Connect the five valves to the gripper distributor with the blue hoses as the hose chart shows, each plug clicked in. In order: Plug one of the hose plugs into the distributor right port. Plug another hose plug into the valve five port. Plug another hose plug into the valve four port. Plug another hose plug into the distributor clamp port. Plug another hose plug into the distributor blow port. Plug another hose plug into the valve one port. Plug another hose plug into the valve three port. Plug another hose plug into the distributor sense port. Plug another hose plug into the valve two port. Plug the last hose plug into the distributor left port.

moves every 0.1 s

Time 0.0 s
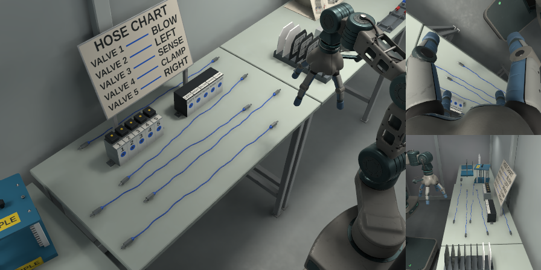C547 R596727513500600500422500437160t500407658i593500658m500593658r407500658e636673453

hold
R500497500
R500490500e500491500
R500482500e500482500
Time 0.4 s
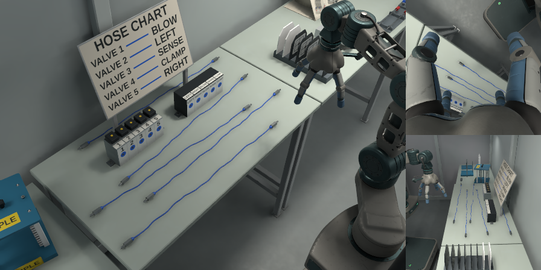C547 R596724513500600500422500437160t500407658i593500658m500593658r407500658e635672453

R500477500e500478500
R500477500e500479500
R500481500e500479500
R500488500e501483500
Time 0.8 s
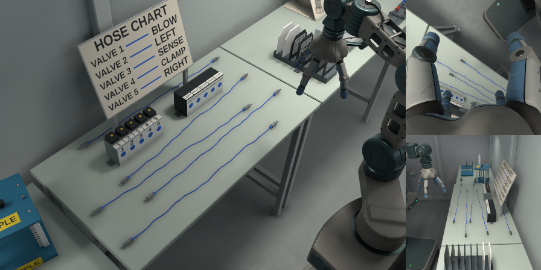C547 R596715513500600500422500437160t500407658i593500658m500593658r407500658e635663453

hold
hold
hold
hold
hold
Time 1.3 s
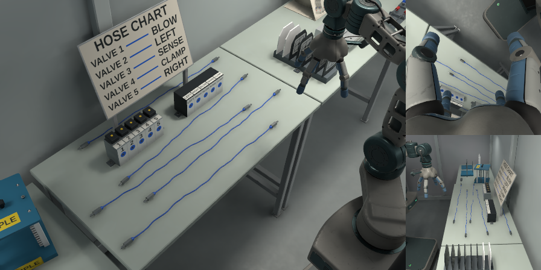C547 R596714513500600500422500437160t500407658i593500658m500593658r407500658e636661453

B502500501
B509500503
B519500506
B529500510
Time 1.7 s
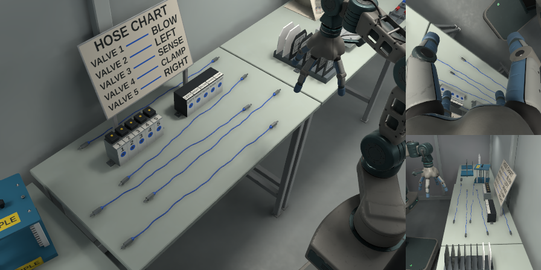C547 R593714515500600500423500436160t500407658i593500658m500593658r407500658e633661457

B538500513
B547501516
B554501518
B559501519
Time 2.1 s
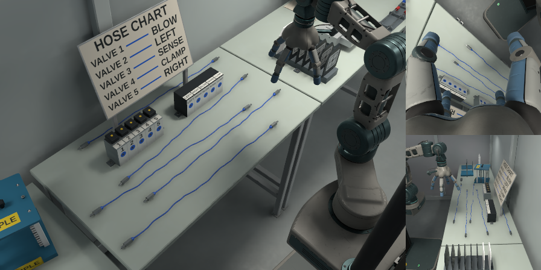C547 R574714528500600500426500433160t500407658i593500658m500593658r407500658e617661471

B563501520
B566501521
R499500500 B566501521
B565501521
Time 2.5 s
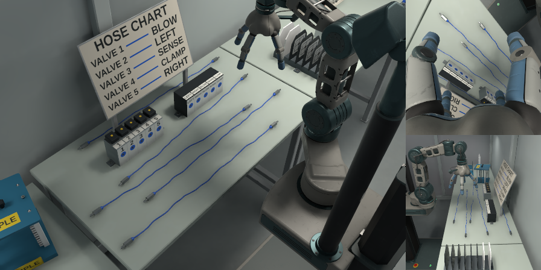C547 R547714546500600500430500428160t500407658i593500658m500593658r407500658e594661491

B562501521
B557501519
B551501517
B544501513
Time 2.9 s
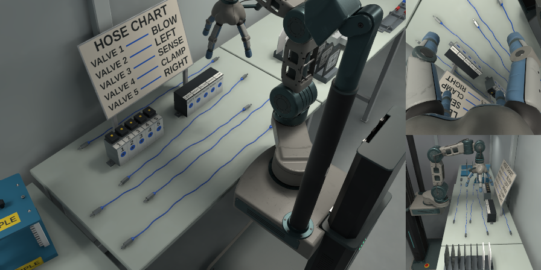C547 R522714559500600500435500424160t500407658i593500658m500593658r407500658e571661508

B535501510
B525500507
B515500503
hold
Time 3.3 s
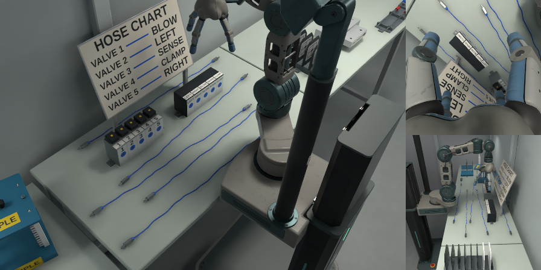C547 R510714565500600500437500423160t500407658i593500658m500593658r407500658e561661515

hold
hold
hold
R502504503500505500500t500502500i498500500m500498500r502500500
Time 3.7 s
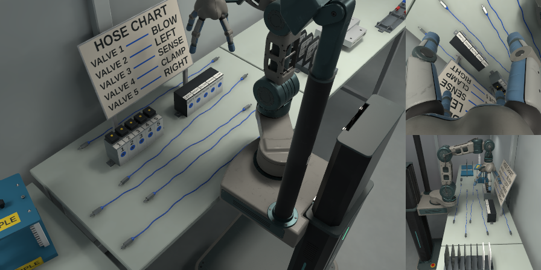C547 R510714565500600500437500423160t500407658i593500658m500593658r407500658e561661515

R506508505500511500500t500512500i488500500m500488500r512500500
R509513508500516500500
R509516509500519500500t500511499i489500499m500489499r511500499
R510517510500521500500t500511499i490500499m500490499r510500499
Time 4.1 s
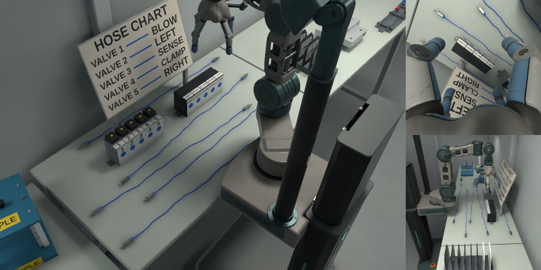C547 R514719568500600500421500438143t500419658i581500658m500581658r419500658e562661515

R511517510500522500500t500512500i489500500m500489500r511500500
R511517510500522500500t500513500i488500500m500488500r512500500
R511517511500521500500t500513500i488500500m500488500r512500500
R511517511500521500500t500512500i488500500m500488500r512500500
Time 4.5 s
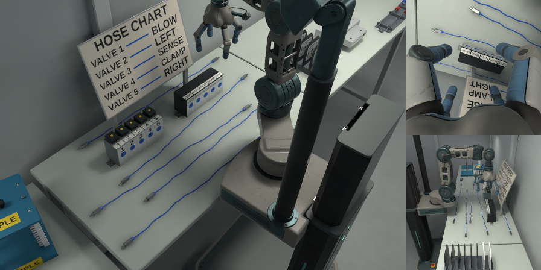C547 R518727573500600500406500467113t500436657i568500658m500568658r432500658e562661516

R511517510501522500500t500512500i488500500m500488500r512500500
R511517510501522500500t500512500i488500500m500488500r512500500
R510517510500521500500t500512500i488500500m500488500r512500500
R511517511500521500500t500512500i488500500m500488500r512500500
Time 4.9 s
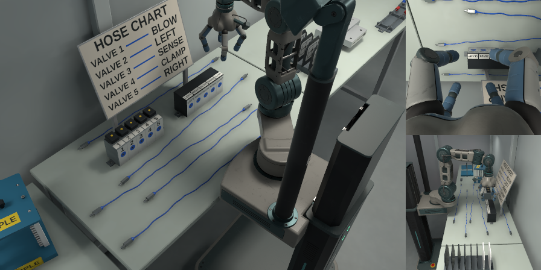C547 R522733577500600500400500495087t500449657i555500658m500555658r445500658e562661517

R511517511500521500500t500512500i488500500m500488500r512500500
R511517510500522500500t500510500i488500500m500488500r512500500
R511517510501522500500t500505500i488500500m500488500r512500500
R510517510501521500500t500503500i495500500m500495500r505500500
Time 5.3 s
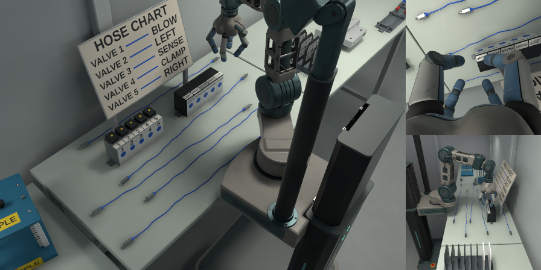C547 R527741582500600499404500527059t500463657i541500658m500541658r459500658e561661520

R510517510500521500500t500501500
R511517511500521500500t500506499i494500498m500494498r506500498
R511517510500521500500t500501500i499500500m500499500r501500500
R511517510501522500500t500503499i493500498m500493498r507500498
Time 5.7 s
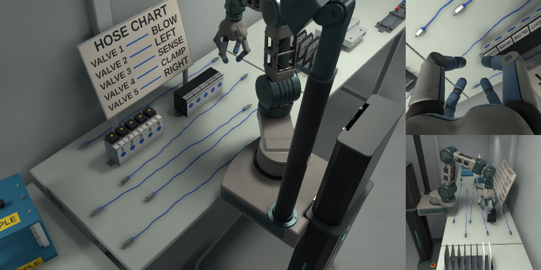C547 R532749586500600499419500559048t500468657i534500657m500534657r466500657e560662524

R510517511501522500500t500498501i500500501m500500501r500500501
R510517511500521500500
R511517510500521500500
R511517510500521500500t500499500i501500500m500501500r499500500
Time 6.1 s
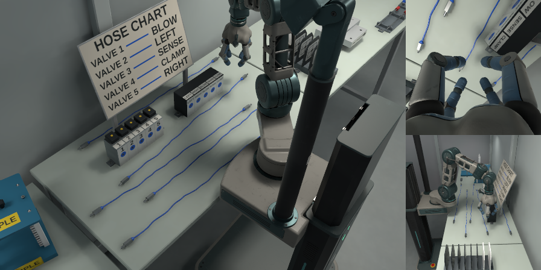C547 R537757591500600499443500582049t500466658i534500658m500534658r466500658e559663529

R510517510501521500500
R510519511501522499500
R511521510500521499500
R510524509500519500500
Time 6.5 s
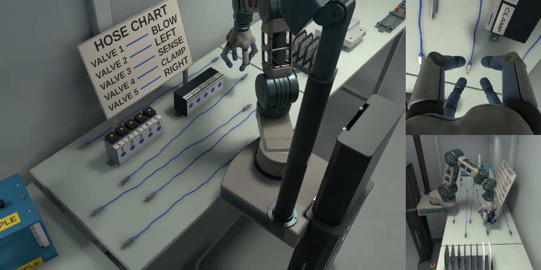C547 R541765596500600499472501596050t500465658i534500657m500534657r466500657e557665535

R508527507501516500500
R505527505501511500500
R503526503500506500500
R502521501
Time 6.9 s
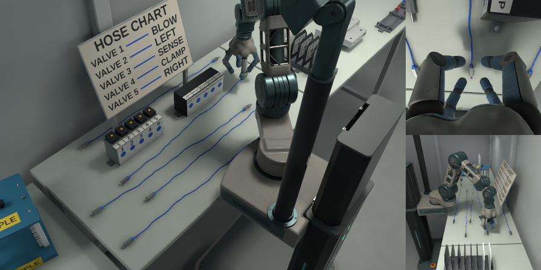C547 R544777598500600499489501599050t500465658i534500657m500534657r466500657e556668543

R501515500
R500507499501500500500
R500502500
hold
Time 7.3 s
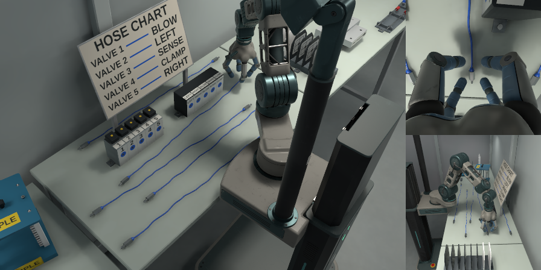C547 R544781598500600500490500599050t500465658i534500657m500534657r466500657e556669545

hold
hold
R501505498t500505500i495500500m500495500r505500500
R501509497
R501511497t500505500m500495500r505500500
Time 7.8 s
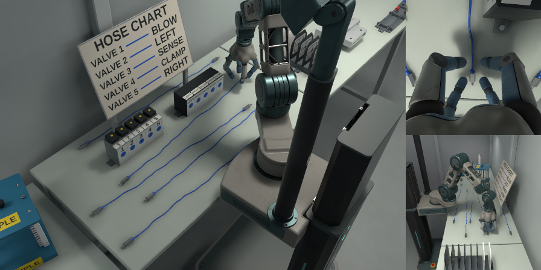C547 R544783598500600500490500599043t500469658i531500657m500531657r469500657e556669545

R501510498t500504498i494500498m500494498r506500498
R501509499t500501500i499500500m500499500r501500500
R500508500
R500505500i501500501
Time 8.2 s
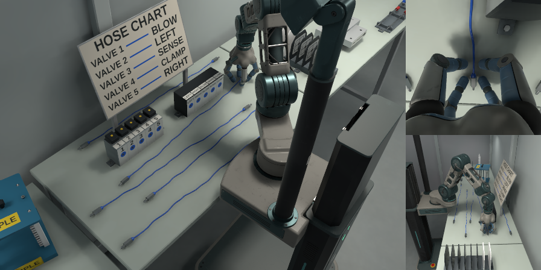C547 R545787597500600500490500599037t500472657i528500657m500528657r472500657e556670547

hold
Ri501500501m500501501r499500501
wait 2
R500501500t500498501m500502501
R500499501t500504501i496500501m500496501r504500501
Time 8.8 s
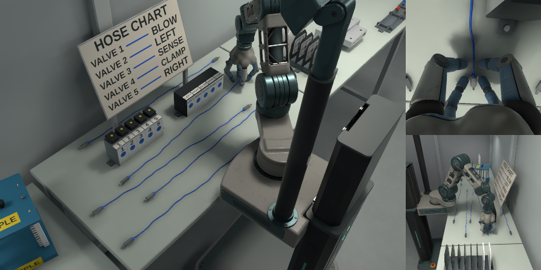C547 R545786597500600500490500599037t500472657i528500657m500528657r472500657e556670547

hold
R500499500t500506500i494500500m500494500r506500500
Rt500507499i494500499m500494499r506500499
Rt500506499i494500499m500494499r506500499
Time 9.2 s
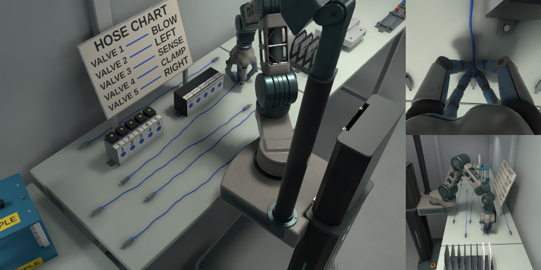C547 R545786597500600500490500599023t500480658i521500657m500522658r479500658e556670547

Rt500506500i494500500m500494500r506500500
Rt500505500m500500499r500500499
Rt500505500i495500500m500501499r499500499
Rt500505500i495500500m500501499r499500499
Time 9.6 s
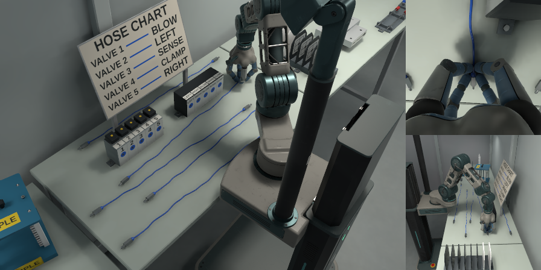C547 R545786597500600500490500599016t500486657i515500658m500521657r479500657e556670547

Rt500505500i495500500
Rt500505500i495500500
Rt500505500i494500500
Rt500506499i494500499
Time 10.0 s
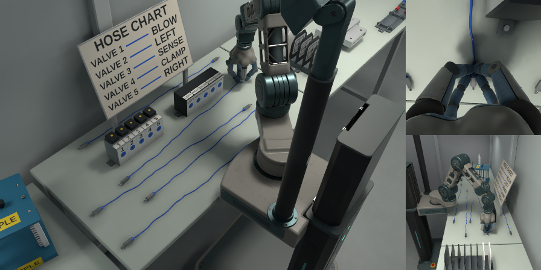C547 R545786597500600500490500599013t500490659i512500659m500521657r479500657e556670547

Rt500507499i492500499
Rt500508498i491500498
Rt500508498i490500498
Rt500508496i489500495m500495499r505500499
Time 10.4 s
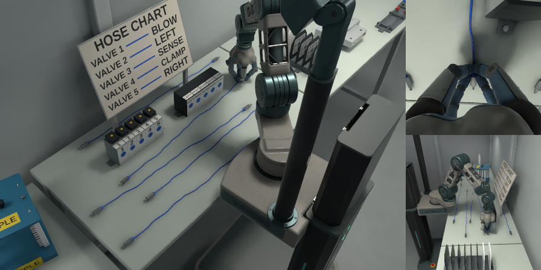C547 R545786597500600500489500599011t500491661i511500661m500521657r479500657e556670547

R500502500t500515492i480500488m500485494r514500494
Rt500521487i471500481m500478488r522500488
Rt500518489i474500484m500484491r516500491
R500501500t500518489r515500492
R500498500t500519489i473500483m500485491
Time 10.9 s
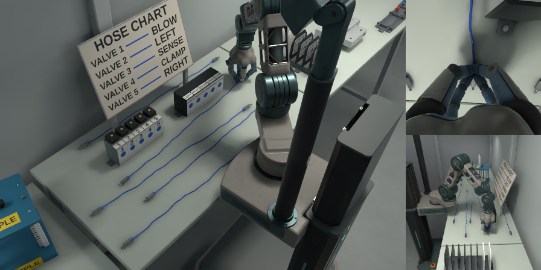C547 R544786597500600500489500599004t500493659i510500660m500515655r484500655e556670547

R500493500m500483491r517500491
R500487500t500520488i471500481m500482490r518500490e506496493
R500484500t500516491i476500486m500488494r513500494
R501481500
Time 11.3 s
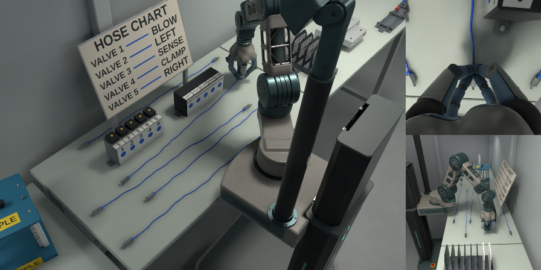C547 R544782597500600500490500599004t500493659i510500660m500515655r485500655e557669544

R500480500
R500483500t500512494i482500491m500493497r507500497
R500488500
R500494500i482500490
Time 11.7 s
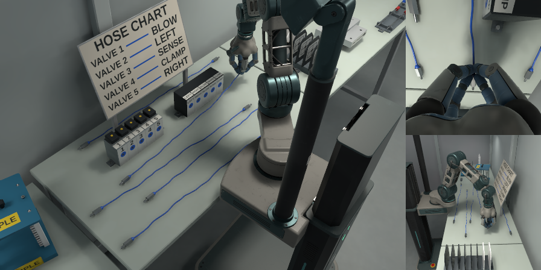C547 R545774597500600500490500599004t500492660i511500661m500516656r484500656e558667540

Rt500513493
hold
hold
hold
R498493496500496500500
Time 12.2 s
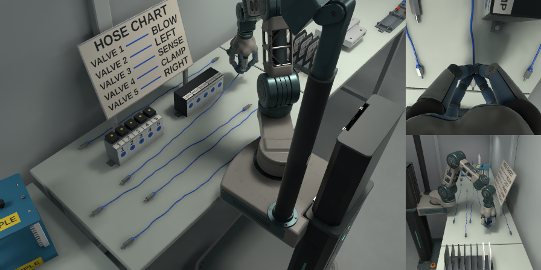C547 R545774597500600500490500599004t500492660i511500660m500515656r484500656e558666540

R495486490500492500500
R492480480500487500500
R489479472499481500500
R486484465499474500500t500514493i480500489m500492496r509500496
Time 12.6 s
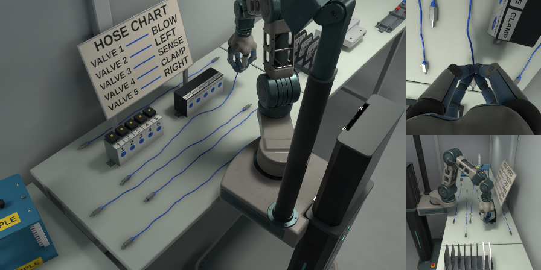C547 R541766589500600500471500596004t500492660i511500660m500516656r484500656e559663530

R483492460499470500500t500516491i478500487m500489494r511500494
R482498457499469500500t500517491i476500486m500487493r513500493
R482501456499468500500t500519489i473500483m500484491r516500491
R482502456498468500500t500520488i471500482m500482490r518500490
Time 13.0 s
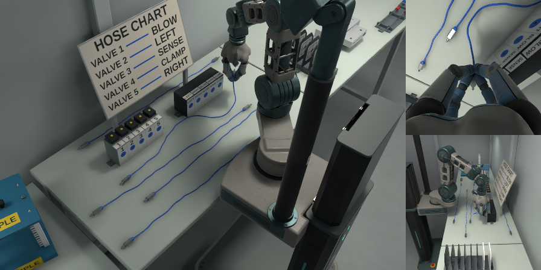C547 R535764574500600500436500577003t500493660i510500660m500515656r485500656e562661517

R481502456498468500500t500521487i469500479m500480488r520500488
R481502456499468500500
R482502457499468500500e515501489
R483502458498470500500e518501499
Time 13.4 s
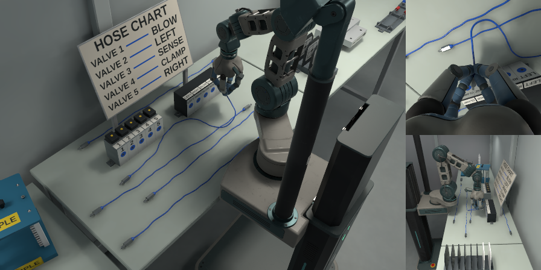C547 R526765552501600499405501532003t500493659i510500660m500515656r485500656e567661509

R484504462498472500500e514500505
R483508471499477500500e502499509
R483514482499482500500e488499513
R484518496499490500500e479500516
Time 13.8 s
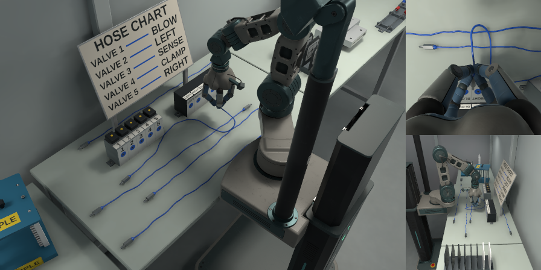C547 R519769540502600499400502497003t500493659i510500660m500515656r485500656e568660512

R486518507e476502517
R489513510e481502514
R491507508e488502510
R495503505
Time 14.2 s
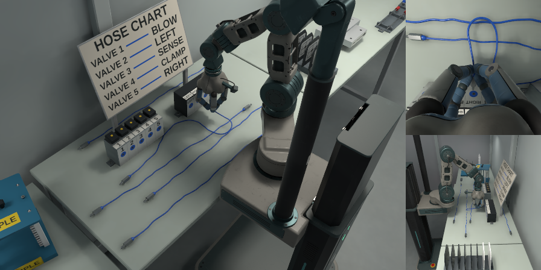C547 R514775542502600498400502495003t500493659i510500660m500515656r485500656e559661518

hold
hold
hold
R498499501499499499500
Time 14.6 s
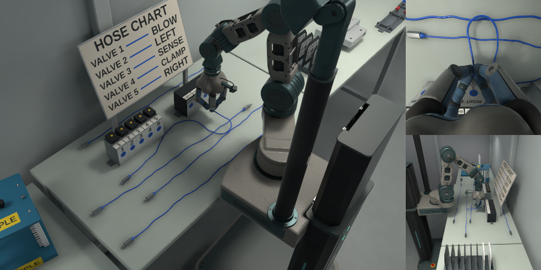C547 R514775543502600498400502495003t500493659i510500660m500515656r485500656e559661518

R495499502498499498500
R494499503
R495499504
R496500504
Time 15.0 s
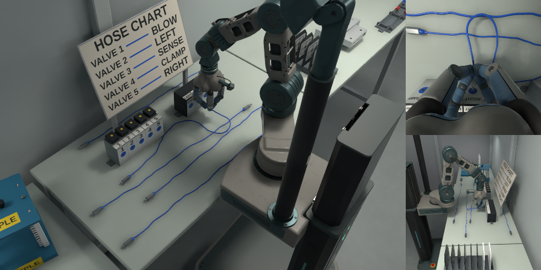C547 R512775544504600496400504494003t500493659i510500660m500515656r485500656e556662520

R496502504
R495501504
R495499504
R495499505
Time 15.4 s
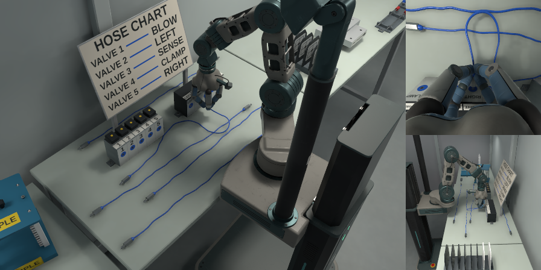C547 R510775546504600496400504494003t500493659i510500660m500515656r485500656e554662521

R494500506
R494499506
R495499504
hold
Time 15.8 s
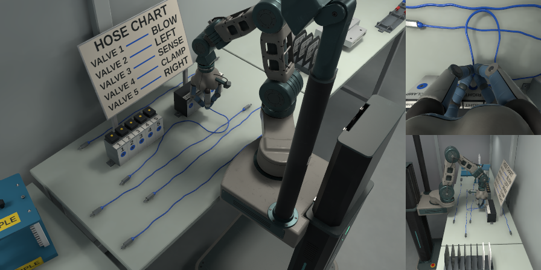C547 R509775547505600496400504494003t500493659i510500660m500515656r485500656e553663522

hold
R496500504505499505500
R497500503508499509500
R497499503509500511500
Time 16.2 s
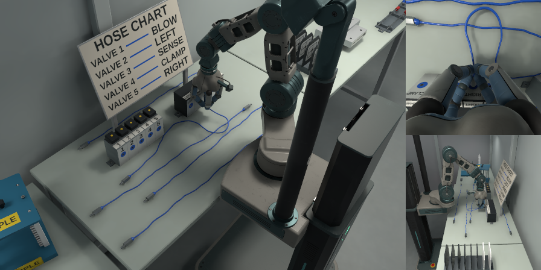C547 R509775547497600503400497493003t500493659i510500660m500515656r485500656e556662520

R496498503509500511500
R493498506i469500480e514500497
R491497508503500504500
R491497508
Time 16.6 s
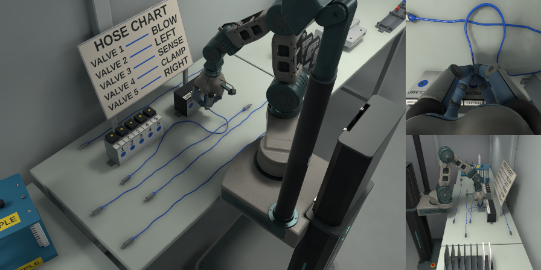C547 R509775547490599508401491493003t500494659i510500660m500515656r485500656e561662518

hold
hold
hold
R497498503
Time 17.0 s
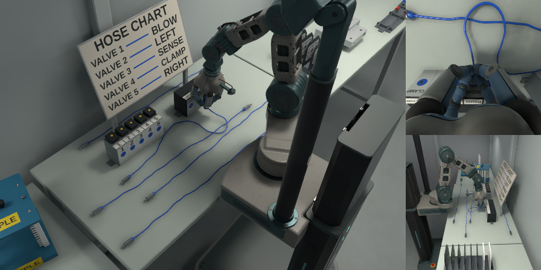C547 R508775548491599508401491493003t500494659i510500660m500515656r485500656e561662518

R499499501
R501499499
R503499497
hold
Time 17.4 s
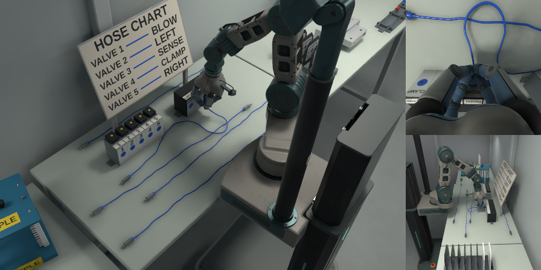C547 R509775547489599509401489493003t500494659i510500660m500515656r485500656e563661517

Rt500519489i471500482m500482490r518500490
Rt500521487i469500480m500480488r520500488
hold
Rt500520487
R502499498t500511491i480500486m500487492r513500492
R503499497t500492498i500500494m500501498r499500498e505502500
R504499497t500484500i516500498m500510501r490500501e507502500
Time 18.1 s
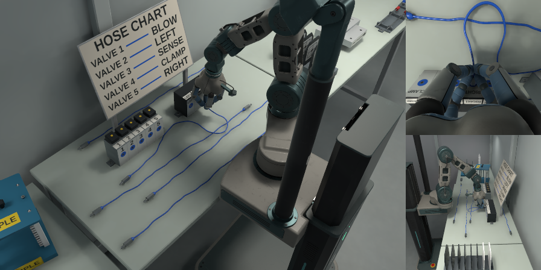C547 R509775547489599510401489493005t500492657i511500659m500516656r484500656e564662517

R504498496t500480500i517500499m500512502r488500502
R502499497500500500500t500486500
R502499498t500494499i506500500m500505501r496500501
R504499497t500499500
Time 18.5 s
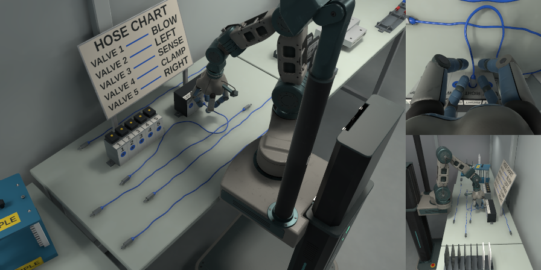C547 R510775546489599510401489493035t500473657i527500658m500527657r473500657e566662516

R504497496t500498500i502500500m500502500r498500500
R504492495
R504484492500499500500t500499500
R500477482500494499500
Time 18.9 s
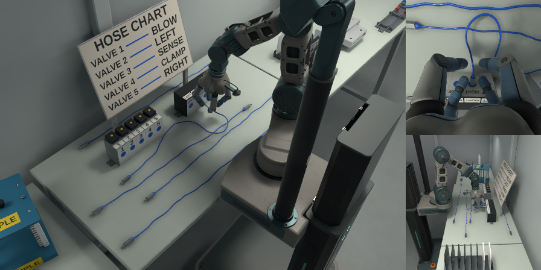C547 R512772544489599510401489493038t500471657i528500658m500528657r472500657e571661514

R492475472499488499500
R477484465499481498500
R464494461499476497500
R457500459498474497500
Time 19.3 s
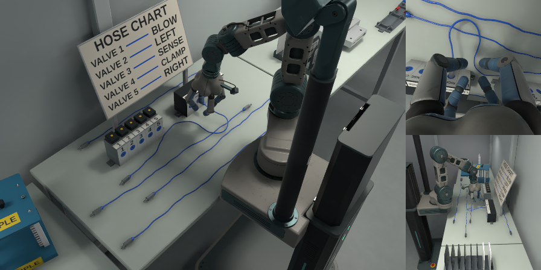C547 R504764529489599506406492468038t500471657i529500658m500528657r472500657e570661513

R456501459498473498500
R457501459499473498500
R457502459500473498500
R456502459500473498500
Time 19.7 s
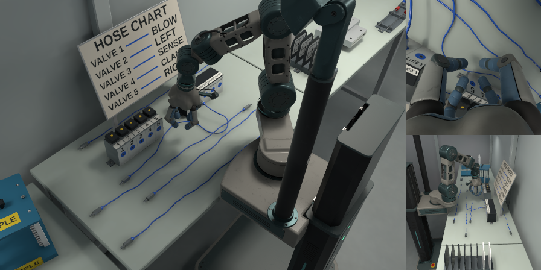C547 R485765511492600501426495433038t500471657i529500658m500528657r472500657e552661513

R457502459500473498500e454509491
R457502459500473498500e453511487
R458502460500473498500e454512485
R457501460500474498500
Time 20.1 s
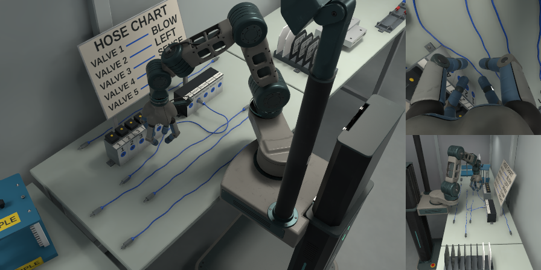C547 R469765496496600499454497411038t500471657i529500658m500528657r472500657e531666507

R458502461501475498500
R462502463501476499500
R467503468501479499500
R475509476501485500500
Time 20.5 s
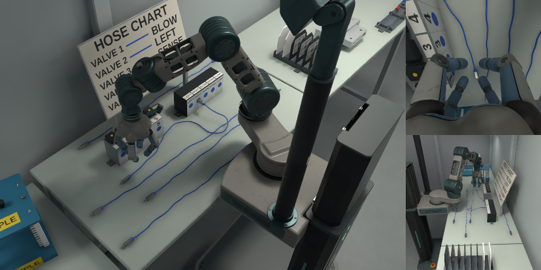C547 R450766478500600500492500400038t500471657i529500658m500528657r472500657e513671498

R482516484500490500500
R490521491500494501500
R496523497
R500520499
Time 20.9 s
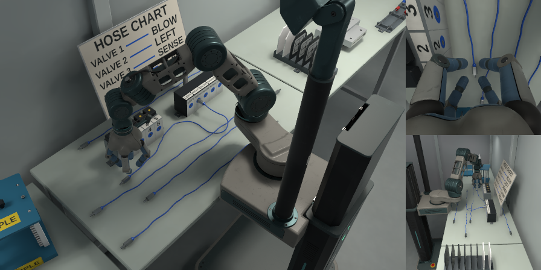C547 R445775473500600500503500400038t500472657i529500658m500528657r472500657e505676494

R501515500500500500500
R501507501
hold
R500500500
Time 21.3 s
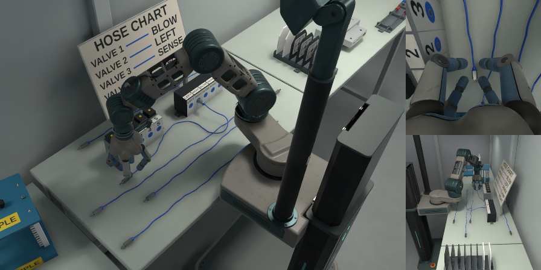C547 R445779473500600500503500400038t500471657i529500658m500528657r472500657e504677494

hold
R500500500
hold
hold
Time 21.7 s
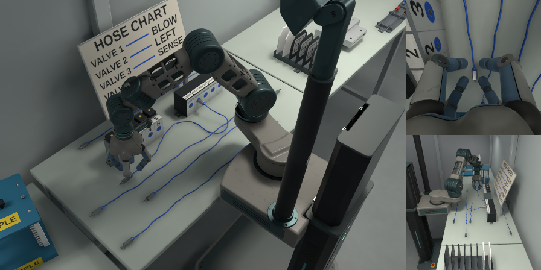C547 R445779473500600500503500400038t500471657i529500658m500528657r472500657e504677494

R500499501
hold
hold
hold
R499506498500497500500
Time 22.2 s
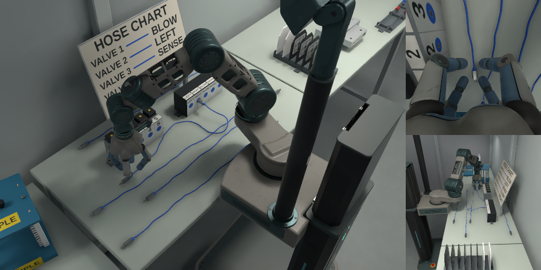C547 R445778473500600500503500400038t500471657i529500658m500528657r472500657e504677494

R499512497500494500500t500501500i498500500m500499500r501500500
R499514498500494500500i499500500
R500513499500496500500
R501511499
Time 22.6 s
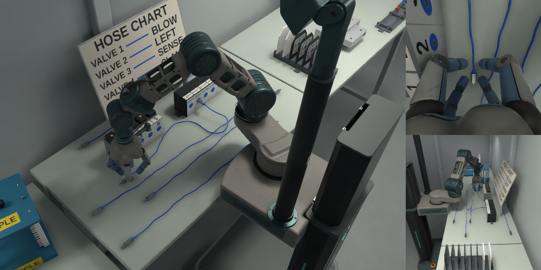C547 R445783473500600500510500400037t500472657i528500658m500528657r472500657e502679492

R500509500
R500505500
hold
hold
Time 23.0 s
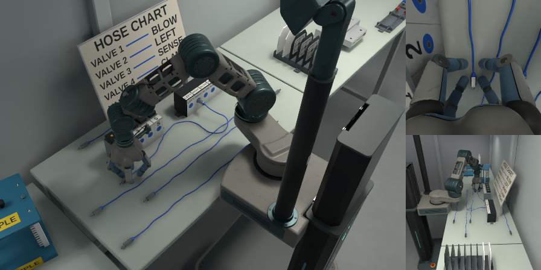C547 R445786472500600500511500401036t500472657i528500658m500528657r472500657e501680492

Rt500505500i495500500m500495500r505500500
hold
Rt500505500i495500500m500495500r505500500
Rt500505500i495500500m500495500r505500500
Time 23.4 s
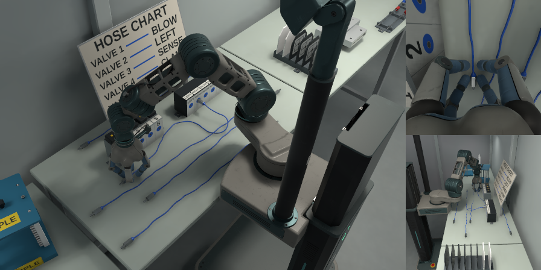C547 R445786472500600500511500401027t500477657i523500658m500523657r477500657e501680492

Rt500505500i495500500m500495500r505500500
Rt500505500i495500500m500495500r505500500
Rt500505500i494500500m500501500r499500500
Rt500505500i494500500r499500499
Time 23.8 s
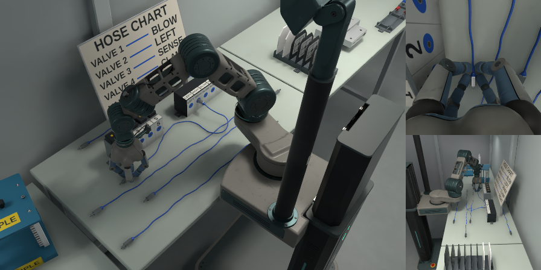C547 R445786472500600500511500401018t500484658i516500658m500521658r479500658e501680492

Rt500505500i494500500m500501499
Rt500505500i494500500
Rt500505500i494500500
Rt500506499i494500499
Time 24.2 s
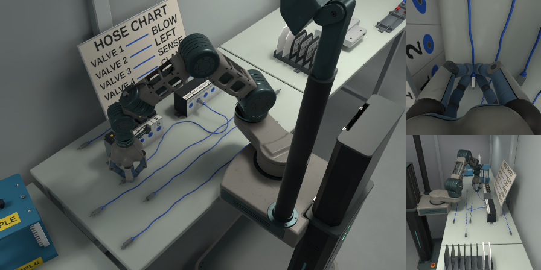C547 R445786473500600500511500401015t500488658i512500659m500522657r478500657e501680492

Rt500507499i493500499
Rt500508498i492500498
Rt500509498i491500498
Rt500507496i491500495m500496498r504500498
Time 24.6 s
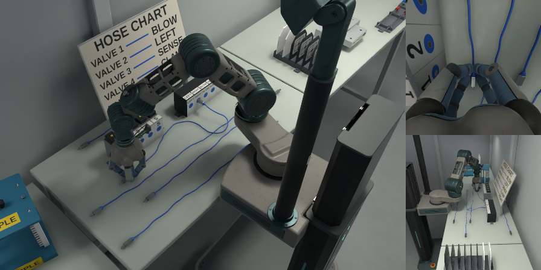C547 R445786473500600500511500401013t500490660i511500660m500522657r478500657e501680492

Rt500514492i481500489m500486494r514500494
Rt500520488i472500482m500478489r522500489
Rt500518490i474500485m500483492r517500492
R500498500i474500484
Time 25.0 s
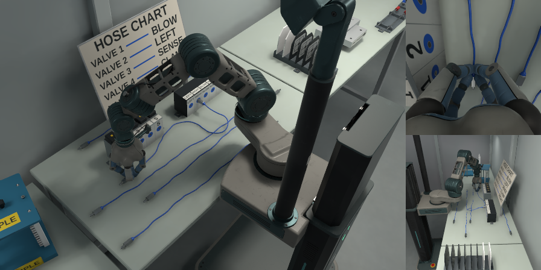C547 R445786472500600500511500401005t500491659i510500660m500515655r485500655e501680492

R500493500t500519489i473500483m500484491r516500491
R500488500t500520488i472500482m500483490r517500490
R500484500i471500481m500482490r518500490
R500480500t500521487m500481489r519500489
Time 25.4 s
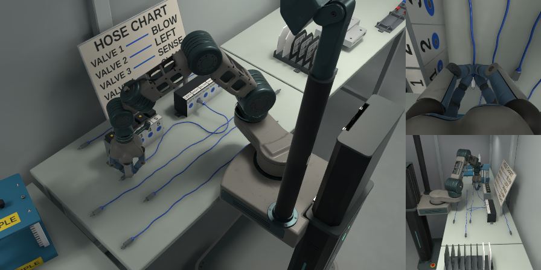C547 R445780472500600500511500401005t500491659i509500660m500515655r485500655e503678493

R500479500
R500483500
R500489500
R500494500500500500500t500520488
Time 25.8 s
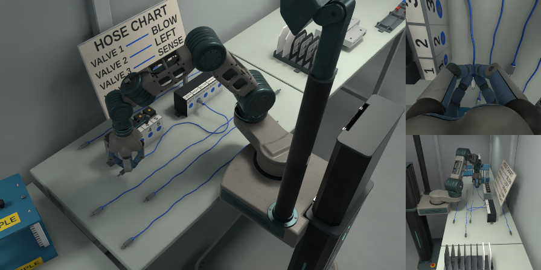C547 R445774473500600500511500401005t500491659i509500660m500515655r485500655e505675494

hold
R500500500
hold
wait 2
R504493503500504500500e507500504
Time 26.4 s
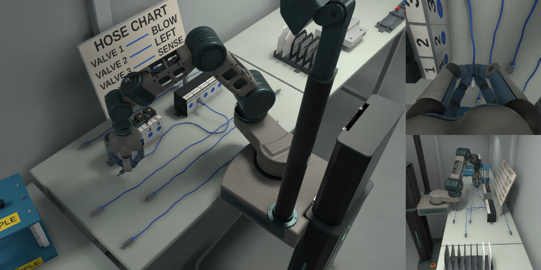C547 R445774472500600500511500401005t500491659i509500660m500515655r485500655e505675494

R508486506500510500500
R514478510500516500500
R518475512500521500500
R523482515500526500500
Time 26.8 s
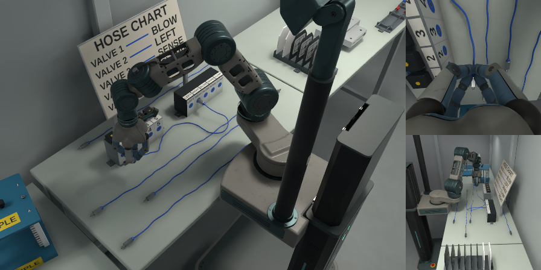C547 R449767475500600500493500400005t500491659i509500660m500515655r485500655e513671497

R527493518500530500500
R529500519500533499500
R529502519500533499500
R529502520500533499500
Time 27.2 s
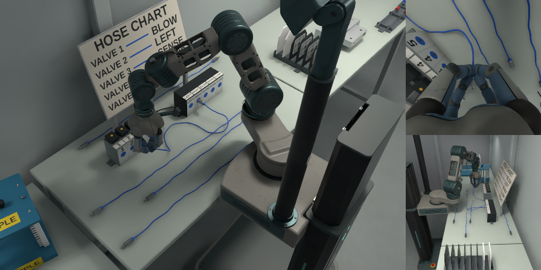C547 R461764483500600500450500414005t500492659i509500660m500515655r485500655e524667502

R528502520499533499500
R528502519499533499500
R528503519500533500500
R528503519500532500500
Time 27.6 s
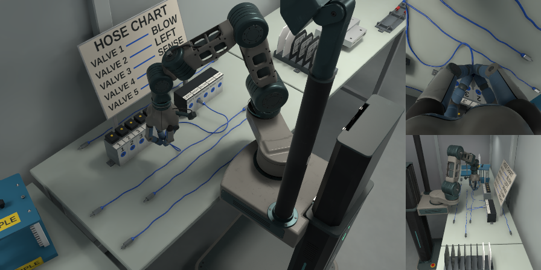C547 R474765492500600500412500453005t500492659i509500660m500515655r485500655e535664507

R526503518500530499500
R520507519500526499500
R511513518500521499500
R500517516500512499500
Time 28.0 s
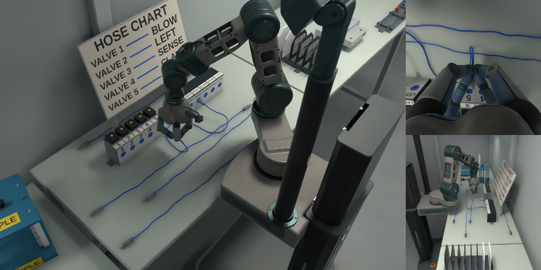C547 R483769500500600500400500490005t500492659i509500660m500515655r485500655e542663510

R492519514
R489515511500501500500t500515492i478500487m500488494r512500494
R491509509t500514492i480500488m500491495r509500495
R495503505t500512493i482500490m500493496r507500496
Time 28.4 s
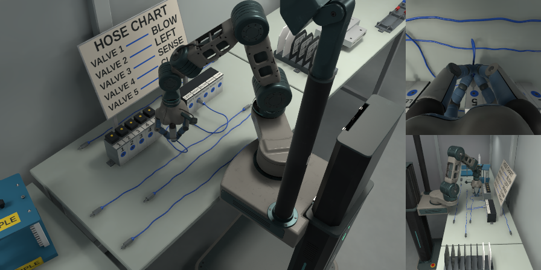C547 R479775505501600499400501495005t500491659i510500660m500515655r485500655e535665511

Rt500511494i484500491m500494497r506500497
hold
hold
Ri483500491
hold
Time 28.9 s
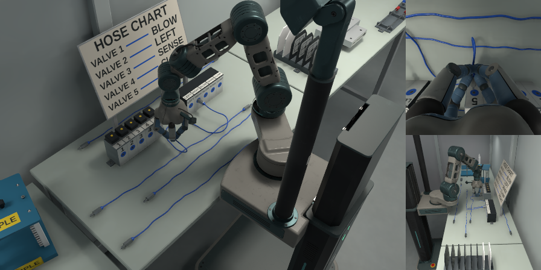C547 R479775506501600499400501495005t500491659i510500660m500516655r484500655e535665511

R498499501500499500500
R496499502499498499500
R495499503499498499500
R495500503
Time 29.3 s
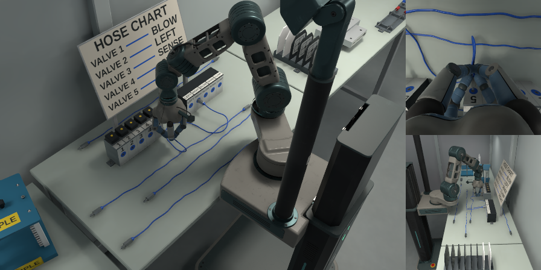C547 R477775507502600499400501492005t500491659i510500660m500516655r484500655e534666511

R496501504
R496502504
R496501504
R495499504
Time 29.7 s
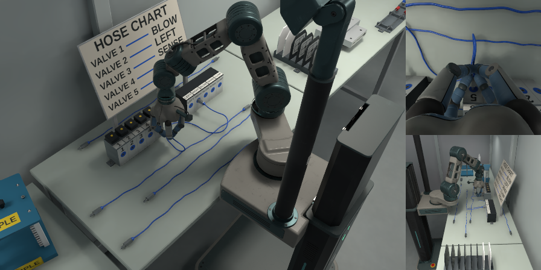C547 R476775508502600498400502492005t500491659i510500660m500516655r485500655e532666512

R495499505
R494499505t500513493i481500489m500491496r509500496
R494500505t500515492i478500487m500489494r511500494
R496500504t500516491i476500485m500487493r513500493
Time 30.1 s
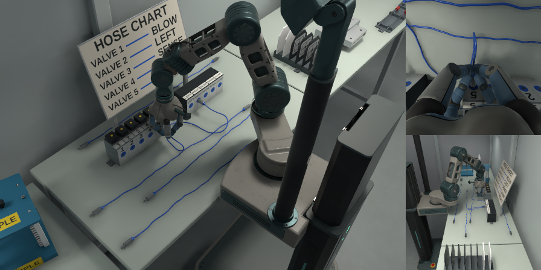C547 R475775509502600498400502492005t500491659i510500660m500515655r485500655e531667512

Rt500518489i474500483m500484491r515500491
R496500503t500519489i472500482m500482490r518500490
Rt500520488i471500481m500481489r519500489
hold
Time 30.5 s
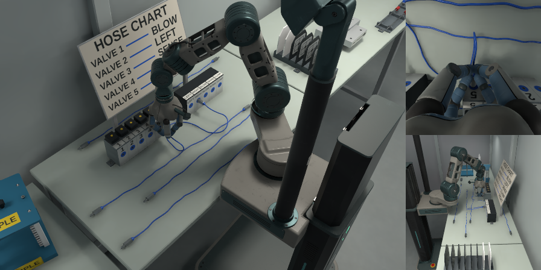C547 R474775509502600498400502492005t500492659i509500659m500515655r485500655e531667512

R497499503501501502500
R497499503504501505500
R497499503507500508500
R496499504507500509500
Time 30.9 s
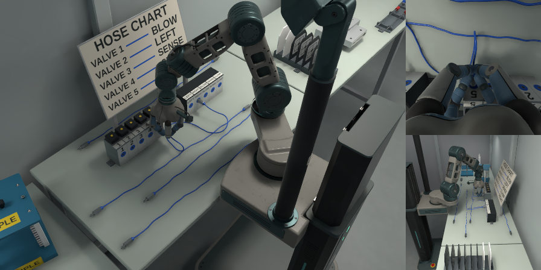C547 R475775509496600504400496491004t500492659i509500659m500515655r485500655e533666511

R494498505505501507500
R492498507503501504500r518500489
R490498509
hold
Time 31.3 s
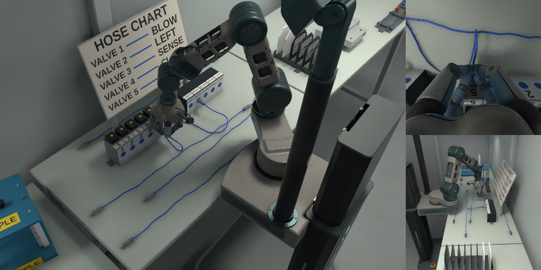C547 R474775510493600506401494491004t500492659i509500659m500515655r485500655e534665510

R493498506
hold
hold
R496498504
R498499501
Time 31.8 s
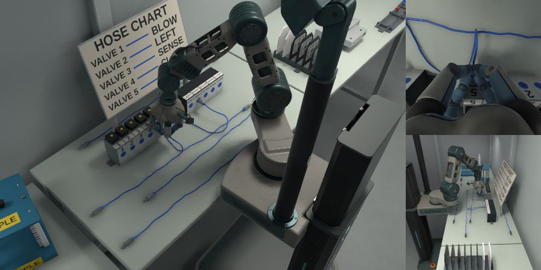C547 R474775510493600507401493491004t500492659i509500659m500515655r485500655e534665510

R501499499
R502499498
R503499498
Re504502500
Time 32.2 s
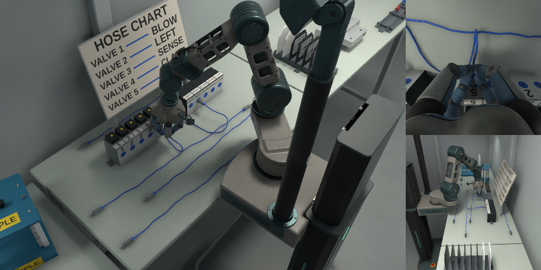C547 R474775510491599507401492492005t500492659i509500659m500516656r485500655e536665510

hold
hold
R502499498
Rt500510492i482500487m500488493r511500493
R503499497t500494497i502500495m500501499r499500499
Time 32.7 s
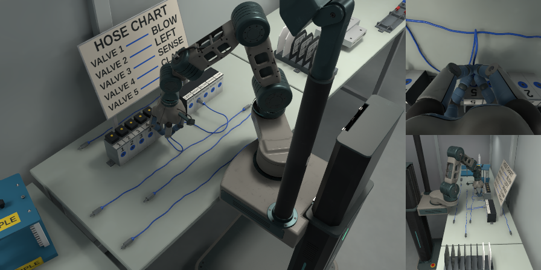C547 R474775510491599508401492492005t500492658i509500659m500515656r485500655e536666510

R504499496t500482501i516500498m500510502r490500502
R505498496t500483500i518500499m500512502r488500502
R503498497t500488501i514500501
R503499498m500504501r496500501
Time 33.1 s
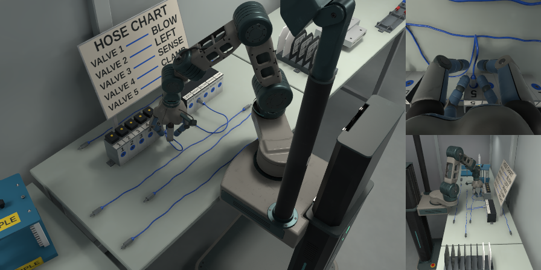C547 R476775508491599508401492492032t500474657i525500657m500526657r474500657e538665509

R503498497t500494500i506500500m500506500r495500500
R505491495t500492500i508500500m500508500r492500500
R505484490500498500500
R501477480500493500500
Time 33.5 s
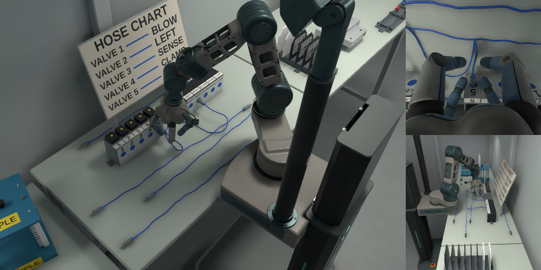C547 R477771506491599507401491491047t500467658i533500657m500533657r467500657e541664509

R493475471499487499500
R479483462499478498500
R467494457499472497500
R461501454499469497500
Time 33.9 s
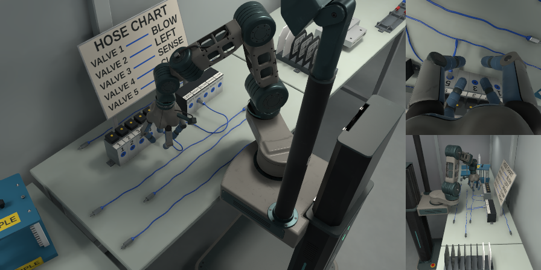C547 R470764491491600504408493462050t500466658i534500657m500534657r465500657e536664506

R459502454499469498500
R460502455499469498500
R460502455500469498500
R459503455500469498500e456519474
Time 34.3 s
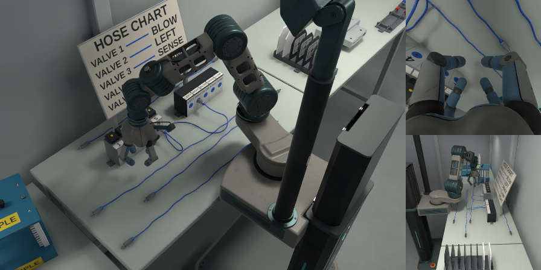C547 R455764473495600500430496429050t500466658i534500657m500534657r465500657e516669496

R460502455500469498500e458520473
R461502455500469499500e458521470
R460504455501470499500e459523467
R464508460501473499500
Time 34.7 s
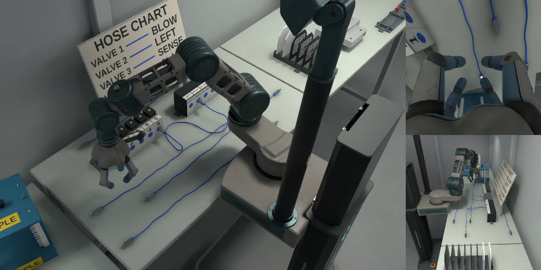C547 R435766451499600499475499403050t500466658i534500657m500534657r465500657e497678483

R471514467501477500500
R482521480500486500500
R493527492500495501500
R499523500
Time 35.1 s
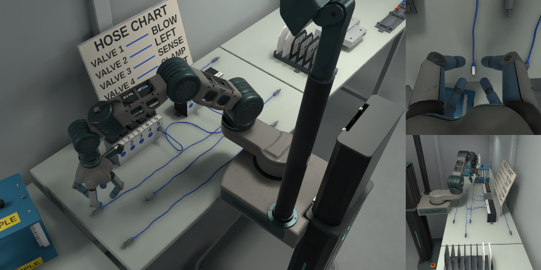C547 R427774442501600500498500400050t500466658i534500657m500534657r465500657e487686474

R501516501
R500508501
R500503501500500500500
hold
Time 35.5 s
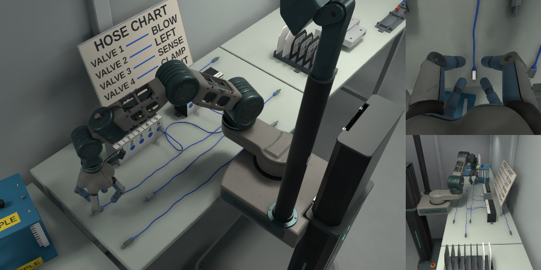C547 R427779442500600500497500400050t500466658i534500657m500534657r465500657e487688473

hold
R500505499
R500511498t500505500i495500500m500495500r504500500
R500513498
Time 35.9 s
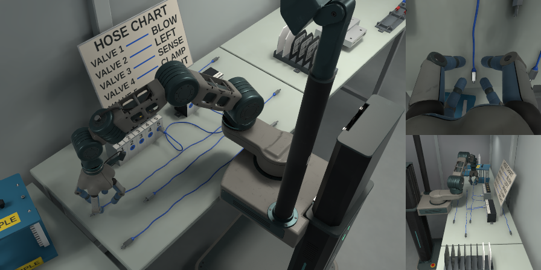C547 R427780442500600500498500400050t500466658i534500657m500534657r465500657e486689473

R500512499t500505500r504500500
R500511499t500502499i498500499m500498499
R500509499t500507498i491500497m500491497r509500497
R500505500t500502499i498500499m500497499r502500499
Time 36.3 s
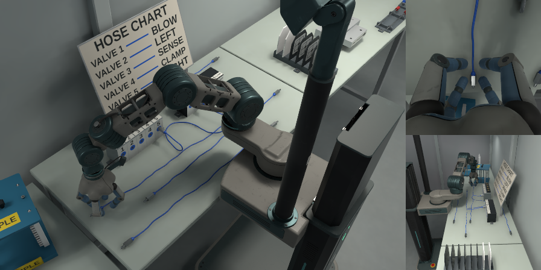C547 R427786441500600500497500400036t500473657i528500656m500528656r471500657e485691472

Rt500505499i493500498m500493498r507500498
Rt500497501i503500502m500504502r498500502
Rt500502501i499500502m500499502r501500502
Rt500502501i499500502r501500502
Ri497500501m500497501r504500501
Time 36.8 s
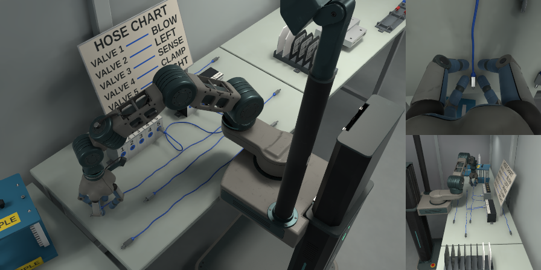C547 R427786441500600500497500400030t500476657i525500657m500525657r474500658e485691472

Rt500504500i495500500m500495500r505500500
Rt500504500i495500500m500495500r506500500
Rt500505500i495500500m500495500r506500500
Rt500505500i495500500m500495500r503500500
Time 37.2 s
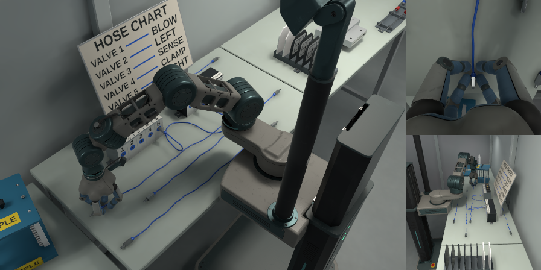C547 R427786441500600500497500400021t500481657i520500658m500521658r480500658e485691472

Rt500505500i495500500m500500499r500500499
Rt500505500i495500500m500501499
Rt500505500i495500500r500500499
Rt500505500i495500500
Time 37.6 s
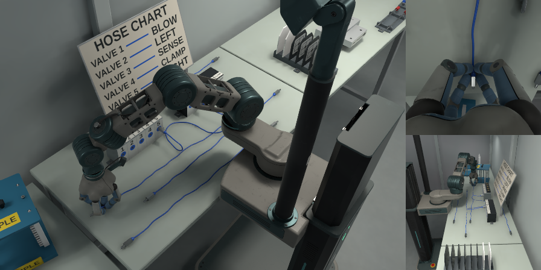C547 R427786441500600500497500400015t500487657i514500658m500521657r479500658e485691472

Rt500505500i495500500
Rt500505500i494500500
Rt500506499i493500499
Rt500507499i492500499
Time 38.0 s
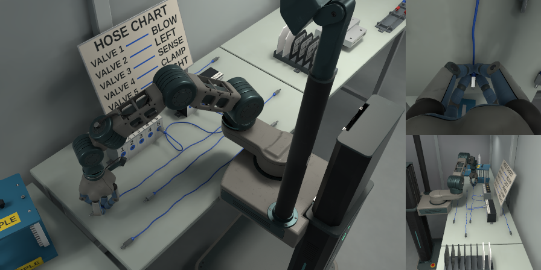C547 R427786441500600500497500400013t500490659i511500660m500521657r479500658e485691472

Rt500508498i491500498
R500501500t500507496i490500495m500495498r505500498
Rt500511494i484500491m500489496r511500496
R500500500t500512494m500489496r511500496
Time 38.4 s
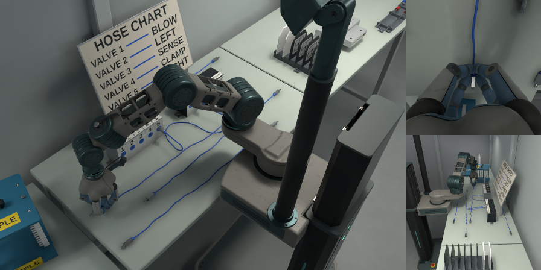C547 R427786441500600500497500400008t500491659i511500660m500518656r483500656e485691472

R500495500t500510495i486500492m500493497r507500497
R500490500i486500493
R500486500t500510495
R500482500t500511494i484500491m500493497r507500497
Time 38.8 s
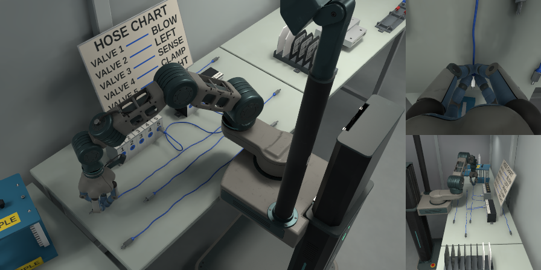C547 R427782441500600500497500400006t500492659i510500660m500516656r484500656e486689473

R500479500i482500490m500492496r508500496
R500481500t500512494i481500490m500491496r509500496
R500486500t500513493i480500489m500490495r511500495
R500491500t500514492i479500488m500489494r512500494
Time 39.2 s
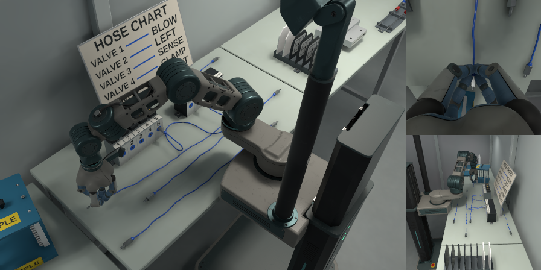C547 R427775441500600500497500400005t500492659i510500660m500516656r485500656e487686473

Ri478500487m500487494r513500493
Rt500515491i477500486m500486493r514500492
Rt500516491i476500485m500485492r515500492
Rt500517490i474500484m500484491r516500491
Rm500483491r517500491
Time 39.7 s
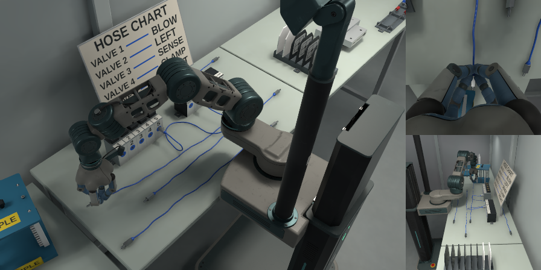C547 R427774441500600500497500400004t500492659i510500660m500516656r485500656e487686473

Rt500518490i472500483m500482490r518500490
Rt500519489i471500482m500481489r519500489
Rt500519488i470500480m500480488r520500488
R500499500t500520488
R503494503500502500500
R507488507500506500500
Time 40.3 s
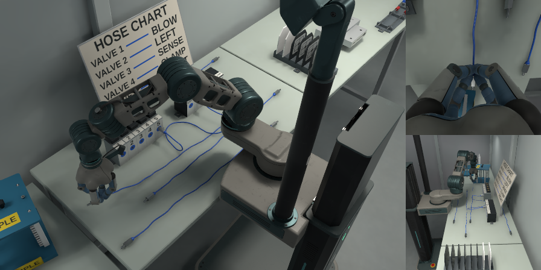C547 R427773441500600500496500400003t500493659i510500660m500515656r486500656e488685474

R514481515500512500500
R521478522500518499500
R529482529501525498500
R535490535501529498500e530485527
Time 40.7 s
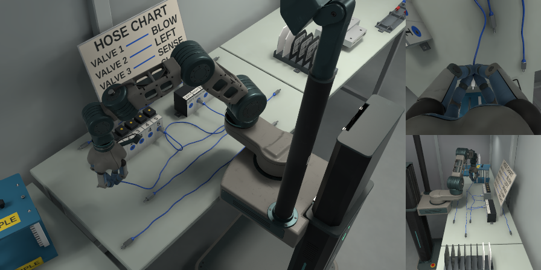C547 R438764452501600501466501406003t500493659i510500660m500515656r486500656e497678481

R537496538501531497500
R538499539500532497500
R537502538500533497500
R537502538500533497500
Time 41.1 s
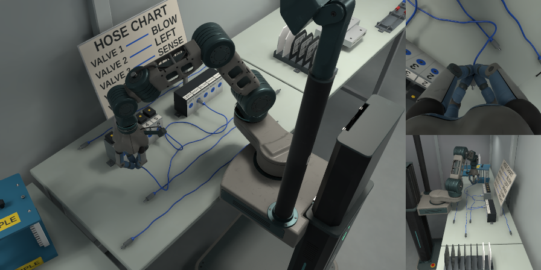C547 R454764469504600500426503433003t500493659i510500660m500515656r486500656e510671493

R538502539500532497500
R537502538499531497500
R536502537499531497500
R534502536499530497500
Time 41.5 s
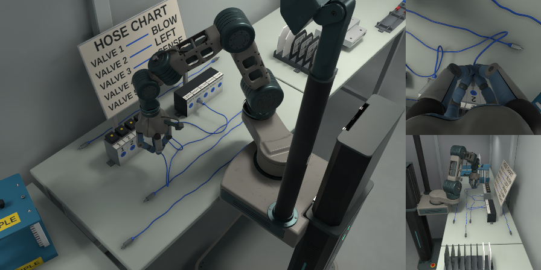C547 R468765483506600496405505468003t500493659i510500660m500515656r486500656e525666503

R526506532499525498500
R516512528499518498500
R503517522499511498500
R492519516500504499500
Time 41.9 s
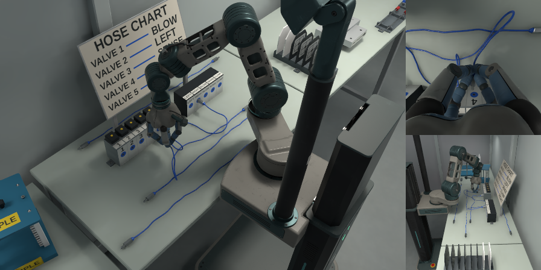C547 R475771496508599493400507497003t500493659i510500660m500515656r485500656e530666509

R489515512
R490509508
R495504505
R498501502
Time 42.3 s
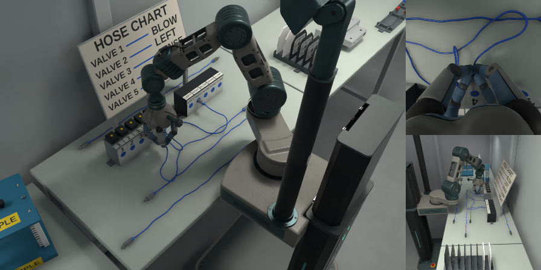C547 R471775499508599493400508497003t500493659i510500660m500515656r485500656e525668510

hold
hold
hold
R498500501500497500500
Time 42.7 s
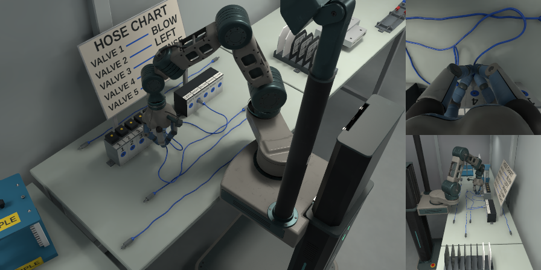C547 R471774499508599493400507497004t500493659i510500660m500515656r485500656e525668510

R496500502500495500500
R495499503
R496499504500499500500
R496501504
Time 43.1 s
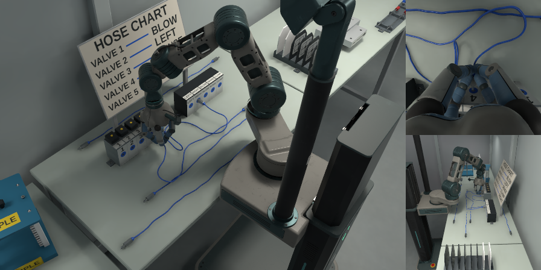C547 R469774500508599493401507492004t500493659i510500660m500516656r485500656e523668510

R495502503
R495501504
R496499504
R495499505501500502500
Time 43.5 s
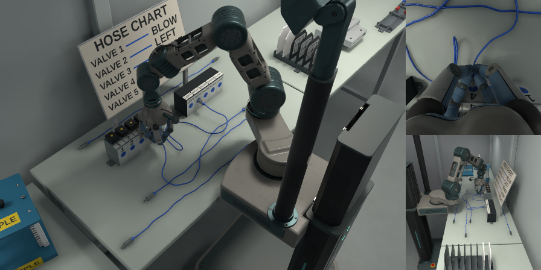C547 R468775501508599493401508492004t500493659i510500660m500515656r485500656e522669510

R494499505502500504500
R494499506503500504500
R495500506502500503500
hold
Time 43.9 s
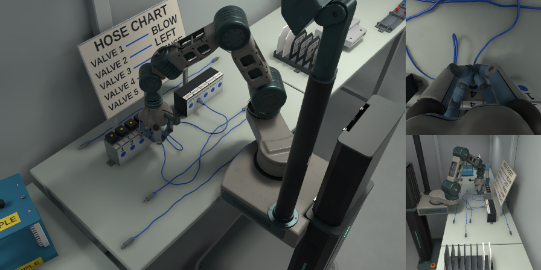C547 R467775502504600497400504492004t500493659i510500660m500516656r486500656e523669510

hold
R495500504
hold
hold
R496500504502500503500
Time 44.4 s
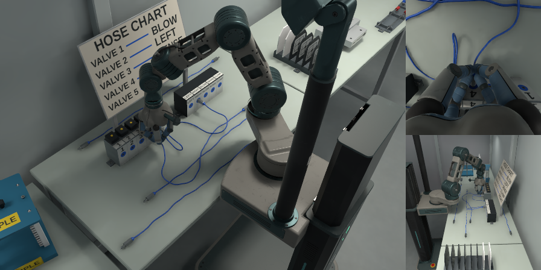C547 R467775502504600497400504492004t500493659i510500660m500516656r486500656e523668509

R496500504505500507500
R497500503507500510500
R498499503508500511500
R497498503509501510500
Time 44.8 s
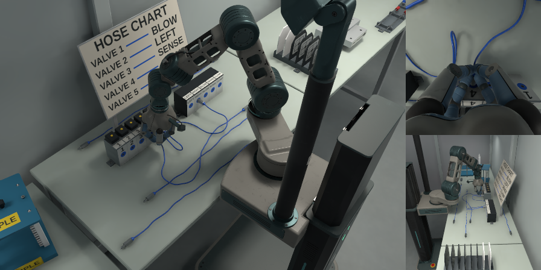C547 R467775502491599507401492491004t500493659i510500660m500516656r485500656e528667507

R496497504508501509500
R494497506506501507500
R492497508
R492497508
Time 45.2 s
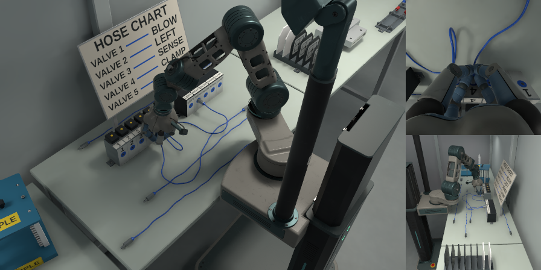C547 R466775503486598513401487491004t500493659i510500660m500516656r485500656e530666505

hold
hold
R497498503
R499499501
R501499499
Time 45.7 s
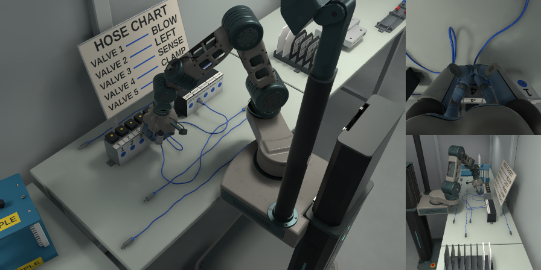C547 R466775503486598513401487491004t500493659i510500660m500516656r485500656e530666505

R503499498
R503499498t500517490i473500483m500482490r518500490
Rt500516491i475500485m500484491r515500491
Rt500517490i473500483m500482489r518500489
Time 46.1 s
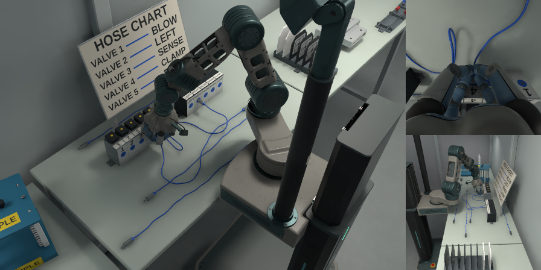C547 R467775502484598513401485491005t500493659i510500660m500516657r485500657e531665505

Rt500519489i471500481m500479488r520500488
Rt500519488i470500480m500479487r521500487
R503499498t500510492i481500486m500486491r514500491
Rt500493497i501500494m500499497r500500497
R504499497t500483499i515500498m500509501r490500501
R504498497t500481500i517500499m500511501r488500501
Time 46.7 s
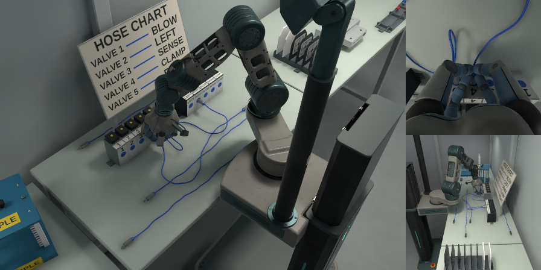C547 R467775502484598514401485491009t500489656i512500657m500517656r484500656e532665505

R503498498t500487501i515500501m500510502r489500502
R503499498i507500501m500504501r495500501
R503499497i502500500r499500500
R504497496t500494500i506500500m500506500r494500500
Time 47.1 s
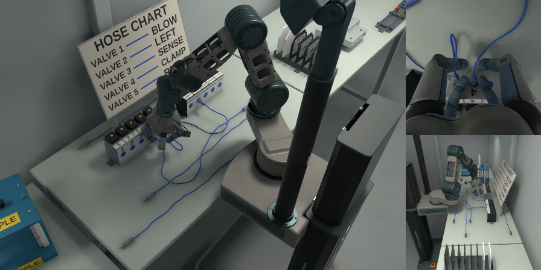C547 R469775501484598514401485491035t500473657i527500658m500527658r473500657e533665505

R506491496t500492500i507500500m500508500r493500500
R509485496500502500500t500494500
R517478500499507500500
R527475507498513499500m500501500
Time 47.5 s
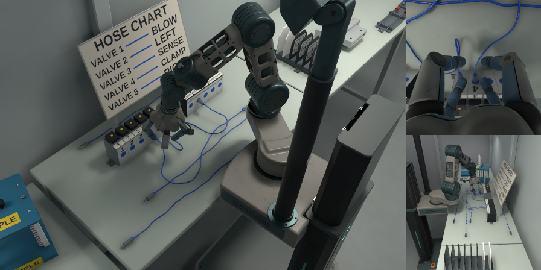C547 R472770499484598514401485494049t500466657i533500658m500534658r467500658e540663506

R535482522498522498500i501500500r499500500
R539493534497529497500
R540499541496532497500
R540501543496533498500
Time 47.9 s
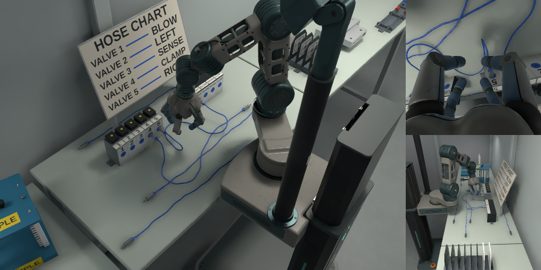C547 R487764510491599514405488528050t500466657i534500658m500535658r466500658e554661511

R540502543496533498500
R539502542496532498500
R540502542496532499500
R540502542497532500500
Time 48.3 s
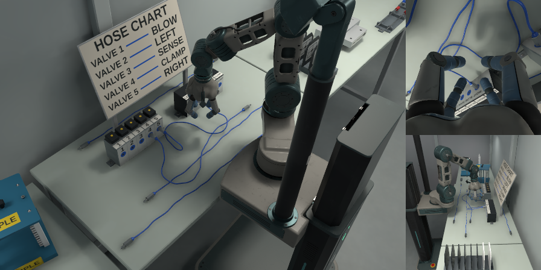C547 R504765528500600510429493570050t500466657i535500658m500535658r465500658e566660513

R540502542497532500500
R541502541496532501500
R546501534497531501500
R550502525497529501500e527501496
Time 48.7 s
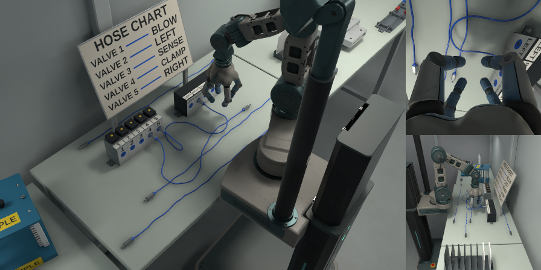C547 R525766547502600503475498597050t500466657i535500658m500535658r465500658e575660513

R547508515498524502500
R542515507499519502500
R526522503500511501500
R512525501500505500500
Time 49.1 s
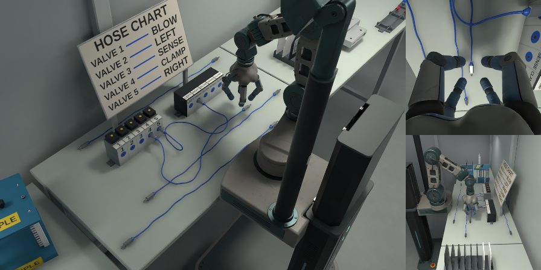C547 R541770551500600500503500600050t500466657i535500658m500535658r465500658e582661512

R504521500e493505511
R501515500e495505508
R501507499e497503504
R499502500500500500500e499501501
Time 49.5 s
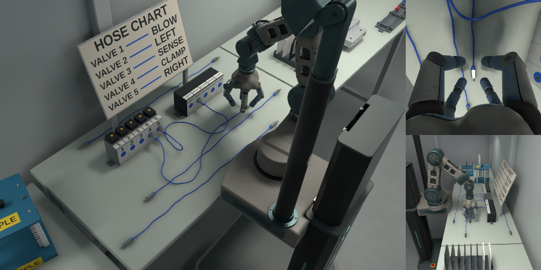C547 R543778551500600500505500600050t500466657i535500658m500535658r465500658e580662515

R499500500
hold
R500501500
R500506500500498500500
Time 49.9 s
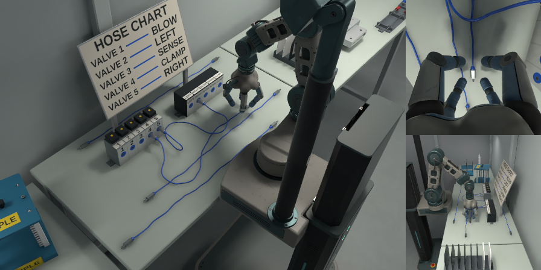C547 R543779551500600500505500600050t500466657i535500658m500535658r465500658e579662515

R501511499500497500500t500505500i495500500m500495500r505500500
R500513499
R500512499501498500500t500505500i495500500m500495500r505500500
R500510500t500503499i494500498m500494498r506500498e495505505
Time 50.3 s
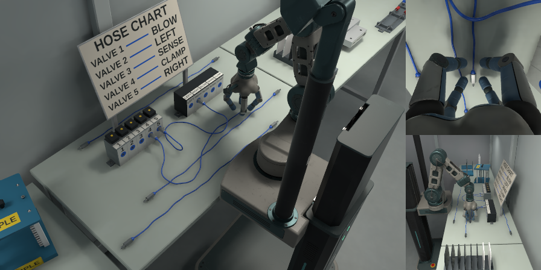C547 R543784551500600500502500600041t500470657i530500658m500530658r470500658e576663518

R500508500500500500500t500501500i499500500m500499500r501500500e497505504
R500505499e499504502
R500502500i501500501m500501501r499500501
R500500500
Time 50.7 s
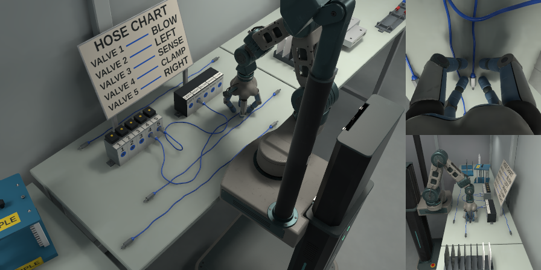C547 R543786551500600500502500600038t500471657i529500657m500529657r471500657e576665519

Rt500504500i495500500m500495500r505500500
hold
Rt500505500i495500500m500495500r505500500
Rt500505500i495500500m500495500r505500500
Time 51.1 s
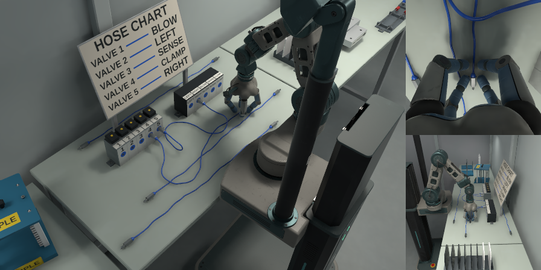C547 R543786551500600500502500600030t500476657i524500658m500524657r476500657e576665519

Rt500504500i495500500m500495500r505500500
Rt500505500i495500500m500495500r505500500
Rt500505500i495500500m500499500r501500500
Rt500505500i495500500
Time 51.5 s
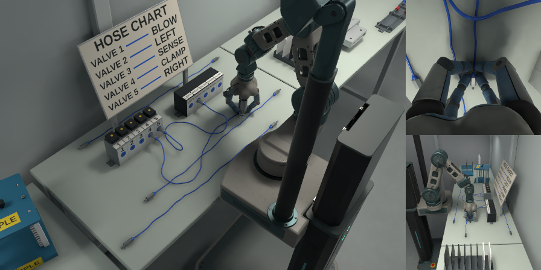C547 R543786551500600500502500600020t500482657i518500658m500521658r479500658e576665519

Rt500505500i495500500
Rt500505500i495500500
Rt500505500i495500500
Rt500505500i494500500
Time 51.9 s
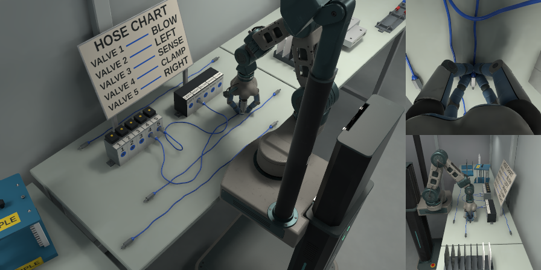C547 R543786551500600500502500600014t500488658i513500658m500521658r479500658e576665519

Rt500505500i494500500
Rt500506500i493500499
Rt500507499i492500498
Rt500508499i491500498
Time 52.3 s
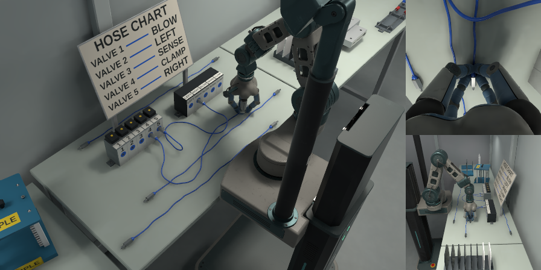C547 R543786551500600500502500600012t500490659i511500660m500521658r479500658e576665519

Rt500507497i491500496m500495498r505500498
Rt500511494i485500492m500489495r511500495
R501501500i485500492m500490496r510500496
R501498500
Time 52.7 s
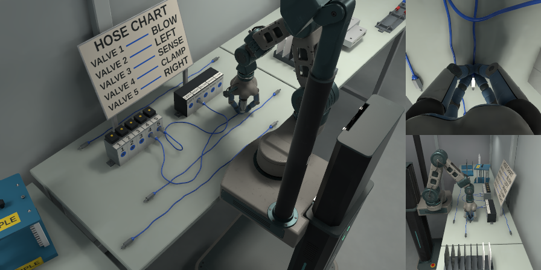C547 R543786551500600500502500600006t500491660i511500660m500517656r483500656e576665519

R501494500i485500492m500493497r507500497
R500488500t500511494i484500491m500493497r507500497
R499483500t500512493i482500490m500491496r509500496
R499481500
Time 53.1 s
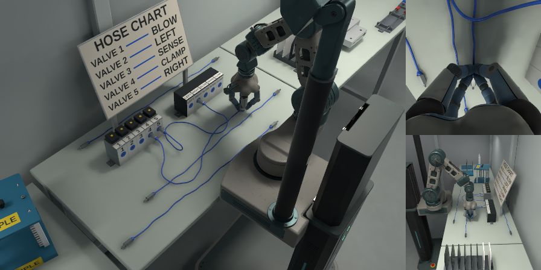C547 R543781551500600500502500600005t500492659i510500660m500515656r484500656e579663516

R500480500
R500483500t500512494
R500488500
hold
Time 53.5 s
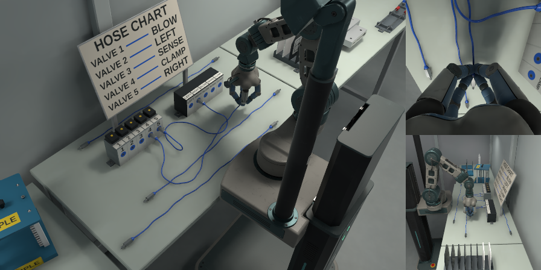C547 R543774551500600500502500600005t500492659i510500660m500515656r484500656e583662512

hold
R500500500
hold
R500499500500499500500
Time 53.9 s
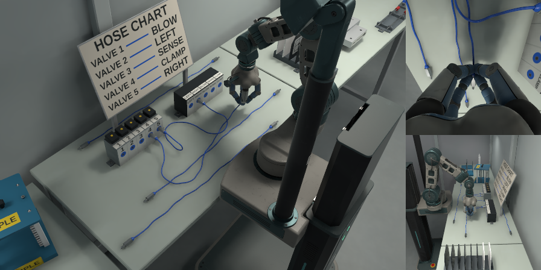C547 R543774551500600500502500600005t500492659i510500660m500515656r484500656e583662512

R500499501500495500500
R500498502500489500500
R499497504500482500500
R499496505500477500500t500513493i481500489m500490495r510500495
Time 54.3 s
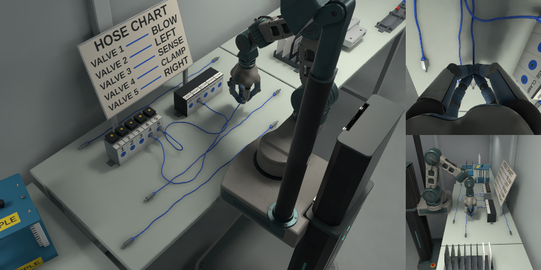C547 R543773552500600500482500598005t500492659i510500660m500515656r484500656e583662512

R499496506500472500500t500515492i479500488m500488494r512500494
R499495506501469500500t500516491i476500486m500486492r515500492
R499495506501467499500t500518490i474500484m500483491r517500491
R499494506500467499500t500519488i472500482m500481489r519500489
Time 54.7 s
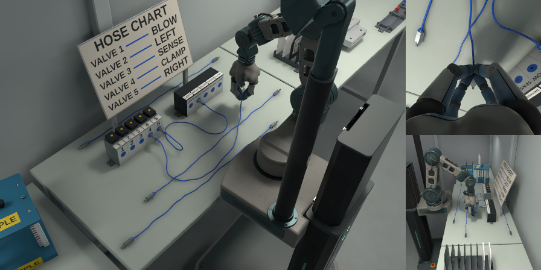C547 R542771554500600501439500580004t500492659i510500660m500515656r485500656e583662513

R499494507500467500500t500520488i470500481m500479488r521500488
R499495507500467500500
R499495506500467500500t500520488i470500480
R498494506501467500500
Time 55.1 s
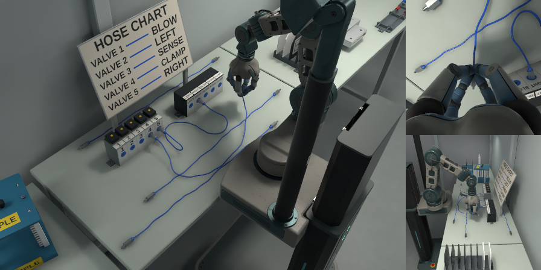C547 R542768557499600501409499541003t500493659i510500660m500515656r485500656e582662513

R499494507501468500500
R499496507500470500500
R496502508500475500500
R493508509500481500500
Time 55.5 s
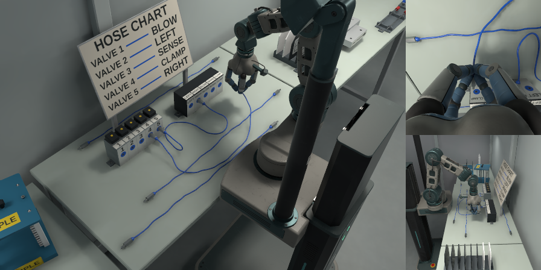C547 R541767560499600501400499505003t500493659i510500660m500515656r485500656e582662515

R490515511500490499500
R488519512501497500500
R488515511
R491508508
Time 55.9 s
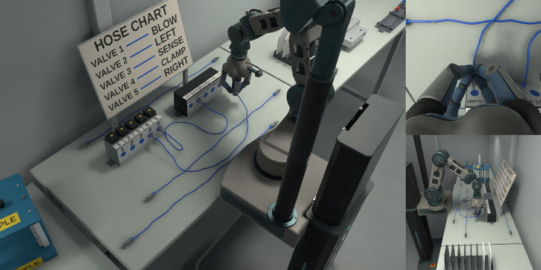C547 R536774565499600501400499496003t500493659i510500660m500515656r485500656e575664522

R495503504
R499501502500500500500
Re503502499
hold
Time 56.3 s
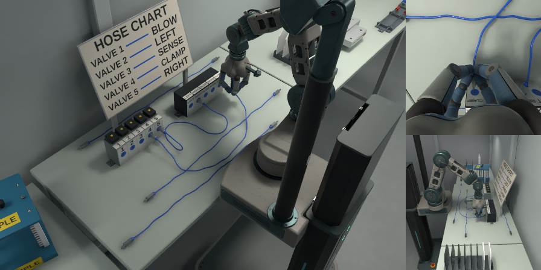C547 R535775566499600501400499496003t500493659i510500660m500515656r485500656e574665523

hold
hold
hold
hold
R497499500
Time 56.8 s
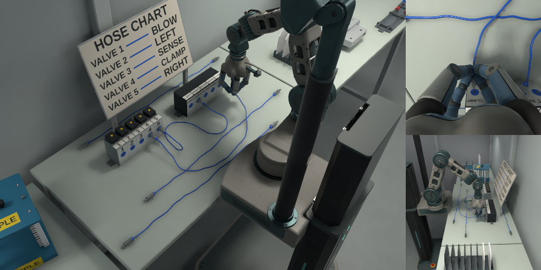C547 R535775566499600501400499496003t500493659i510500660m500515656r485500656e574665523

R494499501500501500500
R494500503
R496500504
R496501504
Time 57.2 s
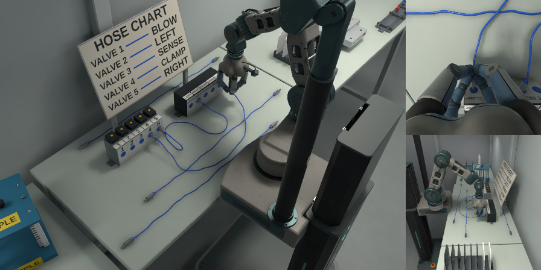C547 R533775567499600501400499497003t500493659i510500660m500515656r485500656e573666524

R496502504
R495501504
R495499504
R495499505t500517489i473500483m500483490r517500490
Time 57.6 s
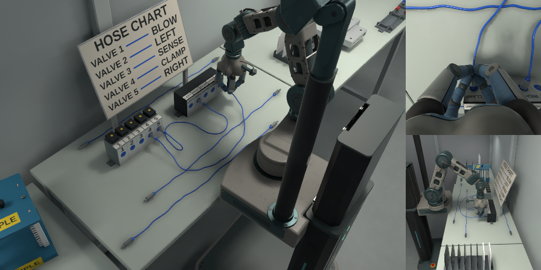C547 R532775568499600500400499497003t500493659i510500660m500515656r485500656e571666526

R494499506t500519488i471500481m500481488r520500488
R494499506t500520488i470500480m500479488r521500488
R495499504
hold
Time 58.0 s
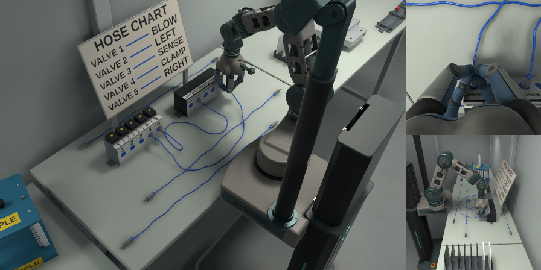C547 R531775569500600500400500497003t500493659i510500660m500515656r485500656e570667527

hold
hold
R496499503504500504500
R496499504506500506500
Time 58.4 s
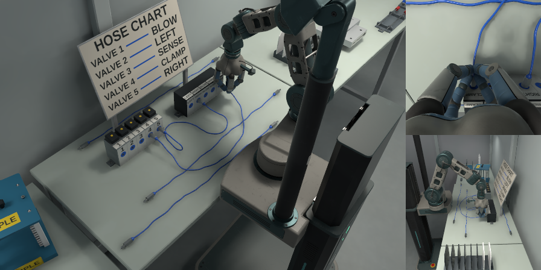C547 R531775569497600502400497497003t500493659i510500660m500514656r485500656e570667526

R495498505506500506500
R494498506504500504500
R492498508503499503500
R490498509
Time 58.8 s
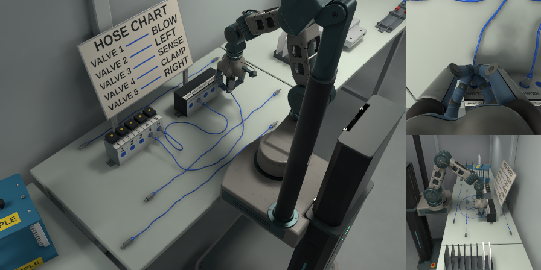C547 R530775570494600506400494496002t500493659i510500660m500514656r485500656e572666524

hold
hold
hold
R496498504
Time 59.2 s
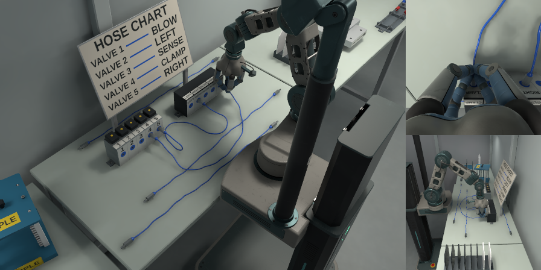C547 R530775570494600506400494496002t500493659i510500660m500514656r485500656e572666525

R499499501
R501499499
R502499498m500480487
R502499497
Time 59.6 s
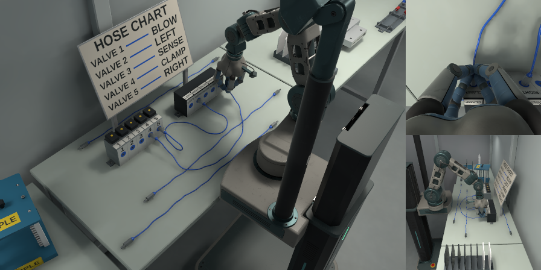C547 R530775570493599507400493496003t500493659i510500660m500514656r485500656e573666524

hold
Rr521500487
R502500499
Rt500519488m500481488
R502499498t500510492i481500487m500488492r514500492
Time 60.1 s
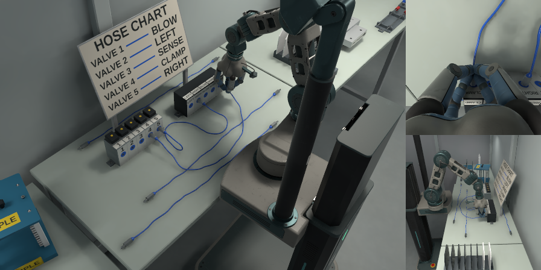C547 R530775570492599507400493496002t500493659i510500660m500514656r485500656e573666523

R503499498t500493498i501500495m500502499r500500498
R504499497t500483499i515500498m500512501r490500501
R503499497t500482501i517500499m500514503r486500502
R502499498t500488500i513500500r489500502
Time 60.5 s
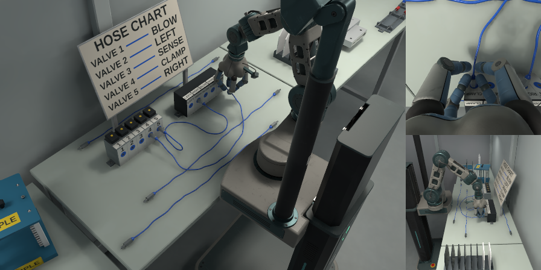C547 R531775569492599507400493496025t500478657i521500657m500522657r478500657e574665522

R502499498t500495500i506500500m500505501
R503498497
R504497496t500494500i506500500m500506500r494500500
R505492495t500492500i508500500m500508500r492500500
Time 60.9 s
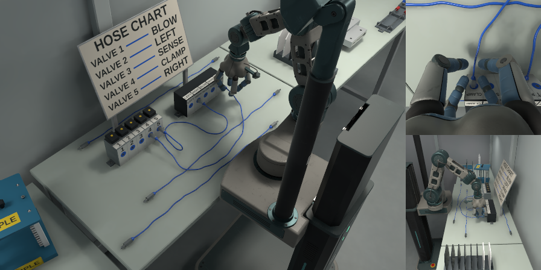C547 R533774568492599507400493496037t500472657i527500657m500528658r472500657e576665521

R508484494500501500500i507500500
R513476492499504500500
R519473491499509500500
R524483497499519499500
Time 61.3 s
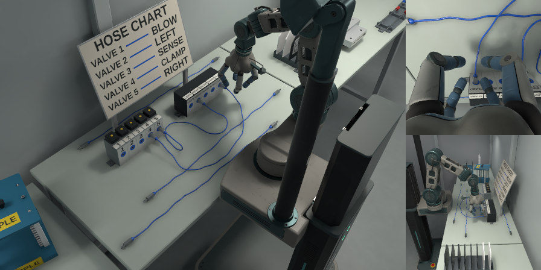C547 R537766565492599507400492500050t500466657i534500657m500534658r466500657e583662514

R526495503498528498500
R527502508497532499500
R528502508497533499500
R529502507498533499500
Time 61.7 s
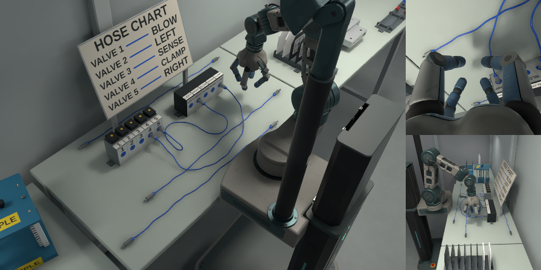C547 R550764567497600506411495546050t500466657i534500657m500535658r465500657e586662512

R528502507498533499500
R528502508498532499500
R528502508498532500500e508503504
R528503508498533500500
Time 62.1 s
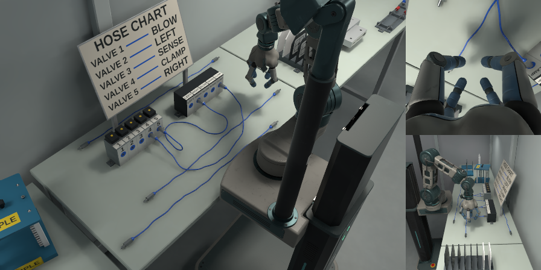C547 R562765570501600504443497582050t500466657i534500657m500535658r465500657e589662513

R528504507498532501500
R525509507498530501500
R523515506499527501500
R517521504499519500500
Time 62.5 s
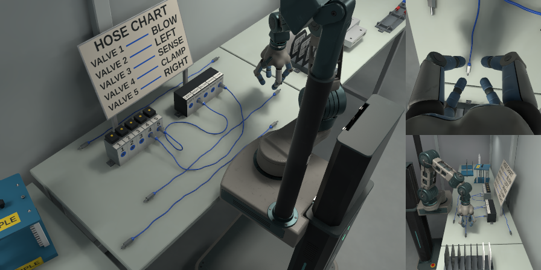C547 R572768573500600501481500598050t500466657i534500657m500535658r465500657e591663516

R510525503500511500500
R504522502500505500500
R501515500
R500507499
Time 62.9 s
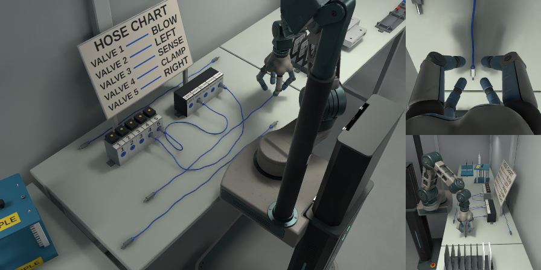C547 R576777574500600499496501600050t500466657i534500657m500535658r465500657e591665522

hold
R500500500
hold
hold
hold
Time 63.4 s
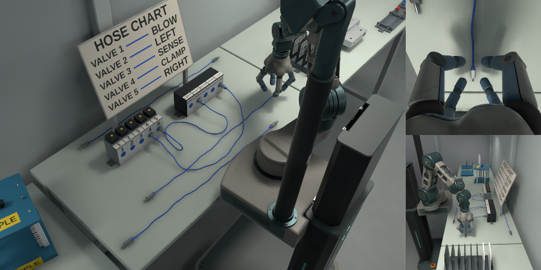C547 R576778574500600500496500600050t500466657i534500657m500535658r465500657e590665522

R500506499
R499512499t500505500i495500500m500495500r505500500
R499513499500501500500
R500512499t500505500i495500500m500495500r505500500
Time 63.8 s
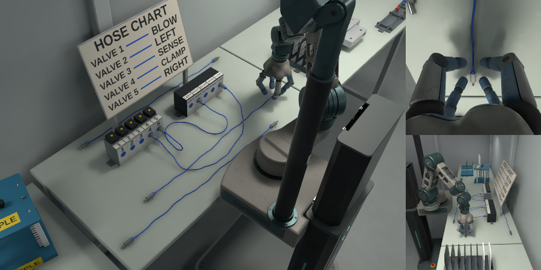C547 R575782573500600500496500600043t500469657i531500657m500532658r469500657e590666524

R500510500t500502499i496500499m500495498r504500499
R500509500t500507497i489500496m500488496r511500496
R500505500t500500501i500500501m500499500r501500500
Rt500499501i502500501m500503501r498500501
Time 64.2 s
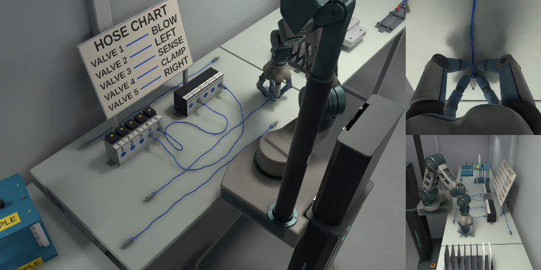C547 R576786573500600500496500600030t500474656i524500656m500523655r476500655e589667527

Ri505500502m500505502
Rt500504500i496500500m500498501r502500501
Ri496500500
Rt500504500i495500500m500496500r504500500
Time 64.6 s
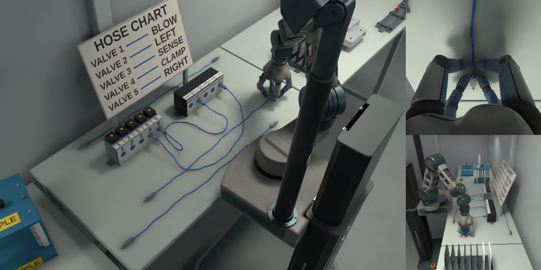C547 R576786573500600500496500600030t500476657i524500657m500525657r475500657e589667527

Rt500504500i496500500m500495500r505500500
Rt500504500i496500500m500495500r505500500
Rt500504500i496500500m500495500r504500500
Rt500505500i496500500m500495500r505500500
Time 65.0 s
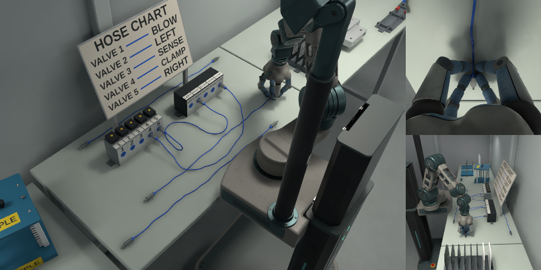C547 R576786573500600500496500600022t500480657i520500657m500521658r479500657e589667527

Rt500504500i496500500m500501500r499500500
Rt500505500i496500500m500501500r499500500
Rt500505500i496500500
Rt500505500i496500500
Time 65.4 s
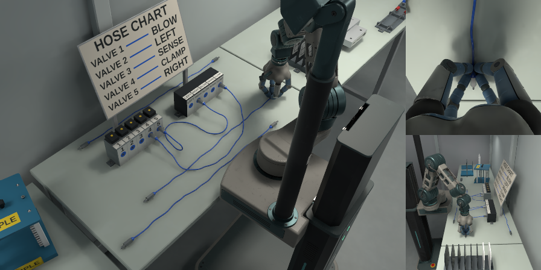C547 R576786573500600500496500600015t500487657i515500657m500521658r479500658e589667527

Rt500505500i495500500
Rt500505500i495500500
Rt500505500i495500500
Rt500506500i494500500
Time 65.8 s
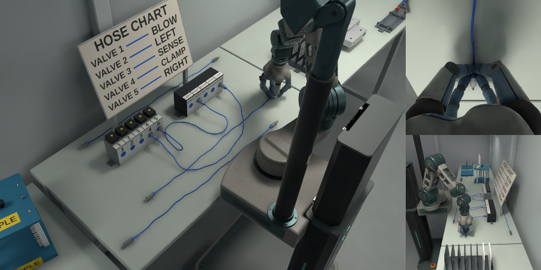C547 R576786573500600500496500600012t500490659i512500659m500521658r479500658e589667527

Rt500507499i493500499
Rt500508499i492500499
Ri490500498
Rt500509495i489500494m500493497r507500497
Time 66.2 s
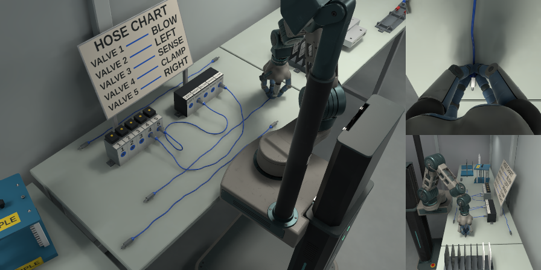C547 R576786573500600500496500600011t500492661i511500661m500521658r479500658e589667526

Rt500516491i479500488m500483493r517500493
Rt500522487i471500481m500476488r524500488
Rt500519489i474500484m500484492r516500492
Ri474500484m500486492r514500492
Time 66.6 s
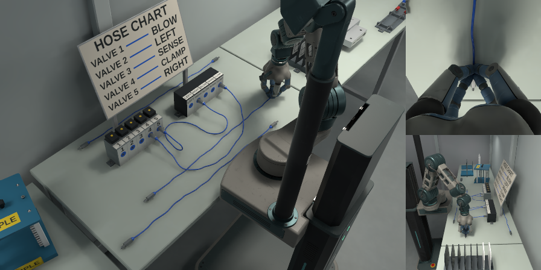C547 R575786573500600500496500600001t500493660i510500660m500513655r487500655e589667527

R500498500t500519488i473500483m500485491r515500491
R500493500t500520488i472500482m500484491r516500491
R500488500i473500483m500485491r515500491
R500484500t500514492i480500489m500491496r508500496
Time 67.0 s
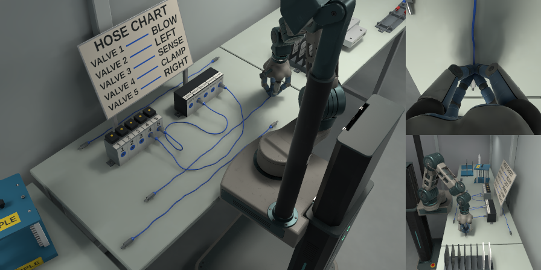C547 R576782573500600500496500600001t500493660i510500660m500513655r487500655e589666525

R500481500t500513493i482500490m500494497r506500497
R500479501
R500483500
R500488500
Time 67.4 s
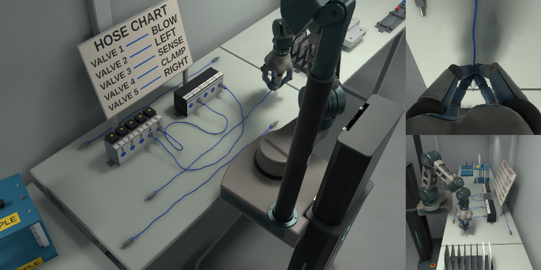C547 R576774573500600500496500600001t500493660i511500660m500513655r487500655e591664520

R500494500500500500500
hold
hold
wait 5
R495493497500496500500
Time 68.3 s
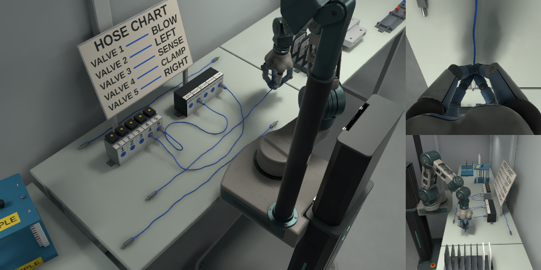C547 R576774573500600500496500600001t500493660i511500660m500513655r487500655e591664519

R490485494500490500500
R483478490500484500500
R478476487499479501500
R472484484498473501500i481500489m500492496r507500496
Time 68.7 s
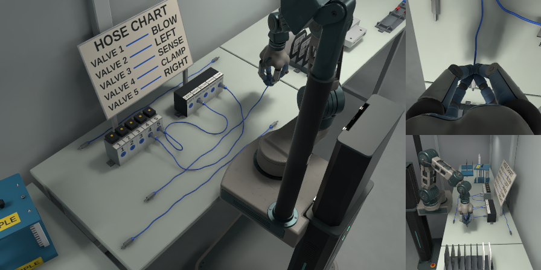C547 R570767570500600500479500598001t500493660i511500660m500513655r487500655e591662512

R468495481498469500500t500516491i478500487m500490494r509500495
R465501480499468500500t500517490i476500486m500488493r512500494
R465502479499467500500t500519489i474500484m500486492r514500492
R466502479498467500500t500520488i471500482m500483490r516500491
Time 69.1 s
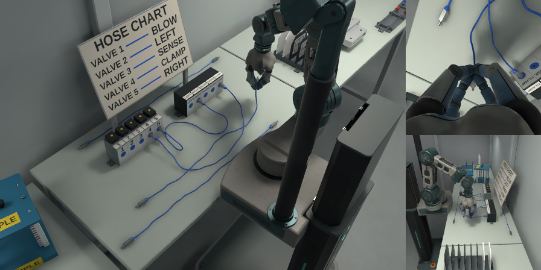C547 R555764561500600498433501574001t500493660i510500660m500513655r487500655e588661510

R466503480498467500500t500522487i469500480m500481489r518500489
R465503480498467500500
R465502480498467500500
R466502480499469500500
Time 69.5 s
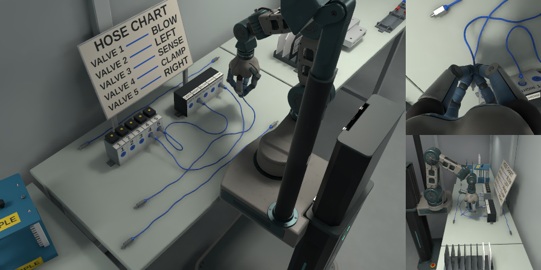C547 R540765552502600496406503533000t500494660i510500660m500513655r487500655e582661512

R468503482499471500500
R471507487499475500500
R473512494499480500500e479506511
R478517502500489500500
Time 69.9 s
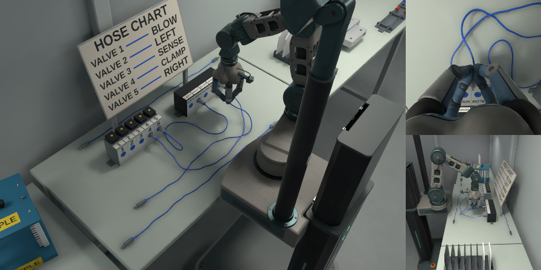C547 R527768546504600496400504496000t500494660i510500660m500513655r487500655e574662516

R484519509500496500500
R488515511
R491509509
R496503504
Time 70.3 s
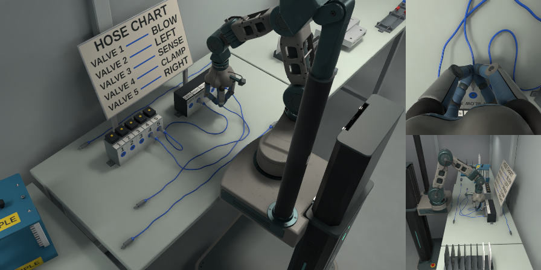C547 R522775550505600496400505492000t500494660i510500660m500513655r487500655e566665521

hold
hold
hold
hold
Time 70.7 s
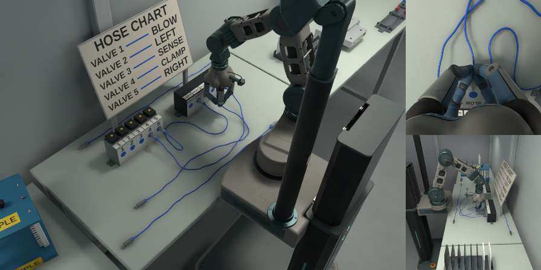C547 R521775550504600496400504493000t500494660i510500660m500513655r487500655e565665521

R497499502500501500500
R495498503501502500500
R494498503
R495499503
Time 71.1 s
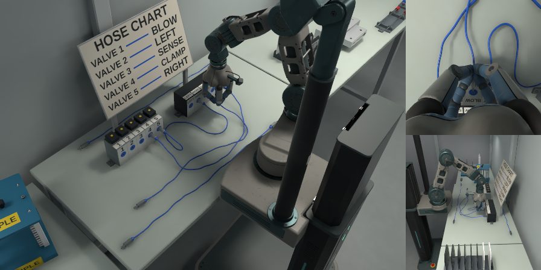C547 R520774551504600497400504494000t500494660i510500660m500513655r487500655e564665522

R496501504
R496502505
R495501504
R495499504
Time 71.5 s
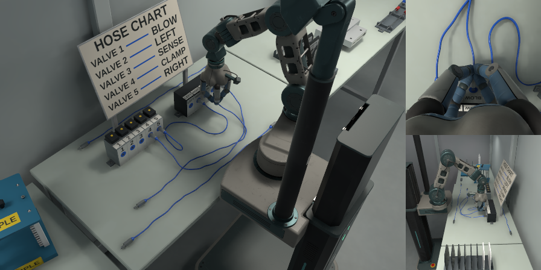C547 R518775553505600497400504494000t500494660i510500660m500513655r487500655e562666523

R495499505
R494499506
R493499506
R495500504
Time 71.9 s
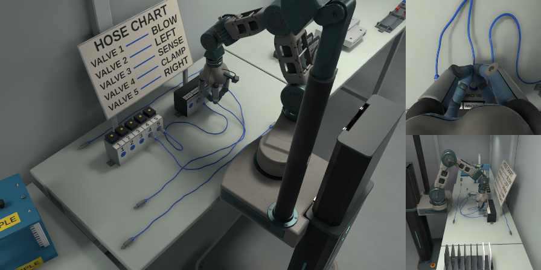C547 R517775554505600496400505494000t500494660i510500660m500513655r487500655e561667524

R495500504
hold
hold
R496499503504500506500
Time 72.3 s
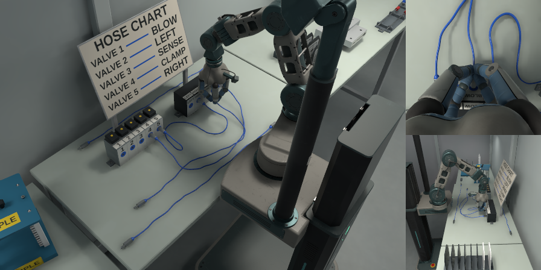C547 R517775554505600496400505494000t500494660i510500660m500513655r487500655e561667525

R496498503508500509500
R496498503509500510500
R494498505507500508500
R491498507504500505500
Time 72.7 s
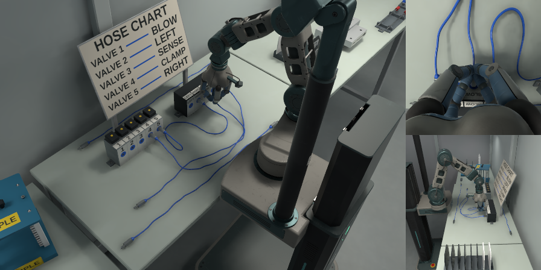C547 R517775554495600505400495494000t500494660i510500660m500513655r487500655e567665520

R489498509
R489498509502500503500
Rm500481488
hold
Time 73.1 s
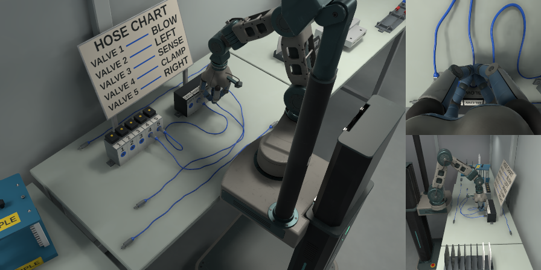C547 R516775555494600506400494494000t500494660i510500660m500513656r487500655e566665520

hold
R495498504
R498499502
R500499499
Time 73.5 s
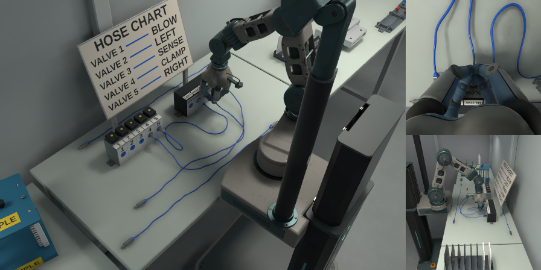C547 R516775555493600506400493494000t500494660i510500660m500513656r487500655e567665520

R502499498
R502499498
hold
hold
hold
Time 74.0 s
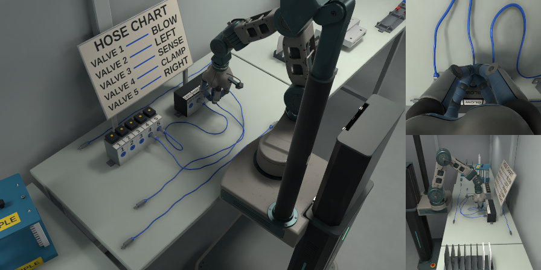C547 R516775554492599507400492494000t500494660i510500660m500513656r487500655e568664519

hold
hold
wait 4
R501500499
hold
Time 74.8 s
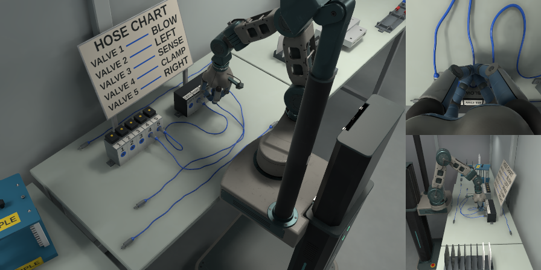C547 R516775554492599507400492494000t500494660i510500660m500512655r487500655e568664519

Rr518500489
hold
Rt500517489i474500483m500486491r515500491
R502499498t500501495i492500492m500498497r503500497
Rt500486498i511500497m500510501r490500501
R503499497t500481499i516500498m500514503r487500503
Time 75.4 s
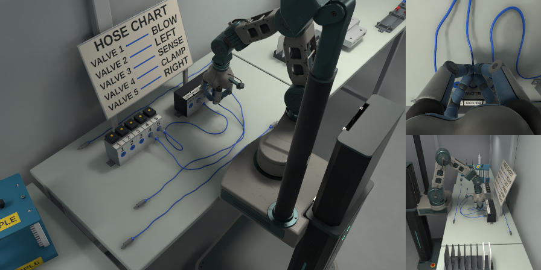C547 R517775554492599507400492494011t500486657i515500657m500516655r483500655e569664519

R502499498m500514503
R502499498t500491500r493500502
R503498497
R504498497
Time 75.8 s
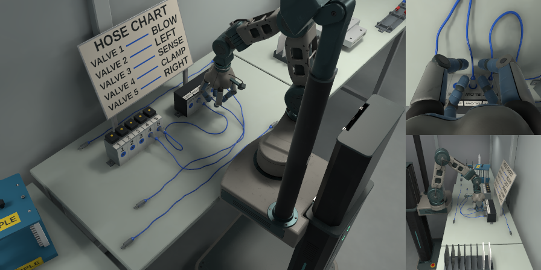C547 R518774553492599507400492494034t500473657i527500658m500527657r474500658e570664518

R504494496t500492500i508500500m500508500r492500500
R505487493r492500500
R501480485500497500500
R494476476499492499500
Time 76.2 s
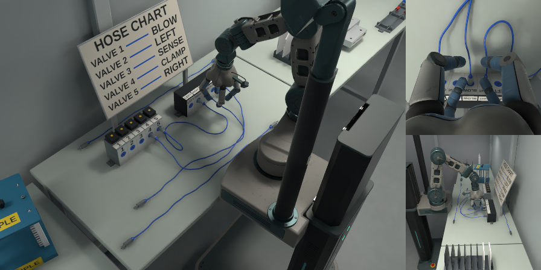C547 R519768548491599507401492491049t500466657i534500658m500534657r466500658e575662514

R479480469499486499500
R464490465499482498500
R455498463499479498500
R452502463499478498500
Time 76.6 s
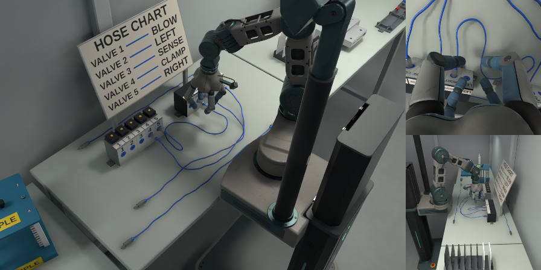C547 R504764533493600504407494465050t500466657i534500658m500534657r466500658e570662513

R454502461499478499500
R456501460499479499500e464507498
R459501457499479499500
R463502454500478499500
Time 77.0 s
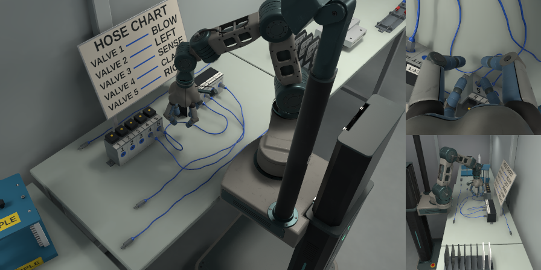C547 R486765515494600501422496437050t500466657i534500658m500534657r466500658e554664513

R465502451500478499500
R469501449500479499500
R474501447499480499500
R478501445499480499500
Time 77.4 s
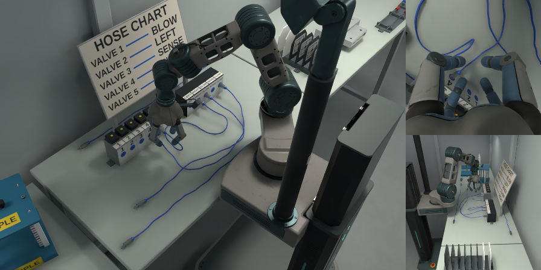C547 R473765492497600499446498416050t500466657i534500658m500534657r466500658e539666508

R480501443500480499500
R483501442501481499500
R485502442500481499500e474511476
R485502443500481499500
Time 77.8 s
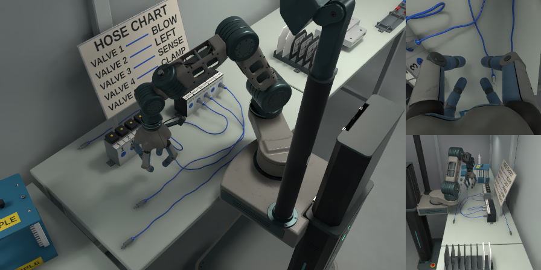C547 R466766467499600500472499404050t500466657i534500658m500534657r466500658e527670498

R486505447500483500500
R487511452500485500500
R491519466500489500500
R495525481500493500500
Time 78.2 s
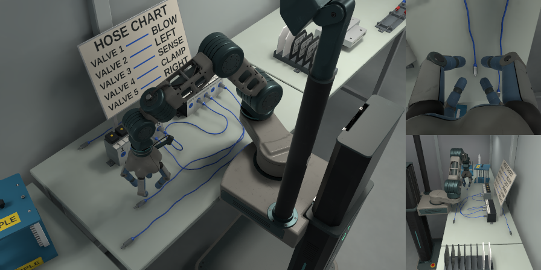C547 R461770450500600500491500400050t500466657i534500658m500534657r466500658e516675487

R498524493
R500518498
R501511500
hold
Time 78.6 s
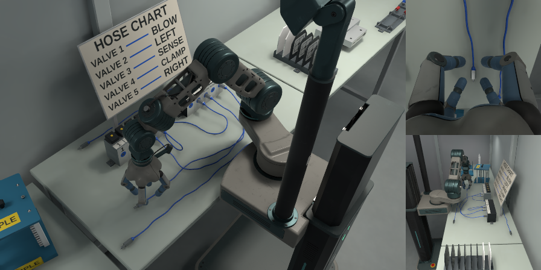C547 R461779448500600500493500400050t500466657i534500658m500534657r466500658e512678484

R500501501
hold
hold
R500503500
R499509499t500501500i499500500m500499500r502500500
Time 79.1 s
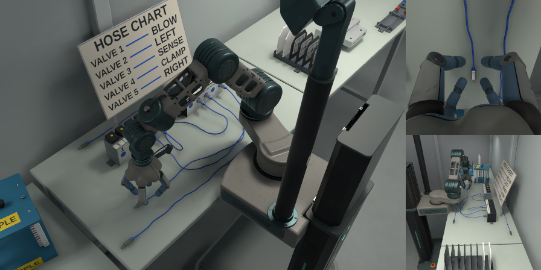C547 R461779449500600500493500400050t500466657i534500658m500534657r466500658e512678484

R499512499t500505500i495500500m500496500r506500500
R499512500
R500510500t500504500i496500500m500496500
R500510500t500503499i495500498m500496499r505500498
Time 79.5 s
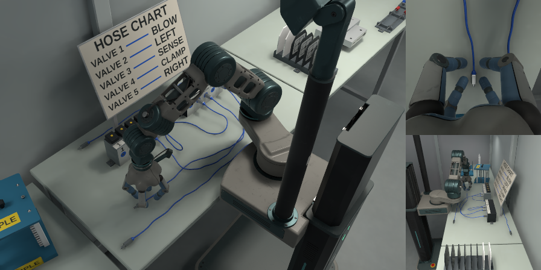C547 R461784448500600500493500400041t500470657i530500658m500531657r471500658e510680483

R500507500t500507498i489500496m500490497r511500496
Rt500500501i500500501m500499500r499500500
Rt500498501i503500501
Rt500503501i499500502m500499502r501500502
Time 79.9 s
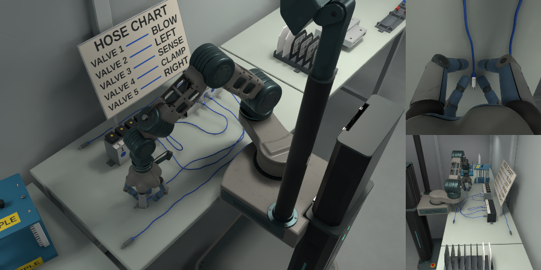C547 R461786448500600500493500400034t500473657i525500656m500526656r475500656e510681483

Rr503500501
Rt500505500m500496500r504500500
Rt500505500i495500500m500495500r505500500
Rt500505500i495500500m500495500r505500500
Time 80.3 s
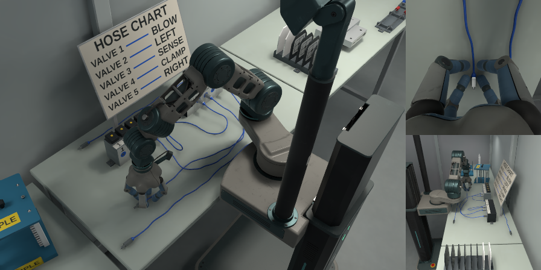C547 R461786448500600500493500400026t500478658i522500658m500523657r477500657e510681483

Rt500505500i495500500m500495500r505500500
Rt500505500i495500500m500499500r502500500
Rt500505500i495500500r500500499
Rt500505500i495500500m500501500
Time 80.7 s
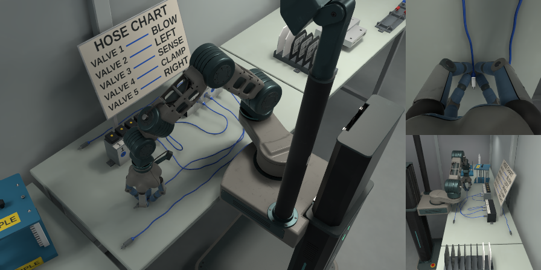C547 R461786448500600500493500400018t500484658i517500658m500521658r480500658e510681483

Rt500505500i495500500
Rt500506500i495500500
Rt500506500i495500500r500500501
Rt500507499i494500499r499500500
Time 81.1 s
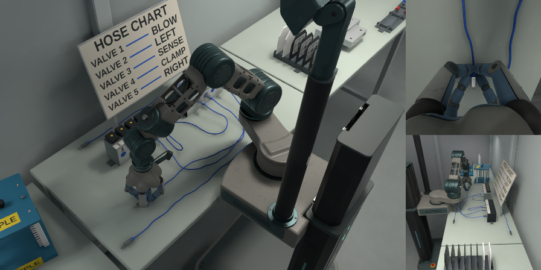C547 R461786448500600500493500400013t500490659i512500659m500522658r479500657e510681483

Rt500508498i493500499
Rt500508498i492500498
Ri491500498
Rt500506497i493500497m500497499
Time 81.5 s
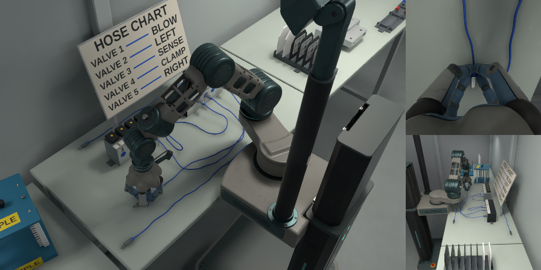C547 R461786448500600500493500400012t500491660i511500660m500522658r479500657e510680483

Rt500512493i484500491m500487495r510500496
Rt500519489i475500485m500479490r519500491
Rt500518490
R500500500t500516491i479500487m500490494r511500494
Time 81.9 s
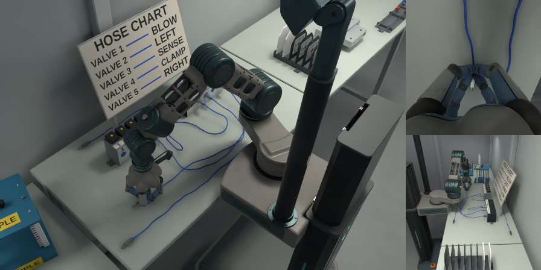C547 R461786448500600500493500400002t500493659i510500660m500513655r484500655e510680483

R500497500t500516491i477500487m500490494r512500494
R500492500t500517490i476500485m500489493r513500493
R500487500t500514492i481500489m500493496r508500496
R500484500t500512494i483500491m500495498r506500498
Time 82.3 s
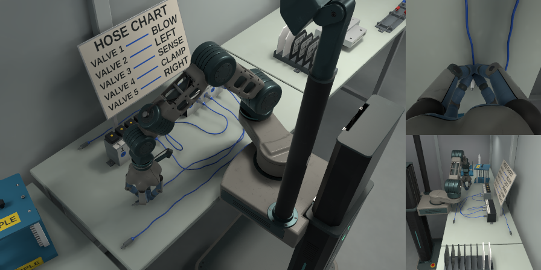C547 R461783448500600500493500400002t500493659i510500660m500513655r484500655e511679483

R500481500
R500479500
R500483500t500513493r506500497e507498504
R500489500
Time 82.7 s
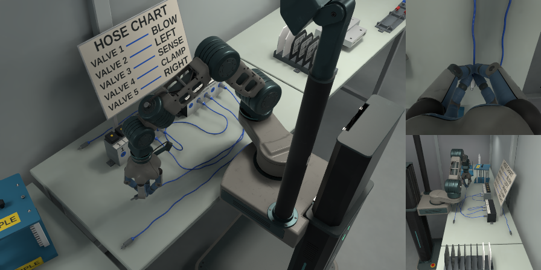C547 R460775448500600500493500400002t500492660i511500660m500513655r484500656e514677485

R501495500
hold
Rr506500497
hold
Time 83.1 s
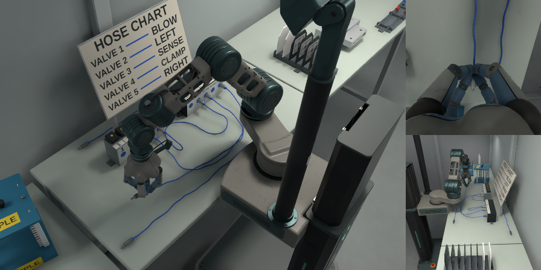C547 R461773448500600500493500400002t500493660i511500660m500513655r485500655e514677485

hold
R499494503500505499500
R499488505500510499500
R499480508500516499500
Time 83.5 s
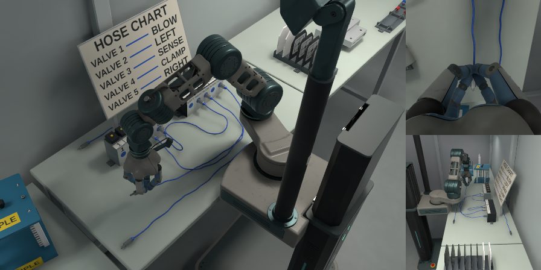C547 R461771449501600500486500401002t500493660i511500660m500513655r485500655e514676486

R498476511500522499500
R497482514501527499500t500514493i481500490m500493497r507500497
R497492515501531499500t500515492i479500488m500491495r509500495
R497499516501533498500t500517491i476500486m500489494r512500494
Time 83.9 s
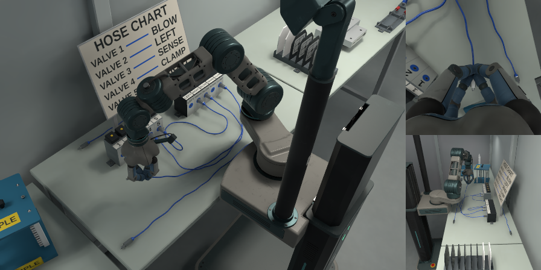C547 R459764456502600500444502417001t500493660i511500660m500513655r486500655e516674490

R497502517500533498500t500518489i474500484m500487492r513500492
R497503517500533499500t500520488i472500482m500485491r516500491
R497503517500534499500t500521487i469500480m500482489r518500489
R497503517499533498500
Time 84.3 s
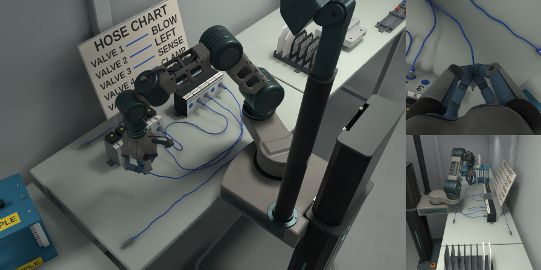C547 R458765463504600499411503454000t500494659i510500660m500513655r486500655e516674493

R497504517499531498500
R495508517499528499500i470500480
R492512517500523499500e496508507
R489517516500514499500
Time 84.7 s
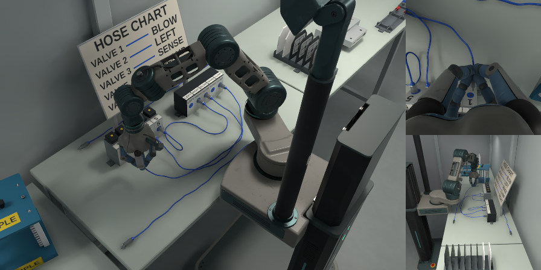C547 R455769470505600496401505490000t500494659i510500660m500513655r486500655e514675497

R487519514500506500500
R488515511
R491509508
R496503505
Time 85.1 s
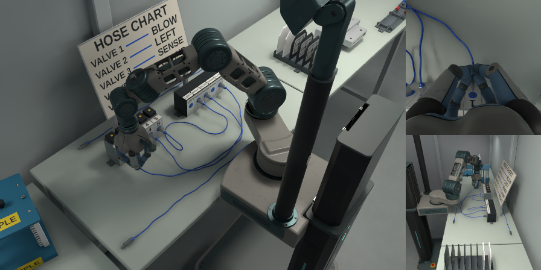C547 R451775474506600496400505493000t500494659i510500660m500513655r486500655e509679498

hold
R500500500
hold
R499500500
R498499501500500501500
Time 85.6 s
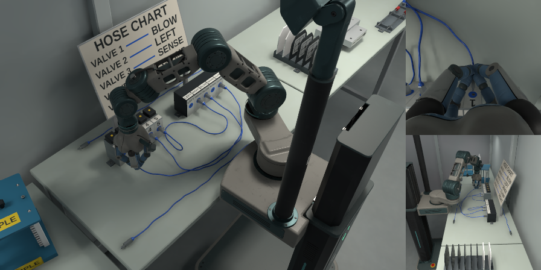C547 R451775475505600496400505493000t500494659i510500660m500513655r486500655e509679498

R496498502
R495498502
R495499503
R496501504
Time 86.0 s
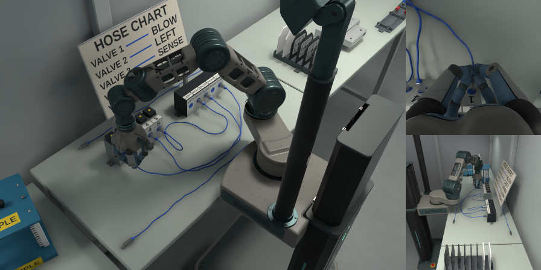C547 R449774476504600496400504493000t500494659i510500660m500513655r486500655e508679498

R496502505
R495501504
R495500504
R495499505
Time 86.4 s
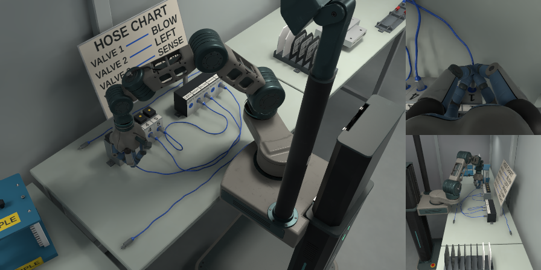C547 R447775477505600496400504493000t500494659i510500660m500513655r486500655e507680499

R494499505
R494499505
R495500504
hold
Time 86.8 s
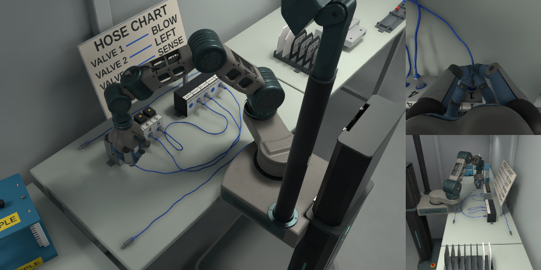C547 R446775478505600496400505492000t500494659i510500660m500513655r486500655e506681499

Rr517500490
Rm500482489
hold
R497499503501501502500
R497499503504501505500
R498499503507501509500
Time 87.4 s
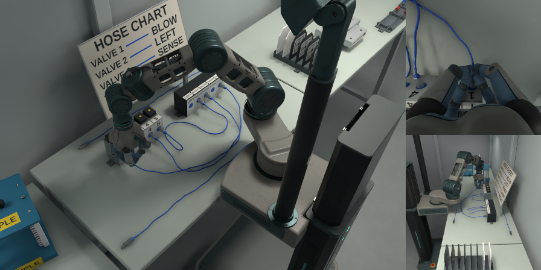C547 R446775478503600498400503493000t500494659i510500660m500513655r486500655e507680498

R497499504508501510500
R496499506506500508500
R493499508504500505500
R491498509r517500490
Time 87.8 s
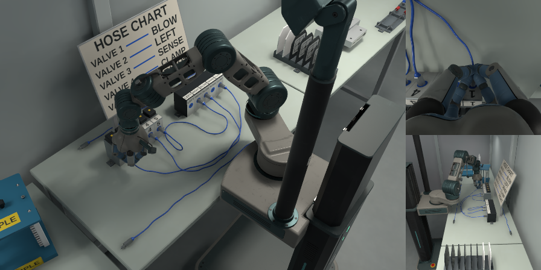C547 R446775479493600506401493492000t500494659i510500660m500513655r487500655e512678496

R492499508
hold
hold
R496499504
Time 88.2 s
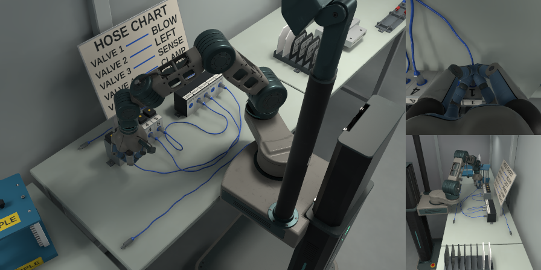C547 R446775479493600506401494492001t500494659i510500660m500513655r487500655e511678495

R499499502
R501499500
R503499498
hold
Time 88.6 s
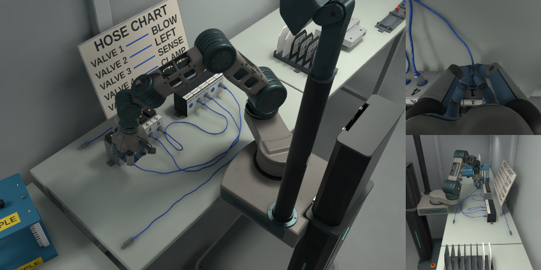C547 R446775479492599507401492493001t500494659i510500660m500513655r487500655e512678495

hold
R502500499
R502500498
hold
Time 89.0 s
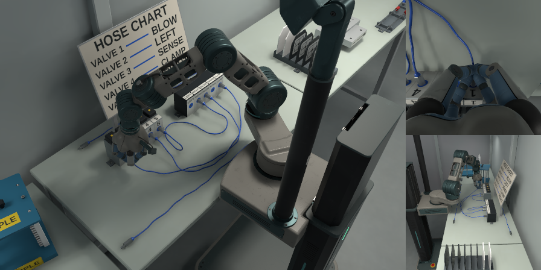C547 R446775479491599507401492493000t500494659i510500660m500513655r487500655e512678495

Ri470500481m500483489
Rt500511492i480500487m500490493r510500494
R503499498t500492498i500500494m500503499r497500499
R504498497t500484499i515500498m500512502r488500502
R504498497t500481499i516500499m500514503r486500503
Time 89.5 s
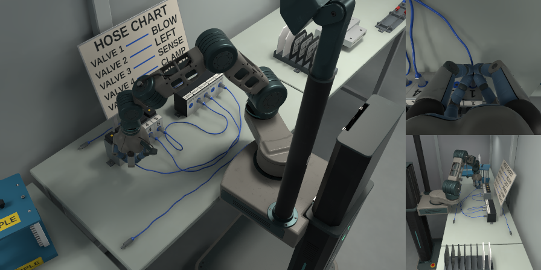C547 R447775478492599507401492493011t500486657i514500657m500516655r483500655e513677495

R503499498m500511503r490500503
R502499498t500494500i506500500
R503499497
R504497496t500494500i506500500m500506500r494500500
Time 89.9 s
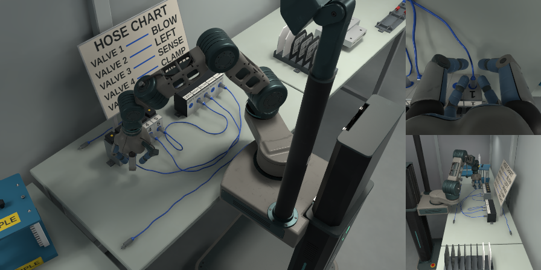C547 R448774477492599507401492493034t500473657i526500657m500526657r474500657e514677495

R505491494t500492500i508500500m500508500r492500500
R508484490500498500500r493500500
R510478478499490499500
R511477466499481498500
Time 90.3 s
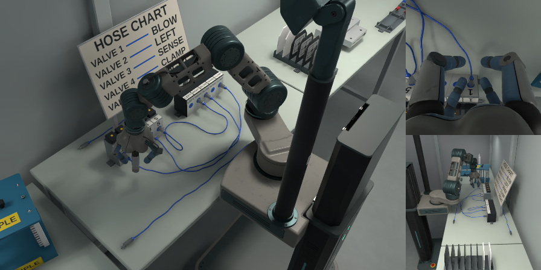C547 R451770473491599506401492490049t500466657i533500658m500533658r467500657e517674494

R507485457499473498500
R504495453499468498500e494505484
R501501454500465497500
R501502454500465497500
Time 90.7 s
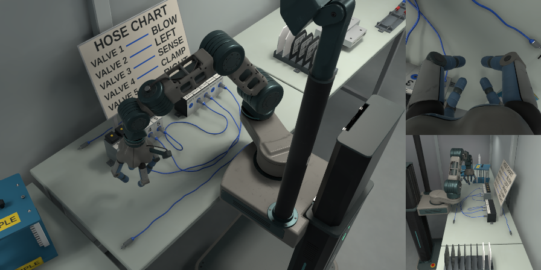C547 R454764453493600501417495445050t500465657i534500658m500534658r466500657e515675487

R500502453500465497500
R500502454500465498500
R500502454500465498500
R501503455500466498500
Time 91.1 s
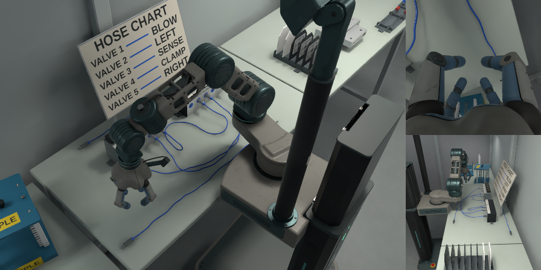C547 R454765432497600499456498410050t500465657i534500658m500534658r466500657e508678477

R500508457501468498500
R501514461501471498500
R501522472500479499500
R500527484500488500500
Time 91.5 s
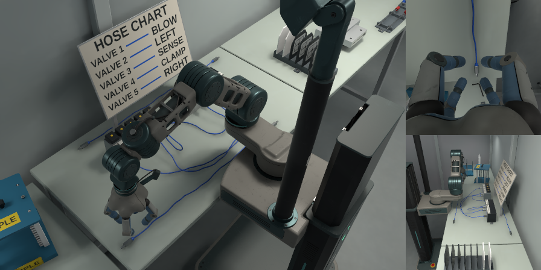C547 R454771416500600500496500400050t500465657i534500658m500534658r466500657e502683466

R500523494500495500500e496513492
R500516498
R501508501
R500503501
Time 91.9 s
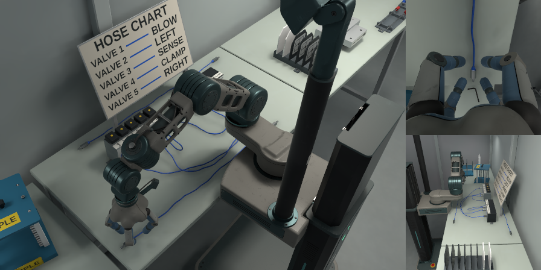C547 R454779415501600500501500400050t500465657i534500658m500534658r466500657e500687463

hold
hold
R500505500
R500511499500500501500t500505500i495500500m500495500r505500500
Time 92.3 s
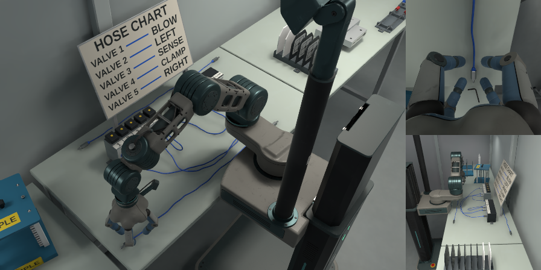C547 R454780414500600500501500400050t500465657i534500658m500534658r466500657e500687463

R500513499
R500512499t500505500i495500500m500495500r505500500
R500510500t500504499i493500498m500493498r507500498
R500509500t500501500i499500500m500499500r501500500
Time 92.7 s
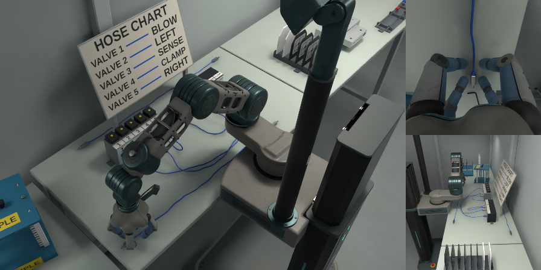C547 R454785414500600500501500400038t500471657i528500657m500528657r472500657e499689462

R500505500499501500500
hold
R500499501500500500500
Rt500505500i495500500m500495500r504500500
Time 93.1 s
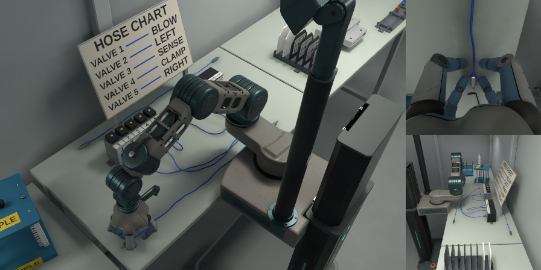C547 R454786414500600500500500400038t500471657i528500657m500528657r472500657e499690462

R500500500i495500500m500495500
Rt500505500i495500500m500495500r505500500
Rt500505500i495500500m500495500r505500500
Rt500505500i495500500m500495500r505500500
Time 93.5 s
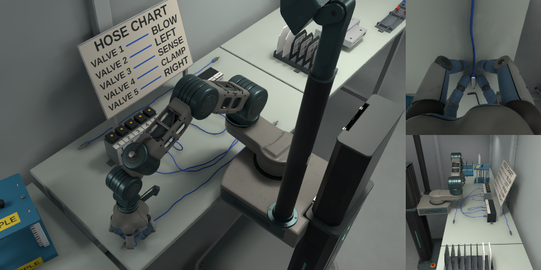C547 R454786414500600500500500400025t500478658i522500657m500522657r478500657e499690462

Rt500505500i495500500m500495500r505500500
Rt500505500i495500500m500498500r505500500
Rt500505500i495500500m500500499r499500500
Rt500505500i495500500m500500499
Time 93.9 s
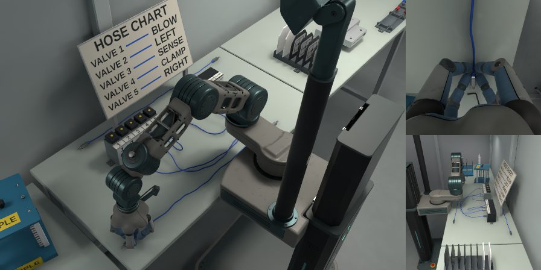C547 R454786414500600500500500400017t500485658i516500658m500521658r479500658e499690462

Rt500505500i495500500r499500499
Rt500505500i495500500
Rt500505500i495500500
Rt500506500i494500500
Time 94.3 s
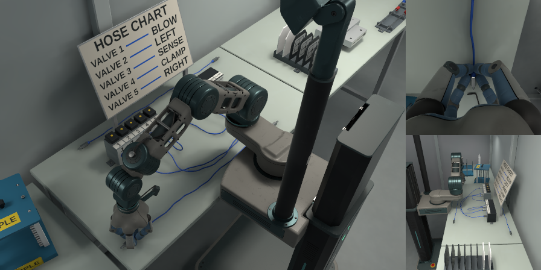C547 R454786414500600500500500400013t500489658i512500658m500521657r478500657e499690462

Rt500507499i493500499
Rt500508498i492500498
Rt500508498i491500498
Rt500507497
Rt500512494i485500492m500490496r510500496
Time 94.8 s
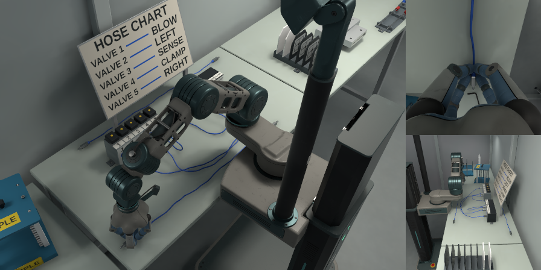C547 R454786414500600500500500400011t500491660i511500661m500521657r478500657e499690462

Rt500518489i476500485m500481491r519500491
Rt500521487i471500480m500478488r522500488
R500501500t500518489i475500484m500485492r515500492
R500497500t500518489i474500484m500485492r516500492
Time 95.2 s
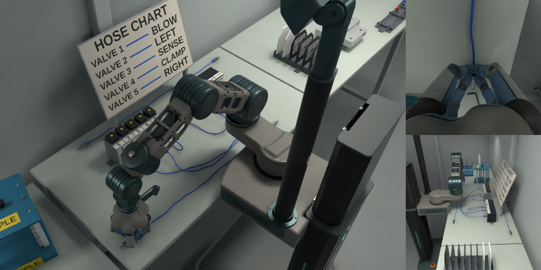C547 R454786414500600500500500400004t500492659i510500660m500515655r484500655e499690462

R500493500t500519489i473500483m500484491r517500491
R500488500t500520488i472500482m500482490r518500490
R500484500i471500480m500481489r519500489
R500480500
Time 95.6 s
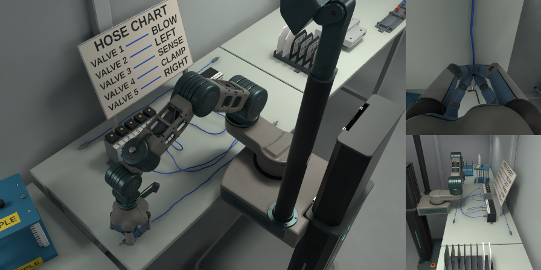C547 R454782414500600500500500400003t500493659i510500660m500515655r484500655e500688463

R500479500
R500483500
R499488500i471500481
hold
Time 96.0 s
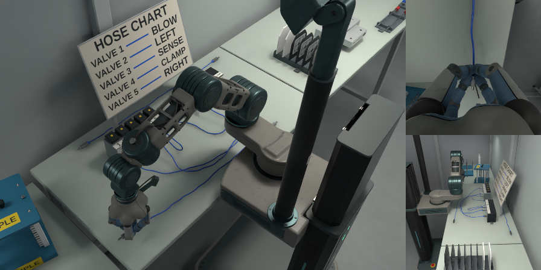C547 R454774414500600500500500400003t500493659i510500660m500515655r484500655e501685464

R500498500
hold
hold
R502493505500503500500
R503486512500507500500
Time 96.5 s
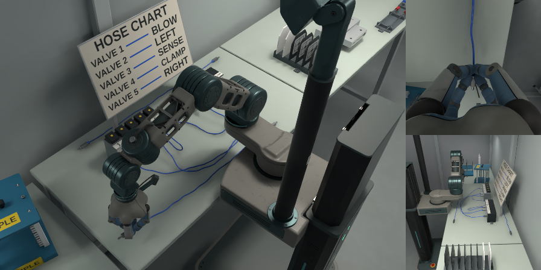C547 R454773415500600500499500400003t500493659i510500660m500515655r484500655e501684465

R505481523500514499500
R508480533501520499500
R510484543501525498500
R512491549501530498500e519489532
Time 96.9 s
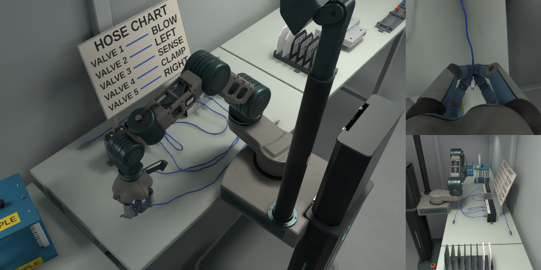C547 R457766425500600500477500403003t500493659i510500660m500515655r484500655e507678474

R512498552501532498500e520492532
R513501553501532498500
R513502552500532497500
R512502553500532497500
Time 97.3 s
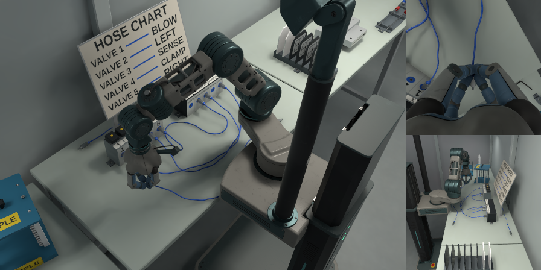C547 R463765450504600500430502428003t500493659i510500660m500515655r484500655e516674488

R512502553500532497500
R512502552500532498500
R512501550499530498500
R511502548499528498500
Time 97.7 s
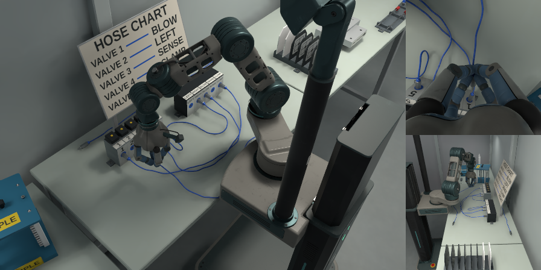C547 R468766473506600497405504468003t500493659i510500660m500515655r484500655e525670500

R505508541500522498500
R499514532500516499500
R493518523500508499500
R489518516500503500500
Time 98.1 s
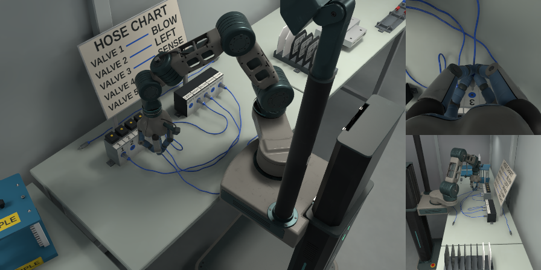C547 R468771487507600494400506492003t500493659i510500660m500515655r484500655e525671506

R489514510
R491508507
R495503505
hold
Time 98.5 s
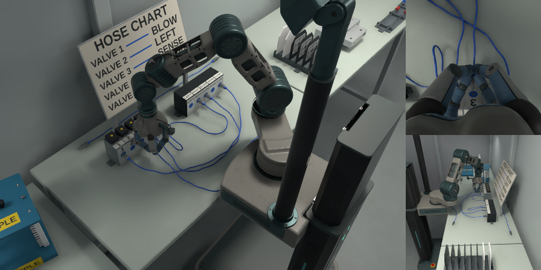C547 R464775491506600494400506493003t500493659i510500660m500515655r484500655e521673506

hold
hold
R498498500501499500500
R496497501
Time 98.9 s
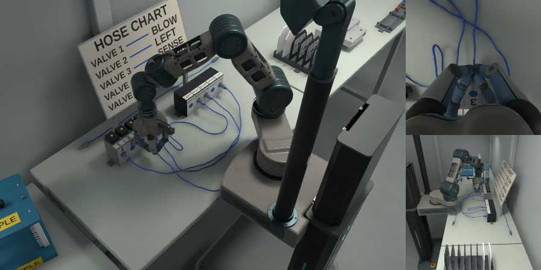C547 R464775491506600495400506492003t500493659i510500660m500515655r484500655e521673506

R496498502
R496499504
R495501505
R495502504500499501500
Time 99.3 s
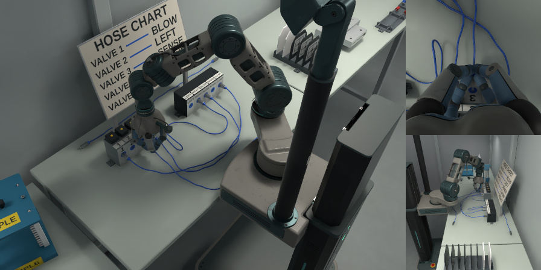C547 R462774492506600495400506492003t500493659i510500660m500515655r484500655e520674507

R496501504e499504502
R496500504e498504502
R495499504t500520488e497503502
R494499505e498501502
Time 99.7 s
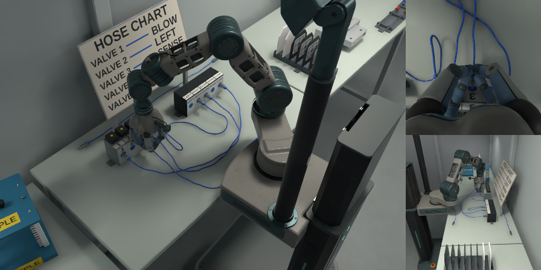C547 R461775493506600495401506491003t500493659i510500660m500515655r485500655e519675507

R494499505e498502502
R495500505
R495500505
hold
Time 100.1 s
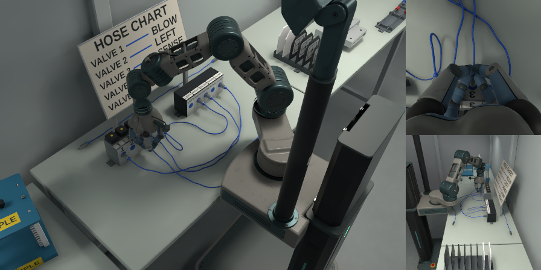C547 R460774494506600496401505491003t500493659i510500660m500515655r485500655e519675507

hold
R496501504503500504500
R497501503506500508500
R498500503507500510500
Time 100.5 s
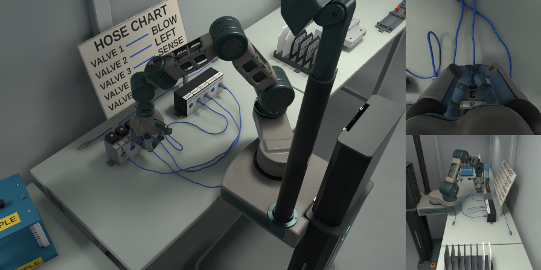C547 R460775494499600501400499491003t500493659i510500660m500515655r485500655e521674505

R498499503508500510500
R498499503508500509500
R496498504507501509500
R494498506
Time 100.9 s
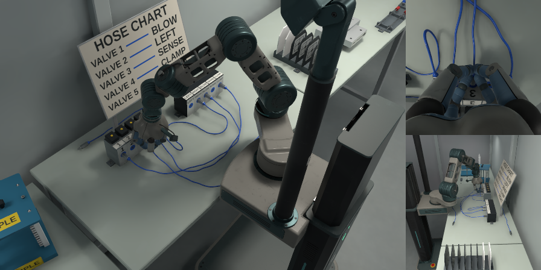C547 R460776494488599511401489490004t500493659i510500660m500515656r485500656e526672502

R492497508502501503500
R492498508
hold
hold
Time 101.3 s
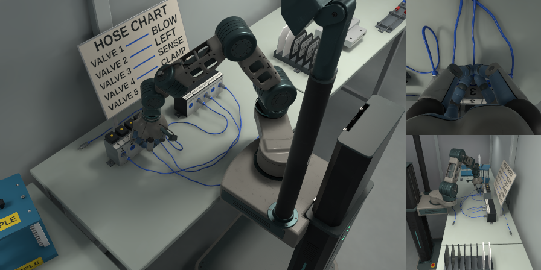C547 R459776495488599511401489490004t500493659i510500660m500515656r485500656e526672502

R498498503
R500498501
R502499499
R503499498
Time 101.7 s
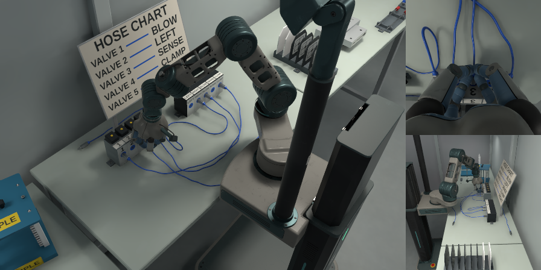C547 R460775495487598511401488491004t500493659i510500660m500516656r485500656e527672502

R503499498
R503499498
hold
hold
R503499498t500517489i475500483m500483490r516500490
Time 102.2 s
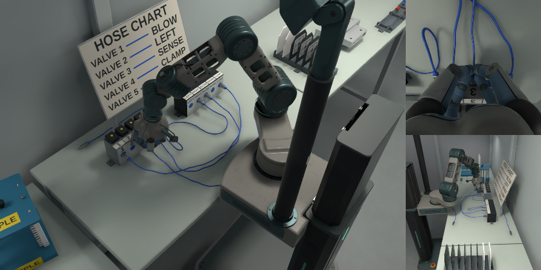C547 R460775495486598512401487491004t500493659i510500660m500516656r485500656e527672502

Rt500502495i491500491m500493495r506500495
R504498497t500486500i510500497m500506501r493500501
R505498496t500482500i516500499m500511502r489500502
R504498497t500484500i516500500m500512502r488500502
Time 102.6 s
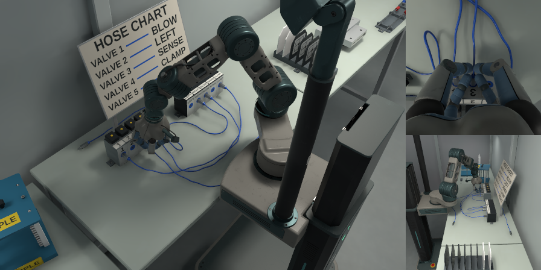C547 R461775493486598512401487491019t500482658i517500657m500520656r480500656e528671501

R502499498i510500500m500507501r493500501
R502499497i504500500
R504497496t500494500i506500500m500505500r495500500
R506491496t500492500i508500500m500508500r492500500
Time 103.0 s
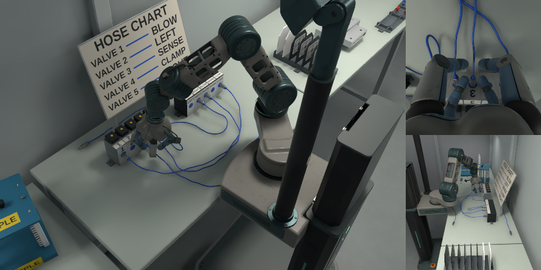C547 R462775492486598512401487491035t500473657i527500657m500527657r473500657e529671501

R510484496500501500500
R522478497499506500500
R533476501499512499500
R544483512499519498500
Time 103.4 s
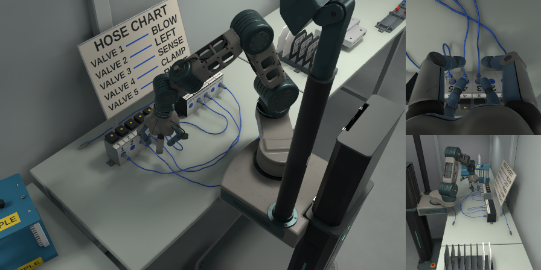C547 R471766491487598512401487500050t500466657i534500657m500534657r465500657e539666503

R550493522498525497500
R554499528497528498500
R555501529497528498500
R554502529497528498500e545496506
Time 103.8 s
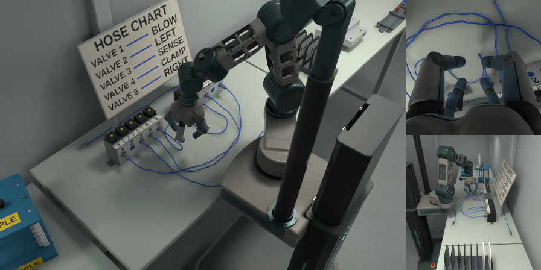C547 R490764500493599512406489533050t500466657i534500657m500535657r465500657e557662508

R553502528497528498500e545497502
R555502528497528498500
R554502529496528499500
R553502529496528500500
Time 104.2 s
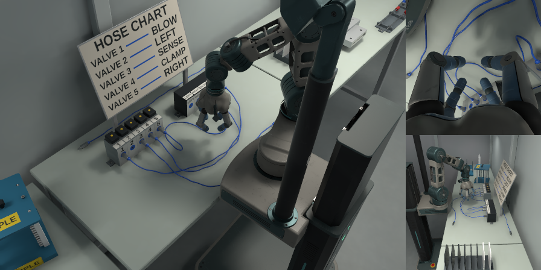C547 R517765514500600508431494573050t500466657i534500657m500535657r465500657e577661509

R554501528497528500500
R554501527497527500500
R555502525497527500500e534500475
R557502518498525500500e530500466
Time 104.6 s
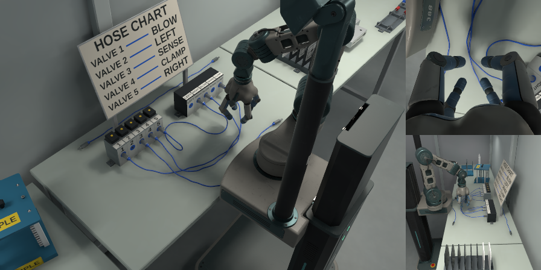C547 R540766526501600503466498594050t500466657i534500657m500535657r465500657e595661501

R558502510498523500500e526500462
R554506504498520501500e518500465
R546513501499516501500e508500472
R531521499500510500500e497500488
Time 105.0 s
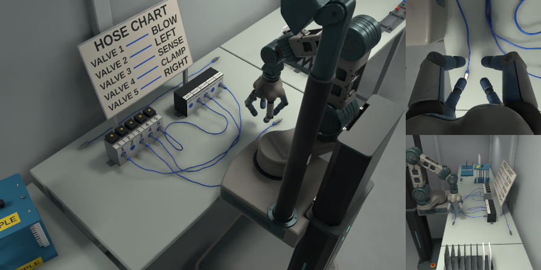C547 R563769528499600500496500600050t500466657i534500657m500535657r465500657e603660486

R516526499500505499500e489502502
R506523501e488503508
R502516500e491503507
R500507500
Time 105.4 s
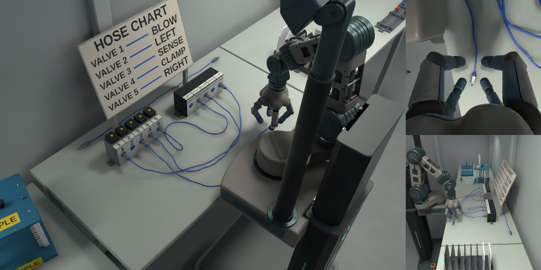C547 R567778528500600500500500600050t500466657i534500657m500535657r465500657e599662489

R500502500
hold
hold
R503504505500505500500
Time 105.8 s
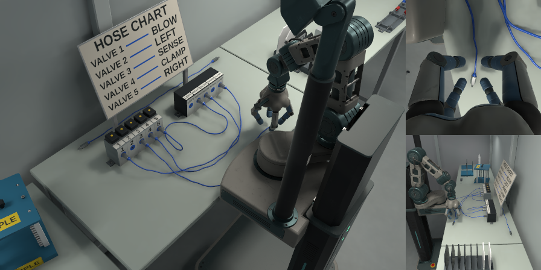C547 R567779528500600500500500600050t500466657i534500657m500535657r465500657e598662489

R506509510500510500500t500504500i496500500m500495500r504500500
R507511511500511501500
R506512508500509500500t500504500r504500500
R503512504501505500500t500499500i500500501m500499500r500500501
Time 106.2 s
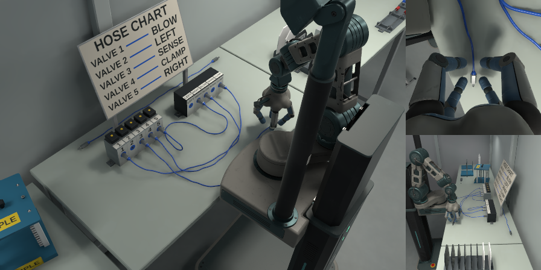C547 R570783532500600500514500599042t500470657i531500657m500530657r469500657e596663494

R501510502t500504499i494500498m500493498r506500498
R500506500t500502500i498500500m500499500r503500500
Rt500505498i492500497m500492497r508500497
Rt500499501i502500501m500501501r498500501
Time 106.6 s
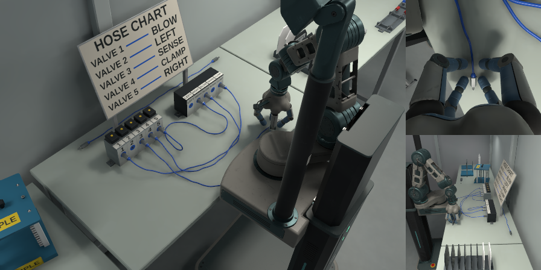C547 R570786532500600500516500599035t500472656i527500656m500526656r473500656e595664496

Rt500503499i495500498m500494498r505500498
Rt500502502i499500502m500499502r501500502
Rm500498501
Rt500503501i499500502m500499502r501500502
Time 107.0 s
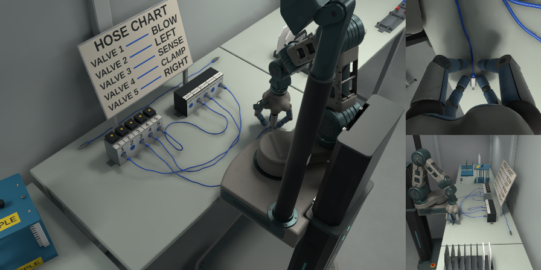C547 R570786532500600501515500599030t500475658i525500657m500523657r475500657e595664496

Rt500506500i496500501m500496501r504500501
Rt500506499i495500500m500496500r505500500
Rt500506500i494500500m500494500r506500500
Rt500505500i494500500m500499500r501500500
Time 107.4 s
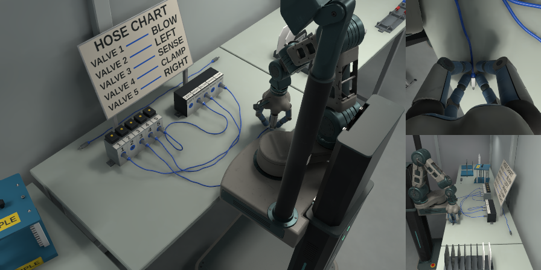C547 R570786532500600501515499599019t500482658i520500658m500520658r479500658e595664496

Rt500505500i494500499
R500500500t500505500i494500500m500500499
Rt500505500i494500500r501500499
Rt500505500i495500500
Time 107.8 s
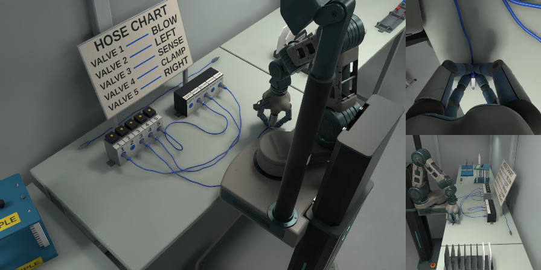C547 R570786532500600501515500599014t500488658i513500658m500521658r478500658e595664496

Rt500506500i494500500
Rt500506500i494500500
Rt500507499i493500499
Rt500509498i491500498
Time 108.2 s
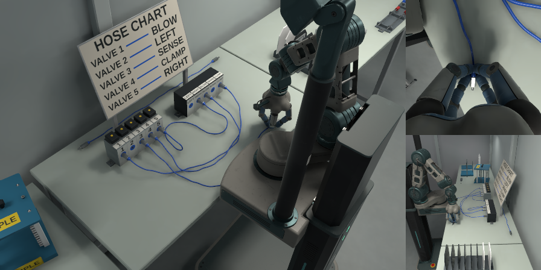C547 R570786532500600500515500599012t500490660i511500660m500521658r479500658e595664495

Rt500506497i492500497m500498499r502500499
Rt500511494i486500492m500490496r510500496
Rt500512493i484500491m500489495r511500495
R500497500t500511495i486500493m500492497r508500497
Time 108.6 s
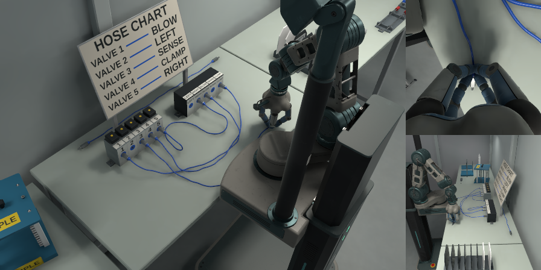C547 R570786532500600500515500599005t500491660i510500660m500515656r484500656e595664495

R500493500
R500488500t500511494i486500492m500495498r505500498
R500484501t500512493i484500491m500494497r506500497
R500481500t500513493i483500490m500493496r508500496
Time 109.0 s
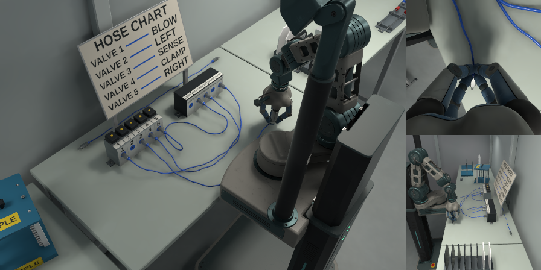C547 R570780532500600501515499599004t500492659i510500660m500515655r485500656e597662492

R500480500i483500491
R500483500m500494497r506500497
R500488500t500514492i481500489m500492496r508500496
Rt500512494i483500491m500494498r506500498
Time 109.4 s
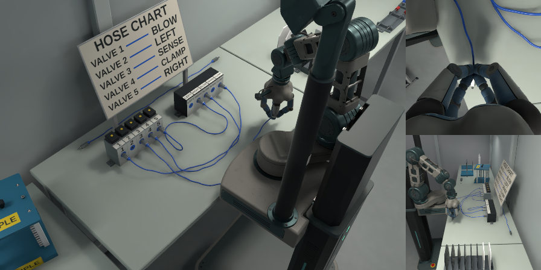C547 R570774532500600501515499599003t500492659i510500660m500513655r486500655e601661487

hold
Rm500494497r506500497
hold
R499499500500499500500
R497495502500496500500
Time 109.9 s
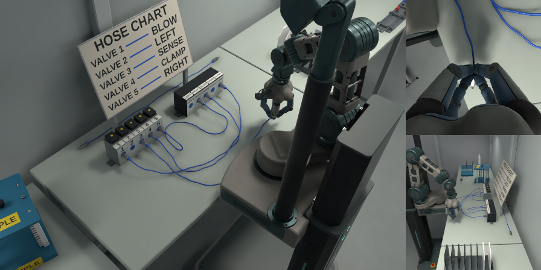C547 R570774532500600500515500599003t500492660i510500660m500513655r486500655e601661487

R494491504500491500500
R489487507500485499500
R485485509500480499500
R480485512500475499500t500513493i481500490m500493496r507500496
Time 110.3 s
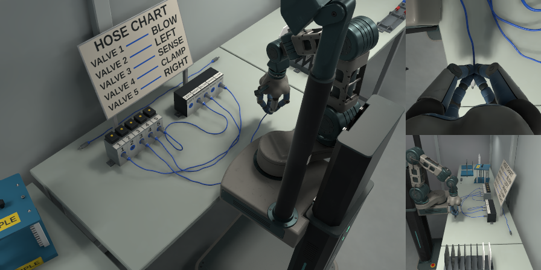C547 R566768535500600501494499600003t500492660i510500660m500513655r486500655e601661488

R477487514500472500500t500515492i479500488m500490495r510500495
R474491516501470500500t500517490i477500486m500488493r512500493
R472495518501469500500t500518489i474500484m500486492r514500492
R470499519501468499500t500519488i472500482m500484490r516500490
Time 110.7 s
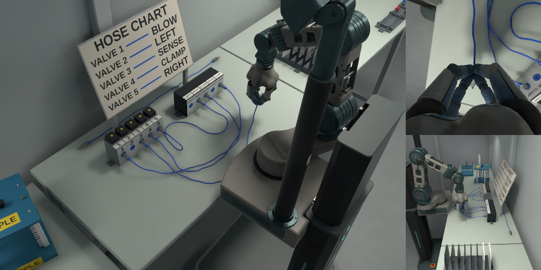C547 R555764542500600502452499588002t500492659i510500660m500513655r486500655e597661496

R469501521501467500500t500521488i470500481m500481489r518500489e478505522
R469502521501467500500
R472502518502468500500
R476503515502468501500i470500480
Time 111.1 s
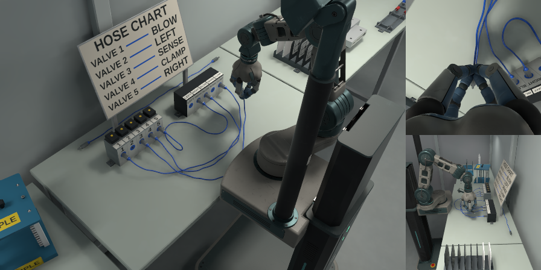C547 R543765549500600502420498560002t500493659i510500660m500513655r486500655e587663506

R482503509501468501500t500521487r519500489
R488502504501469501500
R491503501501471501500
R491507502501474500500
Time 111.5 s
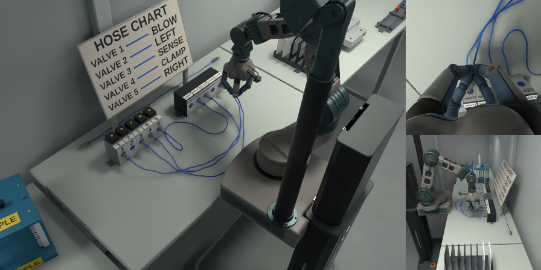C547 R536766553497600503401497512001t500493659i510500660m500513655r487500655e584664510

R490512504501479500500
R488517508501488501500
R488519511501496501500
R489514510
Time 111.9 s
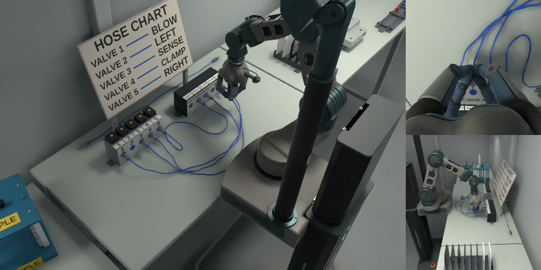C547 R532772555496600503400496492001t500493659i510500660m500513655r487500655e578666515

R491508508
R495503504500500500500
hold
hold
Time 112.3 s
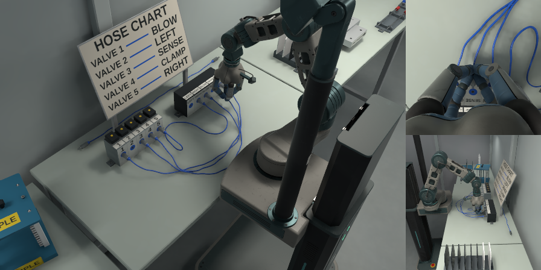C547 R528775558496600503400496491001t500493659i510500660m500513655r487500655e575667518

hold
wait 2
R498499502
R496499503
R495499504
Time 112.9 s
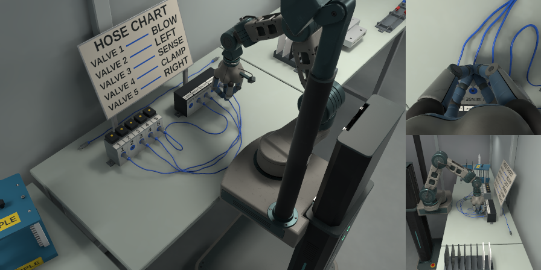C547 R528775559496600503400496491001t500493659i510500660m500513655r487500655e574667518

R495500504
R495501504e497504502
R495502504e497504502
R496501503e497504502
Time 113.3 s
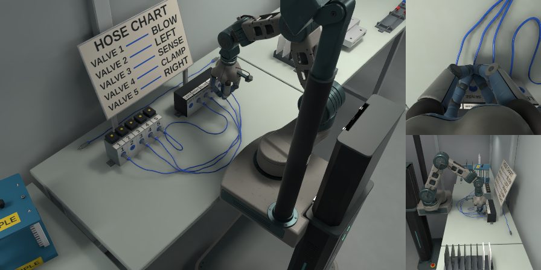C547 R526775560496600503400496491001t500493659i510500660m500513655r487500655e573669520

R495499504
R495499505
R493499506
R493499506
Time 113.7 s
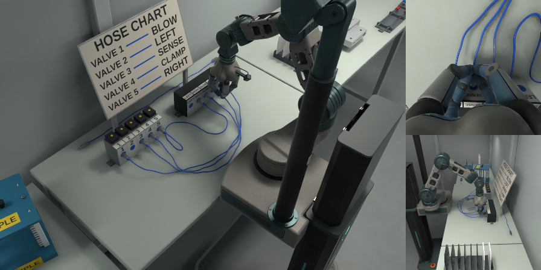C547 R524775562497600503400497491002t500493659i510500660m500513656r487500655e572670521

R495499505
hold
hold
R493499506503501502500
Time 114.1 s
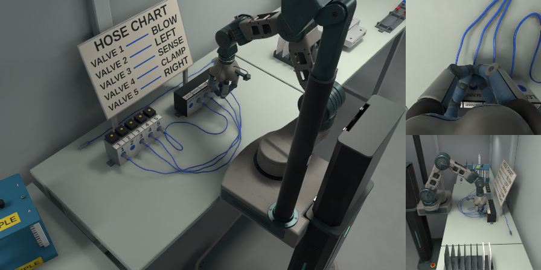C547 R524775562497600502400497491001t500493659i510500660m500513656r487500655e571670521

R492499507504501503500
R490498508504500504500
R489498510504500505500
hold
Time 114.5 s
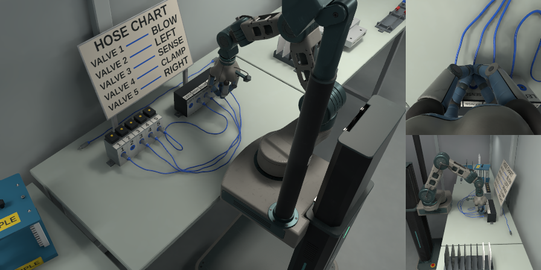C547 R524775562494600505400495492001t500493659i510500660m500513656r487500655e572670520

hold
hold
hold
R496499504
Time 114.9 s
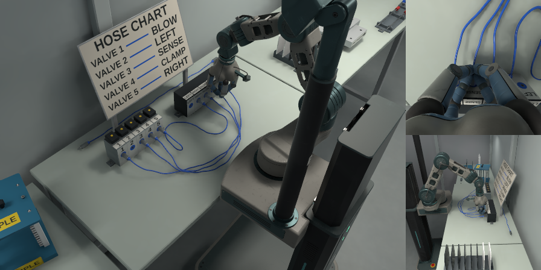C547 R523775563494600506401494492001t500493659i510500660m500513656r487500655e572669520

R498500502
R501500499
R502500498
R503500498m500481488
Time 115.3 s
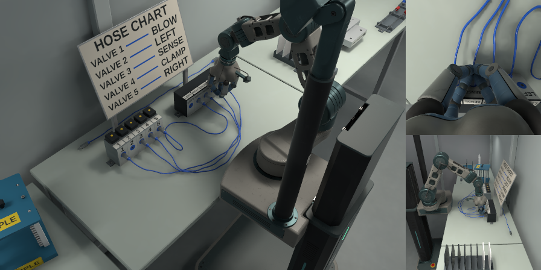C547 R523775562492599507401493492001t500493659i510500660m500513656r487500655e573669519

hold
R502500498
hold
Rt500520488i470500481r518500489
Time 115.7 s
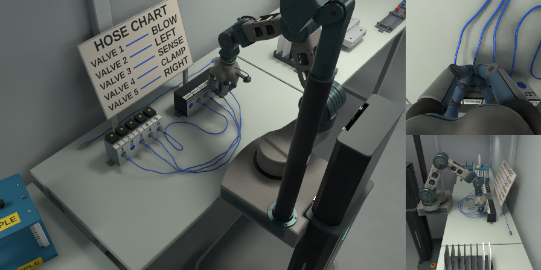C547 R523775562492599508401492492001t500493659i510500660m500513656r487500655e573669519

R503500498t500511492i481500487m500488493r511500493
R503499497t500493498i501500495m500502499r498500499
R504499496t500484499i516500498m500512502r488500502
R504499497t500485500i516500499m500515502r486500503
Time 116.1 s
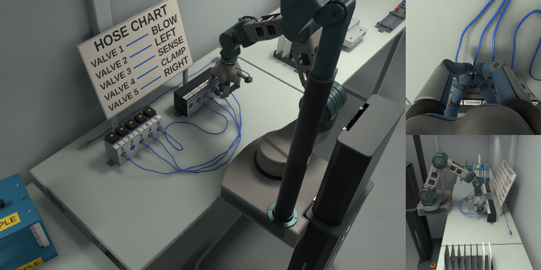C547 R524774561492599507401493492018t500482658i517500657m500519656r481500656e574668518

R503499498t500487500m500511502r489500503
R502499498r495500501
R503499497
R504497496t500495500i505500500m500505500r495500500
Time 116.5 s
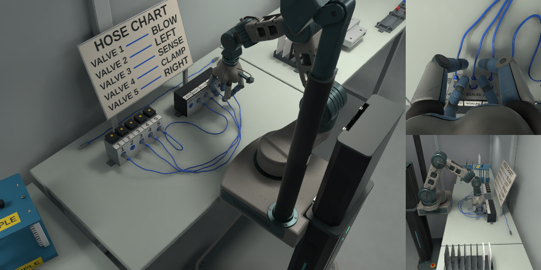C547 R526774560492599507401493492035t500473658i527500658m500527657r473500658e575668517

R505491496t500492500i508500500m500508500r492500500
R506483496500502500500
R507472504499509500500
R505464515499516499500
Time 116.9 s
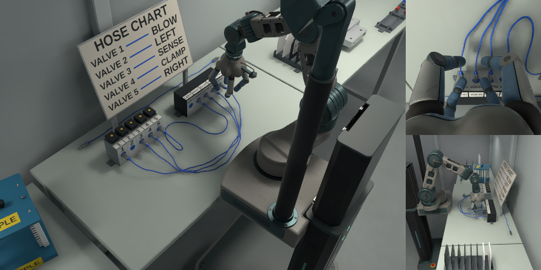C547 R528767560492599508400492497049t500466658i534500658m500534657r466500658e579665514

R498466532498524498500
R491472545498531498500
R488479552498534499500
R488484553498534499500
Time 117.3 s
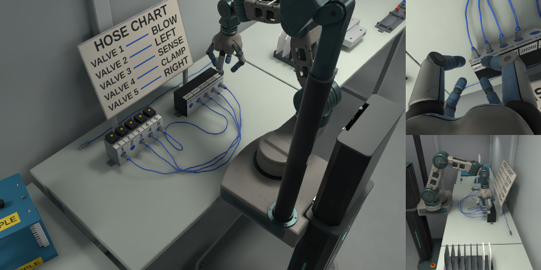C547 R525753579498600507410495544050t500465658i534500658m500534657r466500658e574667522

R488492553498534499500e473518538
R487500553498535500500e472523542
R488508553498535500500
R488515553499534500500
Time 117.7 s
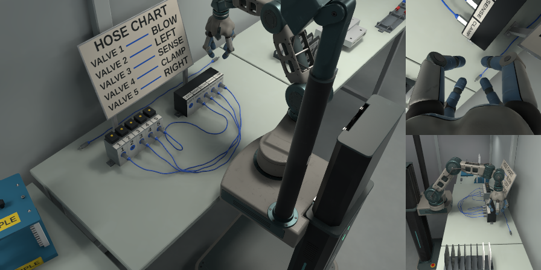C547 R521753599501600503438498579050t500465658i534500658m500534657r466500658e563676540

R488522553499533501500
R488527551499533501500
R490532546500529501500
R491535537500524501500
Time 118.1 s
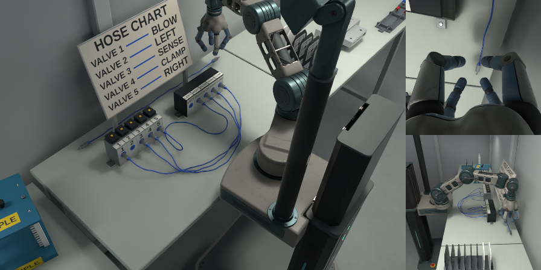C547 R516764620501600500480501598050t500465658i534500658m500534657r466500658e551690558

R495534523501515501500
R498531512501508501500e496520512
R499524505
R500517502
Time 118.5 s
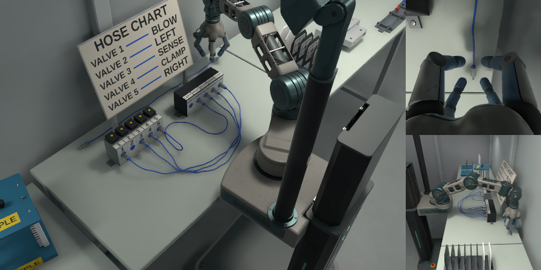C547 R515777627500600499496501600050t500465658i534500658m500534657r466500658e548699564

R500509500
hold
hold
hold
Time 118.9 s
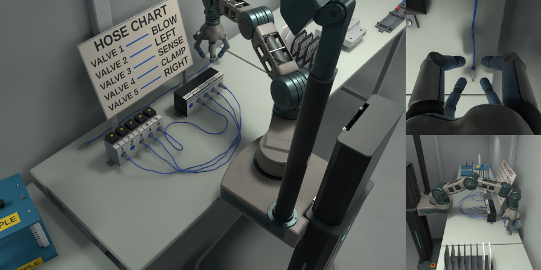C547 R515779627500600500496500600050t500465658i534500658m500534657r466500658e548699564

R499505499
R499511499500501500500t500505500i494500500m500496500r505500500
R499513500
R499512500500501500500t500505500m500496500r505500500
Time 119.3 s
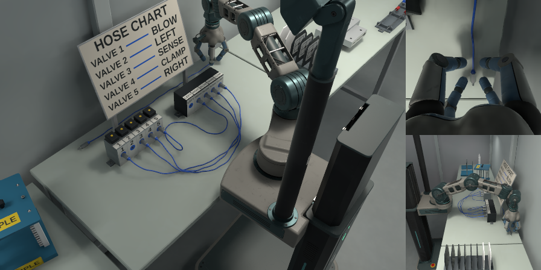C547 R514783626500600500497500600043t500470658i530500658m500531657r469500658e548700565

R500510500t500503499i496500499m500496499r504500499
R500508500t500507497i490500496m500490497r510500496
R500505500t500501500i501500500m500499500r501500500
Rt500498501i503500501r498500501
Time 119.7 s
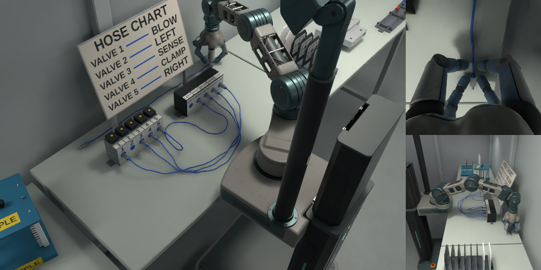C547 R514786626500600500497500600033t500474656i525500656m500526656r475500656e548702565

hold
Rt500504501i497500501m500497501r503500501
Rt500504500
Rt500505500i495500500r505500500
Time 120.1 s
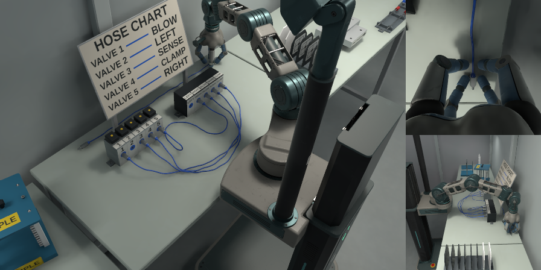C547 R514786626500600500497500600031t500475658i525500658m500525657r476500658e548702565

Rt500505500i494500500m500495500r505500500
Rt500505500i494500500m500495500r505500500
Rt500505500i495500500m500495500r505500500
Rt500505500i494500500m500495500r505500500
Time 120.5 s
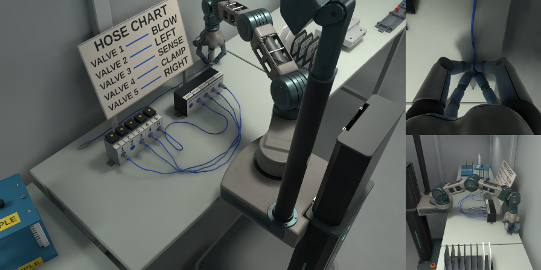C547 R514786626500600500497500600020t500482658i518500658m500521658r480500658e548702565

Rt500505500i494500500m500501500r500500499
Rt500505500i494500500m500501500
Rt500505500i494500500m500501499r499500499
Rt500505500i494500500
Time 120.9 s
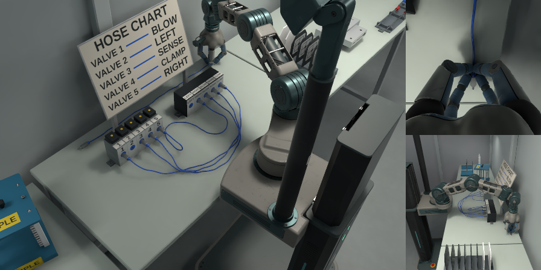C547 R514786626500600500497500600015t500488658i512500658m500521658r479500657e548702565

Rt500506500i494500500
Rt500506499i493500499
Rt500507499i492500498
Rt500508498i491500498
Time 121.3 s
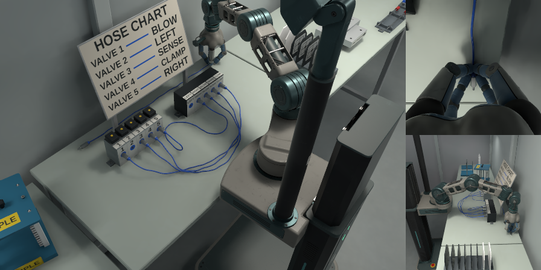C547 R514786626500600500497500600013t500490660i510500660m500522657r479500657e548702565

Ri492500497
Rt500511494i484500492m500490496r510500496
Rt500517490i475500485m500481491r519500491
Rt500521487i470500480m500477488r523500488
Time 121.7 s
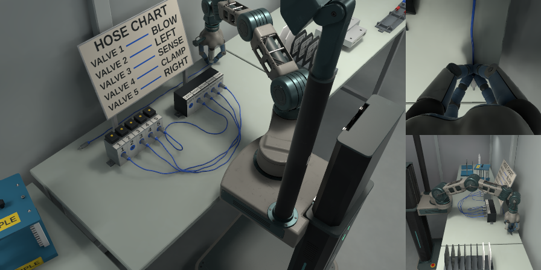C547 R514786626500600500497500600004t500491659i509500660m500514655r486500655e548702565

R501498500t500519488i472500481m500483490r517500490
R501493500t500520488i471500480m500484491r517500490
R500487500i470500480
R499483500m500483490
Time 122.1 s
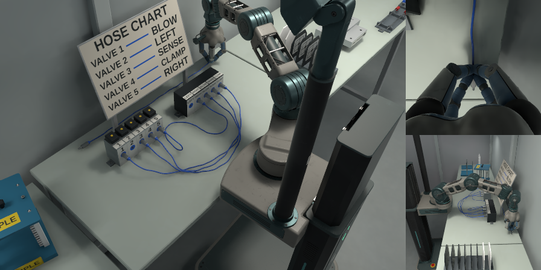C547 R514782626500600500497500600003t500492659i509500660m500513654r487500655e548700565

R499480500
R500480500
R501483500
R500488500
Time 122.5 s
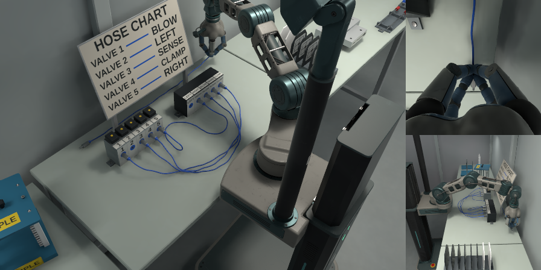C547 R515775626500600500497500600003t500492659i509500660m500513654r487500655e548697564

R500494500
Re501503500
hold
hold
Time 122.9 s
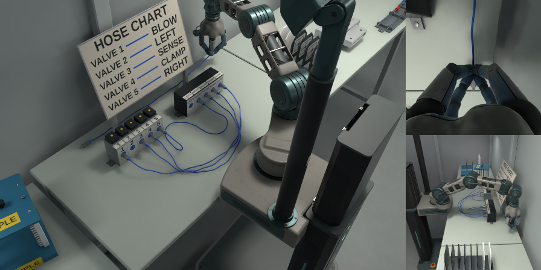C547 R514774626500600500497500600003t500492659i509500660m500513654r487500655e548697564

hold
hold
Re497493500
Re494486499
R499499500e490483499
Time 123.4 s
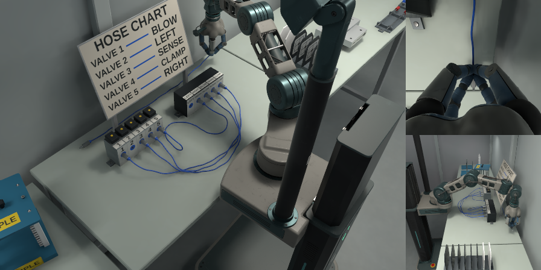C547 R515774626500600500497500600003t500492659i509500660m500513654r487500655e547695564

Re489485498
Re489488498
Re488489497
Re487491497
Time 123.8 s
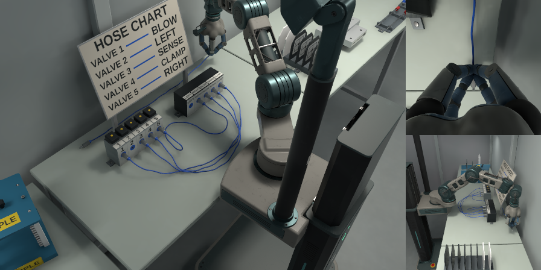C547 R515774626500600500497500600003t500492659i509500660m500513654r487500655e543689563

Re487493497
Re487495496
Re487497496
Re487499496
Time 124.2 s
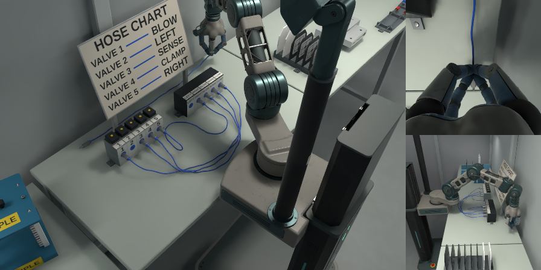C547 R514774626499600500497500600003t500492659i509500660m500513654r487500655e537687562

Re486500495
Re486502495
Re487504495
Re489505495
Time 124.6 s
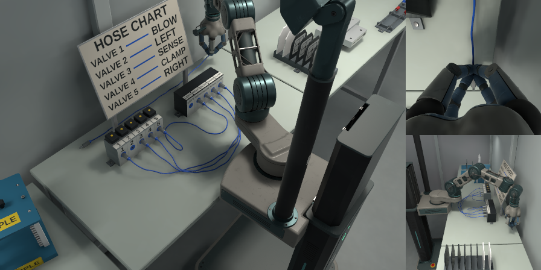C547 R514774626499600500497500600003t500492659i509500660m500513654r487500655e532687560

R504498498500503499500
R511493496500507499500
R522487492500513500500
R534483486500519500500
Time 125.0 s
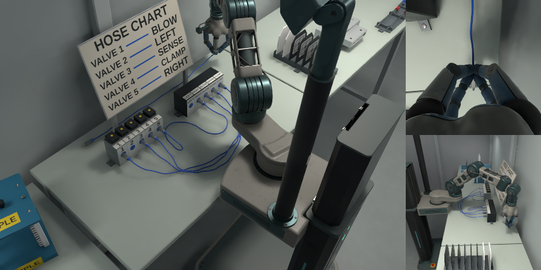C547 R521770624500600500511500599003t500492659i509500660m500513654r487500655e533685557

R542483479500521500500
R548487472500519500500
R551491468499517500500
R551494467499516499500
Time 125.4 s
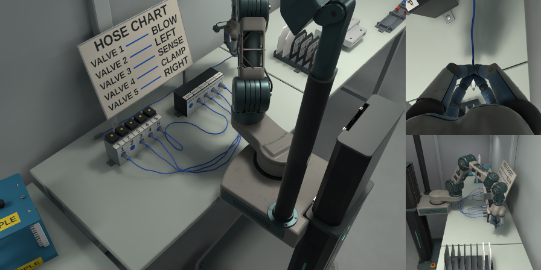C547 R542765612499600501538500592003t500492659i509500660m500513654r487500655e541674546

R551496466499516499500
R551497465499515500500
R552497466499515500500
R552496466499515499500
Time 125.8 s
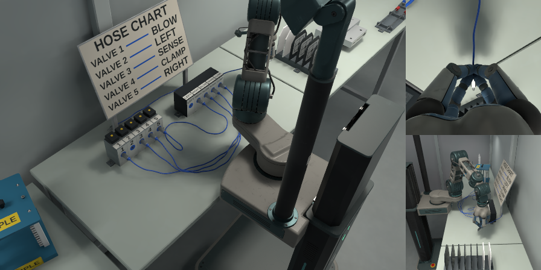C547 R564764597500600500558500581003t500492659i509500660m500513654r487500655e549667535

R551496466499514499500
R551496466500514500500
R552497465500514500500
R551496464499513500500
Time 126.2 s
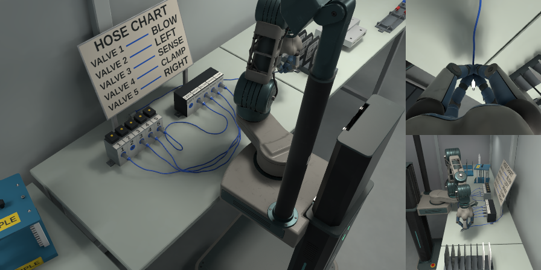C547 R583762584500600501572500569003t500492659i509500660m500513654r487500655e555664526

R549496464499512500500
R549496464499511499500
R549496462499510499500
R548495461499509500500
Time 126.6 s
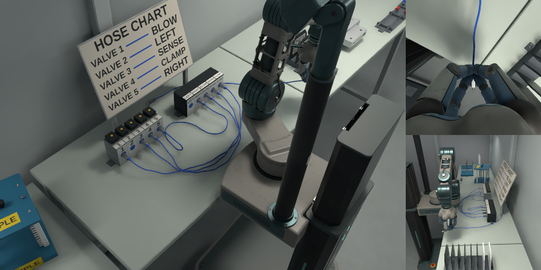C547 R607760566500600501584500555003t500492659i509500660m500513654r487500655e561662521

R547495461499508500500
R547495461499507500500
R546495460500506499500
R546495459500504499500
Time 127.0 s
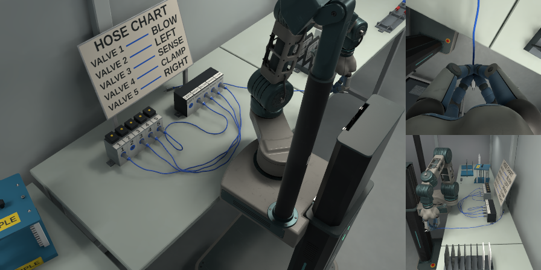C547 R627758549500600501588500547003t500492659i509500660m500513654r487500655e569662518

R545495459499504500500
R546495459499504500500
R545495460500504500500
R542495461500504499500
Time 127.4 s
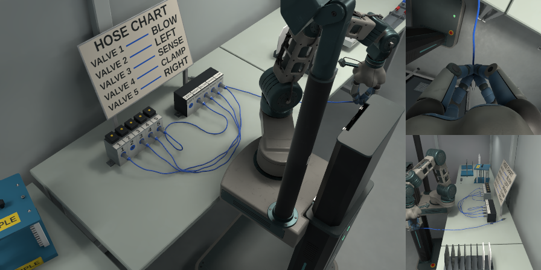C547 R646756532499600501591500541003t500492659i509500660m500513654r487500655e580662517

R537495465499504499500
R533496470499503500500
R530497473500502500500
R529497474500503499500
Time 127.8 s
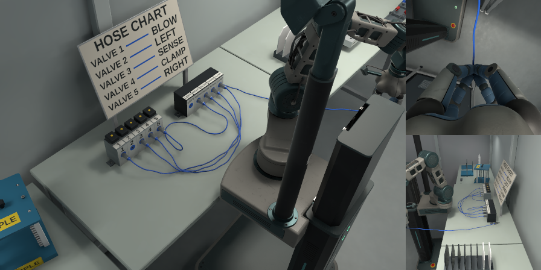C547 R661754519500600500593500538003t500492659i509500660m500513654r487500655e592663514

R528496474500503499500
R528497474500502500500
R528497474500502500500
R528497474500503500500
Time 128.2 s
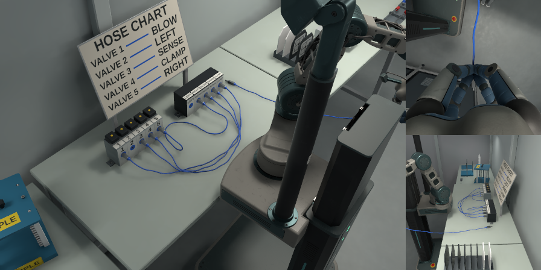C547 R673753508499600500594500534003t500492659i509500660m500513654r487500655e603665510

R528496474500503499500
R529497474500502499500
R521495477500499500500
R508492482500493500500
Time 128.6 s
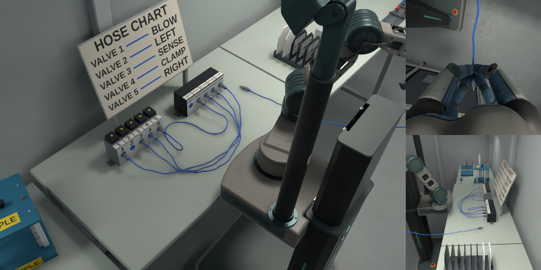C547 R683751497499600501594501534003t500492659i509500660m500513654r487500655e613668505

R487488494500485499500
R465486509499477499500
R449485519499472499500
R444484522500471500500
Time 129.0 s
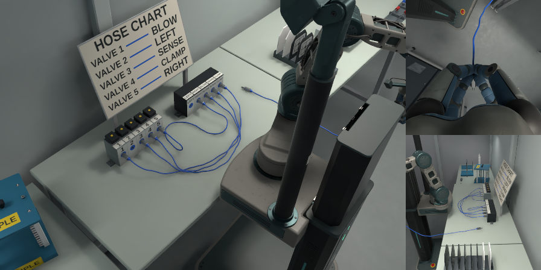C547 R667745501501600500577499564003t500492659i509500660m500513654r487500655e600663508

R443484521500471501500
R443484522499470501500
R443484523499470501500
R443484522499470501500
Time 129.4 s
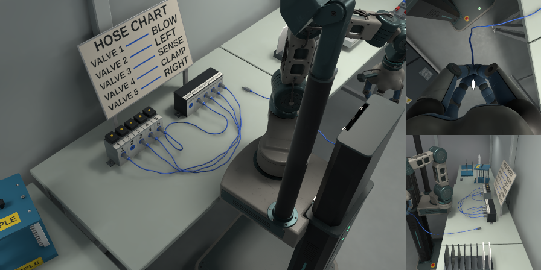C547 R643738510501600500542499591003t500492659i509500660m500513654r487500655e575660512

R443485521500471501500
R443485521500471501500
R442486520499471502500
R441488518499471502500
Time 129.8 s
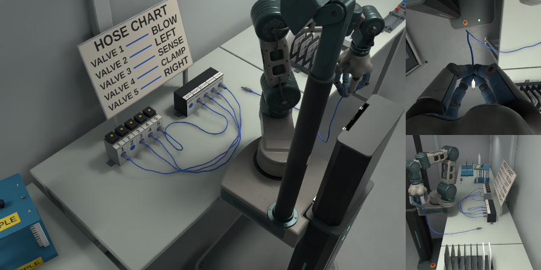C547 R619732519501600500500500600003t500492659i509500660m500513654r487500655e550663511

R440491515500472501500e447507488
R439493512500473501500e449509482
R438495510500474501500e450513477
R439498507500475501500e453515469
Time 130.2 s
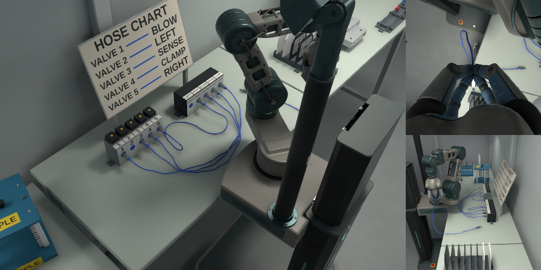C547 R593730524501600500461500592003t500492659i509500660m500513654r487500655e526667504

R438501504499476501500e457513462
R437503501499477501500
R438505499499478501500
R439507496500479501500e479496443
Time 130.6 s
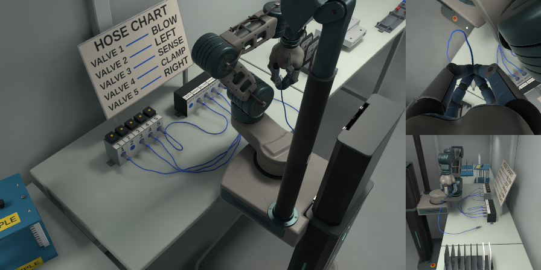C547 R570731524501600500435501576003t500492659i509500660m500513654r487500655e511672482

R439508494500481501500e487492442
R438509492500481501500e502499440
R440510491500481500500
R441511490500482501500
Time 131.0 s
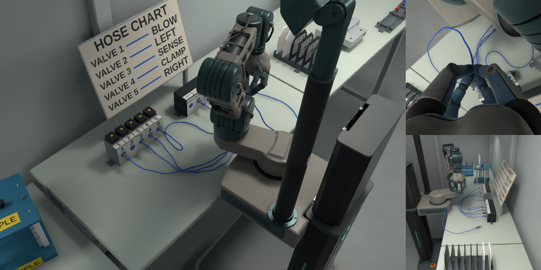C547 R544735521501600500417501555003t500492659i509500660m500513654r487500655e514670456

R441513486500483501500
R442515483500484501500
R444516480500485501500
R446517477499487501500e524486493
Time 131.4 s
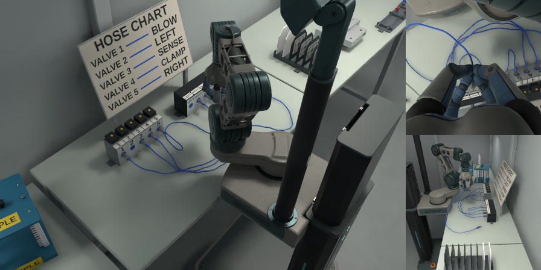C547 R517742513502600499405502532003t500492659i509500660m500513654r487500655e530669443

R447518474499488501500e516483500
R449520471500489501500e513488505
R451521470500490501500e510491509
R452521468499492501500
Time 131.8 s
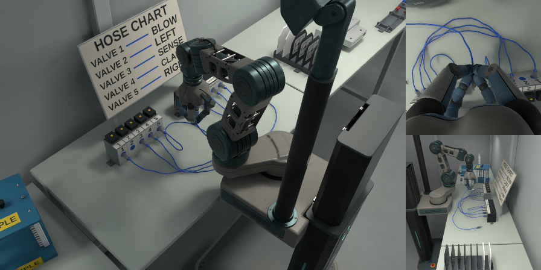C547 R495751500503600499401503517003t500492659i509500660m500513654r487500655e536663446

R453522466499492501500
R454522465499492502500
R454522465499493502500
R455521466499493501500
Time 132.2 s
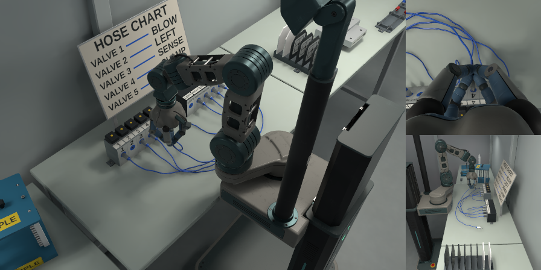C547 R476761485503600498400503506003t500492659i509500660m500513654r487500655e530661454

R459521472500494501500
R465522481500495501500
R472523493499497501500
R478523506
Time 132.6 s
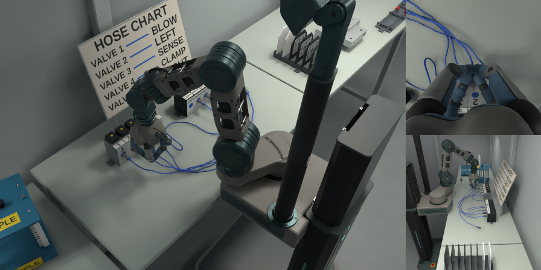C547 R462770478504600498400504499003t500492659i509500660m500513654r487500655e515662458

R486517510
R494508506
hold
hold
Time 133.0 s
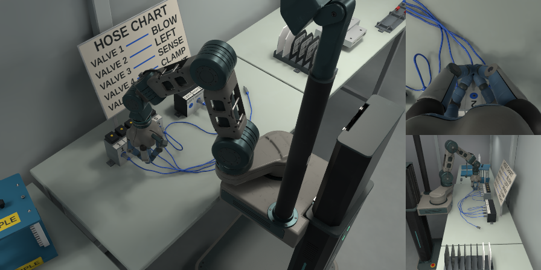C547 R460774480503600497400503499003t500492659i509500660m500513654r487500655e510663461

hold
R500500501500499501500
hold
R498501503
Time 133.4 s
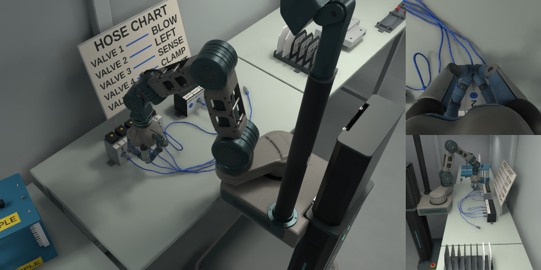C547 R459774480502600497400502499003t500492659i509500660m500513654r487500655e510663461

R495504506
R494504506
hold
hold
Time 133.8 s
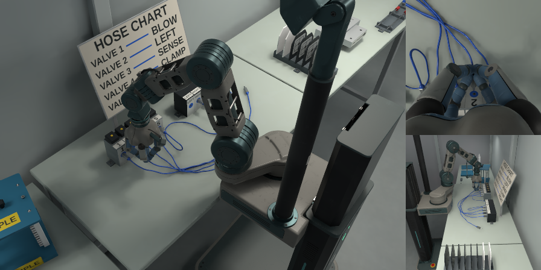C547 R458775482502600497400502499003t500492659i509500660m500513654r487500655e508664463

R500500500
hold
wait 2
R499499501
R497498502501500500500
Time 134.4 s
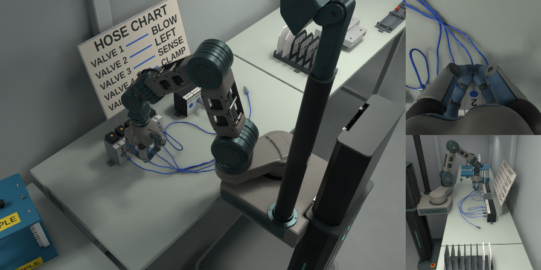C547 R457775482502600497400502499003t500492659i509500660m500513654r487500655e508664463

R495498503
R495499503
R496501504
R496502505
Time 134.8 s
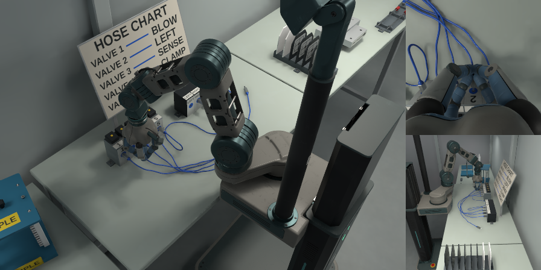C547 R456775484502600498400502499003t500492659i509500660m500513654r487500655e506664464

R495501505
R495499505
R495499505
R495499505
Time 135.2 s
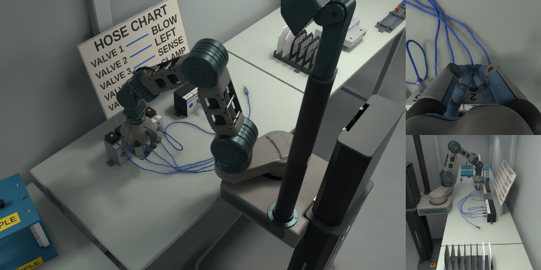C547 R454775485503600498400503498003t500492659i509500660m500513654r487500655e504665465

R494499505
R496500504
R496499504
hold
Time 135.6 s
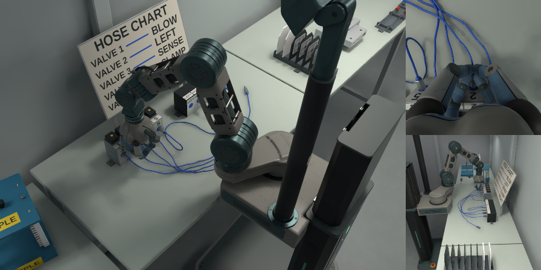C547 R453775486503600498400503498003t500492659i509500660m500513654r487500655e504665466

hold
hold
R497499503504500505500
R498499503507500508500
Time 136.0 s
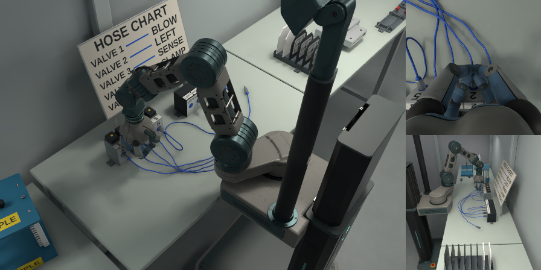C547 R453775486501600499400501498003t500492659i509500660m500513654r487500655e505665465

R497499504508500508500
R495499506506500506500
R493499508
R491498509
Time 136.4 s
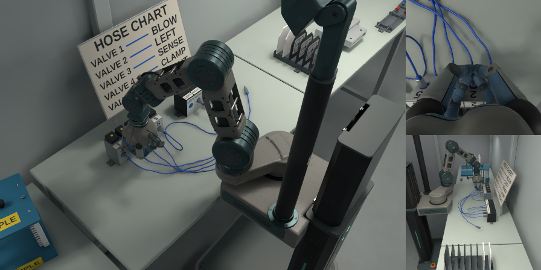C547 R453775486495600506400495498002t500492659i509500660m500513654r487500655e508664462

R490498509
hold
hold
R496499504
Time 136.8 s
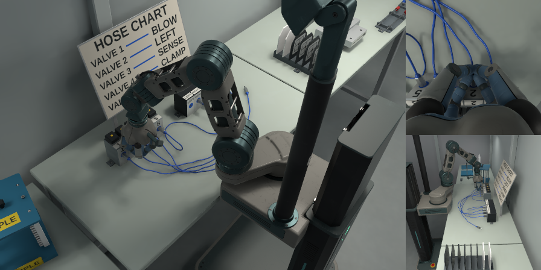C547 R453775486495600506400495498003t500492659i509500660m500513654r487500655e507664463

R499499502
R502499499
R503499498
R503499498501500501500
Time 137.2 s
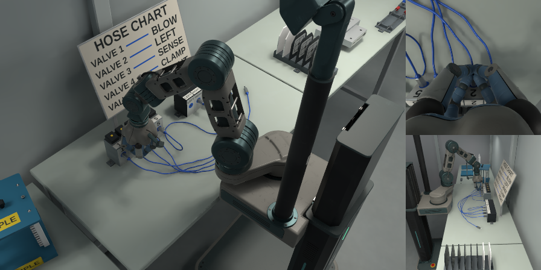C547 R453775486493600507400493498003t500492659i509500660m500513654r487500655e509664462

hold
R503500499
R502500499
R502500498r518500489
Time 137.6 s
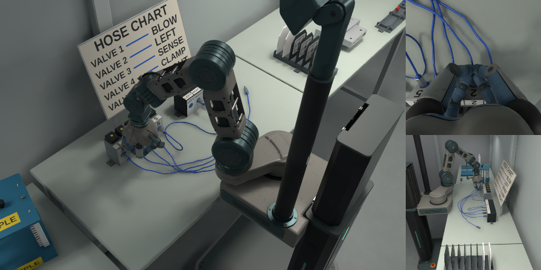C547 R453775486492599508400492498003t500492659i509500660m500513654r487500655e509663461

R502500499i471500480m500484490
R503500498t500511492i481500487m500490494r511500494
Rt500492499i502500495m500503500r497500500
R504499497t500484499i516500497m500512502r488500502
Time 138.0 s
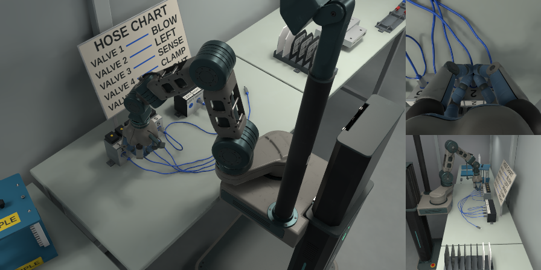C547 R453775486492599508400492498005t500490658i510500659m500514654r486500655e509663461

R504498497t500484500i517500499m500514503r486500503
R503499498t500488500m500511503
R503499498t500495500r495500501
R503499497m500501500
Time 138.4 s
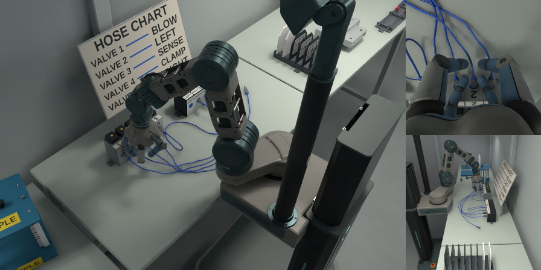C547 R455775485492599508400493498034t500473658i526500658m500527657r474500657e511663460

R504497496t500495500i506500500m500505500r494500500
R506491495t500492500i508500500m500508500r492500500
R509483496e517497489
R517474502500502499500
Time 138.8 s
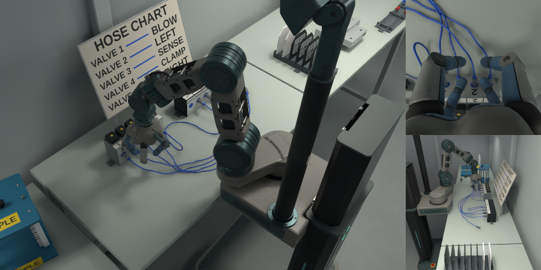C547 R458769483492599508400493498049t500466658i533500658m500534657r466500657e516662457

R525469511499504499500
R531473527499506499500
R534480541499507499500
R534484548499508499500
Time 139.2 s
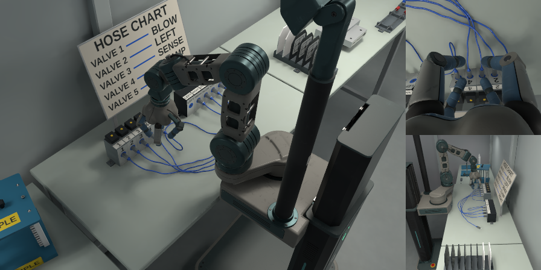C547 R471759496493600507400493507051t500465658i534500658m500535657r465500657e528661455

R535486549499509498500
R535487549499509498500
R535488549499508498500
R537491548499508499500
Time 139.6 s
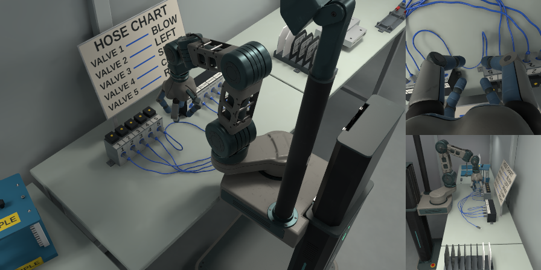C547 R486753517496600506402495519051t500465658i534500658m500535657r465500657e529661458

R539494547499509499500
R540497546499509499500
R541499545499508499500
R543503544499508498500
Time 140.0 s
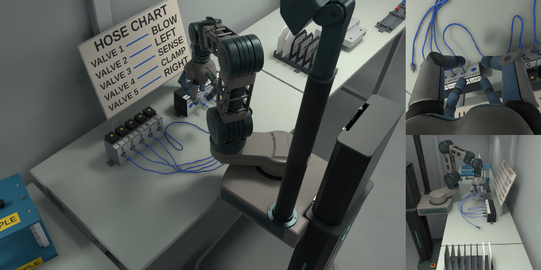C547 R504752536497600504405496531051t500465658i534500658m500535657r465500657e526661468

R544506542499509498500
R544509540499509499500
R545512539499508499500
R546514537499508499500
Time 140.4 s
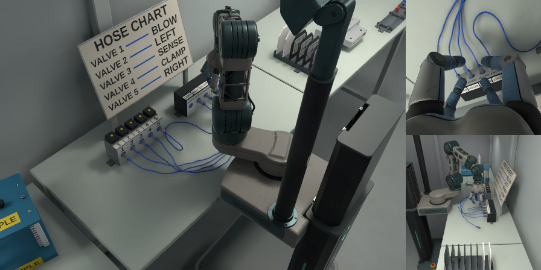C547 R523757553499600502410499543051t500465658i534500658m500535657r465500657e526661484

R546516536499508499500
R546516536500508500500e510504545
R546517535500508500500e513507545
R540521530500507499500
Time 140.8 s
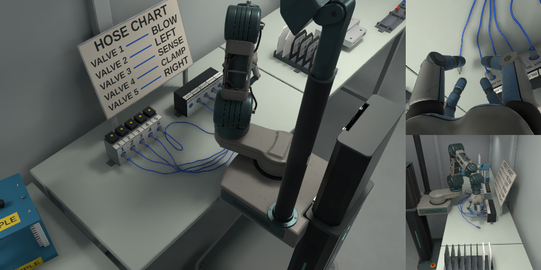C547 R543764568499600500415499553051t500465658i534500658m500535657r465500657e530662504

R533525526500506499500
R521528517500504499500
R511528508
R503523502
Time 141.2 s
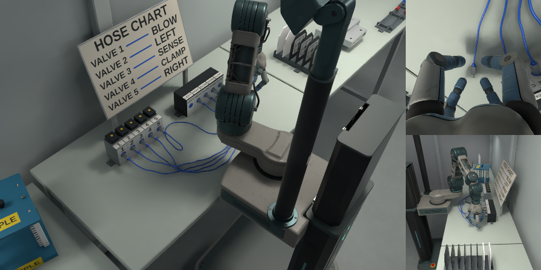C547 R551776574500600499418500557051t500465658i534500658m500535657r465500657e536666519

R500516500
R499508500
hold
hold
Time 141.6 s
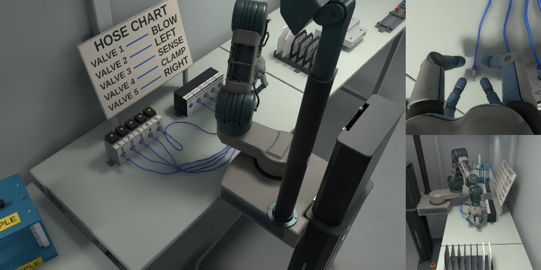C547 R551779575500600500418500557051t500465658i534500658m500535657r465500657e537667521

hold
R500506499
R500512498t500506500i495500500m500495500r505500500
R500513498
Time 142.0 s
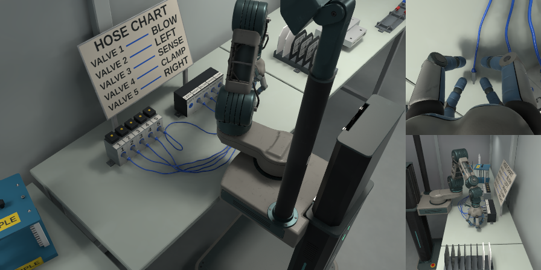C547 R551781574500600500418500557048t500467658i533500658m500534657r466500657e537668522

R499511499i495500500m500495500r505500500
R499510500t500503499i495500499m500496499r505500499
R500509500t500501500i499500500m500498500r502500500
hold
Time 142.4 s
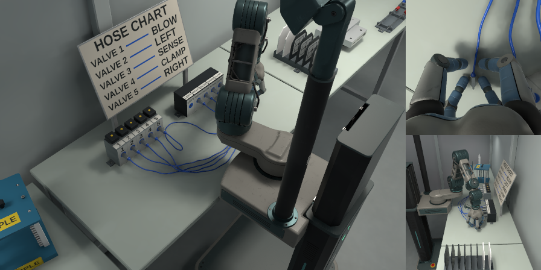C547 R551786574500600500418500557038t500472657i528500657m500528657r472500657e538669525

R500501500
hold
Rt500505500i495500500m500495500r505500500
hold
Rt500506500i495500500m500495500r505500500
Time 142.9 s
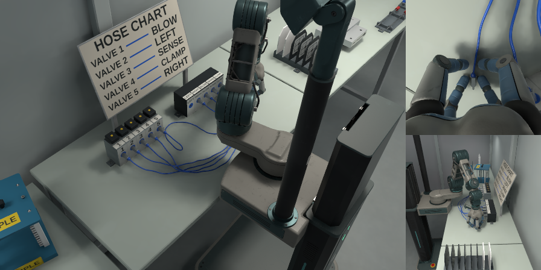C547 R551786574500600500418500557033t500474658i526500658m500526657r474500657e538669525

Rt500506500i495500500m500495500r505500500
Rt500506500i495500500m500495500r505500500
Rt500506500i495500500m500495500r505500500
Rt500506500i495500500m500499500r501500500
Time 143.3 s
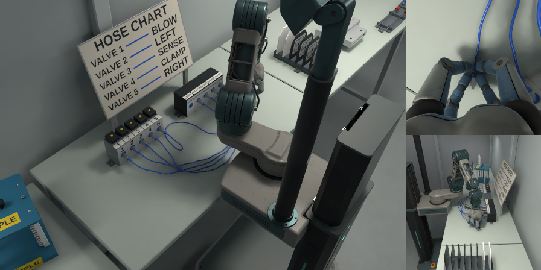C547 R551786574500600500418500557019t500483658i520500658m500521658r479500658e538669525

Rt500506500i495500500m500501500
Rt500506500i495500500
Rt500506500i495500500
Rt500506500i494500500
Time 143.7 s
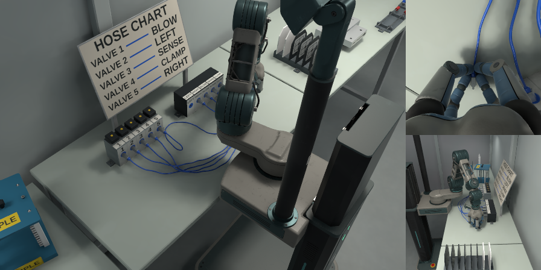C547 R551786574500600500418500557013t500490658i515500658m500521658r479500658e538669525

Rt500507499i494500499
Rt500508499i492500499
Ri491500498
Rt500504498i491500498
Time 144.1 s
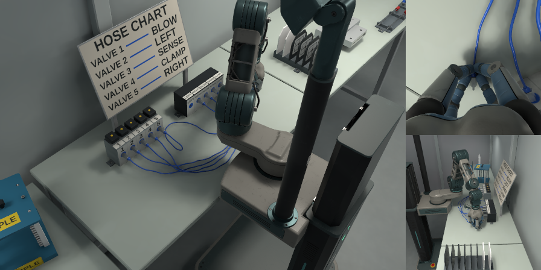C547 R551786574500600500418500557011t500492660i513500660m500522658r479500658e538669525

Rt500503497i489500497
Rt500507497i492500496m500497499r502500499
Rt500513494i484500491m500489495r511500495
Rt500519490i475500484m500480490r519500490
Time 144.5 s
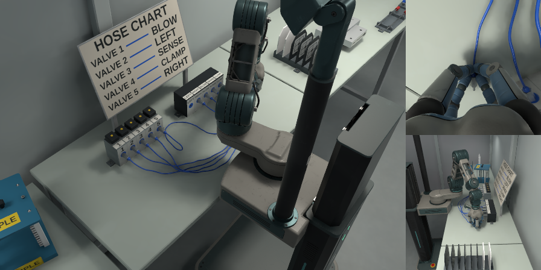C547 R551786574500600500418500557009t500492660i512500661m500521658r480500657e538669525

Rt500516491i478500487m500486493r514500493
R500499500
R500496500t500516491i477500487m500490495r510500495
R500491500t500517490i476500486m500489494r512500494
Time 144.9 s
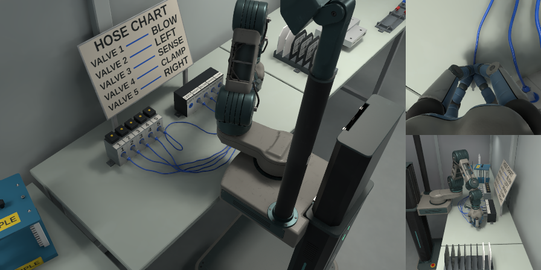C547 R551785574500600500418500557000t500494659i511500660m500513654r487500655e538669524

R500485501t500514492i481500489m500494496r507500496
R500482501t500512494i483500491m500496498r505500498
R501480500
R501481500t500512493
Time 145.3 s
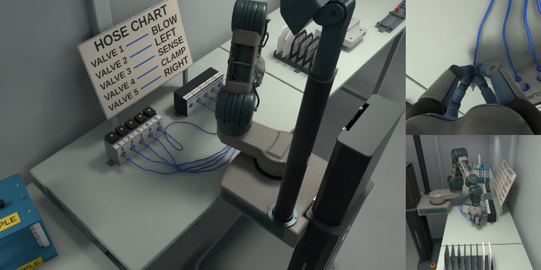C547 R551778574500600500418500557001t500494660i512500660m500514654r486500655e537667520

R500485500
R500492500500499500500
R500497500
hold
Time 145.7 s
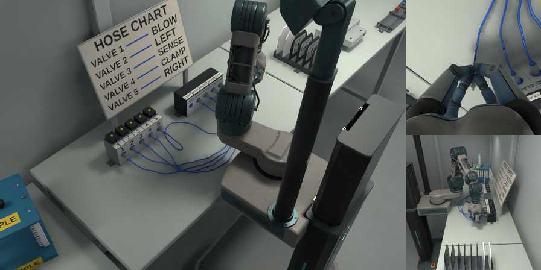C547 R551774574500600500417500556001t500494659i512500660m500514655r486500655e536666518

hold
R496492496500499500500
R492484490500496500500
R485477481500492500500
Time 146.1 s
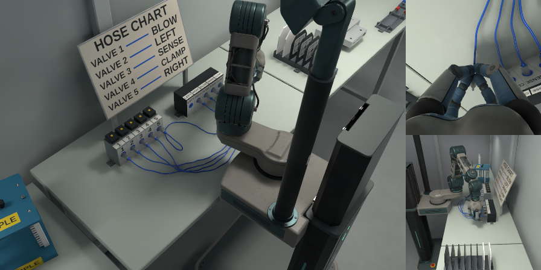C547 R548769571500600500415500553001t500494659i512500660m500514655r486500655e535664514

R477476473499489500500
R469485464499485500500t500513493i481500490m500494497r507500497
R463497456498482500500t500515492i479500488m500492496r509500495
R461503452498480500500t500513493i481500490m500494497r506500497
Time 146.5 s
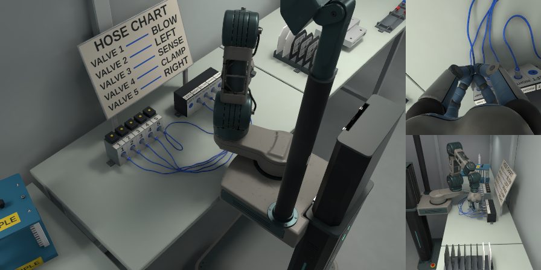C547 R535764555500600499405501532000t500494659i512500660m500514655r487500655e528661497

R460504453499480499500t500512494i483500491m500496498
R461504454499480499500
R462504456498481500500
R466507464498484500500t500514492i480500489m500493496r508500496e493501474
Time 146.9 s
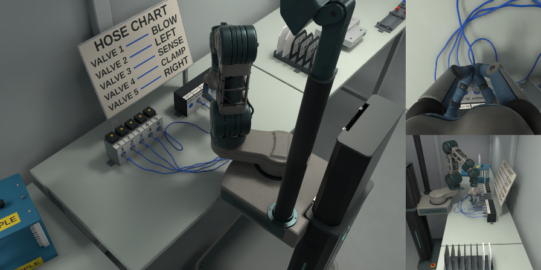C547 R518766535502600498400502504001t500494660i512500660m500514655r487500655e525660479

R470512475499488500500t500513493i481500490m500494497r506500497e492501488
R476517491499493500500t500512493i483500491m500495498r505500497
R483520507t500513493i481500490m500494497r506500497
R487516512t500515492i479500488m500492496r509500495
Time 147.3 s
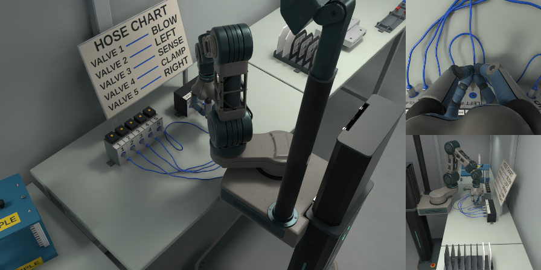C547 R509774533503600497400502495000t500494660i512500660m500513655r486500655e521661480

R490509509t500516490i476500486m500490494r511500494
R495503504t500518489i474500484m500487493r514500492
R498501502t500513493i481500490m500494497r507500497
R500500501t500511494i483500491m500496498r505500498
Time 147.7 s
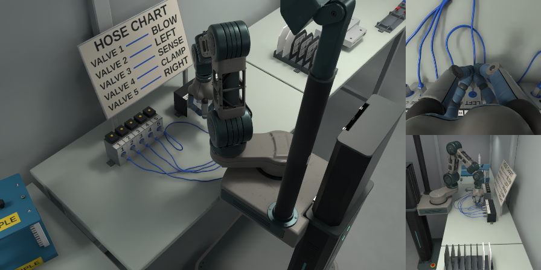C547 R507775535502600497400502495000t500495659i512500660m500513655r486500655e520662485

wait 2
Rr506500497
hold
R501499500
hold
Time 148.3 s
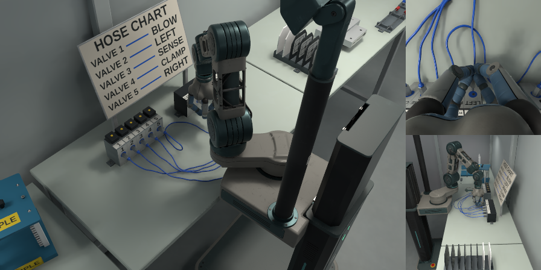C547 R507775535502600497400502495000t500494659i512500660m500513655r486500655e520662485

hold
hold
R497500502
R494500503501499499500
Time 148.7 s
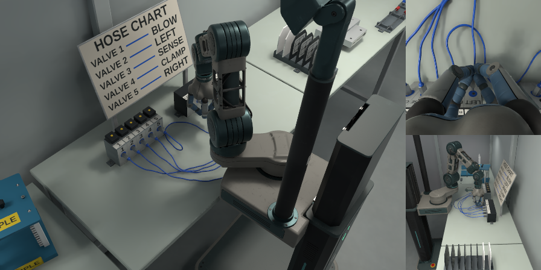C547 R506775535502600498400502495000t500494659i512500660m500513655r486500655e520662485

R494500503
R495499503
R496500504
R496502505
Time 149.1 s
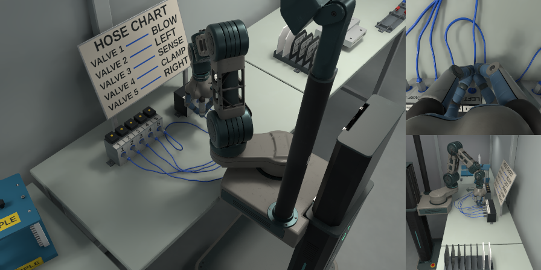C547 R504775537503600498400503494000t500494659i512500660m500513655r486500655e519662486

R496501504
R495499504
R495499505t500513493i481500490m500494497r507500497
R494500506t500514492i479500488m500492496r509500495
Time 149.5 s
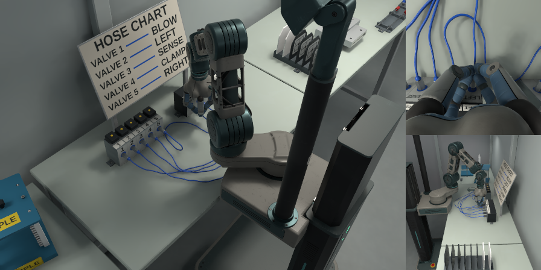C547 R503775538503600498400503494000t500494659i512500660m500514655r487500655e518663488

R494500507t500516491i476500486m500489494r511500494
R495500505t500517489i474500484m500487492r513500492
R495499505t500519488i472500482m500485491r515500491
Rt500520487i470500480m500483489r518500489
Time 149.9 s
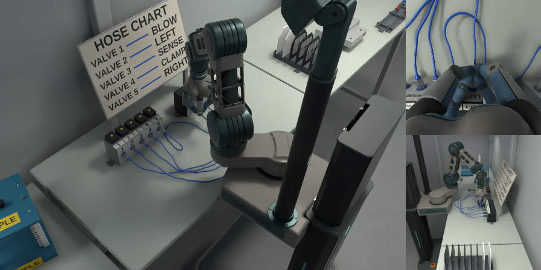C547 R502775538504600497400504495000t500495659i511500660m500513655r487500655e517663489

Rm500483490
hold
R495500505502500502500
R495499505504500505500
R496499505507499508500
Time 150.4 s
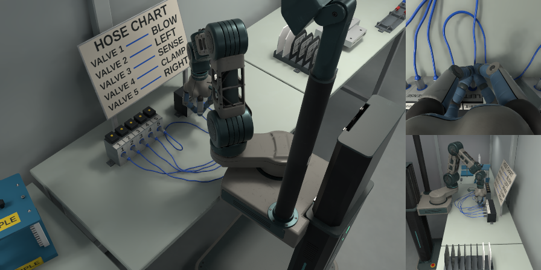C547 R502775538500600500400500495000t500495659i511500660m500513655r487500655e518663488

R495499505508499508500
R494498506507499507500
R492499508
R491499509503499503500
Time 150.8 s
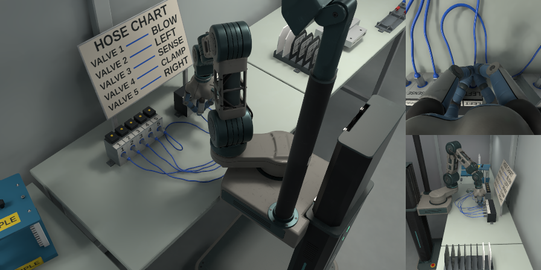C547 R502775539494600506400494494000t500495659i511500660m500513655r487500655e520662484

R492499508
hold
hold
R496499504
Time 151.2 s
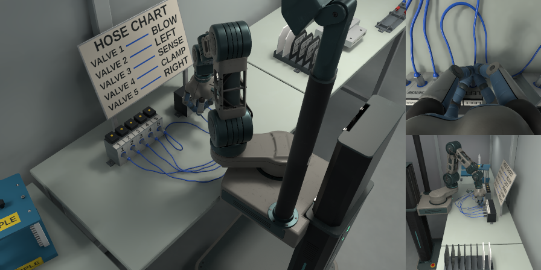C547 R502775539493600506400494494000t500495659i511500660m500513655r487500655e520662485

R498500502
R501500500
R502500498
R502500498
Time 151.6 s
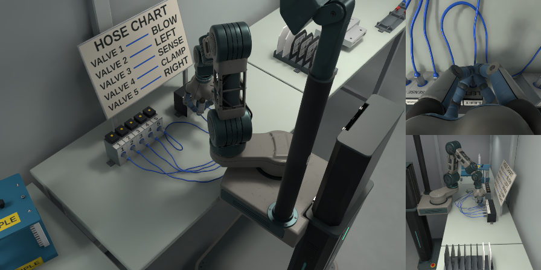C547 R502775539492599507400493494000t500495659i511500660m500513655r487500655e521662483

Rt500517490i473500484m500486492r514500492
Rt500519488i471500481m500484490r516500490
Ri470500481m500483490r518500490
Rr517500490
R502500498t500510493i480500487m500490494r510500494
R503499497t500490499i500500494m500503499r497500499
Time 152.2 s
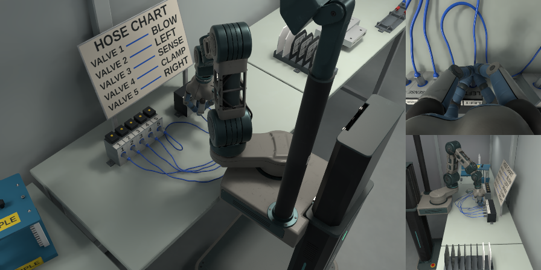C547 R502775539492599508401492494000t500495659i511500660m500513655r487500655e521662483

R503499497t500480499i513500497m500512502r488500502
R503499497t500480500i515500499m500514504r487500503
R502499498m500511503
R502499498t500495500i506500501
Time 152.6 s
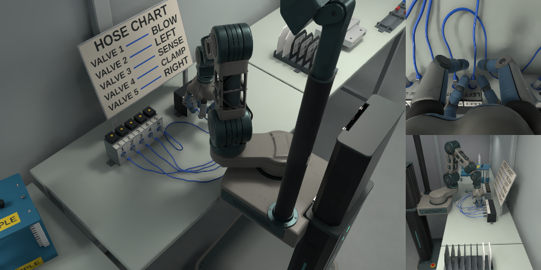C547 R503775538492599508400492494033t500474658i526500657m500526657r474500657e521661481

R503499497
R504497496t500495500i505500500m500505500r495500500
R506492495t500483500i517500500m500517500r483500500
R508485493t500483500i517500500m500517500r483500500
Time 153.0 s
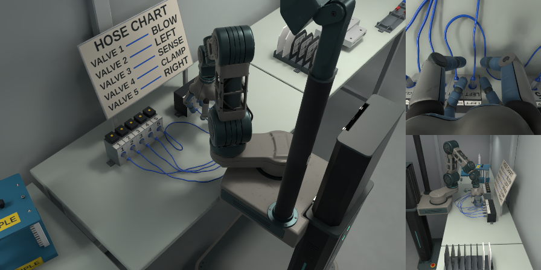C547 R505772536492599508400492494054t500463658i536500658m500536658r464500658e522661478

R511474490499500499500
R514465487
R516459485498500498500
R517457484497500497500
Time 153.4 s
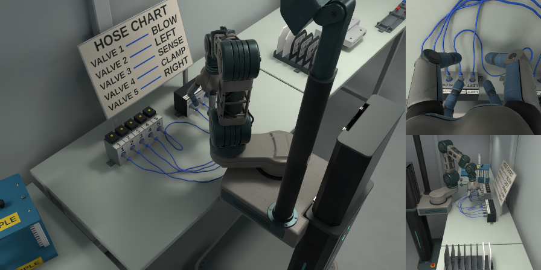C547 R511757530494600506400494494070t500455658i544500658m500544658r456500658e525661463

R517457485496500496500
R515459487496500496500
R513465489496500497500e499500487
R511472491496500497500
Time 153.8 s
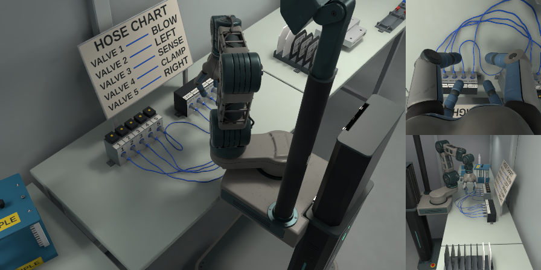C547 R518741524498600502400498494070t500455658i544500658m500545658r456500658e525662453

R508480493
R504487496
R502494498499500499500
hold
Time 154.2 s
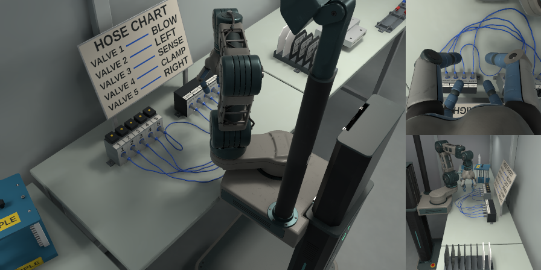C547 R520736522500600500400500494070t500455658i544500658m500545658r456500658e525663451

hold
hold
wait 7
R500499500
hold
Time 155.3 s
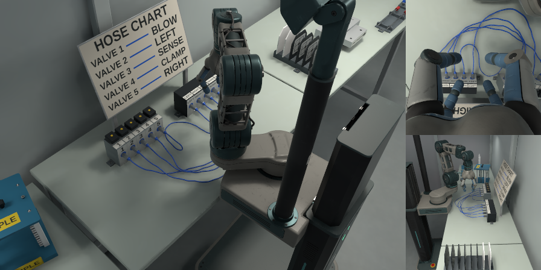C547 R519736523500600500400500494070t500455658i544500658m500545658r456500658e525662451

hold
hold
hold
hold
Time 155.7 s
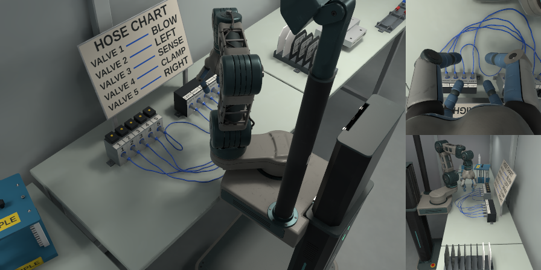C547 R519736523500600500400500494070t500455658i544500658m500545658r456500658e525662451

done
